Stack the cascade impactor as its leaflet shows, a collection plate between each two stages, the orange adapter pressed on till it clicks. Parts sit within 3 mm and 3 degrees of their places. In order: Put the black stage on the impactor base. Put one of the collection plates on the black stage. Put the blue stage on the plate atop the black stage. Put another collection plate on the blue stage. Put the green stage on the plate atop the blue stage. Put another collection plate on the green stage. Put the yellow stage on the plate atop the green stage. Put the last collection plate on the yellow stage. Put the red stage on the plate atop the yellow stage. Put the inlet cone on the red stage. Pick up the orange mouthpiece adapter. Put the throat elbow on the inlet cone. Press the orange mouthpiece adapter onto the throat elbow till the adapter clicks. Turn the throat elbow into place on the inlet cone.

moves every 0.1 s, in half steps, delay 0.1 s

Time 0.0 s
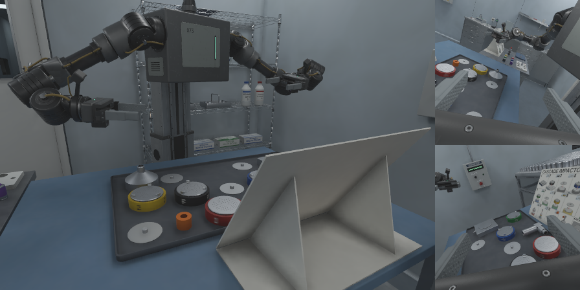C517 R448531410599507513513503401110e348516460 L559517507415507448448484584110e595522604

hold
B496500494
B487500481
B478501468
R490498506 B477501466
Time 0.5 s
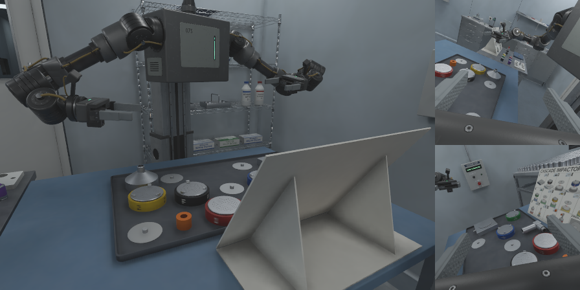C517 R438532414599507508508503400110e340516469 L554518505412507453452483586110e594522600

B485500479
R502500498
hold
hold
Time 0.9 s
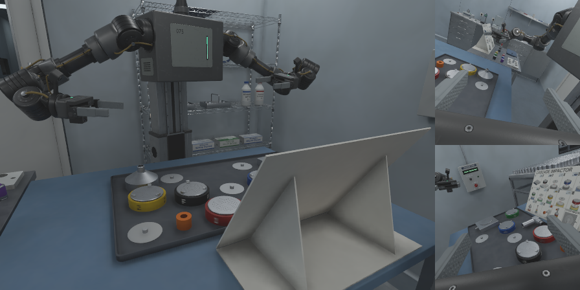C517 R428531419600507504504503400110e334516477 L547517506411507456455484588110e593522598

R502500500
hold
hold
hold
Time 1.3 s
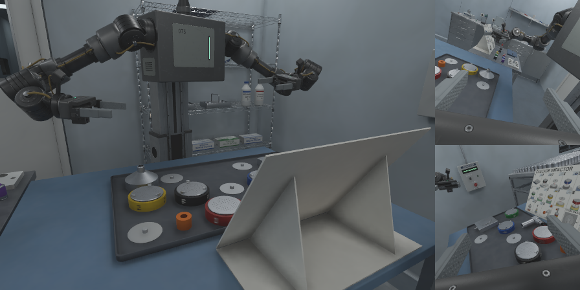C517 R429531419600507505504503400110e334516477 L548517506411507456455484588110e593522598

hold
hold
hold
R516516502500502502500 L516516498504496498500
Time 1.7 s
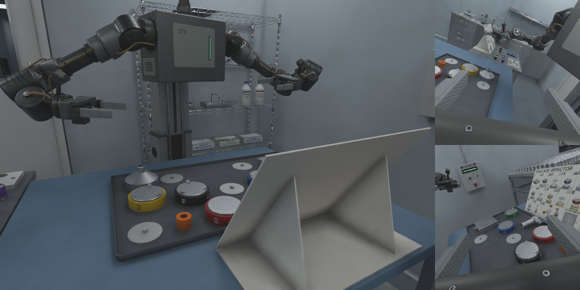C517 R430532418600507505504503400110e334516477 L549518505411507456455484588110e593522598

R536532501502506508500 L536536495508490496500
R552544497506512518500 L550546489514482492500
R556548497510516526500 L550546489520476488500
R550546499512518530500 L544542491522472486500
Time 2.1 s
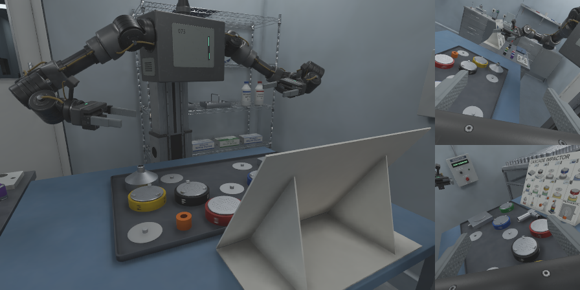C517 R438539418599516499498506400110e336519475 L557525503416514448446479582110e594520600

R540544499512520530500 L538536493522470486500
R536542497510522530500 L536534493522470486500
R536540497510520532500 L536534493524472488500
R538540497510520532500 L540536491524470488500
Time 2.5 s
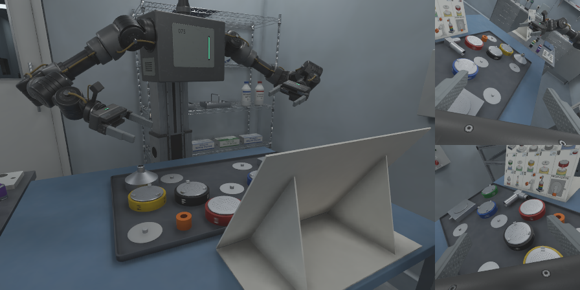C517 R447548418592537487482512402110e339521472 L565533502430532436429473564110e594518605

R538540497510520530500 L540536493522470486500
R538540499512520530500 L538536495522472486500
R534538500512520530500 L538534495522472486500
R534540500510520532500 L538534495524470486500
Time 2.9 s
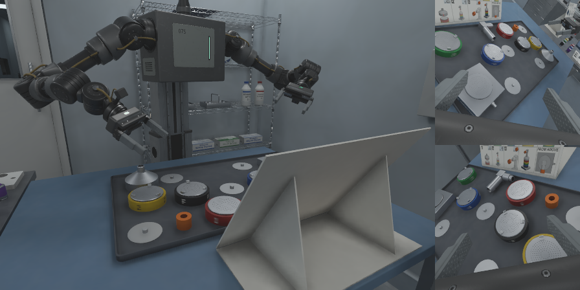C517 R456558417577560478463514408110e347522459 L574541500451551429413471540110e594516608

R534540498510520532500 L540534495524470488500
R534540498512520532500 L540534497524472488500
R534538500512518530500 L540534497522472486500
R534536500510518530500e607510426 L538534499522472486500
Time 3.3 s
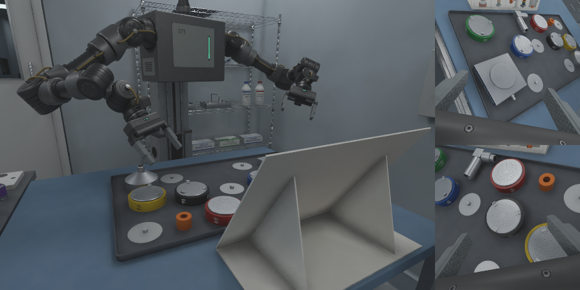C517 R462565417560576474449511415110e359524447 L582548499468565431405474519110e595515607

R536538501510520530500e619500424 L538534499524472486500
R538536499510518530500e621486426 L538532499522472488500
R540538501510516528500e619464426 L536530499520474488500
R542538501508514522500e603458437 L536530501522474488500e515484464
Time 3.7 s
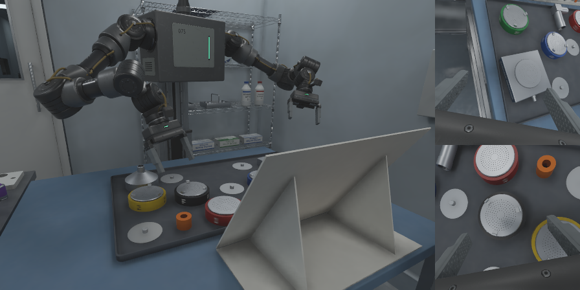C517 R472575417536589473435503424110e388522428 L591556499491579439402483492110e597515600

R540538501506510514500e579472461 L536530501524472488500e521468460
R530526502504504508500e550486483 L540532501522472486500e521464456
Re522496494 L544538501522472486500e519468452
R502500502500500500500 L548542499520476490500e515474458
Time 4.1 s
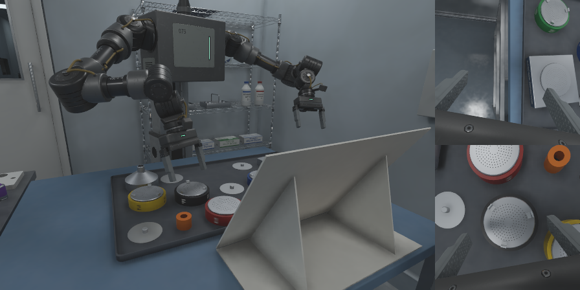C517 R478580417528592474432500427110e399518422 L600563499510588453405495470110e601509591

L548540497514484492500e506490468
R500500500 L534528498
L512514500502498498500
L502502502
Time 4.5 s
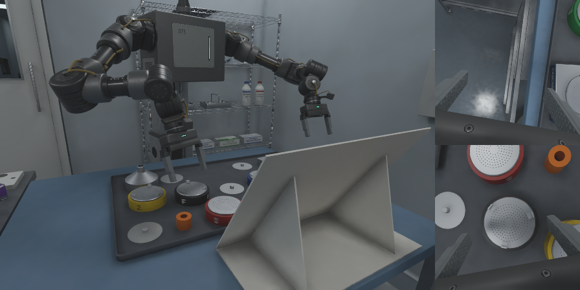C517 R478580417528592474432500427110e399519422 L607570498516590460407500463110e602508586

hold
hold
hold
R502520496e494500500
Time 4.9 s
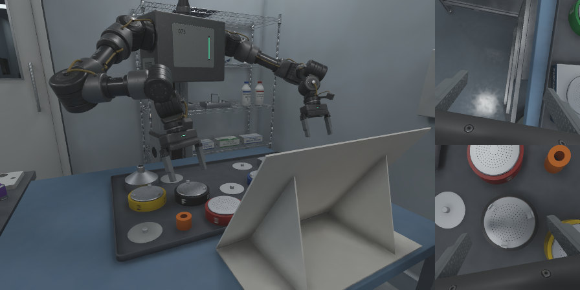C517 R478580417528592474432500427110e399519422 L607569498516590460407500463110e602508586

R504542494e492500502
R506554490
R508558488
R508550492
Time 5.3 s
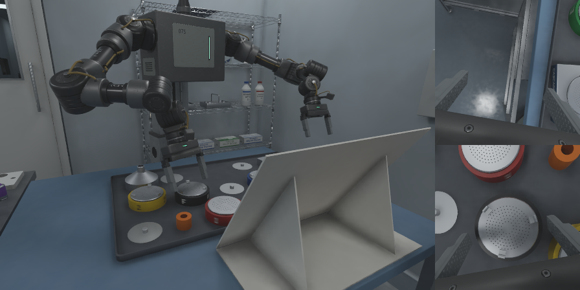C517 R479589415528592474432500427110e398519423 L607569498516590460407500463110e602508587

R508536494
R504518496
hold
hold
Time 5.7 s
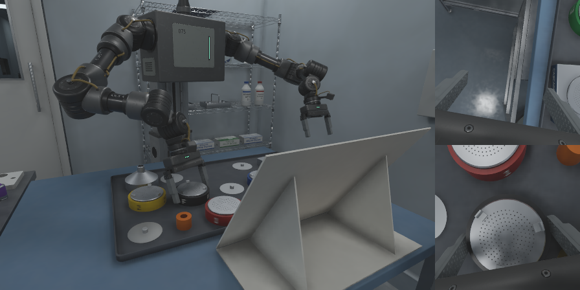C517 R480596414528592474432500427110e398523426 L607570498516590460407500463110e602508587

R500500500500500500460
R500500500500500500460
R500500500500500500460
R500500500500500500490
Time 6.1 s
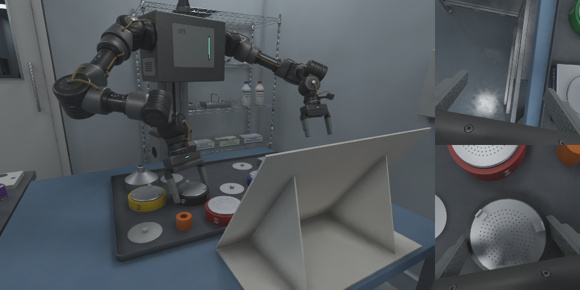C517 R480596414528592474432500427105e398523426 L607570498516590460407500463110e602508587

R500500500500500500490
R500500500500500500490
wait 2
R506480506
R518460514
R546450531498494500500
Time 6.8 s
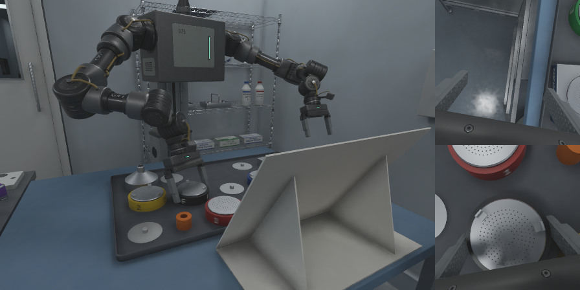C517 R480594415528592474432500427105e399523425 L607570498516590460407500463110e602508587

R569452549500488500500e580476477
R581460561500482500500e596458471
R583466563500478500500e598448473
R583472563500476500500e600450481
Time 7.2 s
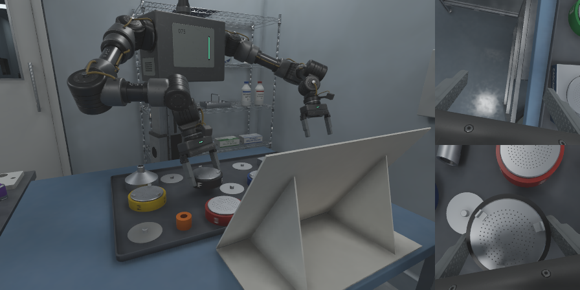C517 R493585424530592476438500422105e413518421 L607569498516590460407500463110e602508587

R583476563500474500500e600452491
R583480565500472500500e596462501
R585480565500472500500e588478513
R583482565500472500500e584490523
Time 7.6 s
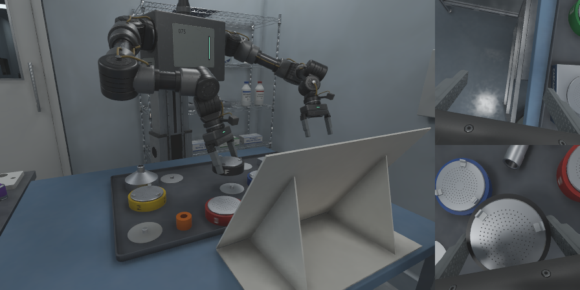C517 R511581437534592482453500412105e434509419 L607569498516590460407500463110e602508587

R583484565500472500500e580494527
R585488567500472500500e580498533
R585488565500474500500e579494537
R583490565500474500500e575494541
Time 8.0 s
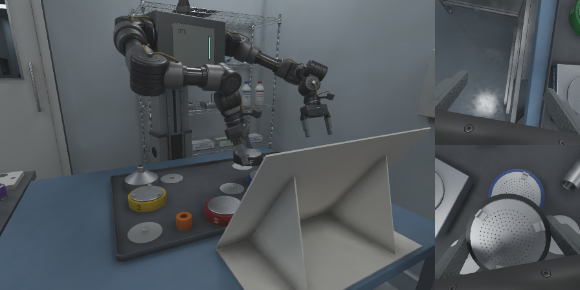C517 R529578451537592489473499404105e452507425 L607570498516590460407500463110e602508587

R583494567500472498500e573492545
R583496567500474498500
R583498565500476500500
R581506563500480500500e569502565
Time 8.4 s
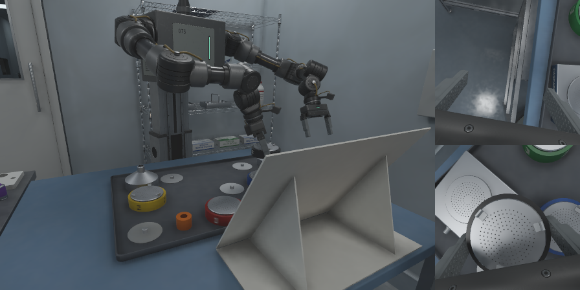C517 R547577465538592497492500400105e469506435 L607570498516590460407500463110e602508587

R577514559500486498500
R555526545500492498500
R532532524
R512524508
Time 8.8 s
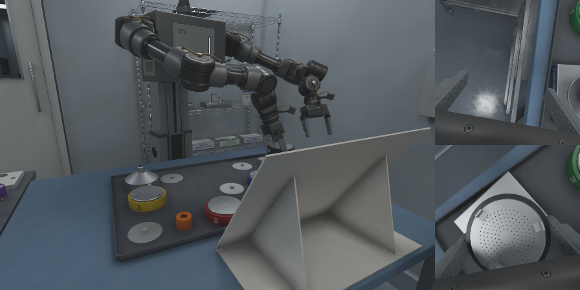C517 R563581477538593501504500400105e482506448 L607570498516590460407500463110e602508586

hold
hold
hold
R498500500502500500500
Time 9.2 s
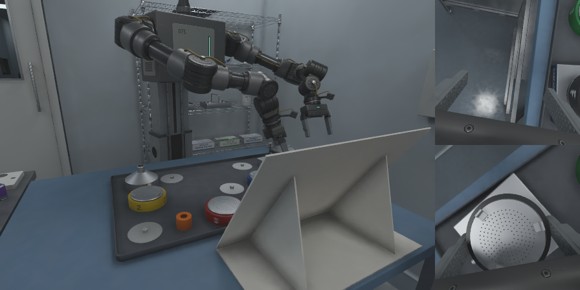C517 R564584478538592501504500400105e483508451 L607570498516590460407500463110e602508586

R496504500
R496508498
R496510498
R498512500
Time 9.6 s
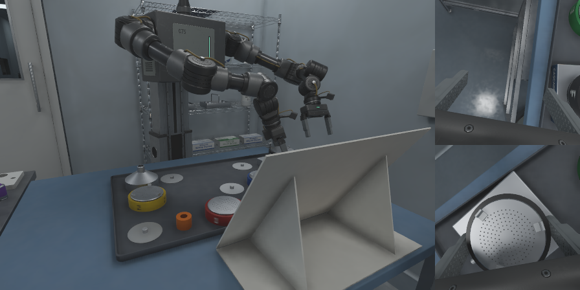C517 R564585478538592502504501400105e483508451 L607570498516590460407500463110e602508587

R500512500
R500508502
R500506500
hold
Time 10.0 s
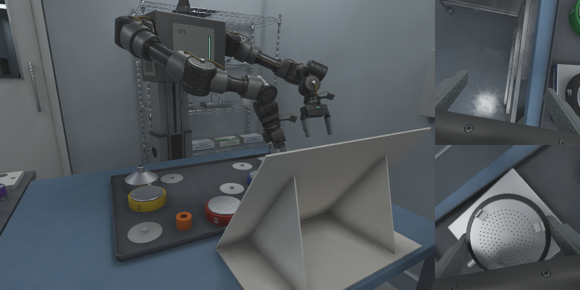C517 R564588478538592502504501400105e482510451 L607570498516590460407500463110e602508587

hold
R498502500500500500510
hold
hold
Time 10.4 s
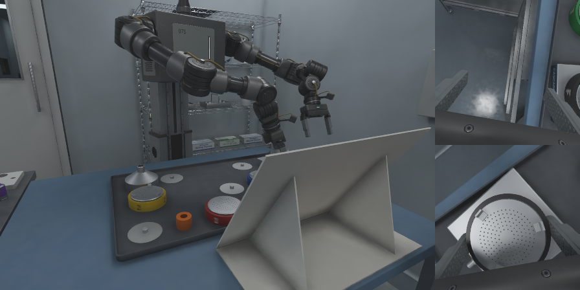C517 R564588478539592502504500400106e483510451 L607570498516590460407500463110e602508587

hold
hold
hold
R494476500
R484452496
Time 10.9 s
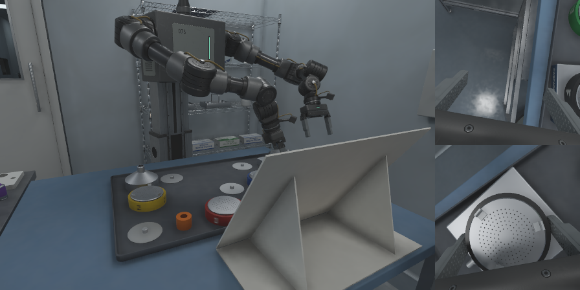C517 R564588478538592502504500400110e482510451 L607570498516590460407500463110e602508587

R464442475500504500500
R445448455500510500460
R431464437500516500460
R423480429500522500460
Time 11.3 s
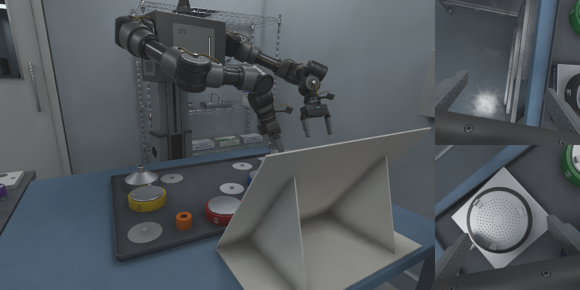C517 R557578473539592500501500400110e477506443 L607570498516590460407500463110e602508587

R417494427500526500460
R417500429500526500460
R417504427500526500460
R419506427500526500500
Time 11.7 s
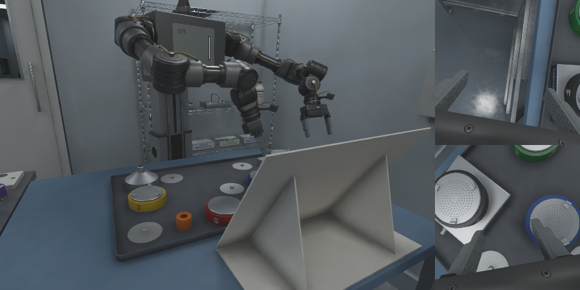C517 R538575456539592492481500402053e457507427 L607570498516590460407500463110e602508587

R419510427500526500500
R419514429500526500500
R419518429500526500500
R425520433500522498500
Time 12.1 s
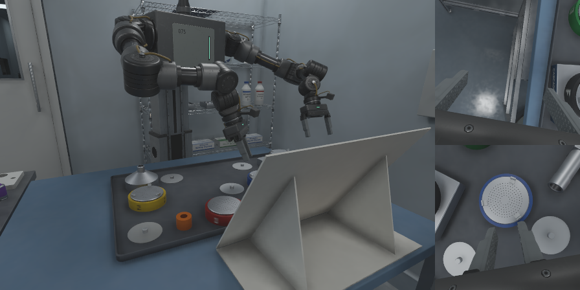C517 R523577442537592486464500407030e444508422 L607570498516590460407500463110e602508587

R439524447500514500500
R457526463
R478518482
hold
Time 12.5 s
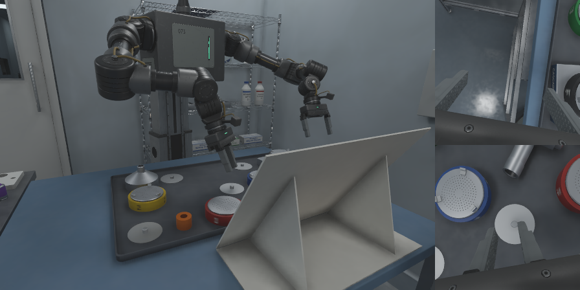C517 R509583430536592482454500411030e428510418 L607569498516590460407500463110e602508587

R500500500
hold
R500502500
R504516496
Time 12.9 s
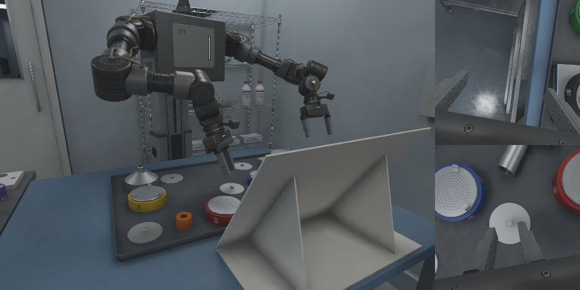C517 R509583430536592482454500411030e428510418 L607570498516590460407500463110e602508587

R510532494
R512542494
R512544496498502498500
R510538496
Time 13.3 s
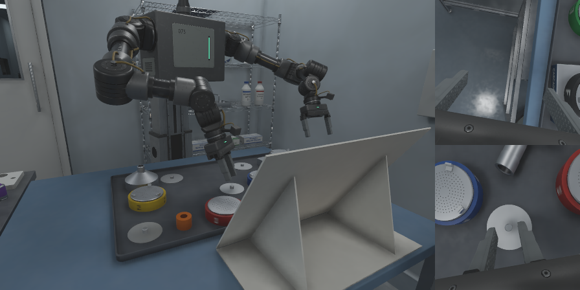C517 R511590429535592482454500411030e429515420 L607570498516590460407500463110e602508587

R506530496
R502516498
R500506500
hold
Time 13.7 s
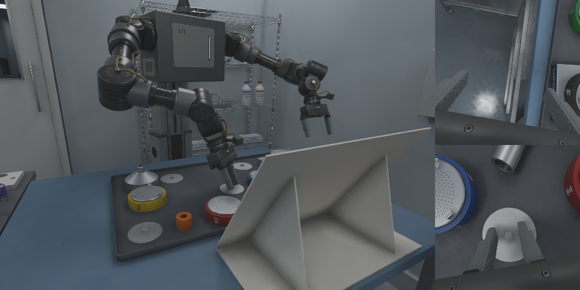C517 R512595428536591481454500411030e429517422 L607569498516590460407500463110e602508587

R500500500500500500470
hold
hold
hold
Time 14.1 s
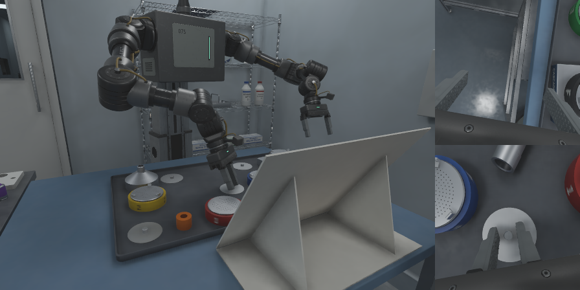C517 R512595428536591481454500411013e429517422 L607570498516590460407500463110e602508587

hold
hold
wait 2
R502472502500498500500
R506444506
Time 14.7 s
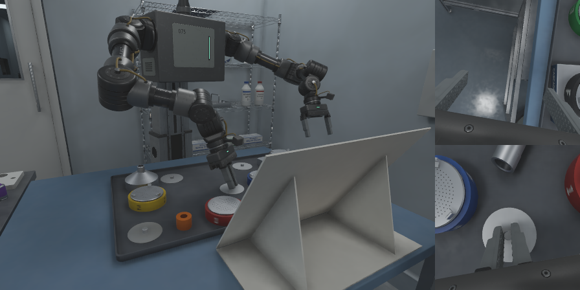C517 R512595429536591481454500411012e429517422 L607570498516590460407500463110e602508587

R524424522500492500500
R543416541500486500500
R561426557500480500500
R573442567500476502500
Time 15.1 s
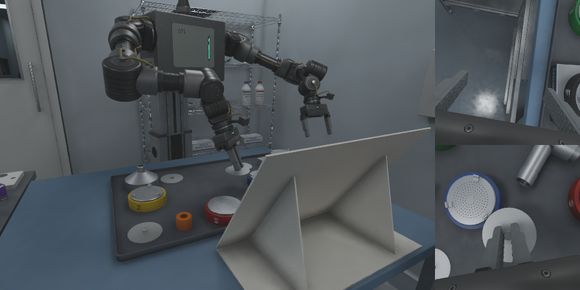C517 R518579434538591484461500408012e435510420 L607569498516590460407500463110e602508587

R579458573500474502500
R581470577500474500500
R581482579500476498500
R583486579500476498500
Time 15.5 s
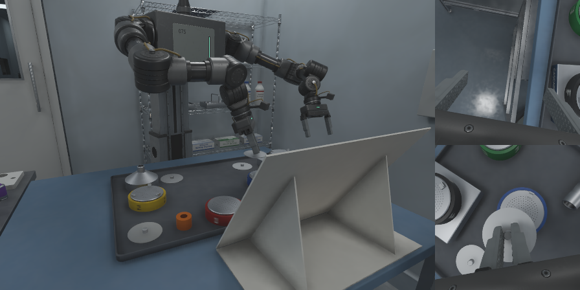C517 R537571452540591492481500402012e457505426 L607570498516590460407500463110e602508586

R583494579500474500500
R583500579500474500500
R583508579500478498500
R577514573500482498500
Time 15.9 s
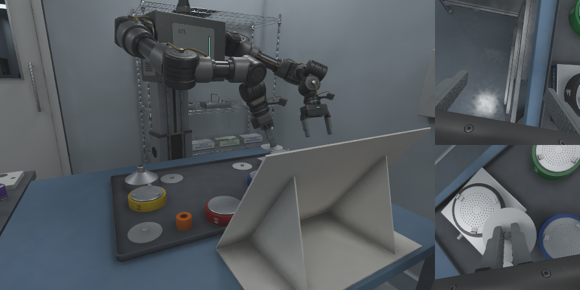C517 R555571469541591499499500400012e475504439 L607570498516590460407500463110e602508586

R557524557
R537528537500496498500
R518520516
hold
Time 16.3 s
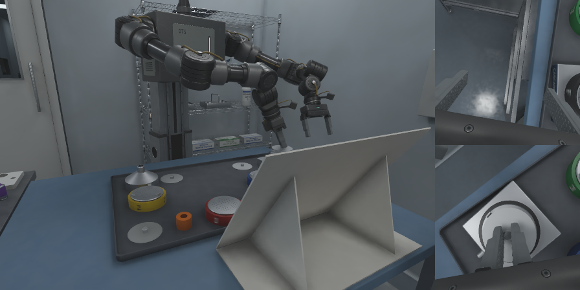C517 R565576478541591502504500400012e482505447 L607570498516590460407500463110e602508586

hold
R498500498
hold
R500506500500500502500
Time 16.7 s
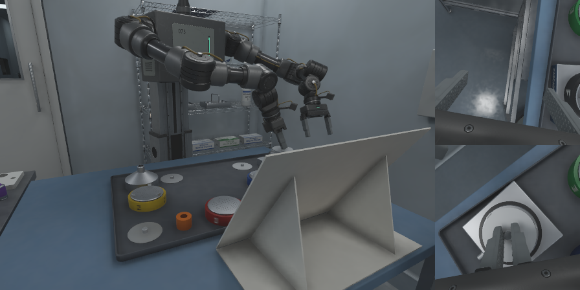C517 R565577478541591502504500400012e482505448 L607570498516590460407500463110e602508586

R498512498
R498514498
R498510500
R500504500
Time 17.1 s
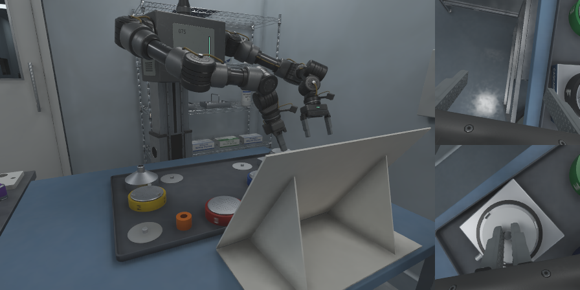C517 R564579478541591502504500400012e482506449 L607570498516590460407500463110e602508587

hold
R500500500
hold
R500500500500500500518
hold
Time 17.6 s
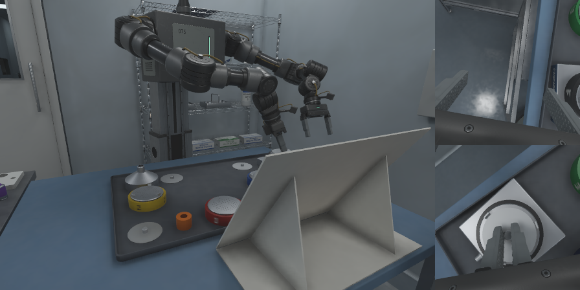C517 R565579478541591502504500400012e482507449 L607570498516590460407500463110e602508587

hold
hold
R498500500
hold
hold
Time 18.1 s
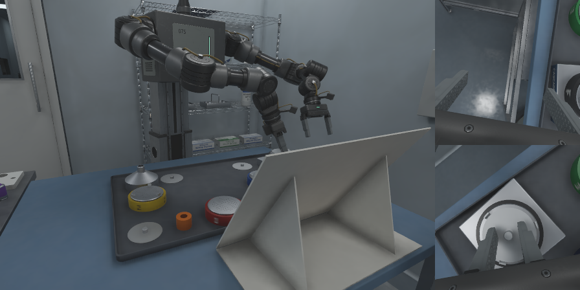C517 R564580478541591502504500400030e482507449 L607570498516590460407500463110e602508587

hold
R490482492 L482500486
R476464480 L460502469500502500500
R453464457500504500500 L439504451500506500500e495506444
R431478437500508500500 L425506437500508500500e493502430
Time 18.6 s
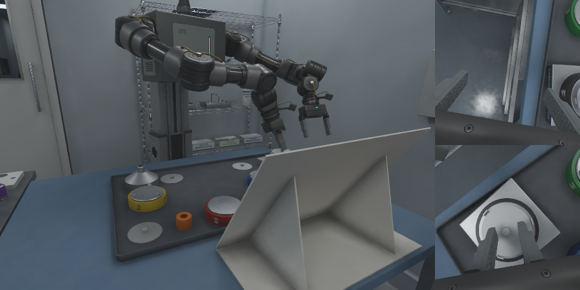C517 R561575475541591501503500400030e478505442 L602570494516590459407500464110e601509580

R421490425500514500500 L419504431500512500500e489502424
R419498423500518500500 L417506433500516500500e489494422
R421502423500524500500 L417508435500516500500e485496422
R423502425500528500500 L419508437500516500500
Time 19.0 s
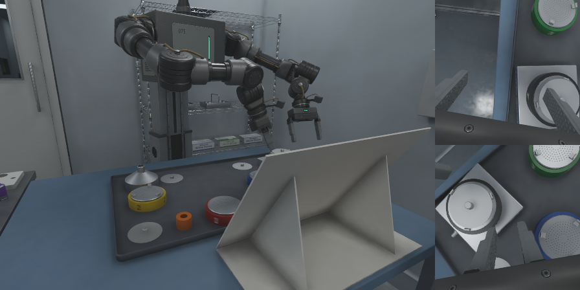C517 R547573461541591497494500400030e466505432 L586571482512590458404500472110e599509568

R421502423500528500500 L419508435500518500500
R419506423500528502500 L419508435500518500500
R421508421500530502500 L419508435500516500500
R421508425500530500500 L419510435500516500500
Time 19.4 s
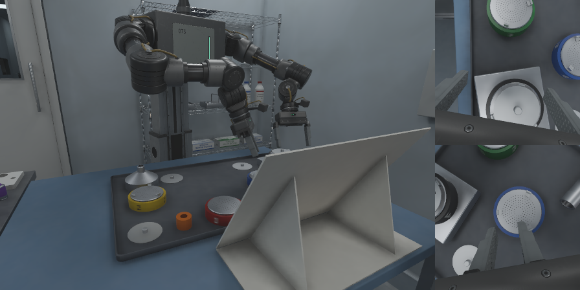C517 R530573445539591489474500404030e449506423 L569573468507590457401500484110e593511551

R421508425500528500500 L419510437500516500500
R421508423500528500500 L419512437500516500500
R421508423500530500500 L419514437500514500500
R419508423500530500500 L423518439500512500500
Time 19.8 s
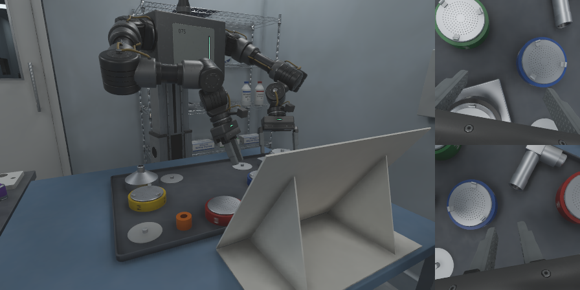C517 R511575426536591480451500413030e427506416 L550576452502590457400500497110e580513532

R419508423498528500500 L439520449
R421510425498528500500 L456520465498502500500
R421510425500530500500 L478512484
R421510427500530500500 L494504498
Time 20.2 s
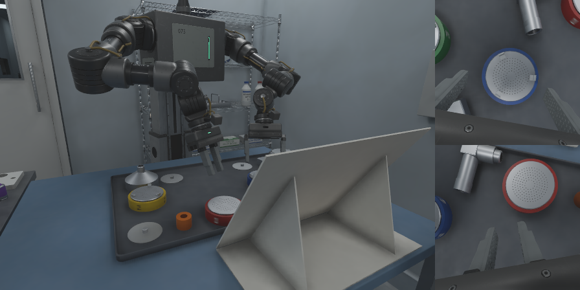C517 R495577412532591473436500424030e415505415 L538580443500590457400500501110e572514525

R421508425500530500500
R419510425500528500500
R417512425498526500500
R419512425498524500500
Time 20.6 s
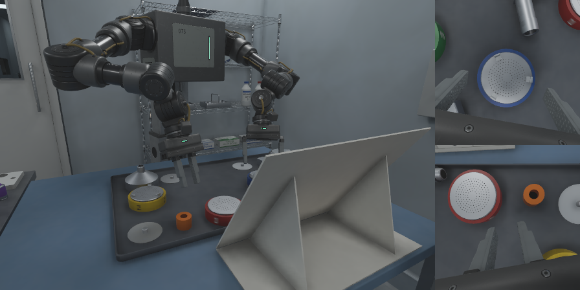C517 R478579396525591467420500439030e400503415 L538580443500590457400500501110e572515524

R421512425500518500500 L500500500
R425510429500514500500
R435508441
R453506457498504500500
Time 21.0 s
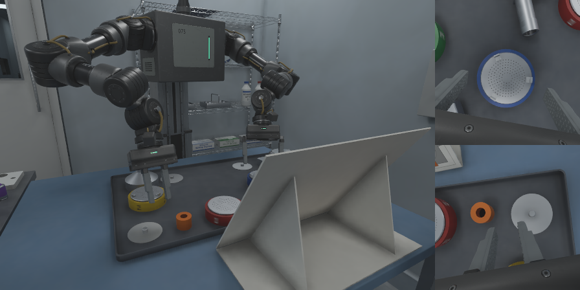C517 R460582378520591464412500452030e387500417 L538580442500590457400500501110e572515524

R474504476
R492500492500500500500
hold
hold
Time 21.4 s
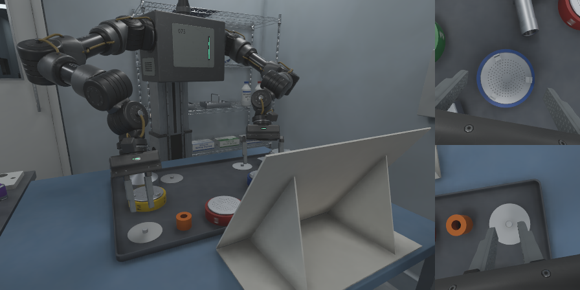C517 R455583374520591463412500453030e385500418 L538580442500590457400500501110e572515524

R500500500
hold
L500510498
L500530492
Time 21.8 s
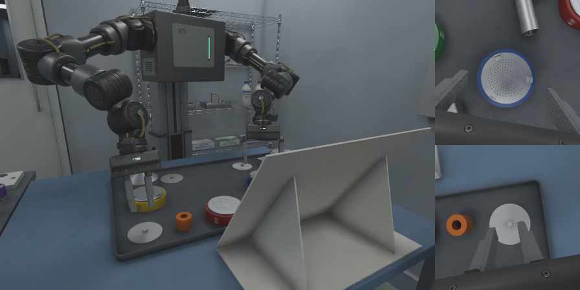C517 R455583374520591463412500453030e385500418 L538581442500590457400500501110e572515524

L498546488
L498554484500502500500
L498552486
L500542490
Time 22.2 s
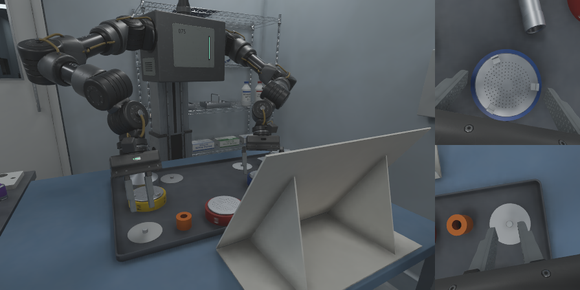C517 R455583374520591463412500453030e385500418 L537591440499590457400500502110e569518524

L500526494
L500510498
hold
hold
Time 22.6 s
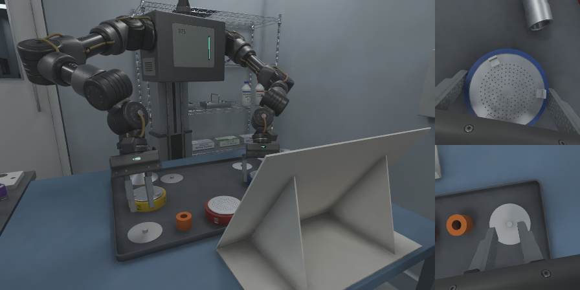C517 R455583374520591463412500453030e385500418 L537595438499590457400500502110e566520523

L500500500500500500460
L500500500500500500460
L500500500500500500460
hold
L500500500500500500490
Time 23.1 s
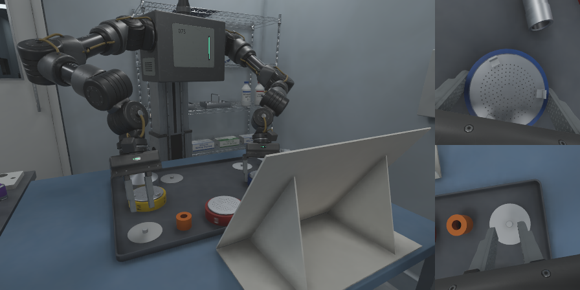C517 R455583374520591463412500453030e385500418 L537595438499590457400500502105e566520523

L500500500500500500490
L500500500500500500490
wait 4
L500478502
L502454504500498500500
L510428512500494500500
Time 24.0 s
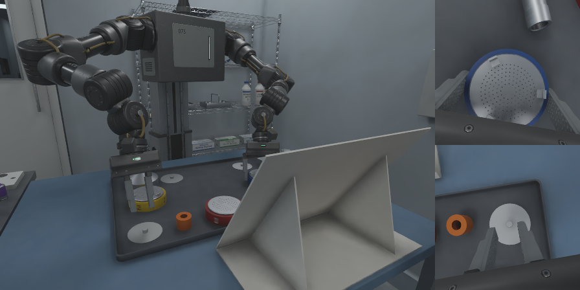C517 R455583374520591463412500453030e385500418 L538591439500590457400500501105e568518523

L518416526500492500500
L531418544500490500500
L541432557500488500500
L549452569500486500500e557466541
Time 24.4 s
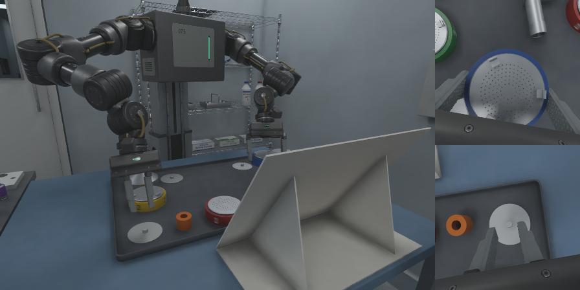C517 R455583374520591463412500453030e385500418 L543575447503590457400500494105e576513528

L553464577500486500500e567446545
L555480583502486500500e569440551
L555492585502486500500e559462561
L555506585502488500500e549488573
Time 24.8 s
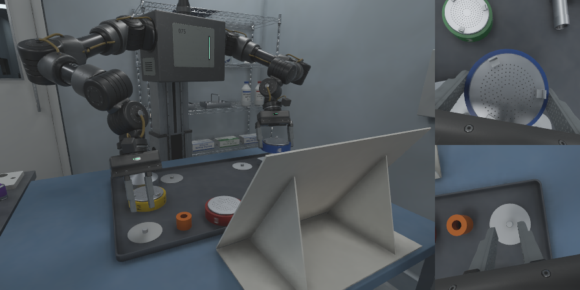C517 R455583374520591463412500453030e385500418 L555571464508590457401501484105e590503539

L553516579500490500500e539504577
L539528557500494500500
L522532532
L508522516
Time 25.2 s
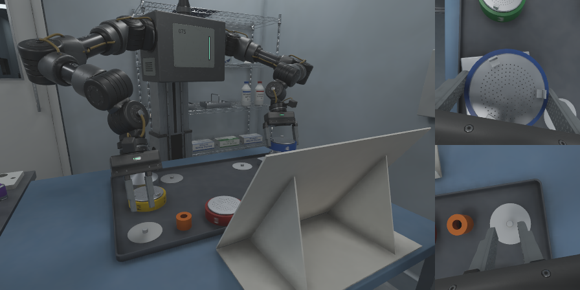C517 R455583374519591463412500453030e385500418 L563575475509590458402500479105e595505550

L502506504500498500500
hold
L500496500500500500500
L500498502
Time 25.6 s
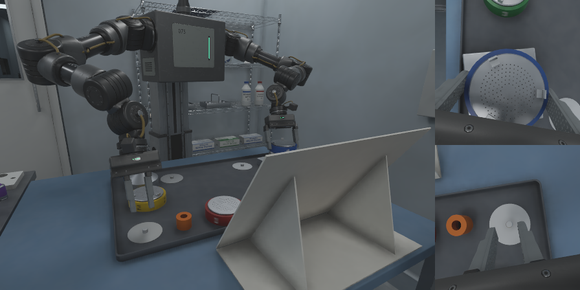C517 R455583374520591463412500453030e385500418 L563577476510590458402501478105e596506553

L500506502
L498514502
L498514500
L500512500
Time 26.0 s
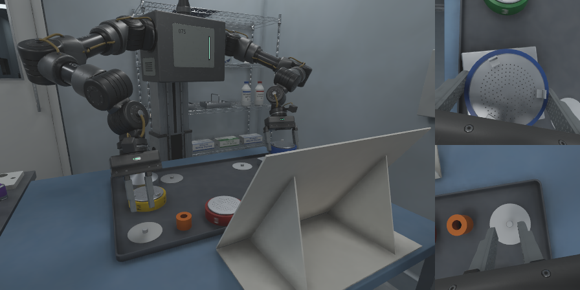C517 R455583374520591463412500453030e385500418 L563579476510590458402500479105e595507553

L500508502
L500506502
hold
hold
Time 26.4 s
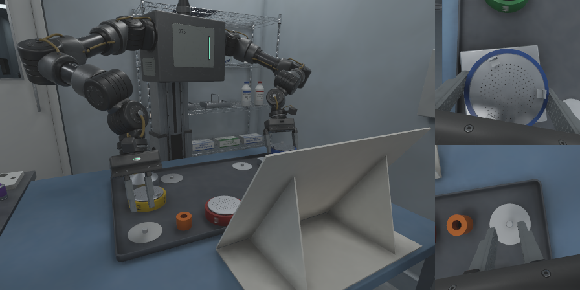C517 R455583374520591463412500453030e385500418 L563581476510590458402501478105e595509554

hold
L500500500500500500510
hold
hold
hold
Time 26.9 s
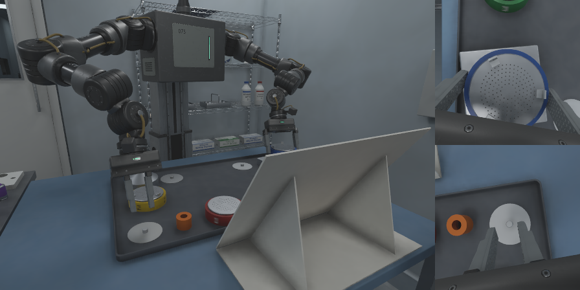C517 R455583374520591463412500453030e385500418 L563581476510590458402500479110e595509554

hold
hold
R502516496 L498478506
R504534492 L500456510
R504544490 L516436502
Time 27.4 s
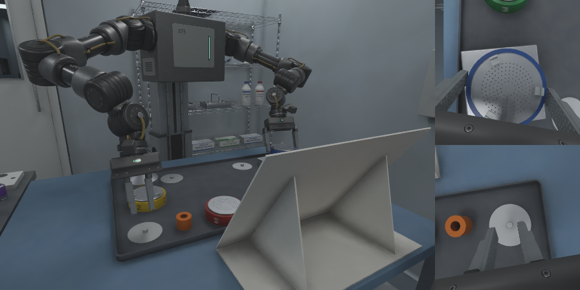C517 R455586373520591463412500453030e386502418 L563577478510590458402500479110e596507554

R504544488 L536430489500496500500
R506538490 L560442475498492500500
R506530492498500498470 L580466467498490500500
R502516496 L591486463498490500500
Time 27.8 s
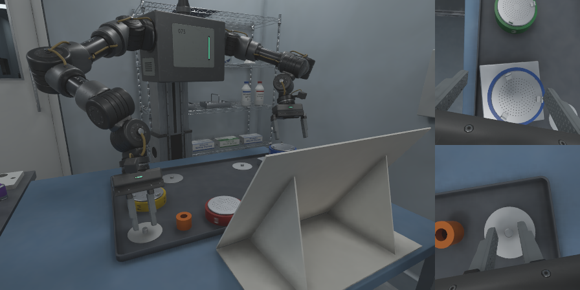C517 R456594371520591463412500453030e389505418 L572566474511590458403500475110e599499553

L593498463498490500500
L595506463498490500500
R500500500 L593510461498490498500
L591514461498490498500
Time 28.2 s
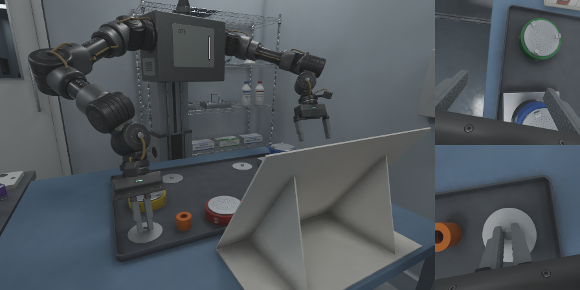C517 R456595371520591463412500453012e389506419 L593566466514590458405500468110e600497554

L589518463498492498500
L572516471
L554514479498498498500
L528508488
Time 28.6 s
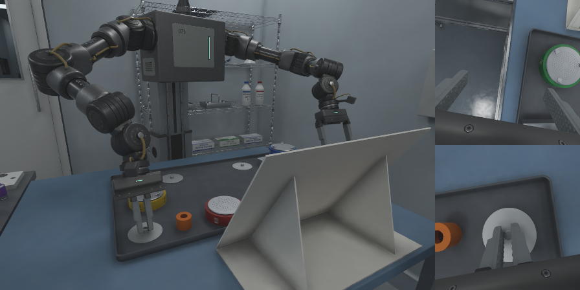C517 R456595371520591463412500453012e389506419 L609569459516589458407500464110e598497549

L510502494
L500500500500498500500
hold
L500500500500500500500
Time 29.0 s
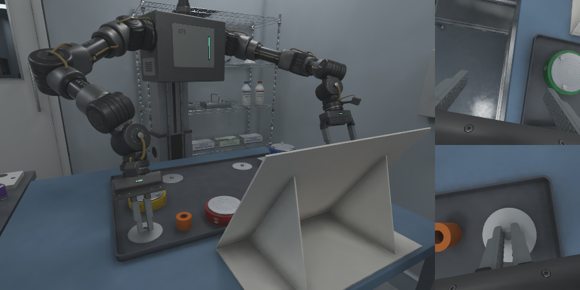C517 R456595371520591463412500453012e389506419 L612570458517589458407500463110e597497548

hold
hold
R502476504e498484494
R510452510e496472490
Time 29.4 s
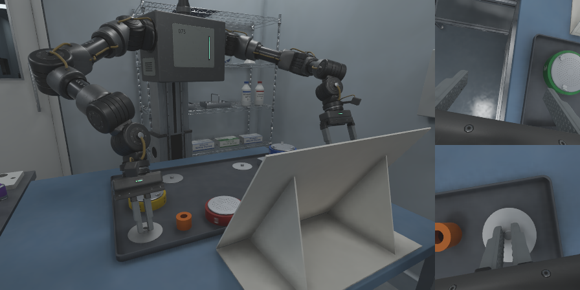C517 R457594371520591463412500453012e389505418 L612570458517589458407500463110e597497548

R528434526500496500500
R545432547500492502500
R561438559500488502500
R571450567500484500500
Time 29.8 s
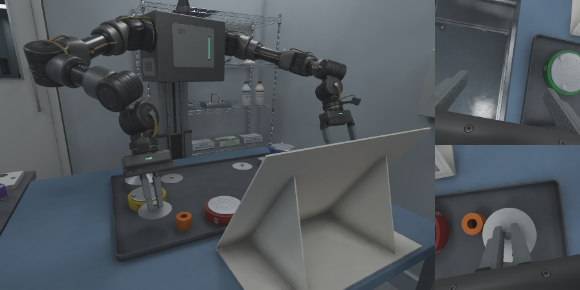C517 R465580379522590463415500448012e391500416 L612570458517589458407500463110e597497548

R575462571502478500500
R577468575502474500500
R577472577500472500500
R577476575500474500500
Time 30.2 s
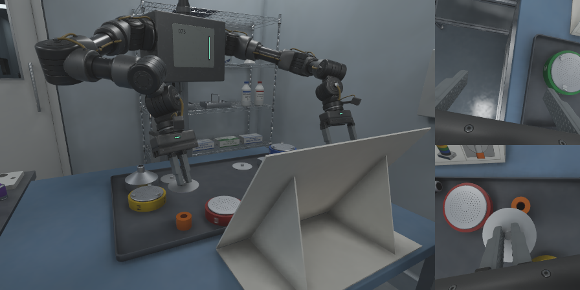C517 R481573395528591468425500434012e401500414 L612570458517589458407500463110e597497548

R579480577500472500500
R579482577500472500500
R577484575500474500500
R577486577502474500500e576494501
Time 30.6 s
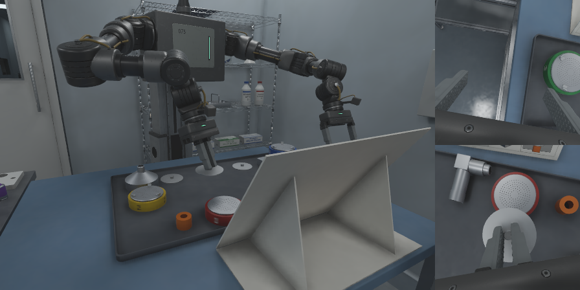C517 R496570409533590473438500422012e412501413 L612570458517589458407500463110e597497548

R577486579500472500500e578478499
R577488577500472500500e580480505
R577490577500472500500e580494513
R579490579500472500500e580500517
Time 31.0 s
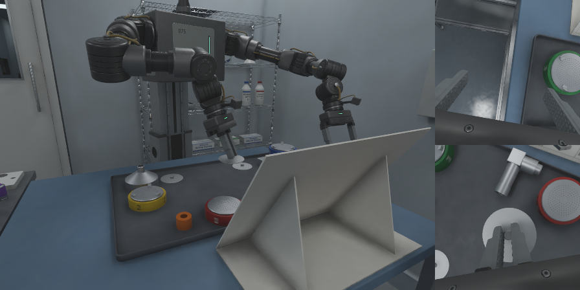C517 R513567425538591481455500411012e429498414 L612570458517589458407500463110e597496548

R575492577500474500500e578500521
R575492577500474500500
R577494579500472498500
R577496579500472498500
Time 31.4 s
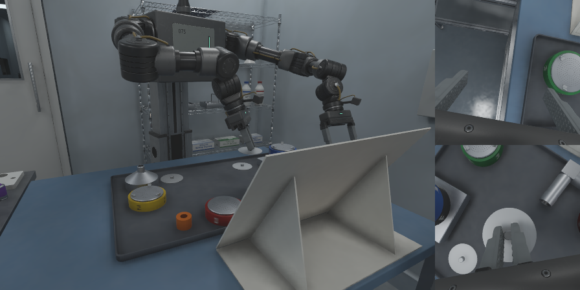C517 R531566444541591490477500403012e451499421 L612570458517589458407500463110e597497548

R575498577502474500500
R575498577500474500500
R575500579500476498500
R577500579500480498500
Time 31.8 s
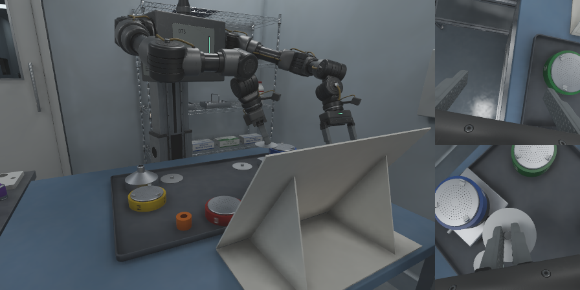C517 R546566459542591497494500400012e463499427 L612570458517589458407500463110e597497548

R577502577500486500500
R571506571500490500500
R555516557
R535522537500498498500
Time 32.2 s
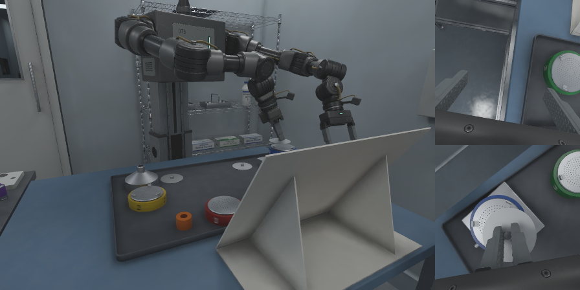C517 R562567474542591502503500400012e479498440 L612570458517589458407500463110e597497548

R516516516
hold
hold
hold
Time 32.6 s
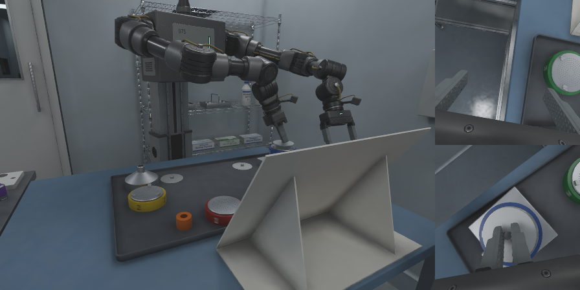C517 R565570477543590502504500400012e483500445 L612570458517589458407500463110e597497548

R500506502
R498512502
R498512500
R498510498
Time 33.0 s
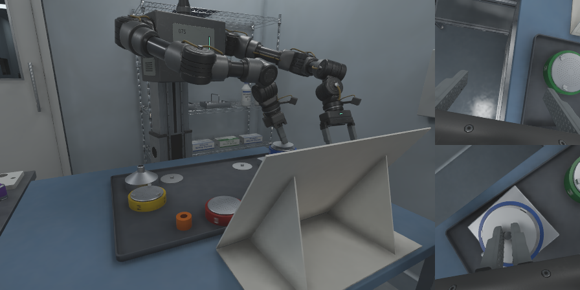C517 R565572478543590502504500400012e482501446 L612570458517589458407500463110e597497548

hold
hold
hold
R500500502500500502518
hold
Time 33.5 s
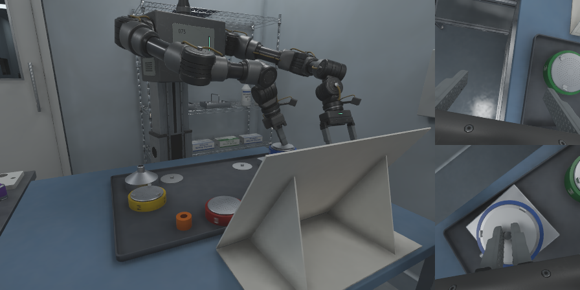C517 R565573478543590502504500400012e482502446 L612570458517589458407500463110e597497548

hold
hold
hold
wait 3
R486480496 L484504488
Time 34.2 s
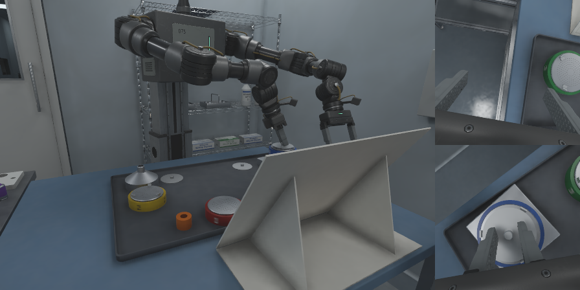C517 R565573478542591502504500400030e483501446 L612570458517589458407500463110e597497548

R470464492 L468510476500502500500
R440468483 L449518459500506500500
R410484475500498500500 L437522449500510500500
R394498470 L427524443500512500500
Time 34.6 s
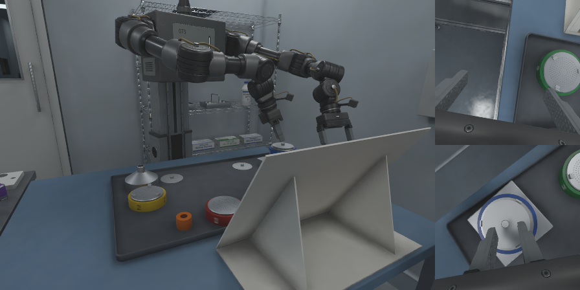C517 R558568476542591502504500400030e478499441 L606572453516589457406500465110e594498543

R394506468500498502500 L429524443500512498500
R396512471500496504500 L431524445500510500500
R398514473500496504500 L435522447500510500500
R396516473500496504500 L445518457
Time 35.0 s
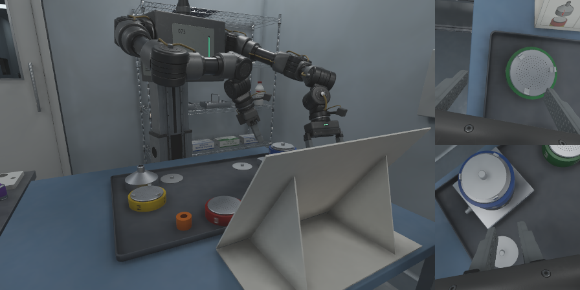C517 R536568470542591502506500400030e462502428 L591577441513589456404500473110e586501532

R394518472 L458512469500504500500
R394518470500496504500 L478506484
R394518472
R398518473
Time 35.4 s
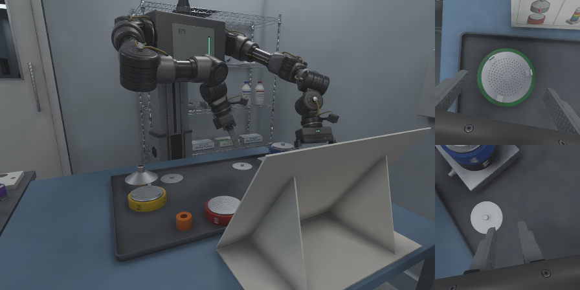C517 R514571463540592503508499400030e443504420 L582580434511589456403500476110e579503524

R400520473500496502500
R398520473500496504500
R396520471
R396522471500498502500
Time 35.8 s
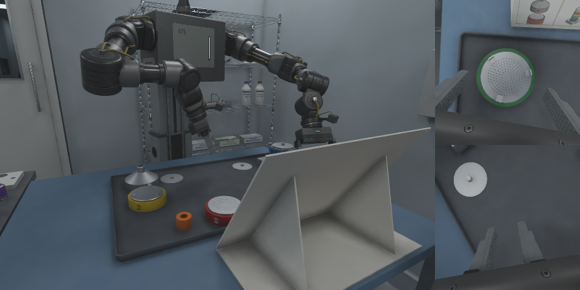C517 R492575458538592503510499401030e419506415 L582580434511589456403500476110e579503524

R398522473500496502500
R398522473e374482516
R402520473502498502500
R418518477
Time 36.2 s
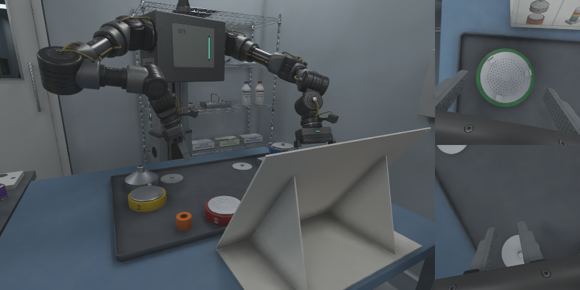C517 R467580451537593504512499401030e386503419 L582580434511589456403500476110e579503524

R438514483
R466508492
hold
L502500500
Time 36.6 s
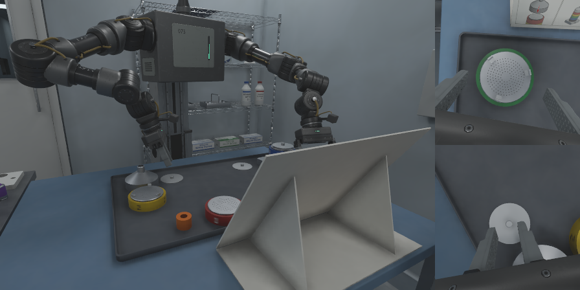C517 R456583448536593505513500401030e375501422 L582580434511589456403500476110e579503524

R502500500
L500502498
L502518494
L504538488
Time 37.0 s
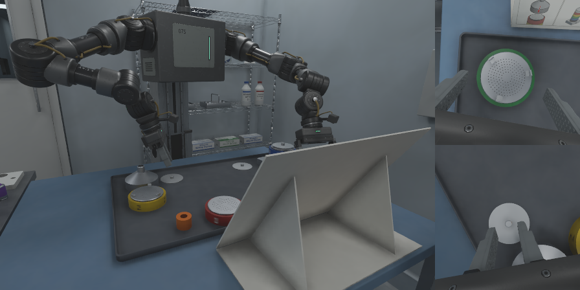C517 R457583448536593505513500401030e375501422 L582580434511589456403500476110e579503524

L504554484
L506558484
L504548486498498498500
L502534490
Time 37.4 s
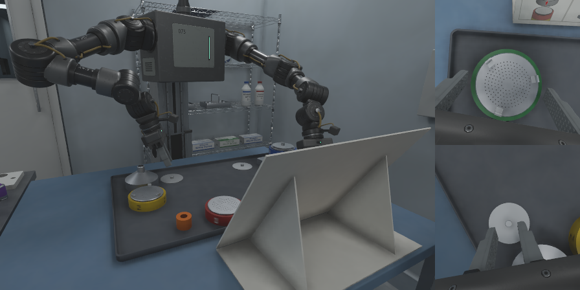C517 R457583448536593505513500401030e376501422 L584592430511589456403500476110e570508518

L500518496
L502506498500500500500
L500500500
L500500500500500500460
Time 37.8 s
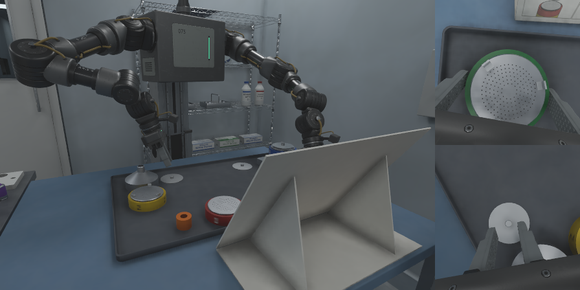C517 R457583448536593505513500401030e376501422 L584595429511589456403500476110e567509517

L500500500500500500460
L500500500500500500460
L500498502500500500460
L500498502500500500490
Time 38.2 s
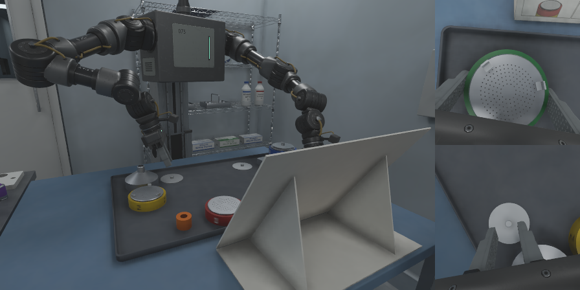C517 R457583448536593505513500401030e376501422 L584595429511589456403500476105e567509517

L500498500500500500490
L500498500500500500490
hold
hold
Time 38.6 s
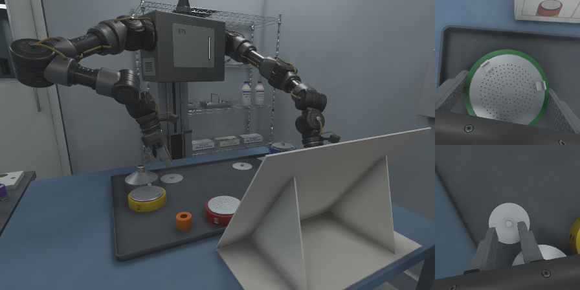C517 R457583448536593505513500401030e376501422 L584595429511589456403500476105e567509517

hold
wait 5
L498472502
L498444506
L494416520
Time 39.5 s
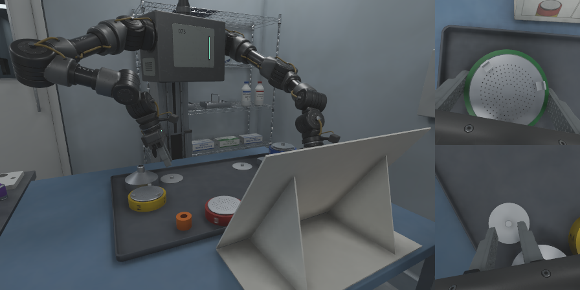C517 R457583448536593505513500401030e376501422 L583594430511589456403500476105e569508518

L483406538
R500498502498500500500 L475406558500502500500
L469418574
L465436584500502500500
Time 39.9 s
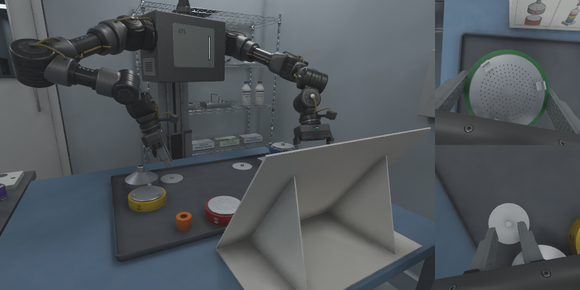C517 R457583448536593504513500401030e376501422 L579574439512589455403501476105e586500531

L461450589
L459464597
L457476599502502502500
L457494601e527498552
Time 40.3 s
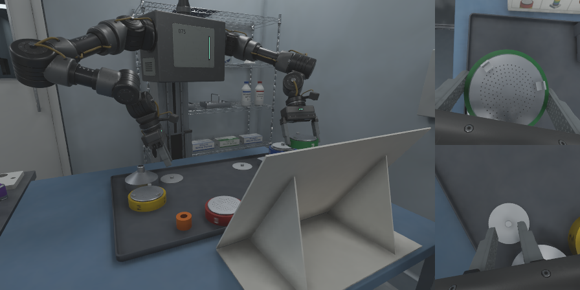C517 R457583448536593504513500401030e376501422 L572564455512588455403501477105e593499541

L459512595502502500500e525488544
L469532572e516500534
L481542542e506520526
L492532518e500522516
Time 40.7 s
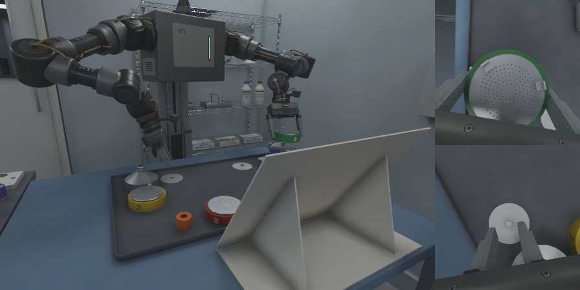C517 R457583448536593504513500401030e376501422 L564568475511589455402501478105e597500551

Le500506506
hold
hold
hold
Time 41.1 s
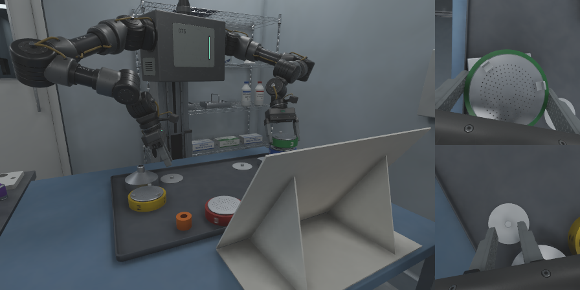C517 R457583448536593504513500401030e376501422 L564571476511589456402501478105e597501552

hold
L500508500
L500516502498500500500
L498516502
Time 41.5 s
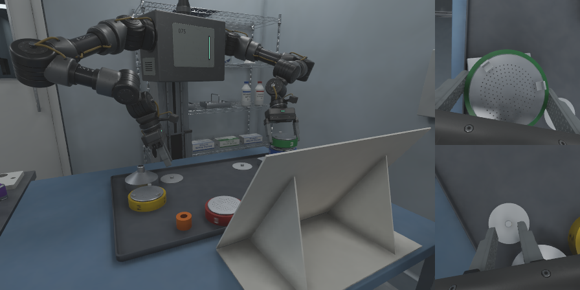C517 R457583448536593504513500401030e376501422 L563572476511589456402501478105e597503553

L500512502
L500510502
L500506500
L500502500
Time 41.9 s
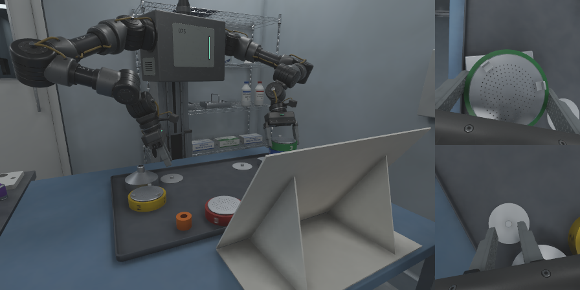C517 R457583448536593504513500401030e376501422 L564575476511589455402501478105e597504554

hold
hold
L500502500500500500510
hold
hold
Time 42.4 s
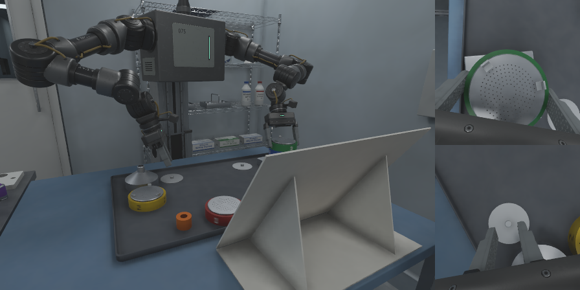C517 R457583448536593504513500401030e376501422 L564575476510589455402500478108e597504554

hold
hold
hold
R504518502 L498480508
R508536502 L498458516
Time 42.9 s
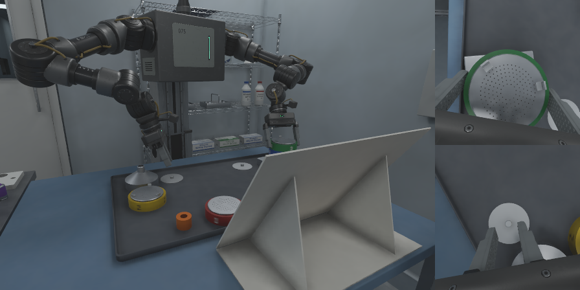C517 R457584448536593504513500401030e376502422 L563574477510589455402500478110e597504554

R510544504 L510442526
R508544502 L521438540502498500460e528436518
R508540502 L537452561506496502460e533424538
R508530502500500500470 L547476575508494502460e533442562
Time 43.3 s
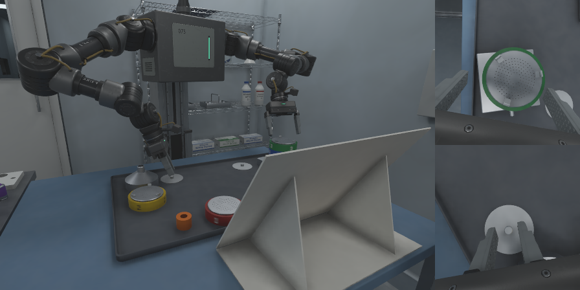C517 R459593448536593505513500401030e378507423 L566563483511589455403500477110e601496556

R506516502 L553496583506494502500e525472584
L551512585506492502460
L549528579506492502460
L543540569506494502464
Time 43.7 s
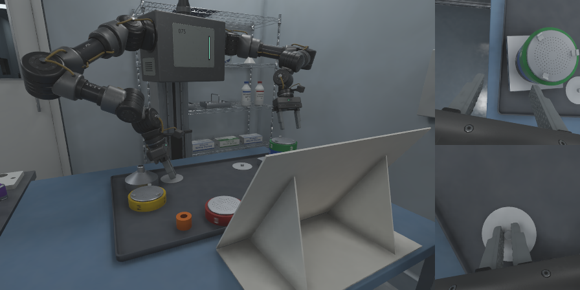C517 R460596448536593505513500401012e379509424 L578564502512591461404500472052e607489577

L531544548
L516542526502498500500
L506526510
hold
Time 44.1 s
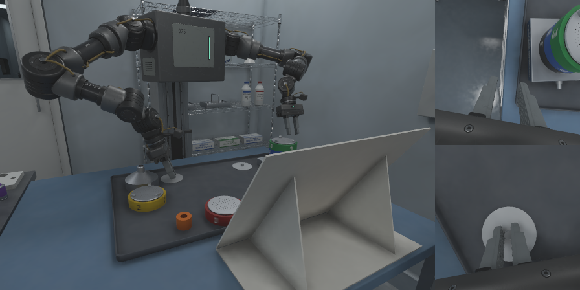C517 R460596448536593504513500401012e379509424 L582572509512592463405500470030e606493585

L500500500
hold
R502496502
R512480504
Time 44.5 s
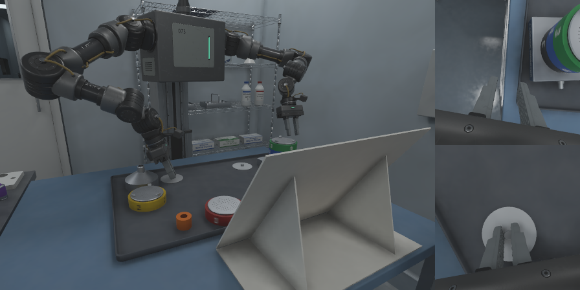C517 R460596448536593505513500401012e379509424 L583572509512592463405500470030e606493586

R530460508
R558450515
R584446523
R598448527500502500500
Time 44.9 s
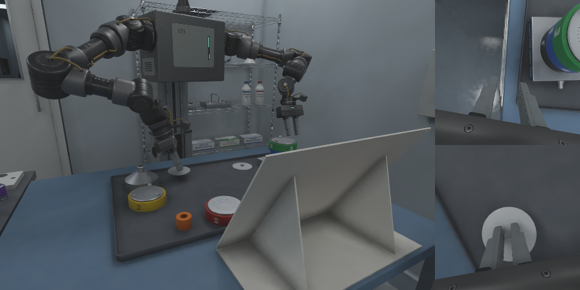C517 R468587451537593505513500401012e386509421 L582572509512592463405500470030e606493586

R600452529e634490476
R602454529500502502500
R600454527500502502500
R600456529500504500500
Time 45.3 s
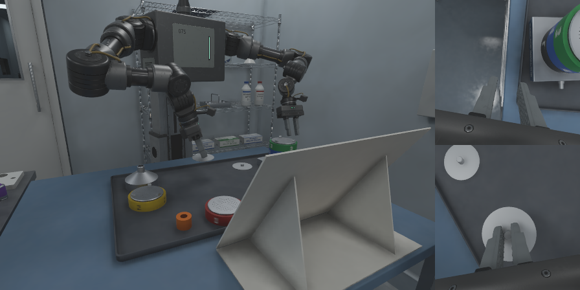C517 R490577457536593504511500401012e413507416 L583572509512592463405500470030e606493586

R600458531e628454506
R602460529500504500500e624444512
R604460529e618434518
R602462529500502500500e608442528
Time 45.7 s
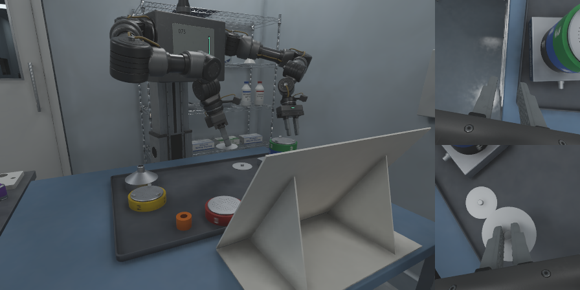C517 R514568464536593503508500400012e447495418 L583572509512592463405500470030e606493586

R604464529500502500500
R602466529500504500500
R602468529
R604472529500502498500
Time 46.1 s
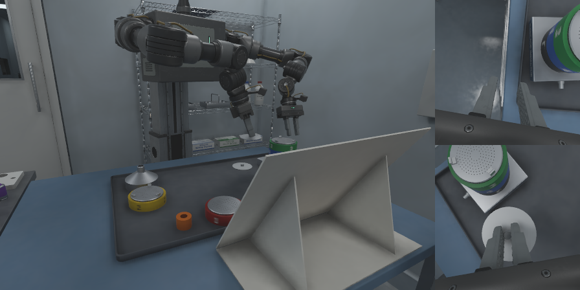C517 R536561470536593503506500400012e467488427 L583572509512592463405500470030e606493586

R608478532500504498500
R608490532
R602502529
R574524521
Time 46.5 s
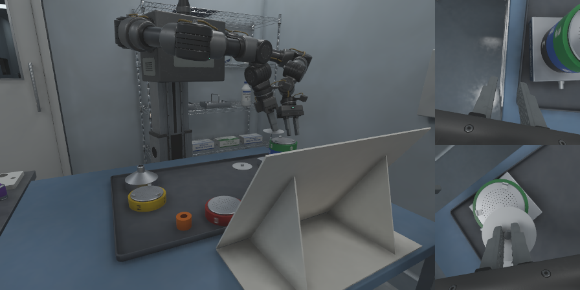C517 R556558476536593502505501400012e480485438 L583572509512592463405500470030e606493586

R540538511
R514530502
hold
hold
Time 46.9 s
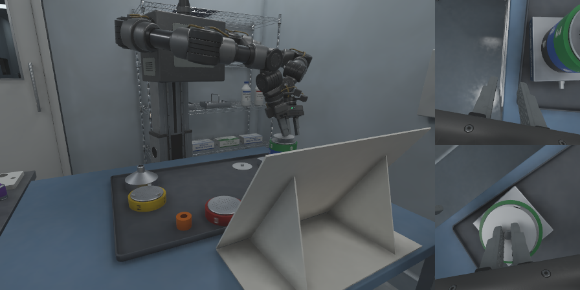C517 R565564478536593502505500400012e487488447 L583572509512592463405500470030e606493586

hold
hold
hold
R498506500
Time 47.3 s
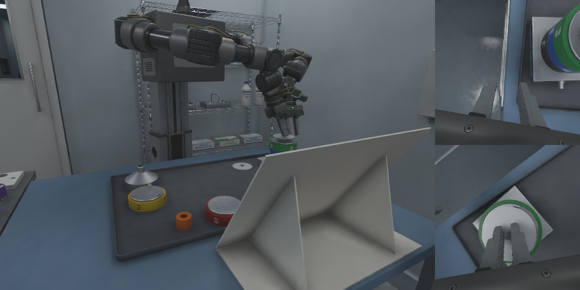C517 R565564478536593502505500400012e487488447 L583572509512592463405500470030e606493586

R498512500498502500500
R500512500
R500510500
hold
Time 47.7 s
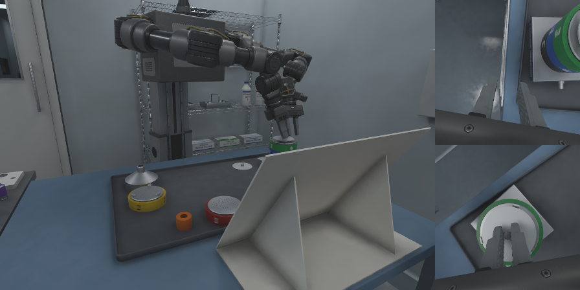C517 R564566478536593501504499400012e488489447 L583572509512592463405500470030e606493586

R500502500
R500500500
hold
R500500500500500500518
hold
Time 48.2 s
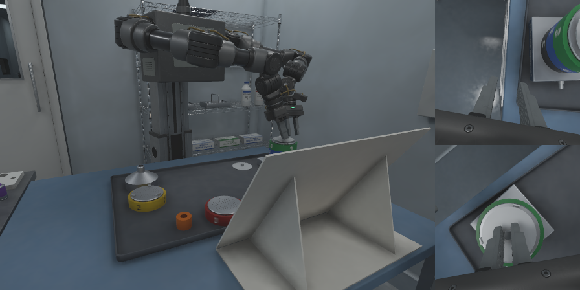C517 R565567478536593501504499400012e488490447 L583572509512592463405500470030e606493586

hold
hold
hold
hold
R488482496
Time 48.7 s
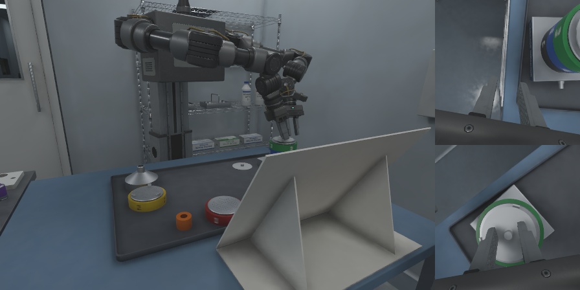C517 R565567478536593501504499400030e488490448 L583572509512592463405500470030e606493586

R472466488500500500540
R444470469500504500540
R419486453500510500540
R407498445502516500540
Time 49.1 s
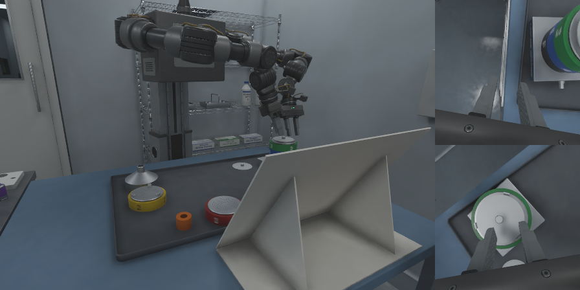C517 R554561472537593499500499400048e480487438 L583572509512592463405500470030e606493586

R405504443502522500540
R405510443500526500540e431492443
R407512445500530500533e435480449
R405514445500532502500e433488453
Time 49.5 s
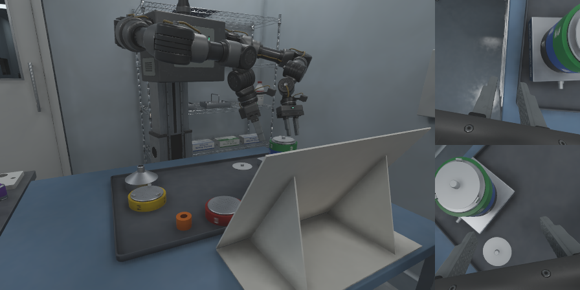C517 R534563460537593493482500402105e464486425 L583572509512592463405500470030e606493586

R405516445500532502500e435488459
R405518445500530500500e435482463
R407516445500530500500
R407516445500530500500
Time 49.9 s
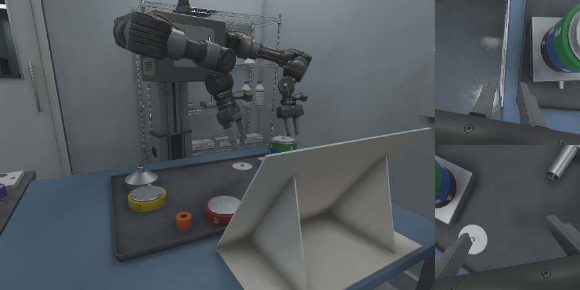C517 R514566448534593485460500408110e450484417 L583572509512592463405500470030e606493586

R407518447500530502500
R407520447500530502500
R407518445500532500500
R405518445500532500500
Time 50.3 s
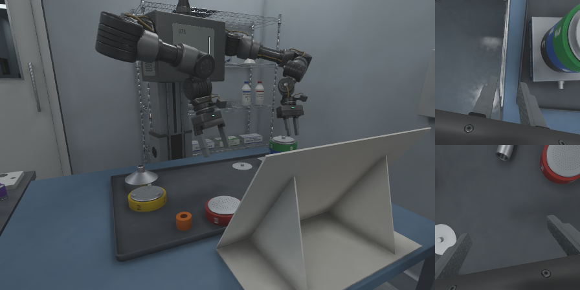C517 R494570437530593478440500420110e432486412 L583572509512592463405500470030e606493586

R405520445500530500500e410502491
R407520447500530500500
R409520447498530500500
R407522447498528500500
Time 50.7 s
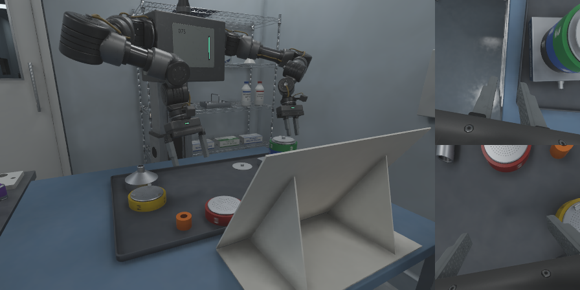C517 R474574425524593471424500436110e411487410 L583572509512592463405500470030e606493586

R407520447500526500500
R407520447500522500500
R409520449500516500500
R423518457500508500500
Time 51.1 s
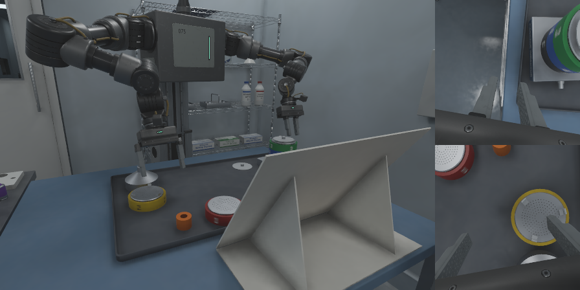C517 R454579414519593468414500449110e388488414 L583572509512592463405500470030e606493586

R444512469500504500500
R470506484
hold
hold
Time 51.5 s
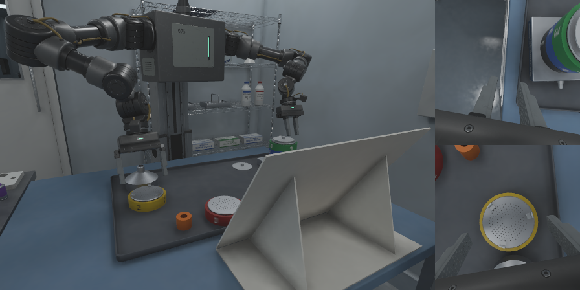C517 R446581410519593467413500450110e379488417 L582572509512592463405500470030e606493586

hold
R502520496
R504540492
R506554488498500498500
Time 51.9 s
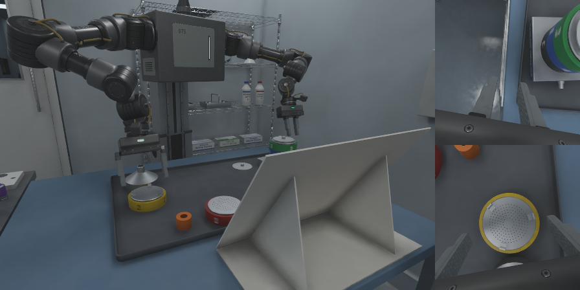C517 R447583409518593467413500450110e379489417 L583572509512592463405500470030e606493586

R508556488
R506548490
R504534492
R502518498
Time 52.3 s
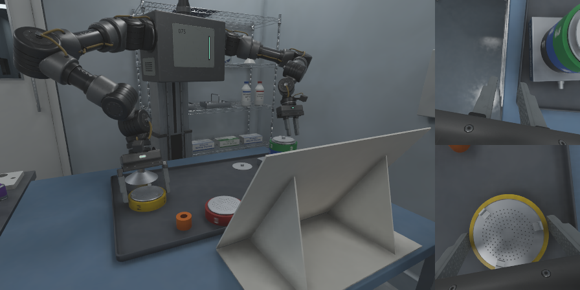C517 R448595407519592467413500450110e382496417 L583572509512592463405500470030e606493586

hold
R500500500
R500500500500500500460
R500500500500500500460
R500498500500500500460
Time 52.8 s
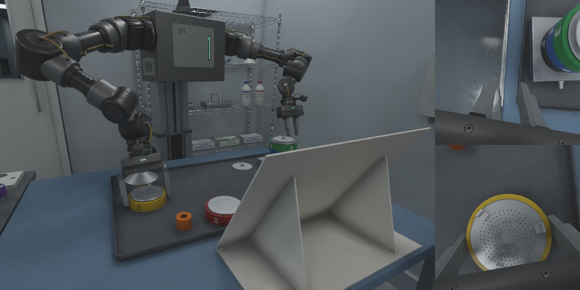C517 R448596407519592467413500450110e382496418 L583572509512592463405500470030e606493586

R500498500500500500460
R500498500500500500490
R500498500500500500490
R500498500500500500490
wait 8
R514478508
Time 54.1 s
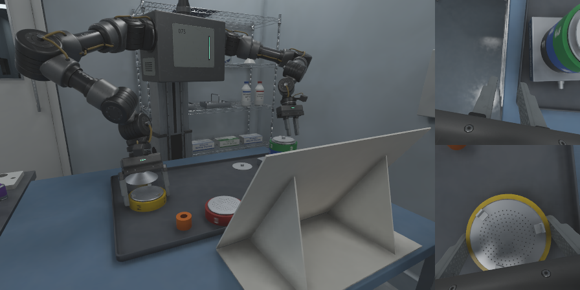C517 R448596406519592467413500450105e382496418 L583572509512592463405500470030e606493586

R530458518500498500500
R556450535500494500500
R577452547500490500500e580488475
R591452553500484502500
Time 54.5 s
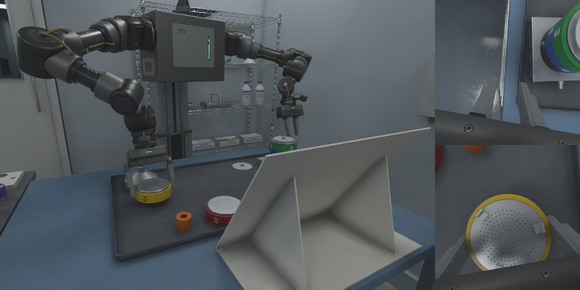C517 R454589410520592467414500448105e386495416 L582572509512592463405500470030e606493586

R595456555500478502500
R593460557500472500500
R593460559500470500500
R593460559500470500500
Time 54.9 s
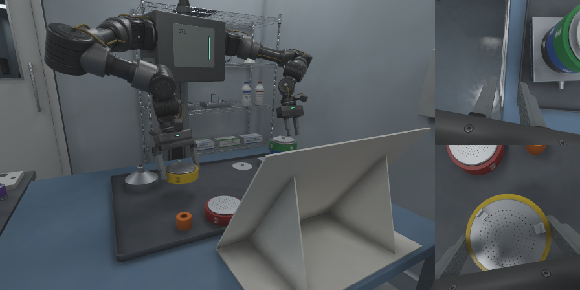C517 R474580422524592471423500436105e407493411 L583572509512592463405500470030e606493586

R593464559500470500500e602482503
R595466557500468500500e596480507
R595464557500468500500e594480513
R593466559500470498500e590482519
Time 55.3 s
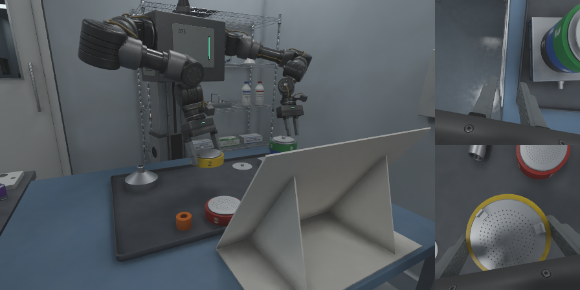C517 R494573434530593477440500420105e429490412 L583572509512592463405500470030e606493586

R593466559500470498500
R593468561500468498500
R593468559500468500500
R595470559500470500500
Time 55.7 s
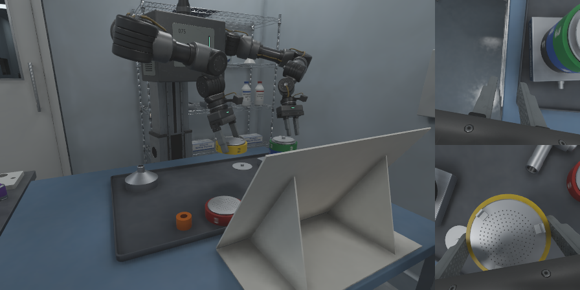C517 R514566446535592485460500408105e447486416 L583572509512592463405500470030e606493586

R595472559500470500500
R593474559500470498500
R593476559500470498500
R593480561500472498500
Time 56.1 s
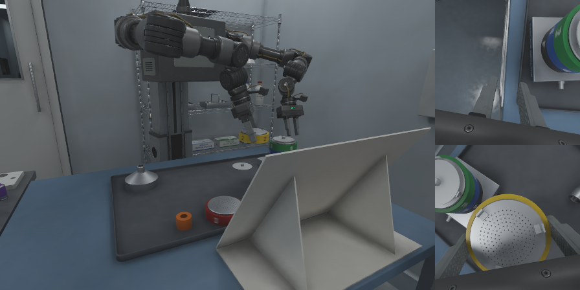C517 R537560461537593494484500401105e468483427 L583572509512592463405500470030e606493586

R593484561500474498500
R595494559500480498500e573488565
R591504555500486498500
R563522541
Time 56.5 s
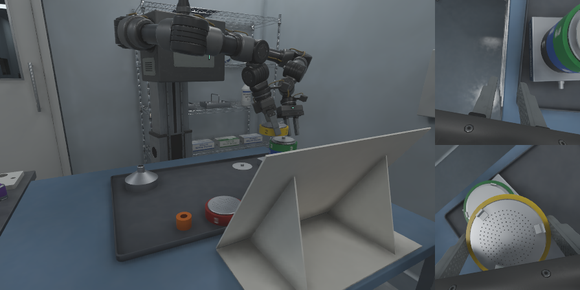C517 R555558472538592500501500400105e480481437 L583572509512592463405500470030e606493586

R534536522500498498500
R512528506
R500510500500500500500
hold
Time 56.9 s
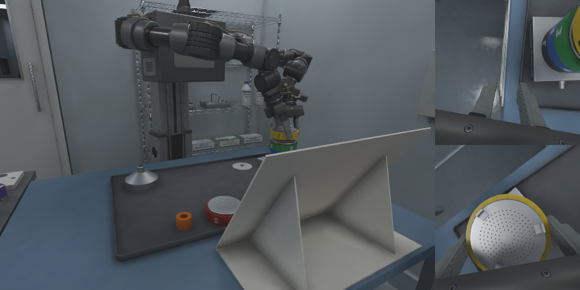C517 R565564478539592502504500400105e487485446 L583572509512592463405500470030e606493586

R498498500
hold
R498506498
R498516498
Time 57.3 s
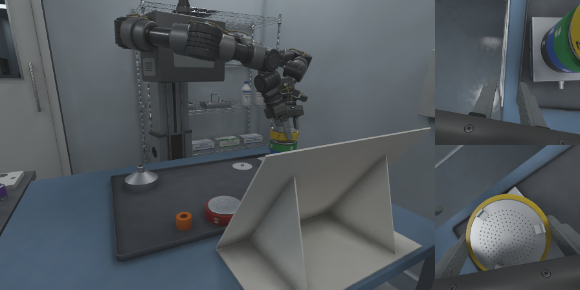C517 R565564478538592502504500400105e487485446 L583572509512592463405500470030e606493586

R498518498
R498512500
R498508500
R500506500
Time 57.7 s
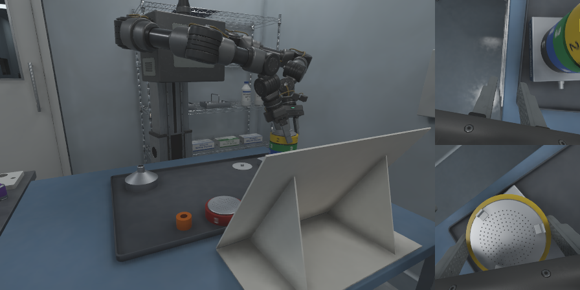C517 R564568478538592502504500400105e487487446 L583572509512592463405500470030e606493586

R500502500
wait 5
R498500500
hold
hold
R498502500498500500510
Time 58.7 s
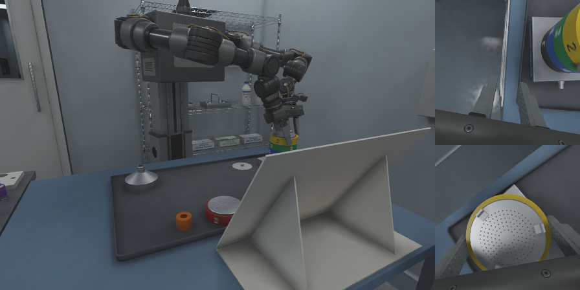C517 R564569478538592502504500400105e487487446 L583572509512592463405500470030e606493586

hold
hold
hold
hold
hold
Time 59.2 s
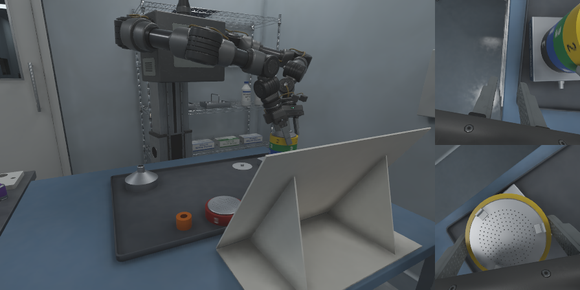C517 R564569478538592501504499400110e487488447 L583572509512592463405500470030e606493586

R494474500 L478502508500502500500
R486448496 L452504513500504500500
R476428480500504500500 L424510503500508500500
R465428457500508500500 L404514487500514500500e489522430
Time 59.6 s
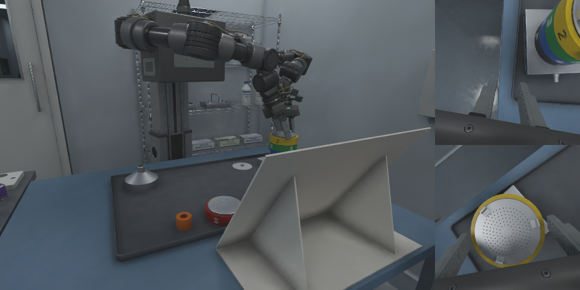C517 R562560476538592500503499400110e485482443 L574573511511592462404500473030e606496582

R451450433502512500500 L394518470502518500500
R439478415502518500500 L397516459500520500500
R435500407500522498500 L399518455500522500500
R433512409498524498500 L401516453500522500500
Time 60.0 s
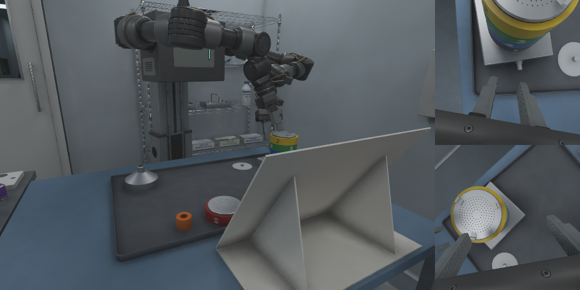C517 R552553462539592497493499400110e477478433 L554577504506592461401500485030e602500567

R435520413500526500500 L405516451500522500500
R435524413500528500500 L407516447500520500500
R437528413500526498500 L413516441500518500500e443518407
R435532413500526498500 L421516435500518500500
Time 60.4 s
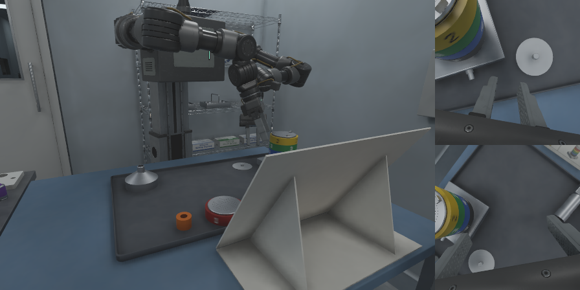C517 R538557443539592489474499404110e462480422 L534580493500592461400500500030e592507546

R435534413498526500500 L445512435500512500500
R437536415498528500500 L471506446500506500500
R441536419500526498500 L490502470
R441538417498526498500
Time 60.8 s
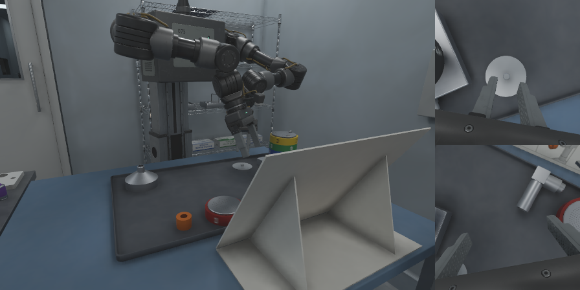C517 R524565425536591481455499411110e446485416 L524583481497592462400500508030e582509532

R437540415498526498500e436516485
R437540415500526498500
R437542417500522498500
R439542421498516498500
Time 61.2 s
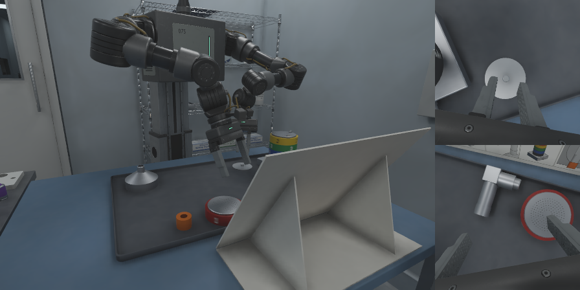C517 R509575405533591474438500422110e429490412 L524583481497592461400500508030e582509532

R451534433498510500500
R463526449
R480514476
hold
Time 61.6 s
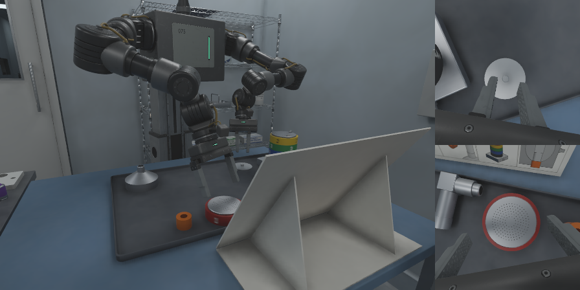C517 R501581394532591472434499425110e423493412 L524583480497592461400500508030e582509532

hold
hold
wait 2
L500516496
L500534490
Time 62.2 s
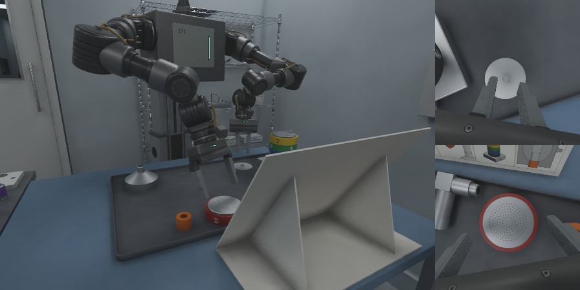C517 R501581394532590471434499424110e422493411 L524583480497592461400500508030e582510532

L500544488
L498544490
L498540492500500502500
R500500500 L498530492
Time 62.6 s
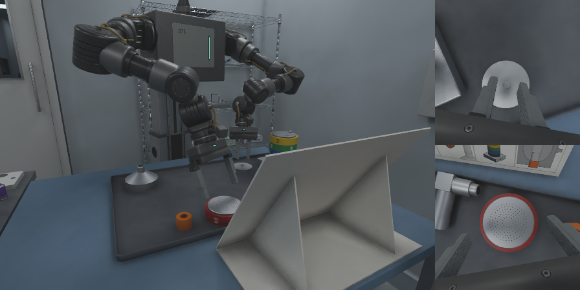C517 R501581394532590471434499424110e422493411 L524591478497592462400500508030e580515534

L500516496500500500500
hold
hold
L500500500500500500470
hold
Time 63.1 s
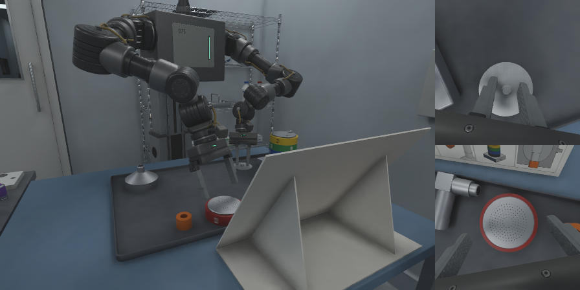C517 R501581394532590471434499424110e422493412 L524595477497592462400500508030e579518535

hold
hold
hold
hold
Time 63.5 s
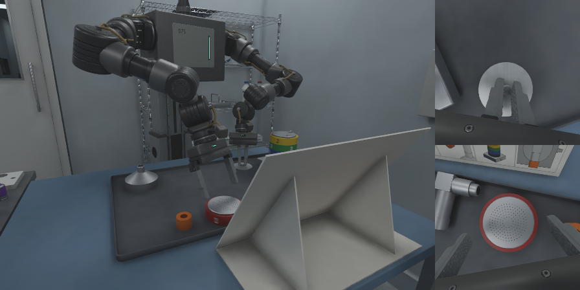C517 R501581394532590471434499424110e422493412 L524595477497592462400500508012e579518535

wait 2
L500478502
L500452502500498500500
L504426498500496500500
L506410498500492500500e511420456
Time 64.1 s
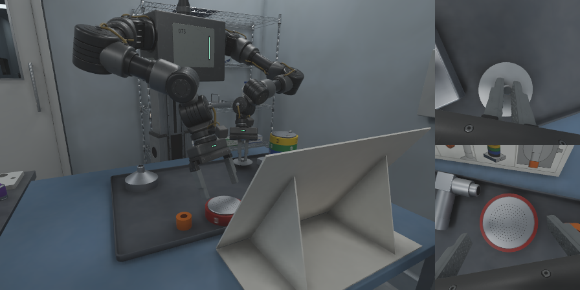C517 R501581394532590471434499424110e422493411 L524589477497592462400500507012e580515534

L514400498500488500500e515380444
L522402500502486500500e513358448
L534404500502486500500e512358468
L544410501502486500500e518364490
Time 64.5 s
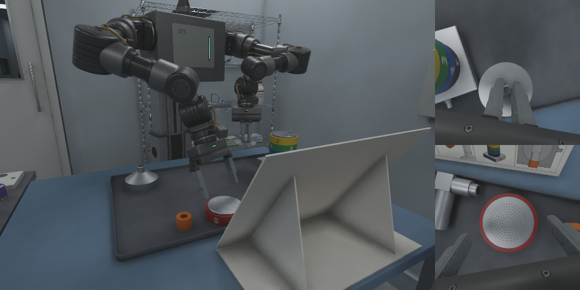C517 R501581394532590472434499424110e422493411 L529566477501592461400500497012e584486523

L558420501502484500500e522392514
L574430499502484500500e533422538
L586450497500484500500e541454553
L594472497500486500500
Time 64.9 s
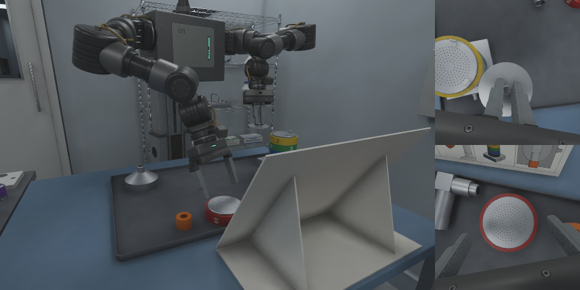C517 R501581394532590472434499424110e422493412 L541552477504592462401499487012e588470527

L598496497500488500500
L592516497500490500500
L566532499
L536536499498496500500e512540526
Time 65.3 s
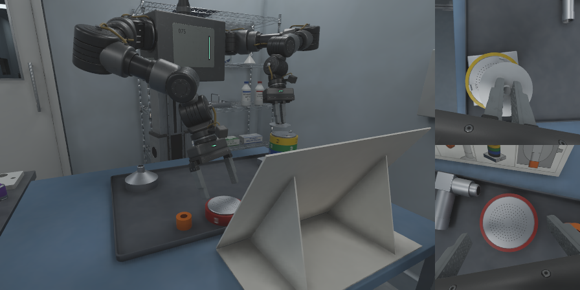C517 R501581394532590471434499424110e422493411 L562554476507593463402499479012e598471542

L514524498498498498500
hold
hold
hold
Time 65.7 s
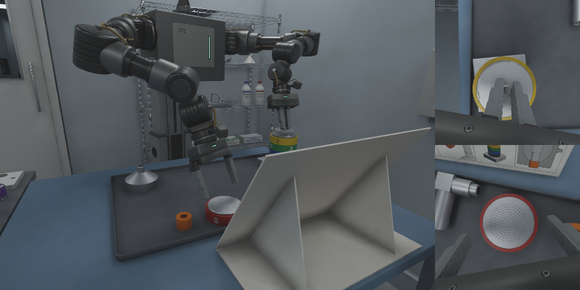C517 R501581394532590471434499424110e422493412 L563557476508592462402500478012e599475543

L498502502
L498504504
L498506504
L498508502
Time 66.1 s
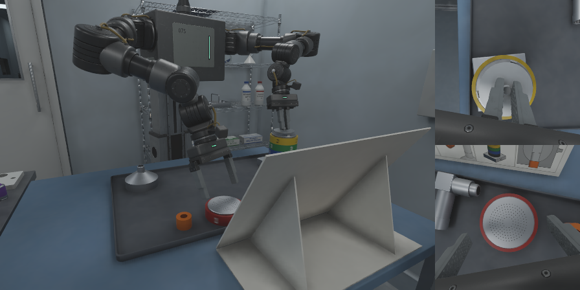C517 R501581394532590471434499424110e422493412 L563558476508592462402500478012e599475543

L500510500
L500508500
L500504500
hold
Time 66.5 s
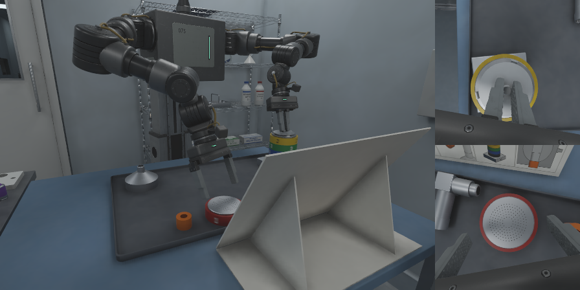C517 R501581394532590471434499424110e422493412 L563560476508592462402500478012e599476543

hold
L500500500502500500518
hold
L500500500500500500500
hold
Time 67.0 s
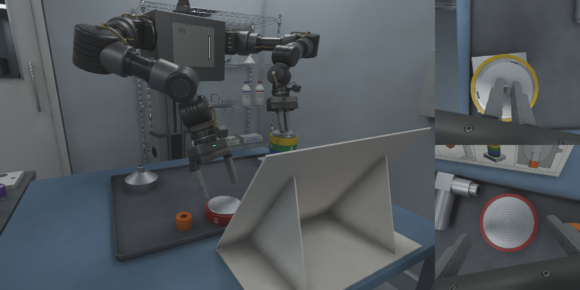C517 R501581394532590471434499424110e422493412 L563560476508593463402500478020e599477543

hold
hold
hold
hold
R504520496 L502474502
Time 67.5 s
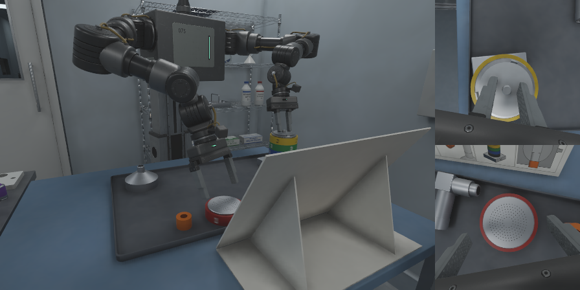C517 R501581394532590471434499424110e422493412 L563560476508592463402500478030e599477543

R510540492502500498500 L514452500500500500522
R512552490 L548456487498502500500
R512554490 L582478473498504500500
R512548492 L601504465496504500500
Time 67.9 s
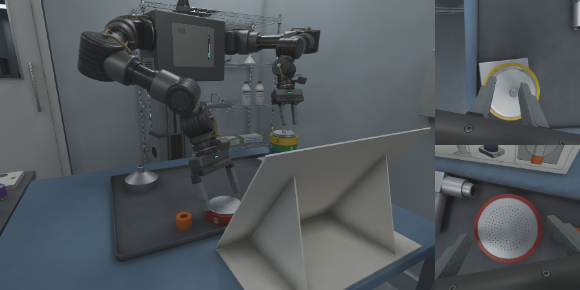C517 R503591392532591473434501424110e425499414 L572552473508592462402500480048e601472548

R510534494498500500460 L605528465496504500500
R504518498500500500460 L600542467496506498500
R500506498500500500460 L598546467496506498500
R498500500 L594548467494506498500
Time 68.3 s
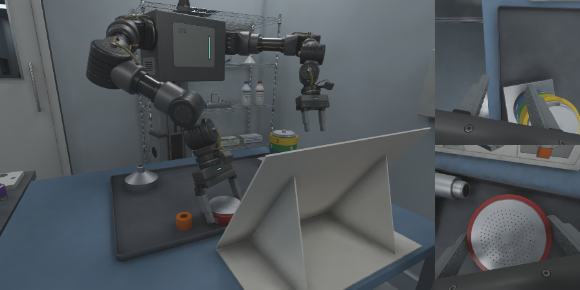C517 R505595391532591472434500424105e427502415 L594560466506591460401500484052e602477551

R498498500500500500490 L592552469
R500498500500500500490 L578546475496502498500
R500498500500500500490 L558536481
L530522488
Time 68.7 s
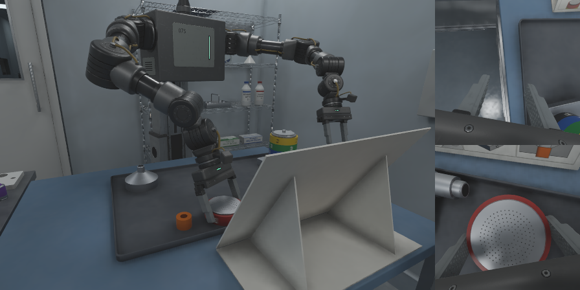C517 R504595391532591472434500424105e427502415 L611569461506590457401500486052e600484547

hold
hold
L498498502500500500500
hold
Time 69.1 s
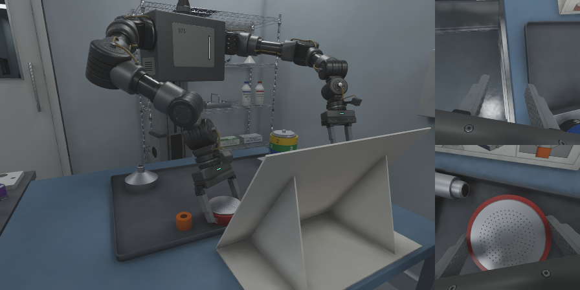C517 R504595391532591472434500424105e427502415 L612570460506590457401500486052e599484547

hold
hold
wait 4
R504472506
R510446516500498500500
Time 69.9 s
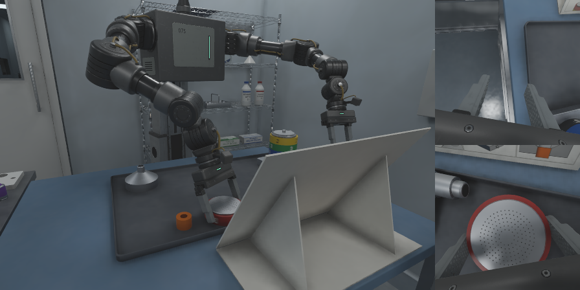C517 R504594392532591472434500424105e427501415 L612570460506590457401500486052e599484547

R526426534500494500500
R539420557500490500500
R551424573500484500500e536458495
R557432579500478500500e544462499 Le500494498
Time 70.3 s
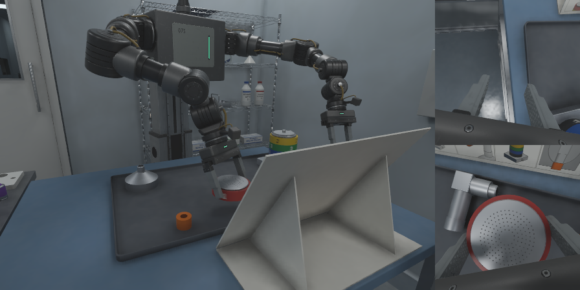C517 R512578402534590475440500420105e431493413 L612570460506590457401500486052e599484547

R559440585500476500500e550468505
R559444585500474500500e554472509
R561448589500474500500e558472511
R561450589500474500500
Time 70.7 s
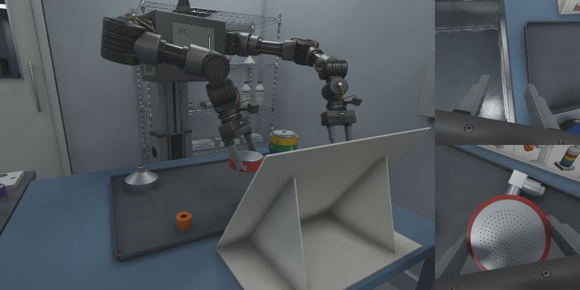C517 R523568417538590480454500411105e438488414 L612570460506590457401500486052e599483546

R563454591500474500500
R563458591500474500500
R561460591500474500500
R561462593502474500500
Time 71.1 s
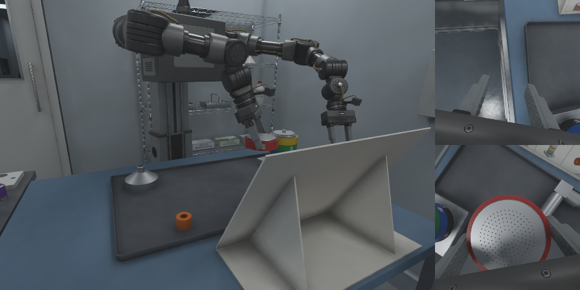C517 R538558439541590489474500404105e456482419 L612570460506590457401500486052e600483546

R563466593502474500500
R563470593500474500500
R563474593500474500500
R563478595500476500500
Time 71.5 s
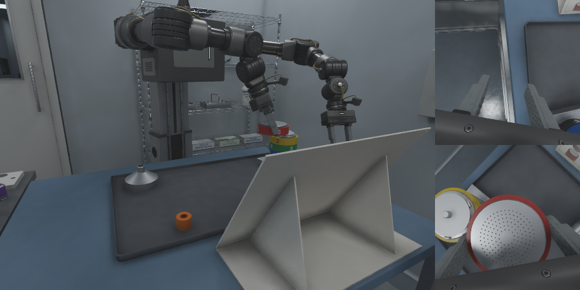C517 R551552459542591498493501400105e471478429 L612570460506590457401500486052e600483546

R563492593500482498500
R559506589500486498500
R541528565
R522538534
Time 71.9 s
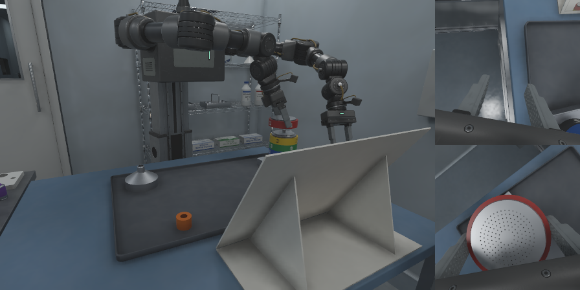C517 R563552475542591502503501400105e482478439 L612570460506590457401500486052e600483546

R508530512
hold
hold
R498496500500498500500
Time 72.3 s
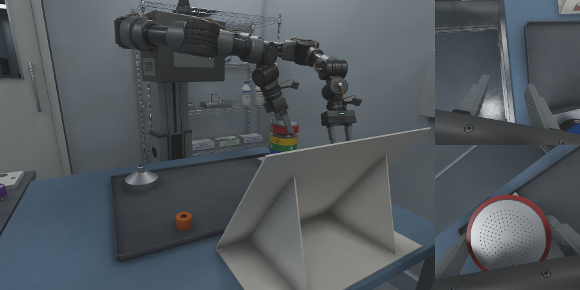C517 R565558478542591502503501400105e486482443 L612570460506590457401500486052e600483546

hold
hold
R498508498 L500500500
R498518498498502500500
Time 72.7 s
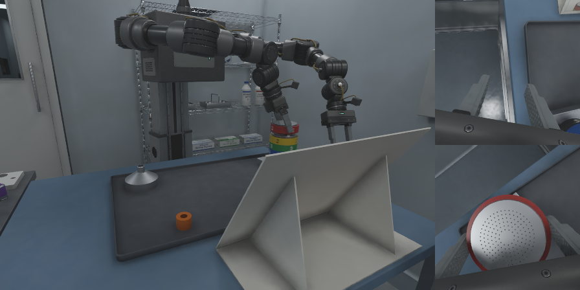C517 R565558478542591502504501400105e485483443 L612570460506590457401500486052e600483546

R498518500
R500512502500500500500
R500508500
R498506500
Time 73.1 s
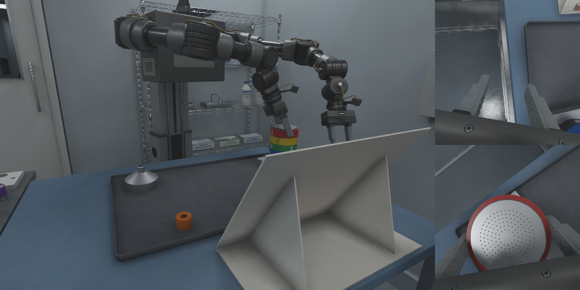C517 R565561478542591502504500400105e486485444 L612570460506590457401500486052e600484546

hold
R498500500
hold
hold
R500502500500500500510
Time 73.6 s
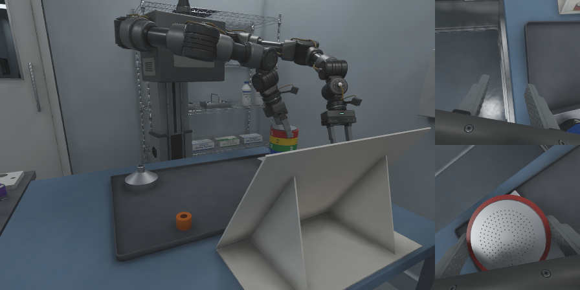C517 R565562478542591502504500400105e485485443 L612570460506590457401500486052e600484546

hold
hold
hold
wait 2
R494474500
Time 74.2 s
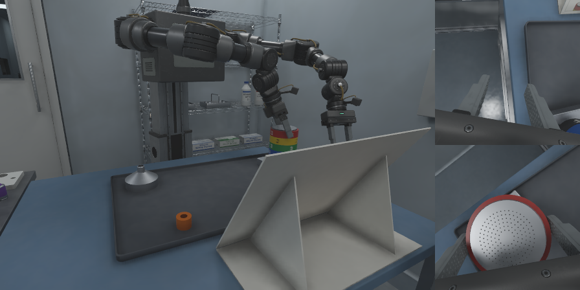C517 R565562478542591502504500400110e485485444 L612570460506590457401500486052e599484546

R492446496
R508424480
R521422464500502502460
R497440442500506502460e482448476
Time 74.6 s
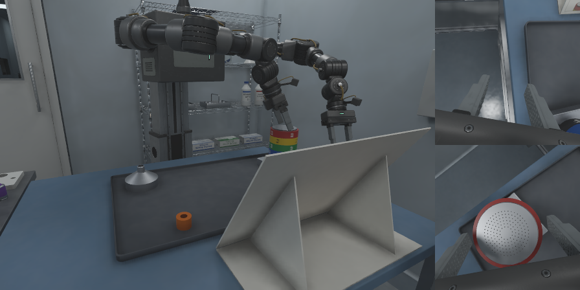C517 R565553476542591502504500400110e485479442 L612570460506590457401500486052e600484546

R459472423500508502460
R429500415500508502460
R417518421500508502460
R411530429500508502468
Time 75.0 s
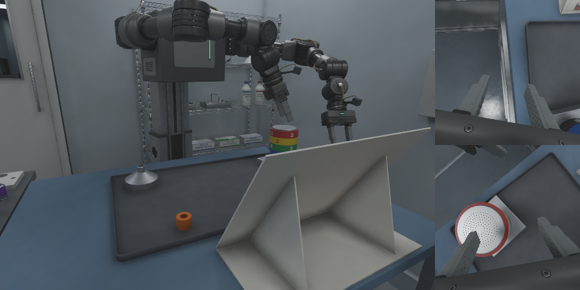C517 R556546459541591499498500400070e473473429 L612570460506590457401500486052e600484546

R411534437500508502500
R411536445500508502500
R411536449500506502500
R405536451502506502500
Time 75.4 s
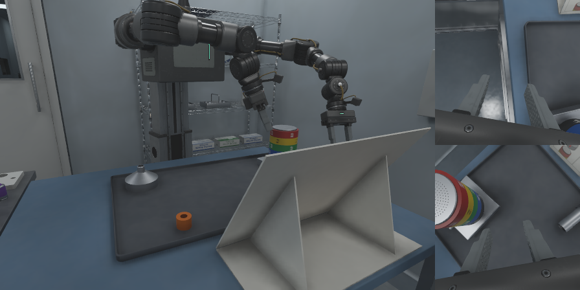C517 R537553446540592497492500400045e454479418 L612570460506590457401500486052e600484546

R401536453502506502500
R399536459500506502500
R397536463500506502500
R398532469500506502500
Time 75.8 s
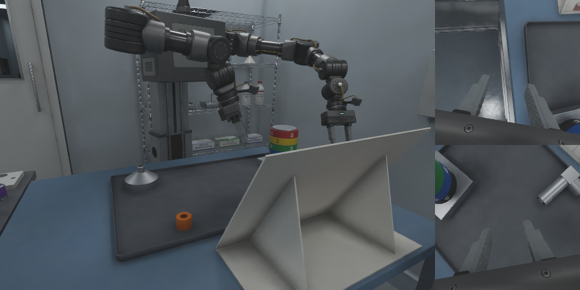C517 R516561437539592495488500401045e433484412 L612570460506590457401500486052e600484546

R396530471500504502500e396512487
R392530476500504502500e392506490
R390528478500506502500
R390524484500506502500
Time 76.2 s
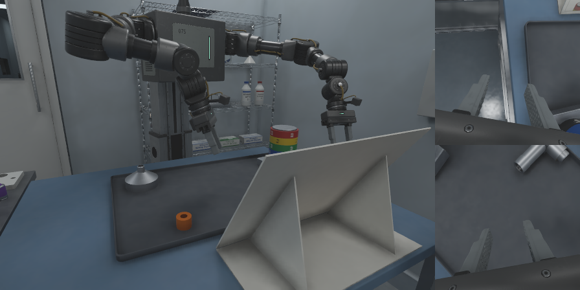C517 R493567431538592494484500401045e410486410 L612570460506590457401500486052e600484546

R388522490500504502500
R386520494500504500500
R388516500502506500500
R388512506500506502500
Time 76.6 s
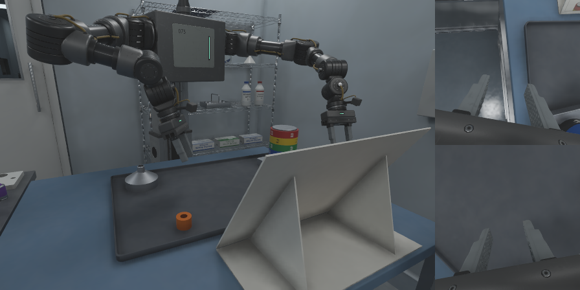C517 R472571429537593493481500402045e392487412 L612570460506590457401500486052e600484546

R388506512500504502500
R390502518500504500500
R394498524
R412494527
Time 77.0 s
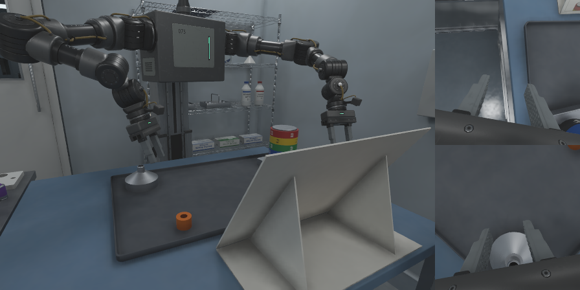C517 R445573432536593491477500403045e361484425 L612570460506590457401500486052e600484546

R434492525
R464496515
hold
R502502500502502502500
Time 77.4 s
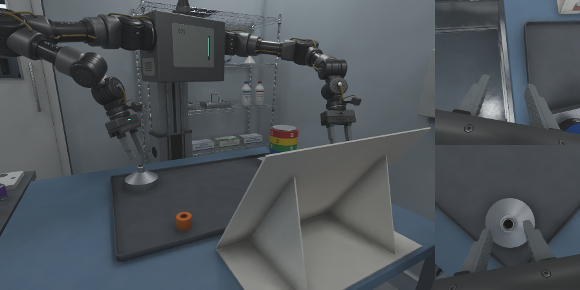C517 R434572436536593491477499403045e352481431 L612570460506590457401500486052e600484546

hold
R500500500500500500500
hold
hold
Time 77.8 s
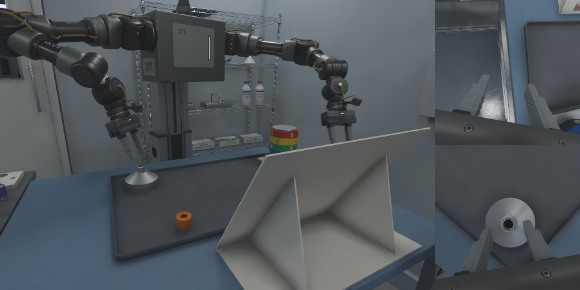C517 R434572436536593491476500403045e353481431 L612570460506590457401500486052e600484546

hold
hold
hold
R500502498
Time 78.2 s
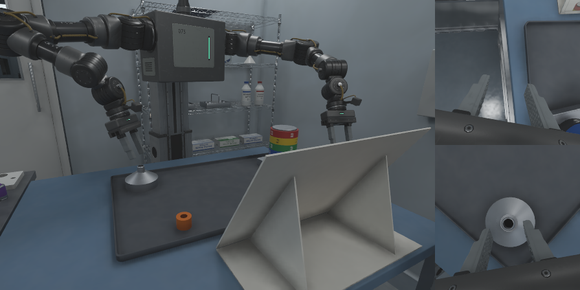C517 R434572436536593491476500403045e353481431 L612570460506590457401500486052e600484546

hold
R500500500
hold
hold
R504514500
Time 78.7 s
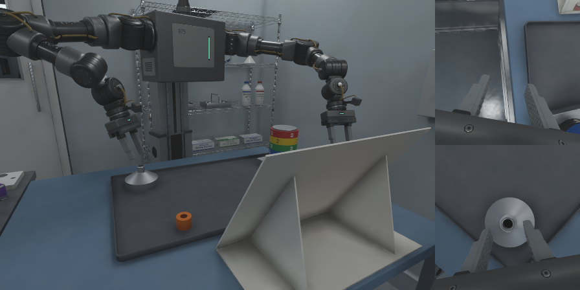C517 R434572436536593491476500403045e353481431 L612570460506590457401500486052e600484546

R508530502
R510540500
R510540498
R508534498
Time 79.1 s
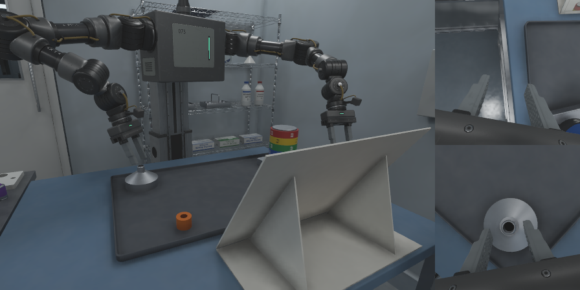C517 R435577436536593491476500403045e355484429 L612570460506590457401500486052e600484546

R506526500e514508490
R502516500
hold
hold
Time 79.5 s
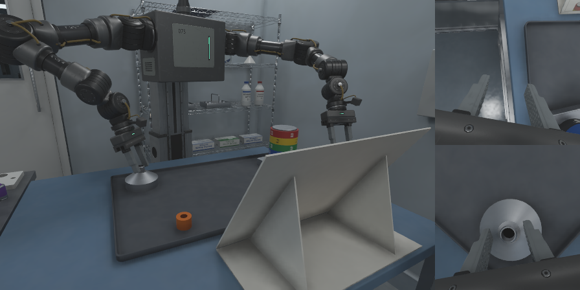C517 R436583435536593491476500403045e358486428 L612570460506590457401500486052e599483546

R500498500500498500460
R500498500500498500460
R500500500500500500460
R500500502500500500473
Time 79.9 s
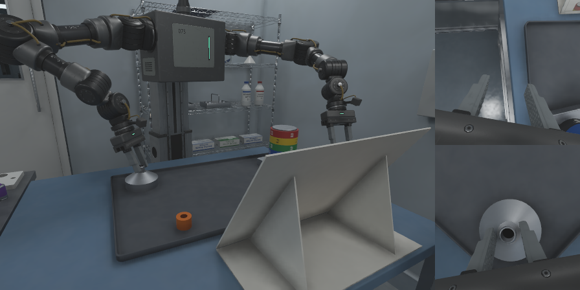C517 R436583435536593491477500403023e358486428 L612570460506590457401500486052e600484546

hold
hold
hold
hold
R510480494
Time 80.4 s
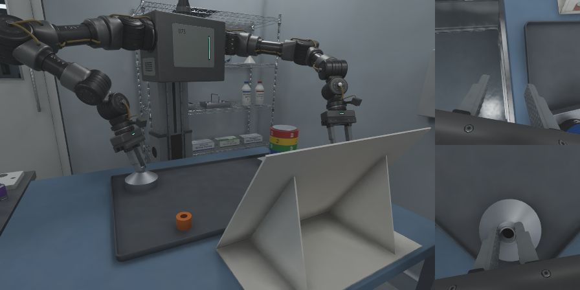C517 R436583435536593491477500403023e358486428 L612570460506590457401500486052e600484546

R526462486
R556454479
R584454479500498500500
R600456483500496500500
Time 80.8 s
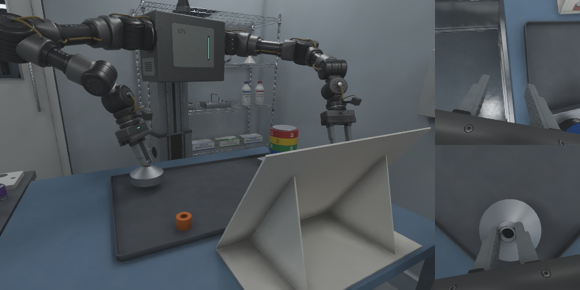C517 R447575432536593492478500402023e366485422 L612570460506590457401500486052e600483546

R604460489498496500500
R604462497498496500500
R604462503500494500500
R602462507500494500500e614482470
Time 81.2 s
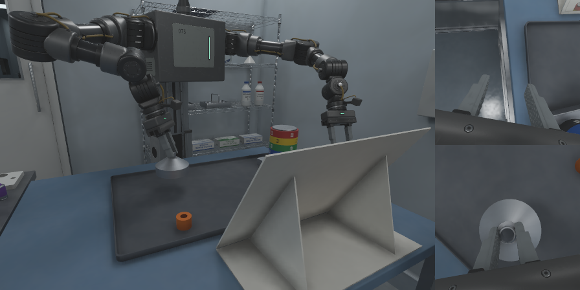C517 R466568431535593493481500402023e384485414 L612570460506590457401500486052e600483546

R600462511500494500500e614476478
R600460515498494498500e610474486
R600458521
R600456525500496498500
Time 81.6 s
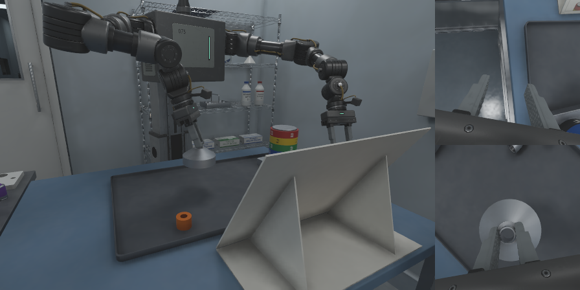C517 R490559434536593494485500401023e413480409 L612570460506590457401500486052e600484546

R596458527500494500500
R596456531500494500500
R594456533500494500500
R591456537500494498500
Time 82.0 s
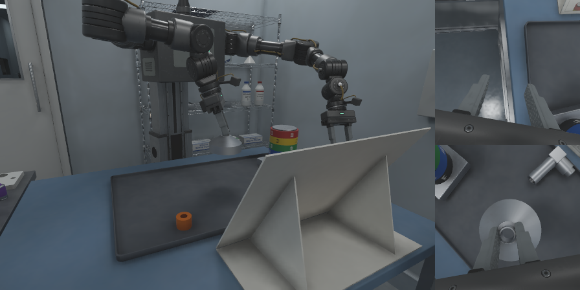C517 R508552439536593496489500401023e430476410 L612570460506590457401500486052e600484546

R591456539500494498500
R589456543498494500500e594464535
R587454547498494500500e591460541
R587456551500494498500e585464545
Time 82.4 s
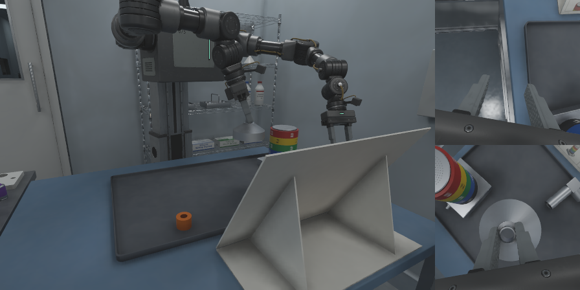C517 R528543448536593497493500400023e450470416 L612570460506590457401500486052e600483546

R585458553500494498500
R583458555500494498500
R581462557500492500500
R581468563500492500500
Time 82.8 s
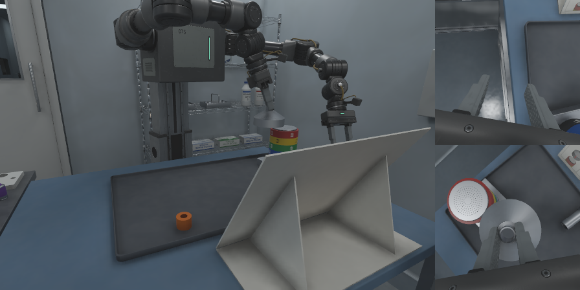C517 R548534461536593500499500400023e472461430 L612570460506590457401500486052e600484546

R579476567500492498500
R573498567500494498500
R559522565500496498500
R529542544
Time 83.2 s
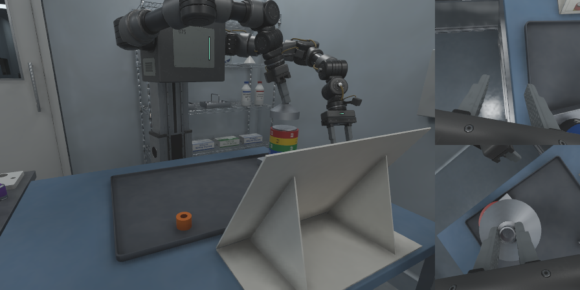C517 R564533475536593501503500400023e487461444 L612570460506590457401500486052e600484547

R500546520
R488532506500500500500
hold
hold
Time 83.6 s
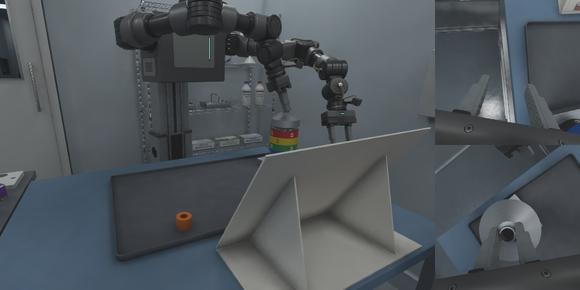C517 R564540478537593501504500400023e488466445 L612570460506590457401500486052e600484547

hold
hold
hold
R498508498500498500500
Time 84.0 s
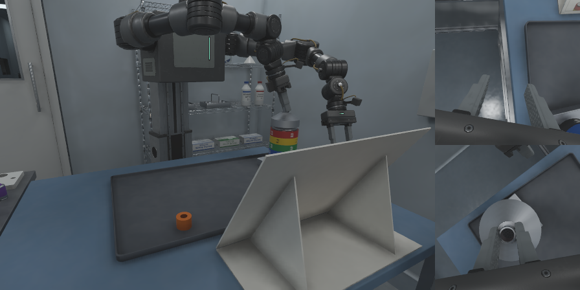C517 R564540478537593501504500400023e488466445 L612570460506590457401500486052e600484546

R498516496
R498516498
R498510500
hold
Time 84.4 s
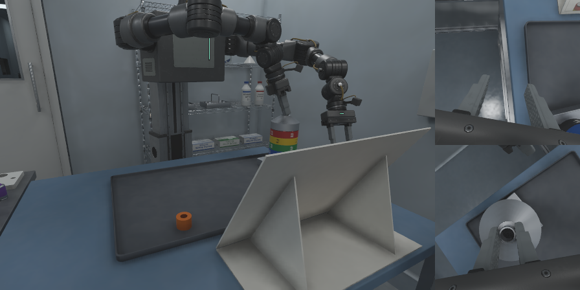C517 R564543477537593502505500400023e488468445 L612570460506590457401500486052e600484547

R500500500
hold
hold
R500502500500500500523
hold
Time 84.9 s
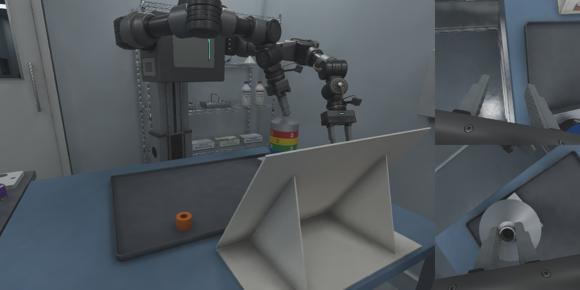C517 R564543477537593502505500400023e488468445 L612570460506590457401500486052e600484547

hold
hold
hold
hold
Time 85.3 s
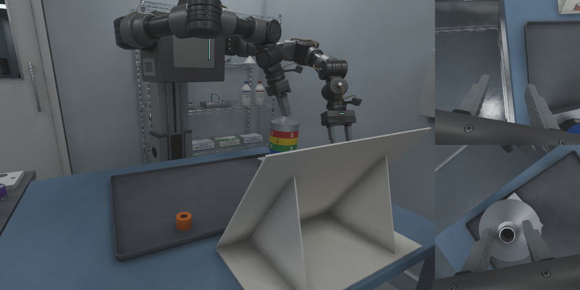C517 R564544477537593502505500400046e488468445 L612570460506590457401500486052e600484546

hold
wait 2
R492476498
R482456492
R458460469500504500500
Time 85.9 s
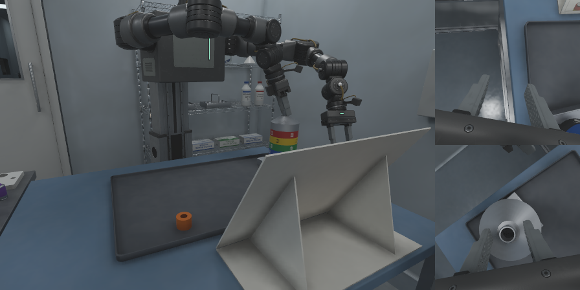C517 R563540477537593502505500400046e486465443 L612570460506590457401500486052e600484546

R433480447500510500500
R421498433500516498500
R417510429500520498500
R417520431500524498500e429508441
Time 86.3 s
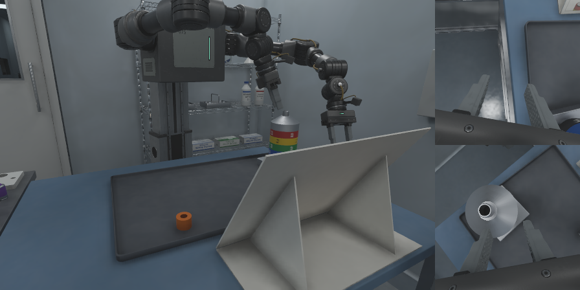C517 R549537466538593498496500400046e473465430 L612570460506590457401500486052e600484547

R419524433500526500500e429488449
R419526433500528500500e431490455
R421526433498526498500e429508457
R421530435498526498500e429518461
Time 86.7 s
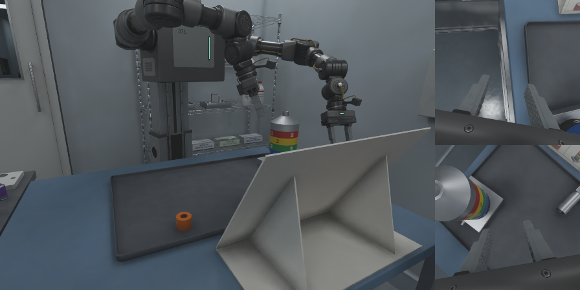C517 R532542451538592491477500403046e458465420 L612570460506590457401500486052e600483546

R419534433500526498500e427522463
R421536433500526498500e422522467
R423538435500526498500
R423540437500526500500
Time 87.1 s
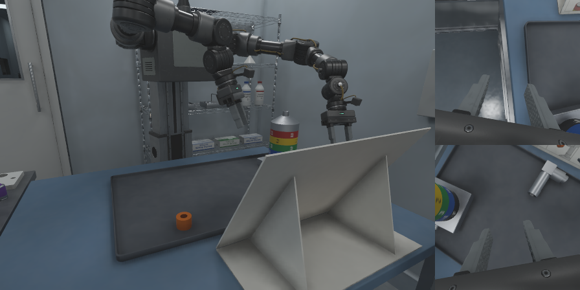C517 R517548439537591484461500408046e445468414 L612570460506590457401500486052e599483546

R423542437498526498500
R427548439498522498500
R431552443500518500500
R447552455500512500500
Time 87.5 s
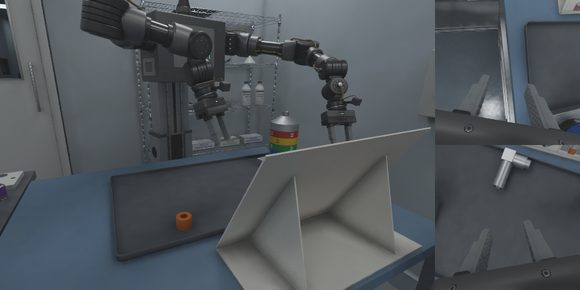C517 R501558426535591477445500417046e428475410 L612570460506590457401500486052e600484547

R466546474
R484528488
hold
hold
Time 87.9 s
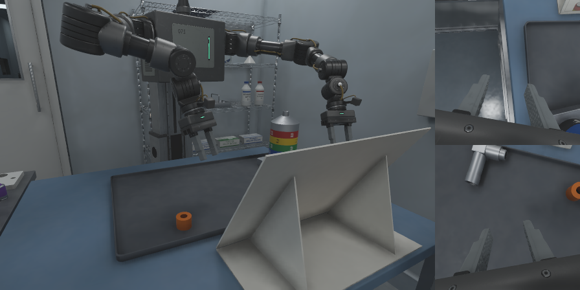C517 R493567419534591475440500420046e418482409 L612570460506590457401500486052e600484546

hold
hold
hold
B500500497
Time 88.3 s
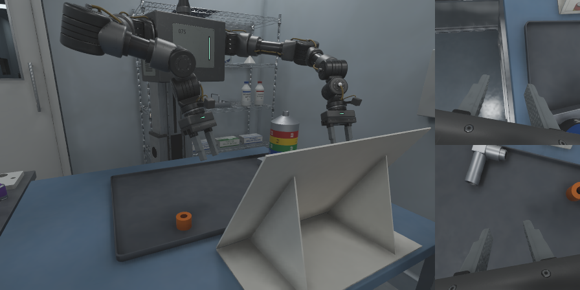C517 R493567419534591475440500420046e418482409 L612570460506590457401500486052e600484546

B500500488
B500500476
R496500498 L496498498 B500500463
L494498496 B500500452
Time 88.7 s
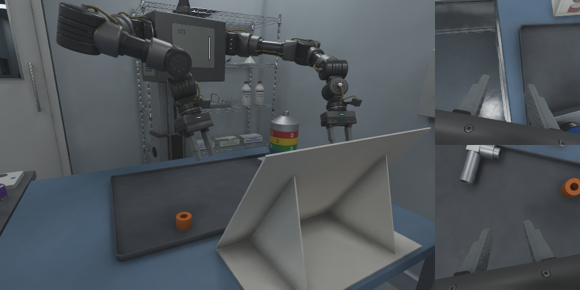C517 R486567418532591473437500423046e408482412 L607570453504590457400500491052e599484537

B500500442
R496500500 L498500496 B500500434
L498500498 B499500429
B499500425
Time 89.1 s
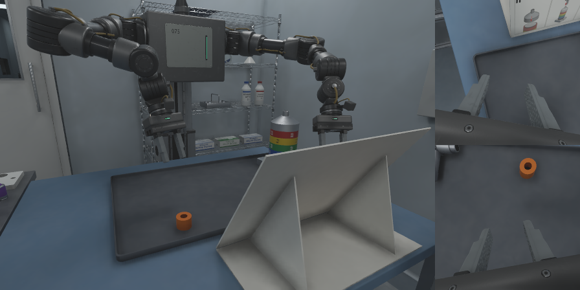C517 R464567413528591469426500433046e389482419 L589570429497590457400500506052e594484517

B500500424
R498500502500502500500 B500500424
R500500500 B499500427
B499500433
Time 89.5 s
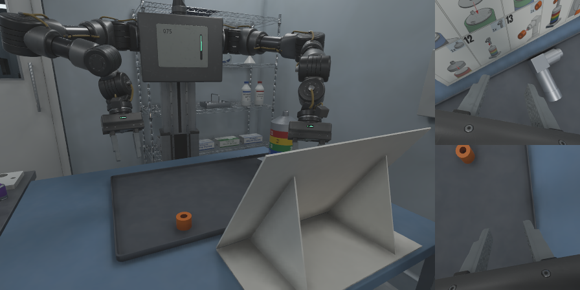C517 R430567415520591463412500452046e358482437 L556570402488590459404500529052e581484485

B499500440
B499500449
L504500502 B499500459
B500500471
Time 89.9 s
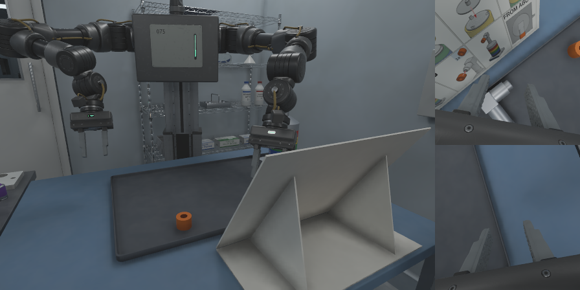C517 R402567422512591460404500471046e335482460 L522570385480590462412500547052e563484460

R504500498 L504500500 B500500484
R506500498500498500500 L506500502
hold
hold
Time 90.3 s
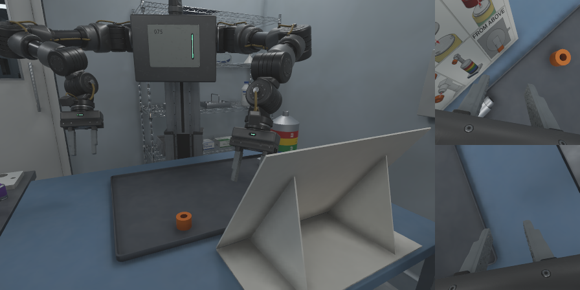C517 R397567424511591459403500475046e333482463 L515570382478590463414500551052e560484457

hold
hold
hold
hold
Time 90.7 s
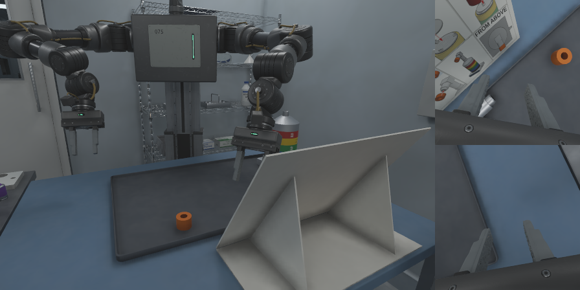C517 R397567424511591460403500474046e333482463 L516570382478590463414500550052e561484458

hold
L476506500500502500500
L446516499500504500500
L416524497500508500500
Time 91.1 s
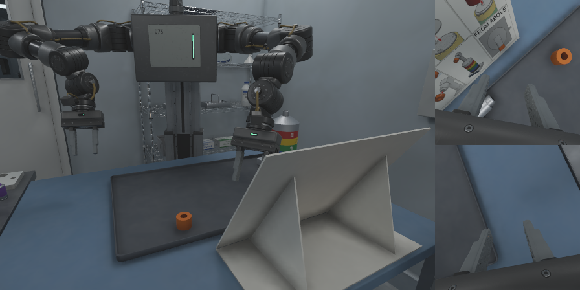C517 R398567424511591459403500474046e333482463 L513571382478590463414500551052e557485456

L398528495500514500500
L390530496498516500500
L394532496498514500500
L412524497500510500500
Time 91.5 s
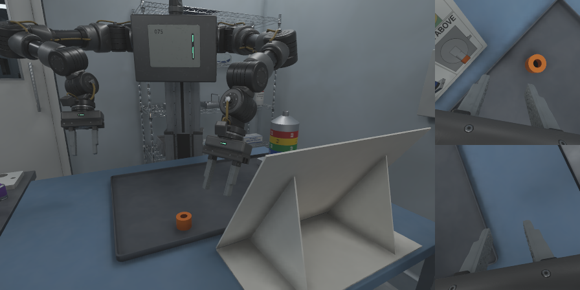C517 R397567424511591460403500474046e333482463 L494576381475590465419500558052e545489452

L432518499500506500500
L462510499
hold
hold
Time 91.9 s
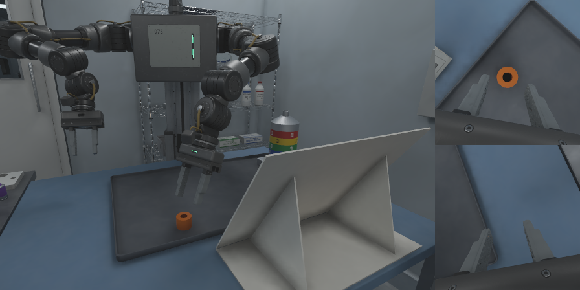C517 R397567424511591460403500474046e333482463 L480581381473590466422500562052e532492450

hold
hold
L496518496500502500500
L492540492
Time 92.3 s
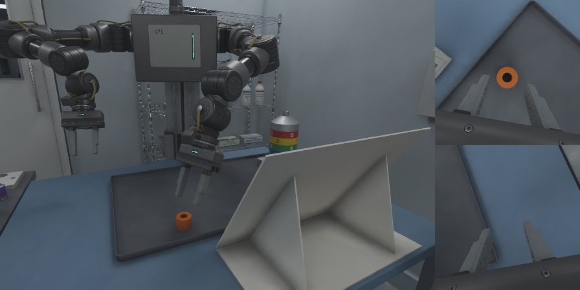C517 R398567424511591460403500474046e333482463 L480581381473590466422500562052e531493450

L490554490
L490554488
L494546490
L496534492498500502500
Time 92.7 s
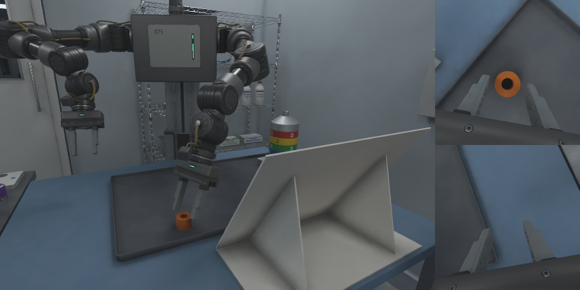C517 R397567424511591460403500474046e333482463 L478591379473590466422500563052e524499451

L498518496
L498506500
hold
L500498500500500498476
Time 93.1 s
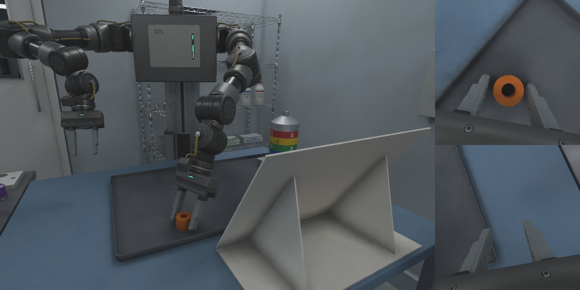C517 R398567424511591460403500474046e333482463 L477595378472590466422500563052e519503452

hold
L500500500500500500500
hold
hold
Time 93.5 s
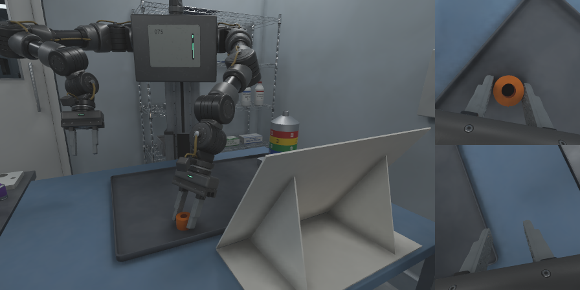C517 R397567424511591460403500474046e333482463 L477595378472590466422500563036e519503452

hold
hold
L500500500500500500493
L500500500500500500504
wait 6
L500502500
hold
hold
R484506486502506500500 L500476502
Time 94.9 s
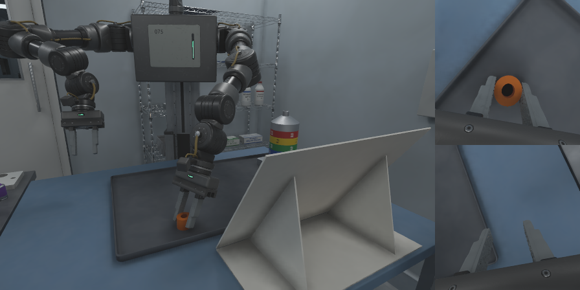C517 R398567424511591459403500474046e333482463 L477595378472590466422500563034e519503452

R468512472506516500500 L502448506502500502500
R462514467510526498500 L502424518508498510500
R464514471512532498500 L501418536514496520500
R464514473512536498500 L501422538518496528500
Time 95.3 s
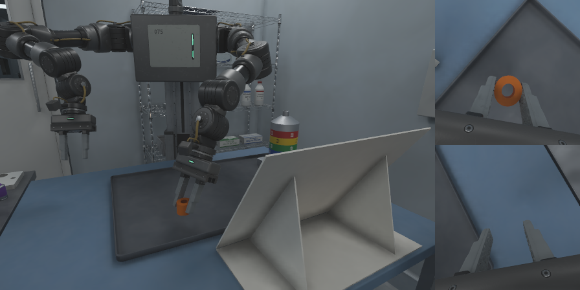C517 R391569419507593463401502488046e332482464 L477584380468589468422494562034e527497451

R464512473512536498500 L499436536520496534500
R464512473514536498500 L498448532522496534500
R464514473514536498500 L498452532522496534500
R464514473514538500500 L496450530522496534500
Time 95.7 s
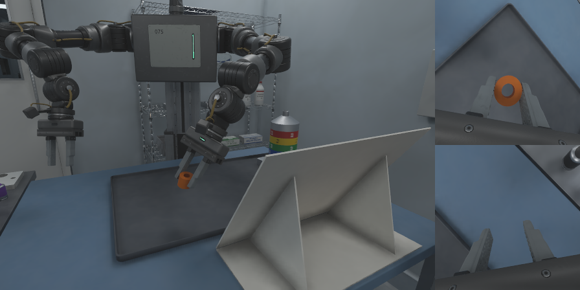C517 R383573412499596473402504518046e336483461 L477569389447582480425465556034e545492453

R466512474512538500500 L498450530522496534500
R468510474512536498500 L498448530522496534500
R464512473512534498500 L500450532522496534500
R462514471510528498500 L500448532520496534500
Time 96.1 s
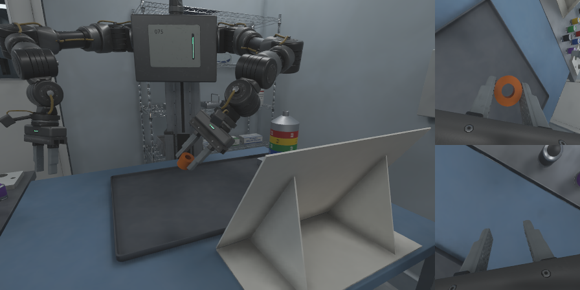C517 R376575407494598483409502541046e340484459 L477560394431571489433442547034e552493456

R464514471508520500500 L498448530520496534500
R478508482504510500500 L498448528522496532500
L500448530522496532500
L502448530520496534500
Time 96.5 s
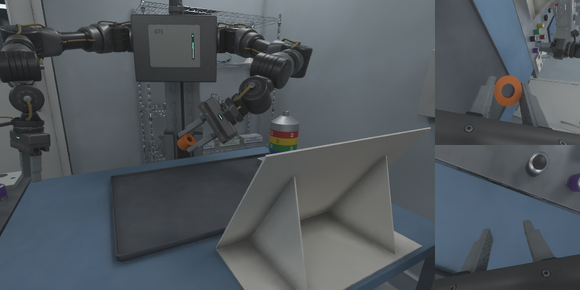C517 R370577402493599489415500553046e344486457 L476549400416554496448422534034e560496460

L502448530520496534500
L502446530520496534500
L502446528520496534500
L504448528522496532500
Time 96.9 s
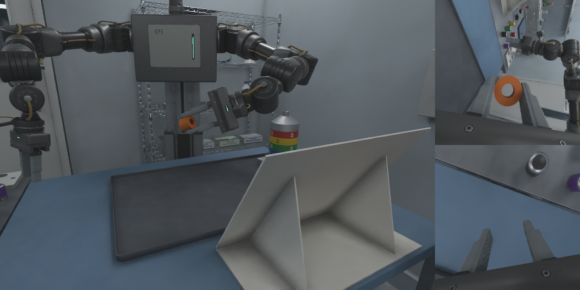C517 R370577403493599488415500552046e344486457 L477538407405532499469407521034e567502466

L504446528522496532500
L504438534520494534500
L503432538518494532500
L505434538514498524500
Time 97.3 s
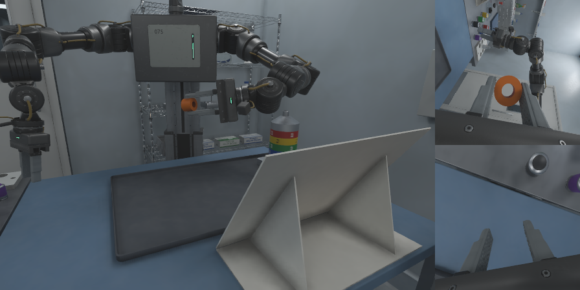C517 R370577403493599488415500552046e344486457 L477525413400509498491401505034e573510474

L506444534508500514500
L504466520504500508500
L500488506
hold
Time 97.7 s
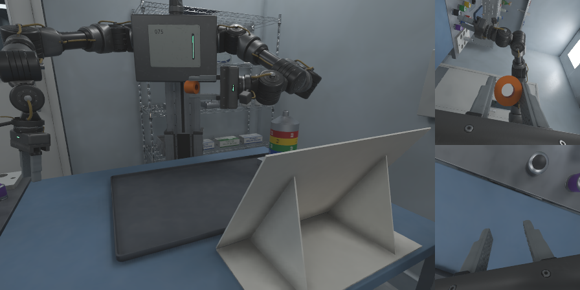C517 R370577403493599488415500552046e344486457 L479516419400499498501400499034e577514481

hold
hold
B500500505
B500500514
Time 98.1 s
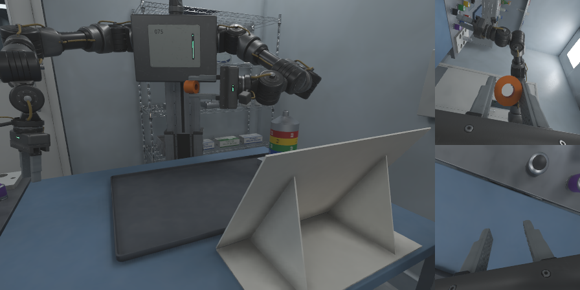C517 R370577403493599488415500552046e344486457 L479515419400499498501400499034e577514481

B500500524
R504498500 L504500500 B500500533
L506500500 B500500542
R504498500 L504500502 B500500552
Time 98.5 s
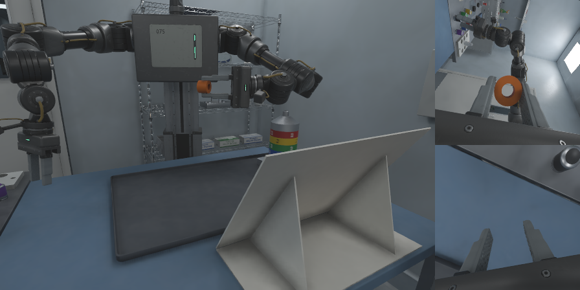C517 R386577395494599487410500544046e354486447 L492515422401499488501400500034e584514494

B500500559
R502500500 L502500502500498500500 B500500565
R502500500 B500500570
L502500502 B500500575
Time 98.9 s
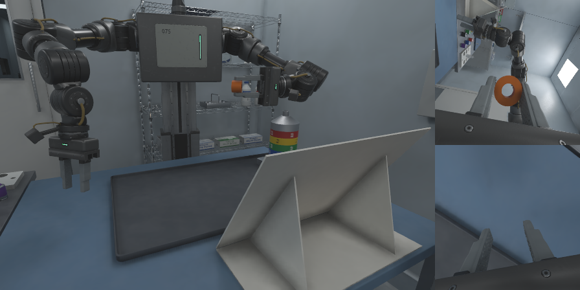C517 R419577385497599487403500526046e378486430 L518516432405500468501400500034e594514521

B500500578
R502498502 B500500580
B500500581
B500500581
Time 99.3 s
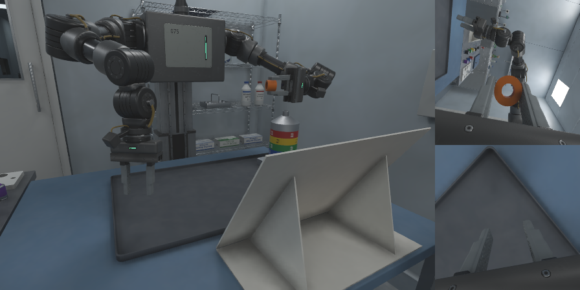C517 R461577383500599486400500502046e411486416 L546516452415499447501400500034e599514556

B500500579
B500500577
R498500500 B500500573
B500500566
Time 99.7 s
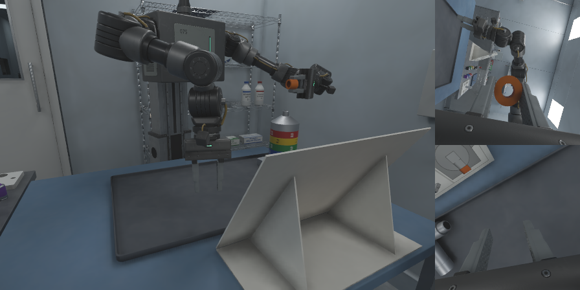C517 R501577389503599487402500479046e444486410 L568516476430499429501400500034e596514589

B500500560
B500500553
L498498498 B500500545
R498500498 B501500536
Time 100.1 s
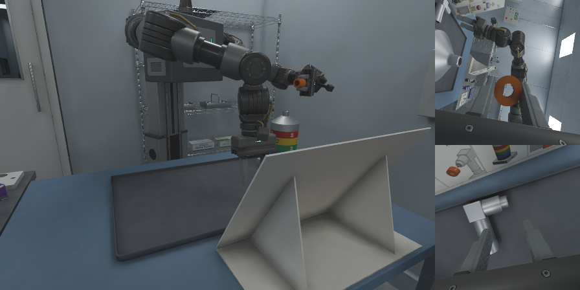C517 R528577400505599487407500463046e469486411 L580516496443499418501400500034e589514612

R496500498 B501500527
L498500496 B500500518
R496500498 L496500496500502500500
hold
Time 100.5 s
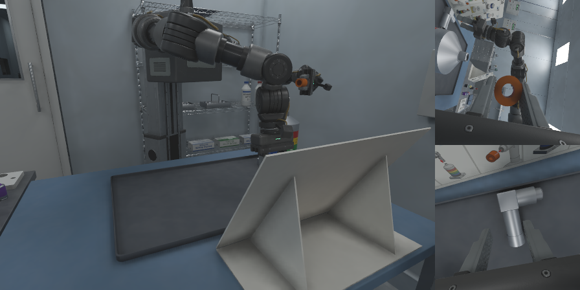C517 R537577404506599488409500458046e477486412 L583516503447499415501400500034e586514620

hold
L500500498
hold
hold
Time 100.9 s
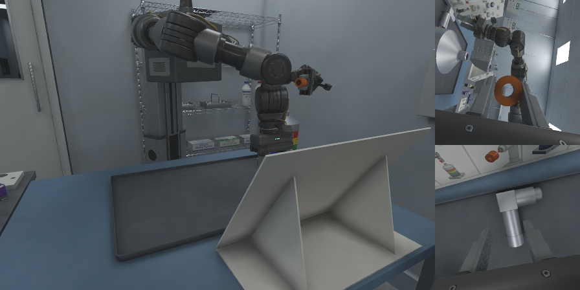C517 R537577404506599488409500458046e477486411 L583516502447499415501400500034e586514619

hold
hold
R496524496500502500500
R494550492
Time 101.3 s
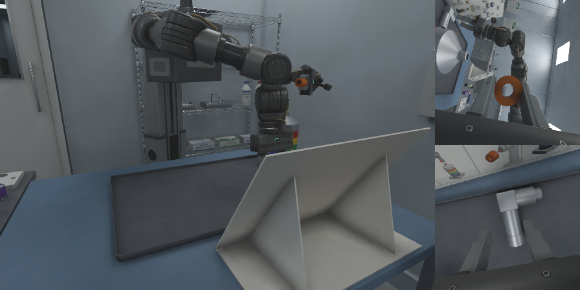C517 R536579403506599488409500459046e477487412 L583515503447499415501400500034e586514619

R496568490500502500500
R500572492500502500500
R500560496
R500542496
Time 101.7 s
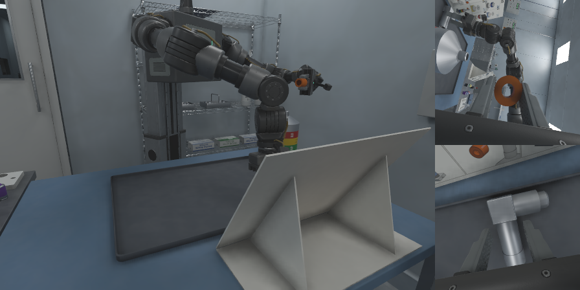C517 R536592402505599488408500460046e478493414 L583516502447499415501400500034e586514619

R500522498
hold
R500500500
R500498500498500500460
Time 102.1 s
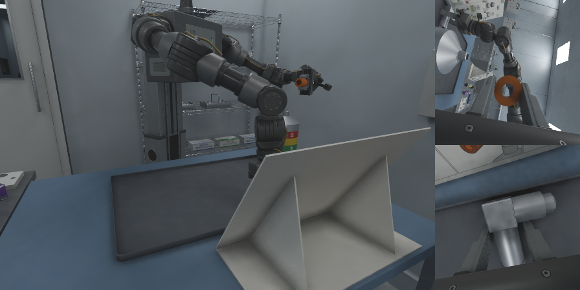C517 R536596401506599488409500460046e479497416 L583516503447499415501400500034e586514619

R500498500498500500460
R500500500500500500460
R500500500500500500468
hold
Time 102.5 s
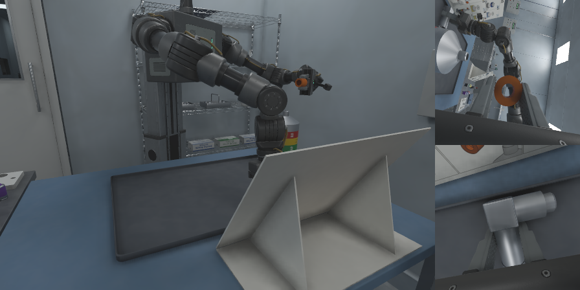C517 R536596401505599487408500460031e479497416 L583516503447499415501400500034e586514619

hold
R500474500
R502444504502500498500
R510420516502492490500
R516412532502482482500
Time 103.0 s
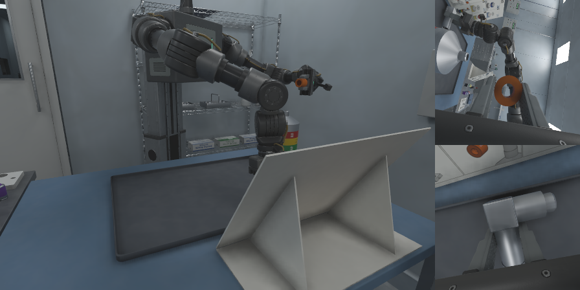C517 R536591402506599487409500460031e478494414 L583516502447499416501400500034e586514619

R517422536502476478500
R519440536504474474500
R520456532504474472500
R518462530504474470500
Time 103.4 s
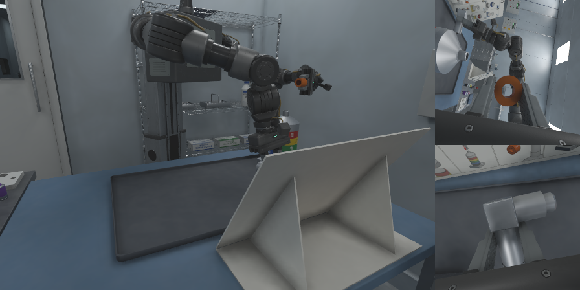C517 R540575409523597491417515446031e467487407 L583515503447499416501400500034e586514619

R516464530504472472500
R516464530504472472500e452496485
R516464530504474472500e454496487
R516464530504474470500
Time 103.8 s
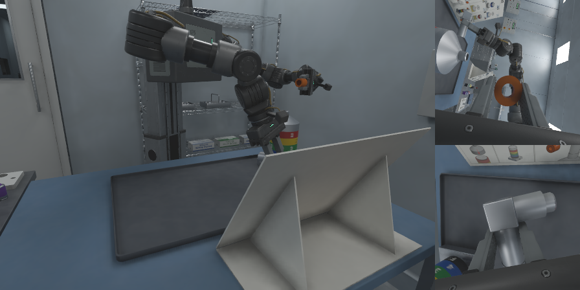C517 R544567416545589502437534430031e454486403 L583516502447499416501400500034e586514619

R516464532504472470500
R516464532504472470500
R516464532504474470500
R514464532502474472500
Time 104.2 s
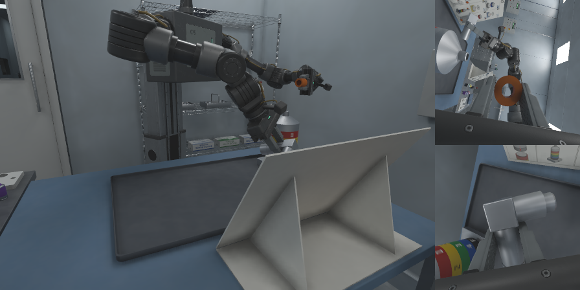C517 R547561422559579514457546422031e447487402 L583516502447499416501400500034e586514619

R514466534502474472500
R514464534504474472500
R514466534504472472500
R512466534504472472500
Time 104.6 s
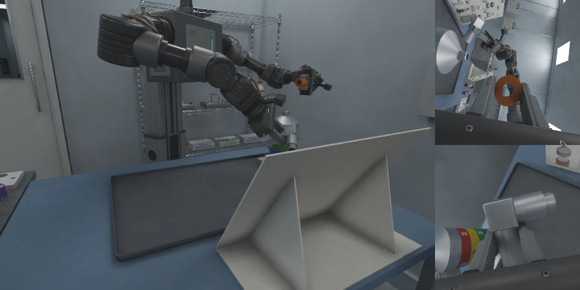C517 R550552430571564530486554417031e441490401 L583516502447499415501400500034e586514619

R512466534504474472500
R512466534504474470500
R511466536504474470500
R509466536504474472500
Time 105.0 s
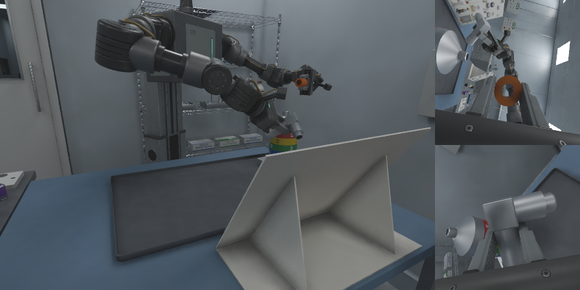C517 R553545437575547547515557419031e440493402 L583516502447499415501400500034e586514619

R510466534502474472500
R509466536502472472500
R509468536504472472500
R507466536504474472500
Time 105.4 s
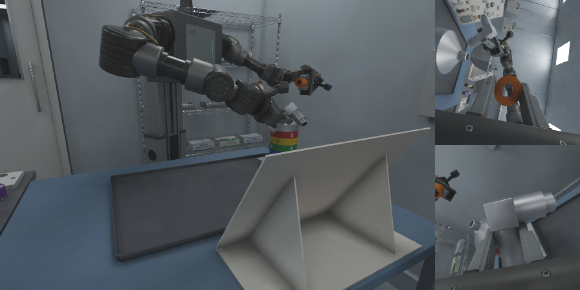C517 R555539444573533560538553425031e442495403 L583516502447499415501400500034e586514619

R507468536504474472500
R507468538504474472500
R507470538504474472500
R507470536504474472500
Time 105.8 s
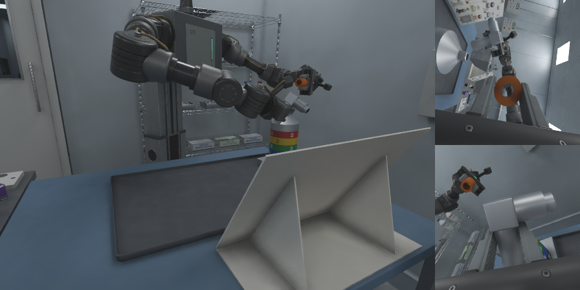C517 R557533451564516575562545436031e448498404 L583516502447499415501400500034e586514619

R505470536504472472500
R505470536502472472500
R505472536502474472500
R505472536504474472500
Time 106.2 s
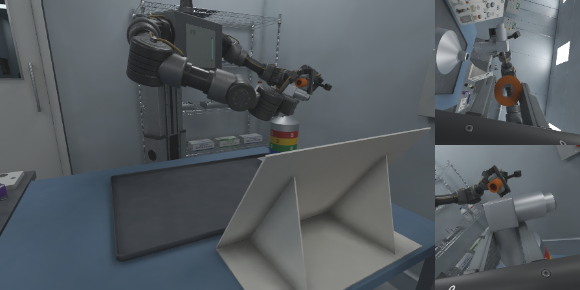C517 R558526460548501588584529454031e460500408 L583516502447499415501400500034e586514619

R507470538504474472500
R509468542504474472500
R511466554504474472500
R513466562504474474500
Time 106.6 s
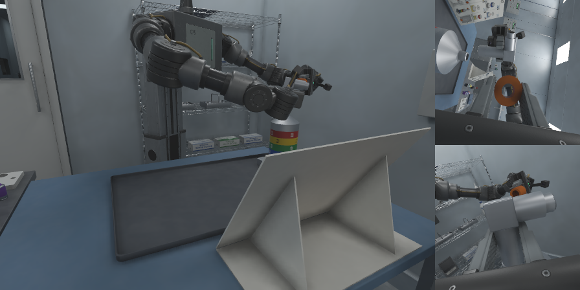C517 R560520468529490595595512472031e472501413 L583516502447499415501400500034e586514619

R515480560502482480500
R515496552502490488500
R510502530
R502500510
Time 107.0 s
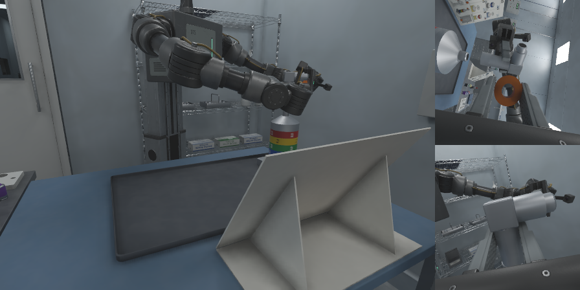C517 R563517480516485598599500484031e481502419 L583516503447499415501400500034e586514619

hold
hold
hold
hold
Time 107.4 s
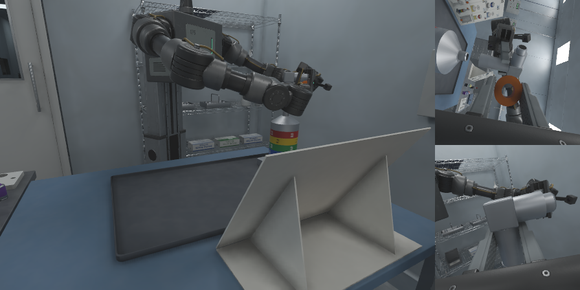C517 R563517480516485598599500484031e480502419 L583516502447499415501400500034e586514619

R500498502
hold
hold
R498510500
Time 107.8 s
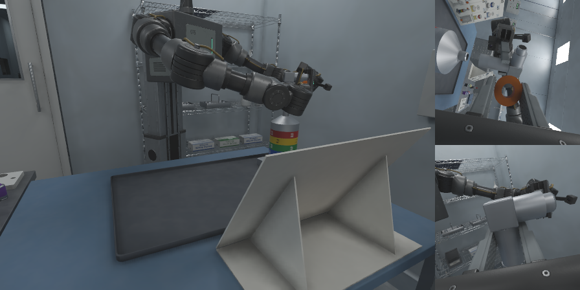C517 R563517480516485598599500484031e480502419 L583516502447499415501400500034e586514619

R498524502
R500532502500502500500
R500528500
R498516500
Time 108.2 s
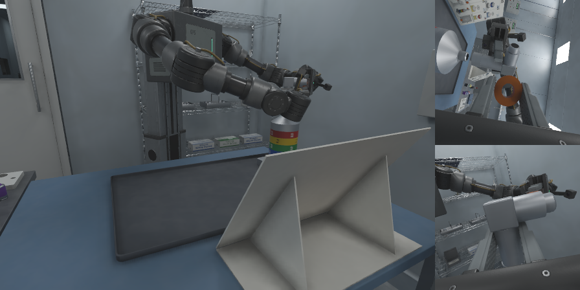C517 R563523480517486597599500483031e481505420 L583516502447499415501400500034e586514619

hold
R500500502
hold
hold
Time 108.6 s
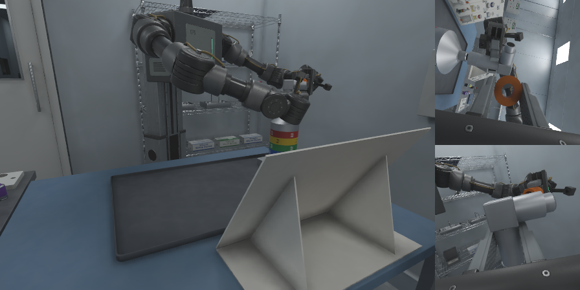C517 R563523481517486598599500483031e481505420 L583516502447499415501400500034e586514619

R500504498
R500508498500502498500
R498514500
R498516502
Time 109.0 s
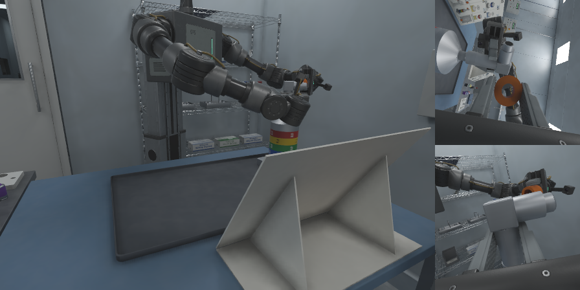C517 R563525480518486597598499482031e481506421 L583516502447499415501400500034e586514619

hold
R500502500
hold
hold
R498504500
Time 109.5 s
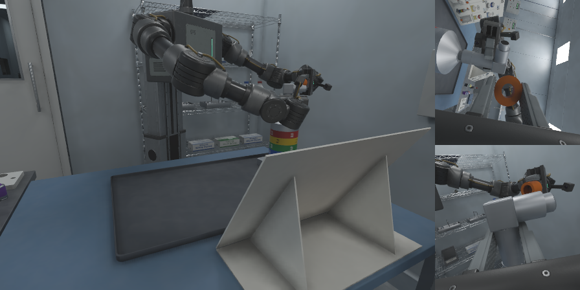C517 R564527480518486597598499482031e481507421 L583516502447499415501400500034e586514619

R498512500
R500516502
R500514502
hold
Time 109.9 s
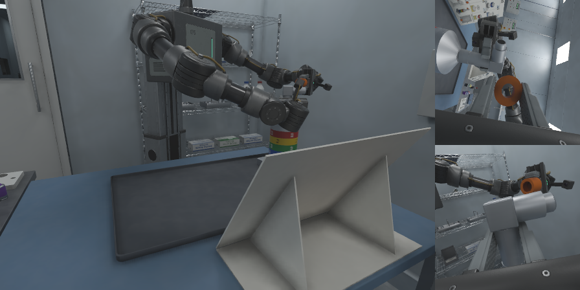C517 R563529480518485597598499482031e482508422 L583516502447499415501400500034e586514619

hold
R500506500500500502525
hold
hold
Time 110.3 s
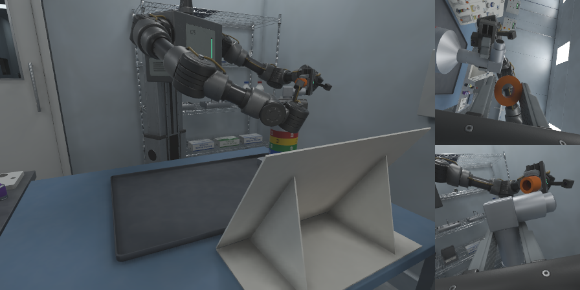C517 R563530480518485597598500482035e482508422 L583516503447499415501400500034e586514619

R500500500
hold
hold
R496502488
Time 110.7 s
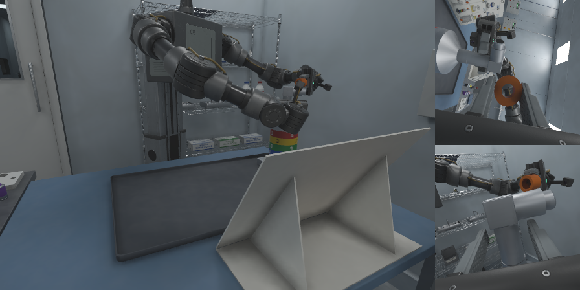C517 R563530480518485597598500482056e482508422 L583516503447499415501400500034e586514619

R493506464
R487504446496504502500
R479494442492510508500
R479486452490518516500
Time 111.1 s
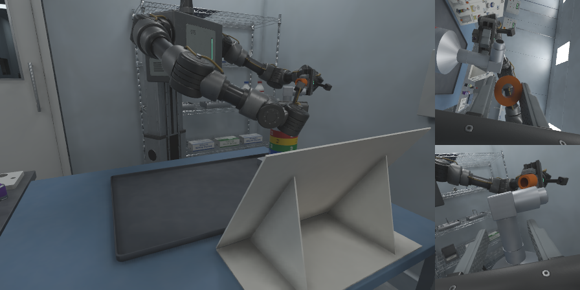C517 R561530471521489597598502479056e477506418 L583516503447499415501400500034e586514619

R484484474488522520500
R490482492484524522500
R494482498484526522500
R496486500484526522500
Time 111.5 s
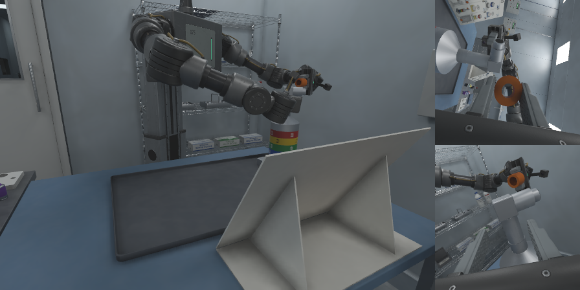C517 R559527467537501593592512463056e468499411 L583515502447499416501400500034e586514619

R496488500484526524500
R496486500484526524500
R496484500484526522500
R498484502484524522500
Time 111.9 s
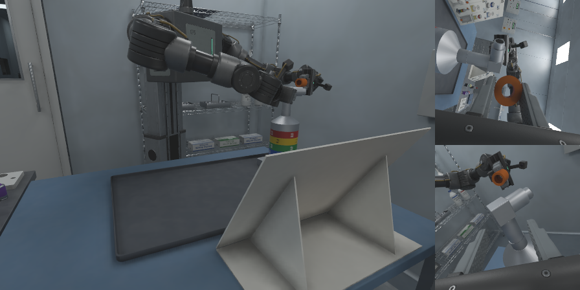C517 R558524467554521581578522442056e457489404 L583516502447499416501400500034e586514619

R498486504484524522500
R498486504484524522500
R498486504484526522500e498450494
R498486504484526524500
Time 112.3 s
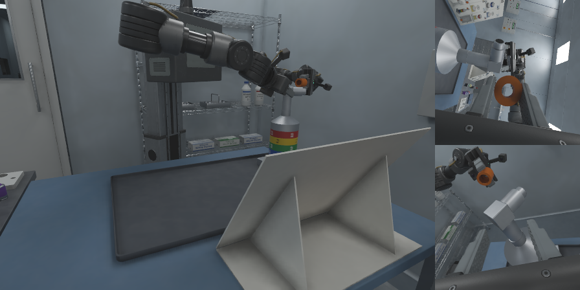C517 R558521468562538569565526428056e454482402 L583516502447499416501400500034e586514619

R496486506484526524500
R498486506484524522500
R498486506484524522500
R498488508484526522500
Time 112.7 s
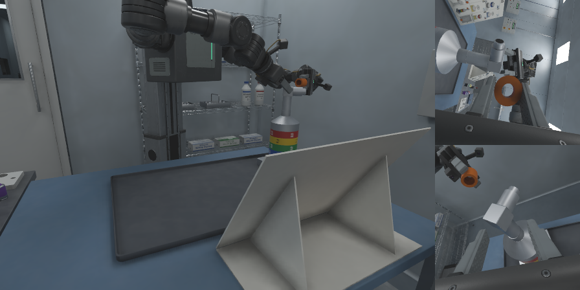C517 R557519469565555552545526415056e457472402 L583516503447499416501400500034e586514619

R498488508484526524500
R498490510484524524500
R498490510484524522500
R500490510484526522500
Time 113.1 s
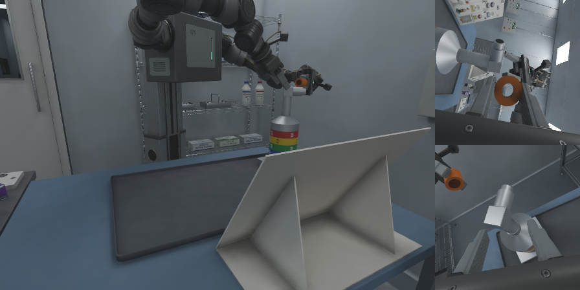C517 R556516471562572530522520405056e469456408 L583516502447499416501400500034e586514619

R500490510484526524500
R502492512484526524500
R504494514484526524500
R508500518484526524500
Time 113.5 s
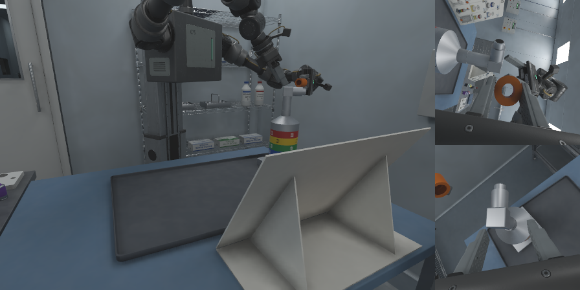C517 R557514473554583512503512401056e480445416 L583516502447499416501400500034e586514619

R512506522484526524500
R520522522486520518500e571474579
R530546514492512510500e557508555
R530556506496506504500
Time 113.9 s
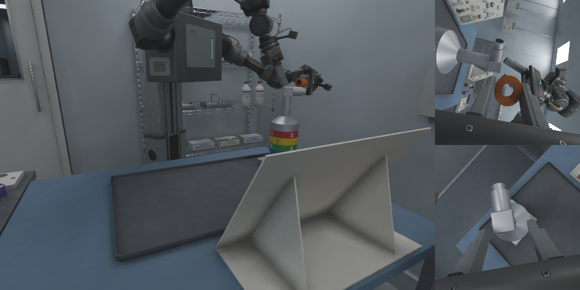C517 R561519478542591494485501401056e498437435 L583515503447499415501400500034e586514619

R522548498
R512530496
hold
hold
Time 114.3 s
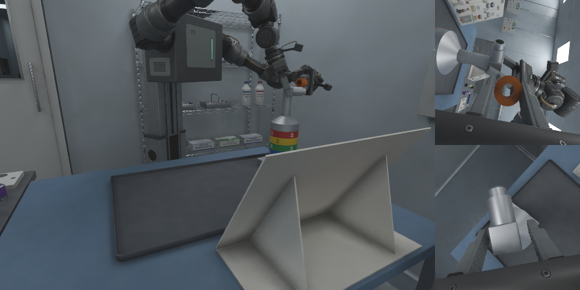C517 R565526477541591493484500401056e502442437 L583516502447499415501400500034e586514619

hold
R500500500500500500460
R500500498500500500460
R500500498500500500460
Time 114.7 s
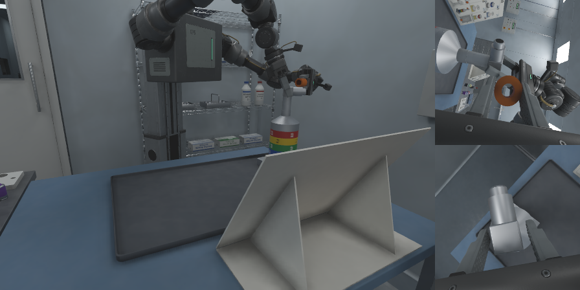C517 R565526477541591493484500401045e502442436 L583516503447499415501400500034e586514619

R500500500500500500462
hold
hold
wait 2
R500500502500490500500
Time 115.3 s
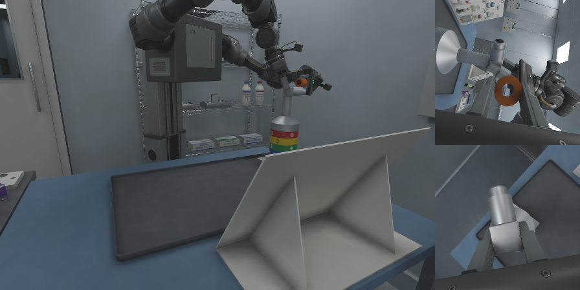C517 R565526477541591493484500401034e502442437 L583516503447499415501400500034e586514619

R500500502500482498500
R498500502502474498500
R498500502502466500500
R500500502500462500500
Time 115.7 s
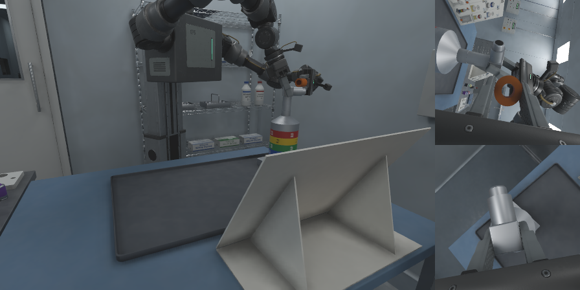C517 R564526477542591500499500400034e499444432 L583516503447499415501400500034e586514619

R500500502500462500500
R500500502500464500500
R500500502500464500500
R498500502500462500500
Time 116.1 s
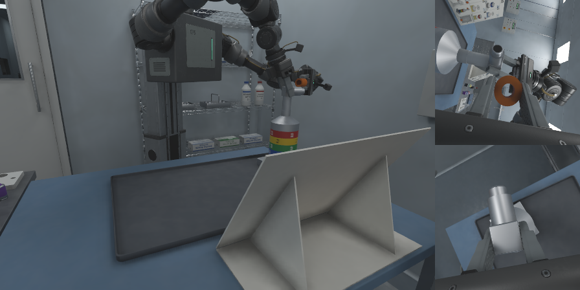C517 R564526478541591510523500403034e496445429 L583516503447499415501400500034e586514619

R498500502502464500500
R498500502502470500500
R500500502500478500500
R500500502500488500500
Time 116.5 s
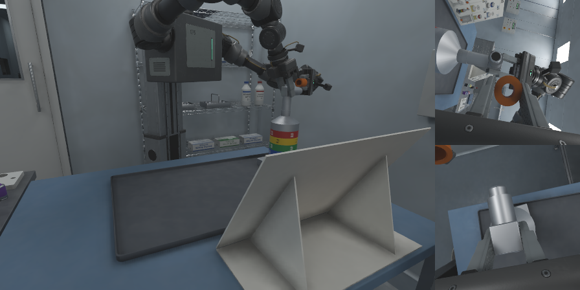C517 R564526478537591520547500412034e493447426 L583516502447499415501400500034e586514619

hold
hold
hold
L500508482
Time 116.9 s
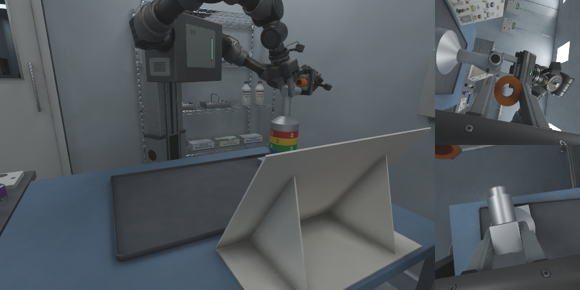C517 R564526478536591522552500414034e493447425 L583516503447499415501400500034e586514619

R498502502 L503518464
L501526442
L497530430502500500500
L485524440
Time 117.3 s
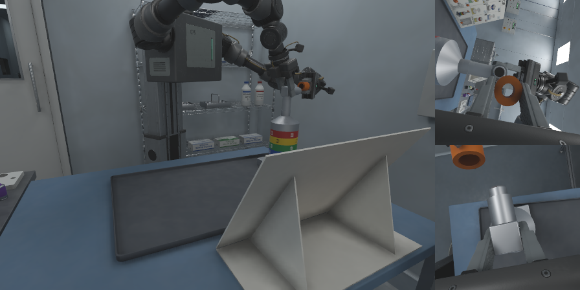C517 R564526478536591522552500414034e493447425 L583521492446499416501400500034e587515608

L479512460
L484504482
hold
L500498500
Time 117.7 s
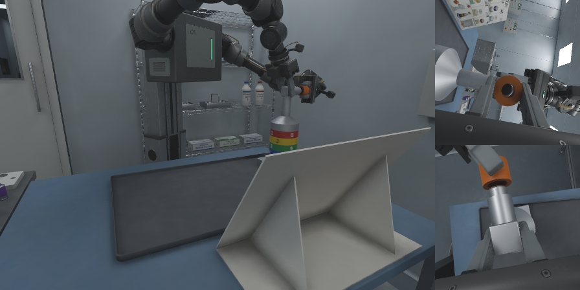C517 R564526478536591522552500414034e493447425 L580522486446500416501400499036e586517603

hold
hold
L500500500500502500490
L498500500
L492500498
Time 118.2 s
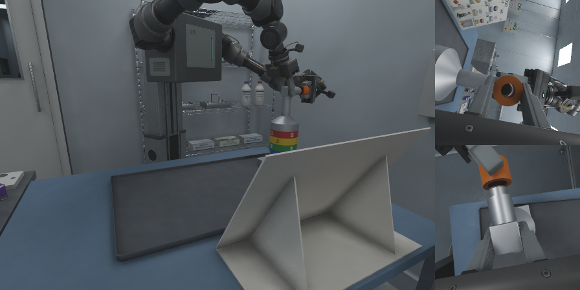C517 R564526478536591522552500414034e493447425 L580522486446500416501400499037e586517603

L488498496
L488498494
R500502500 L490500494
R502502502 L488498492
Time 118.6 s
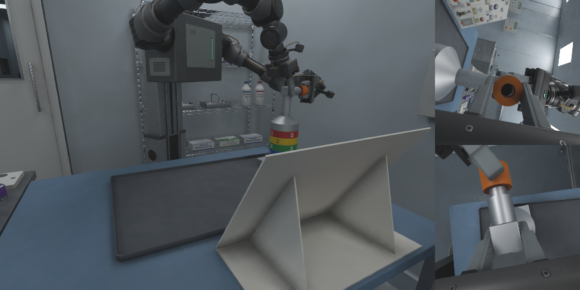C517 R564526478536591522552500414034e493447425 L578522485446500416501400499037e586517603

L486498492
R504502504e504494506 L486498492
L486498492
R506502506 L484498492
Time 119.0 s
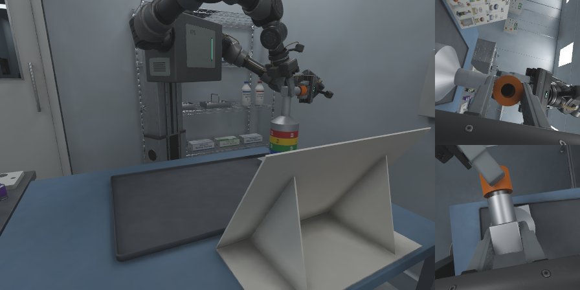C517 R564526478536591522552500414034e493447425 L577522485446500416501400499037e585518603

R508502506 L484498490
L482498488
R508502506 L486498490
hold
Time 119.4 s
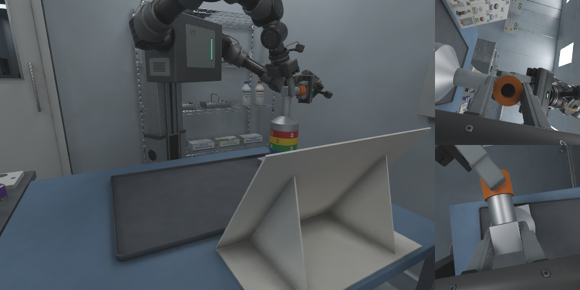C517 R564526478536591522552500414034e493446426 L576522484446500416501400499037e585518602

R506502506 L488498492
R504502504 L490498494
R502502502 L494498496
R498502500 L498498498
L500498500
hold
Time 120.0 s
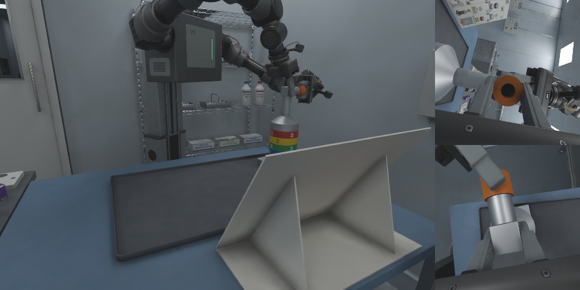C517 R564526478536591522551500414034e493446426 L576522484446500416501400499037e585518602

R498502500
hold
hold
L502498500
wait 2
R496500500 L500498500
R496498500 L498498498500500500523
hold
R498498500
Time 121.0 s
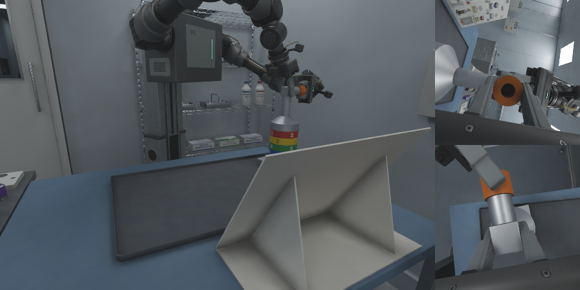C517 R564526478536590522551500414034e492446425 L576522484445501416501400499037e585518602

R498498500498498502500
hold
hold
L502498504
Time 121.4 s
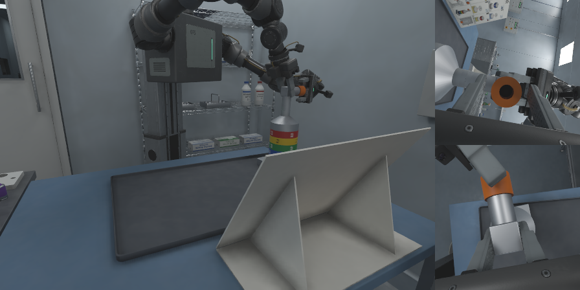C517 R564526478536591522552500415034e493446426 L576522484445500416501400499060e585518602

R500496500 L514498522
R502498502 L527500546
L545500573
R502500504 L553500589
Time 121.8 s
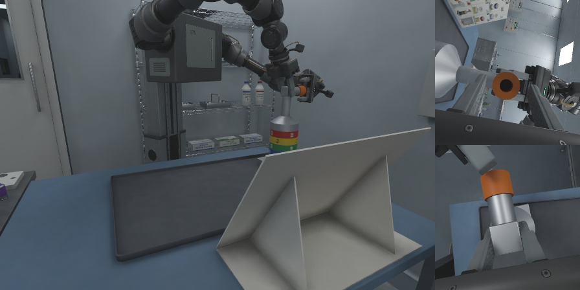C517 R564526478535591522552500415034e493446426 L579522488446500416501400499060e586517606

R502502502 L549500581
R500502500502500500526 L539500561
R500502500 L522500530
L506500510
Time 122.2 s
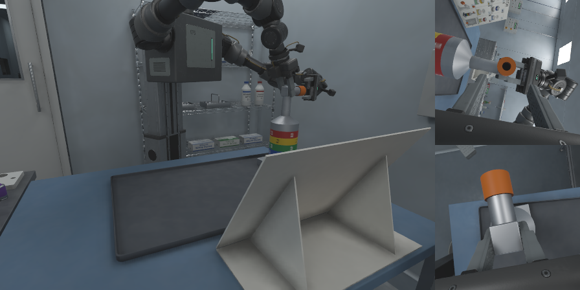C517 R564526479535591522552500415034e493446426 L590522505446500416501400499060e587512618

hold
hold
hold
R498494500
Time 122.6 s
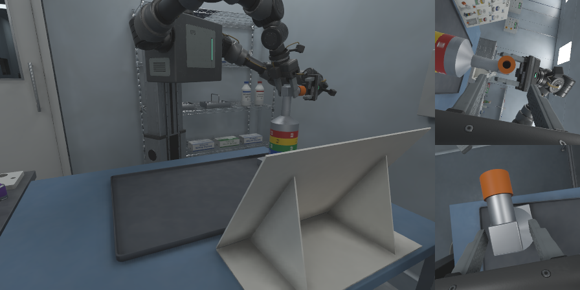C517 R564527479535591522552501415060e493446426 L590522506446500416501400499060e587512618

R490474494
R480450486
R468422482
R460408479
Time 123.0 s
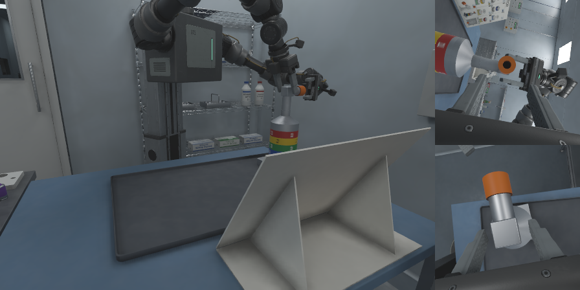C517 R563521477535591522552501415060e490443425 L590522506445500416501400499060e587512618

R464416481
R474434484 L500500500
R486464492
R498488498500500500500
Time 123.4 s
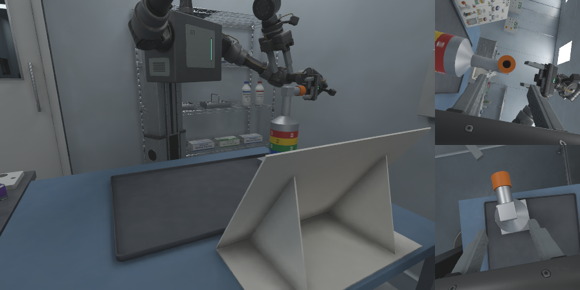C517 R555503473536591522552501415060e480432422 L590522506445500416501400499060e587512618

R502500500
hold
hold
hold
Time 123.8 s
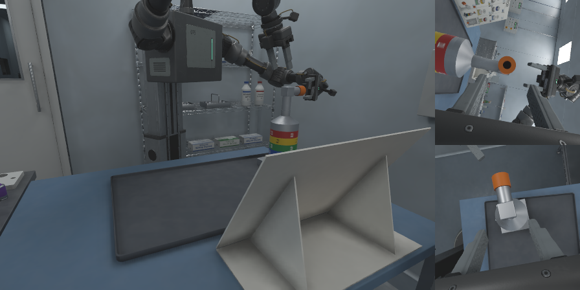C517 R555503473536591522552501415060e480432422 L590522506445500416501400499060e587512618

hold
hold
hold
hold
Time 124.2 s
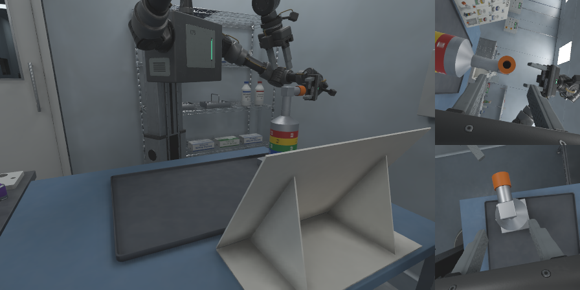C517 R555503473536591522552501415060e480432422 L590522506445500416501400499060e587512618

hold
hold
hold
hold
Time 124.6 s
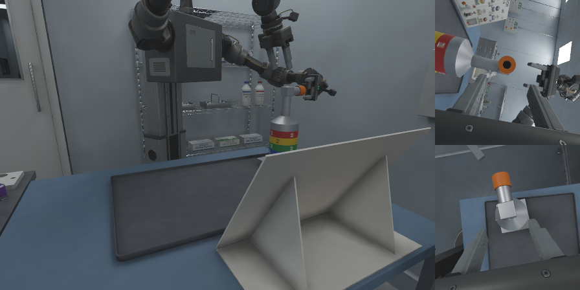C517 R555503473536591522552501415060e480432422 L590522506445500416501400499060e587512618

done
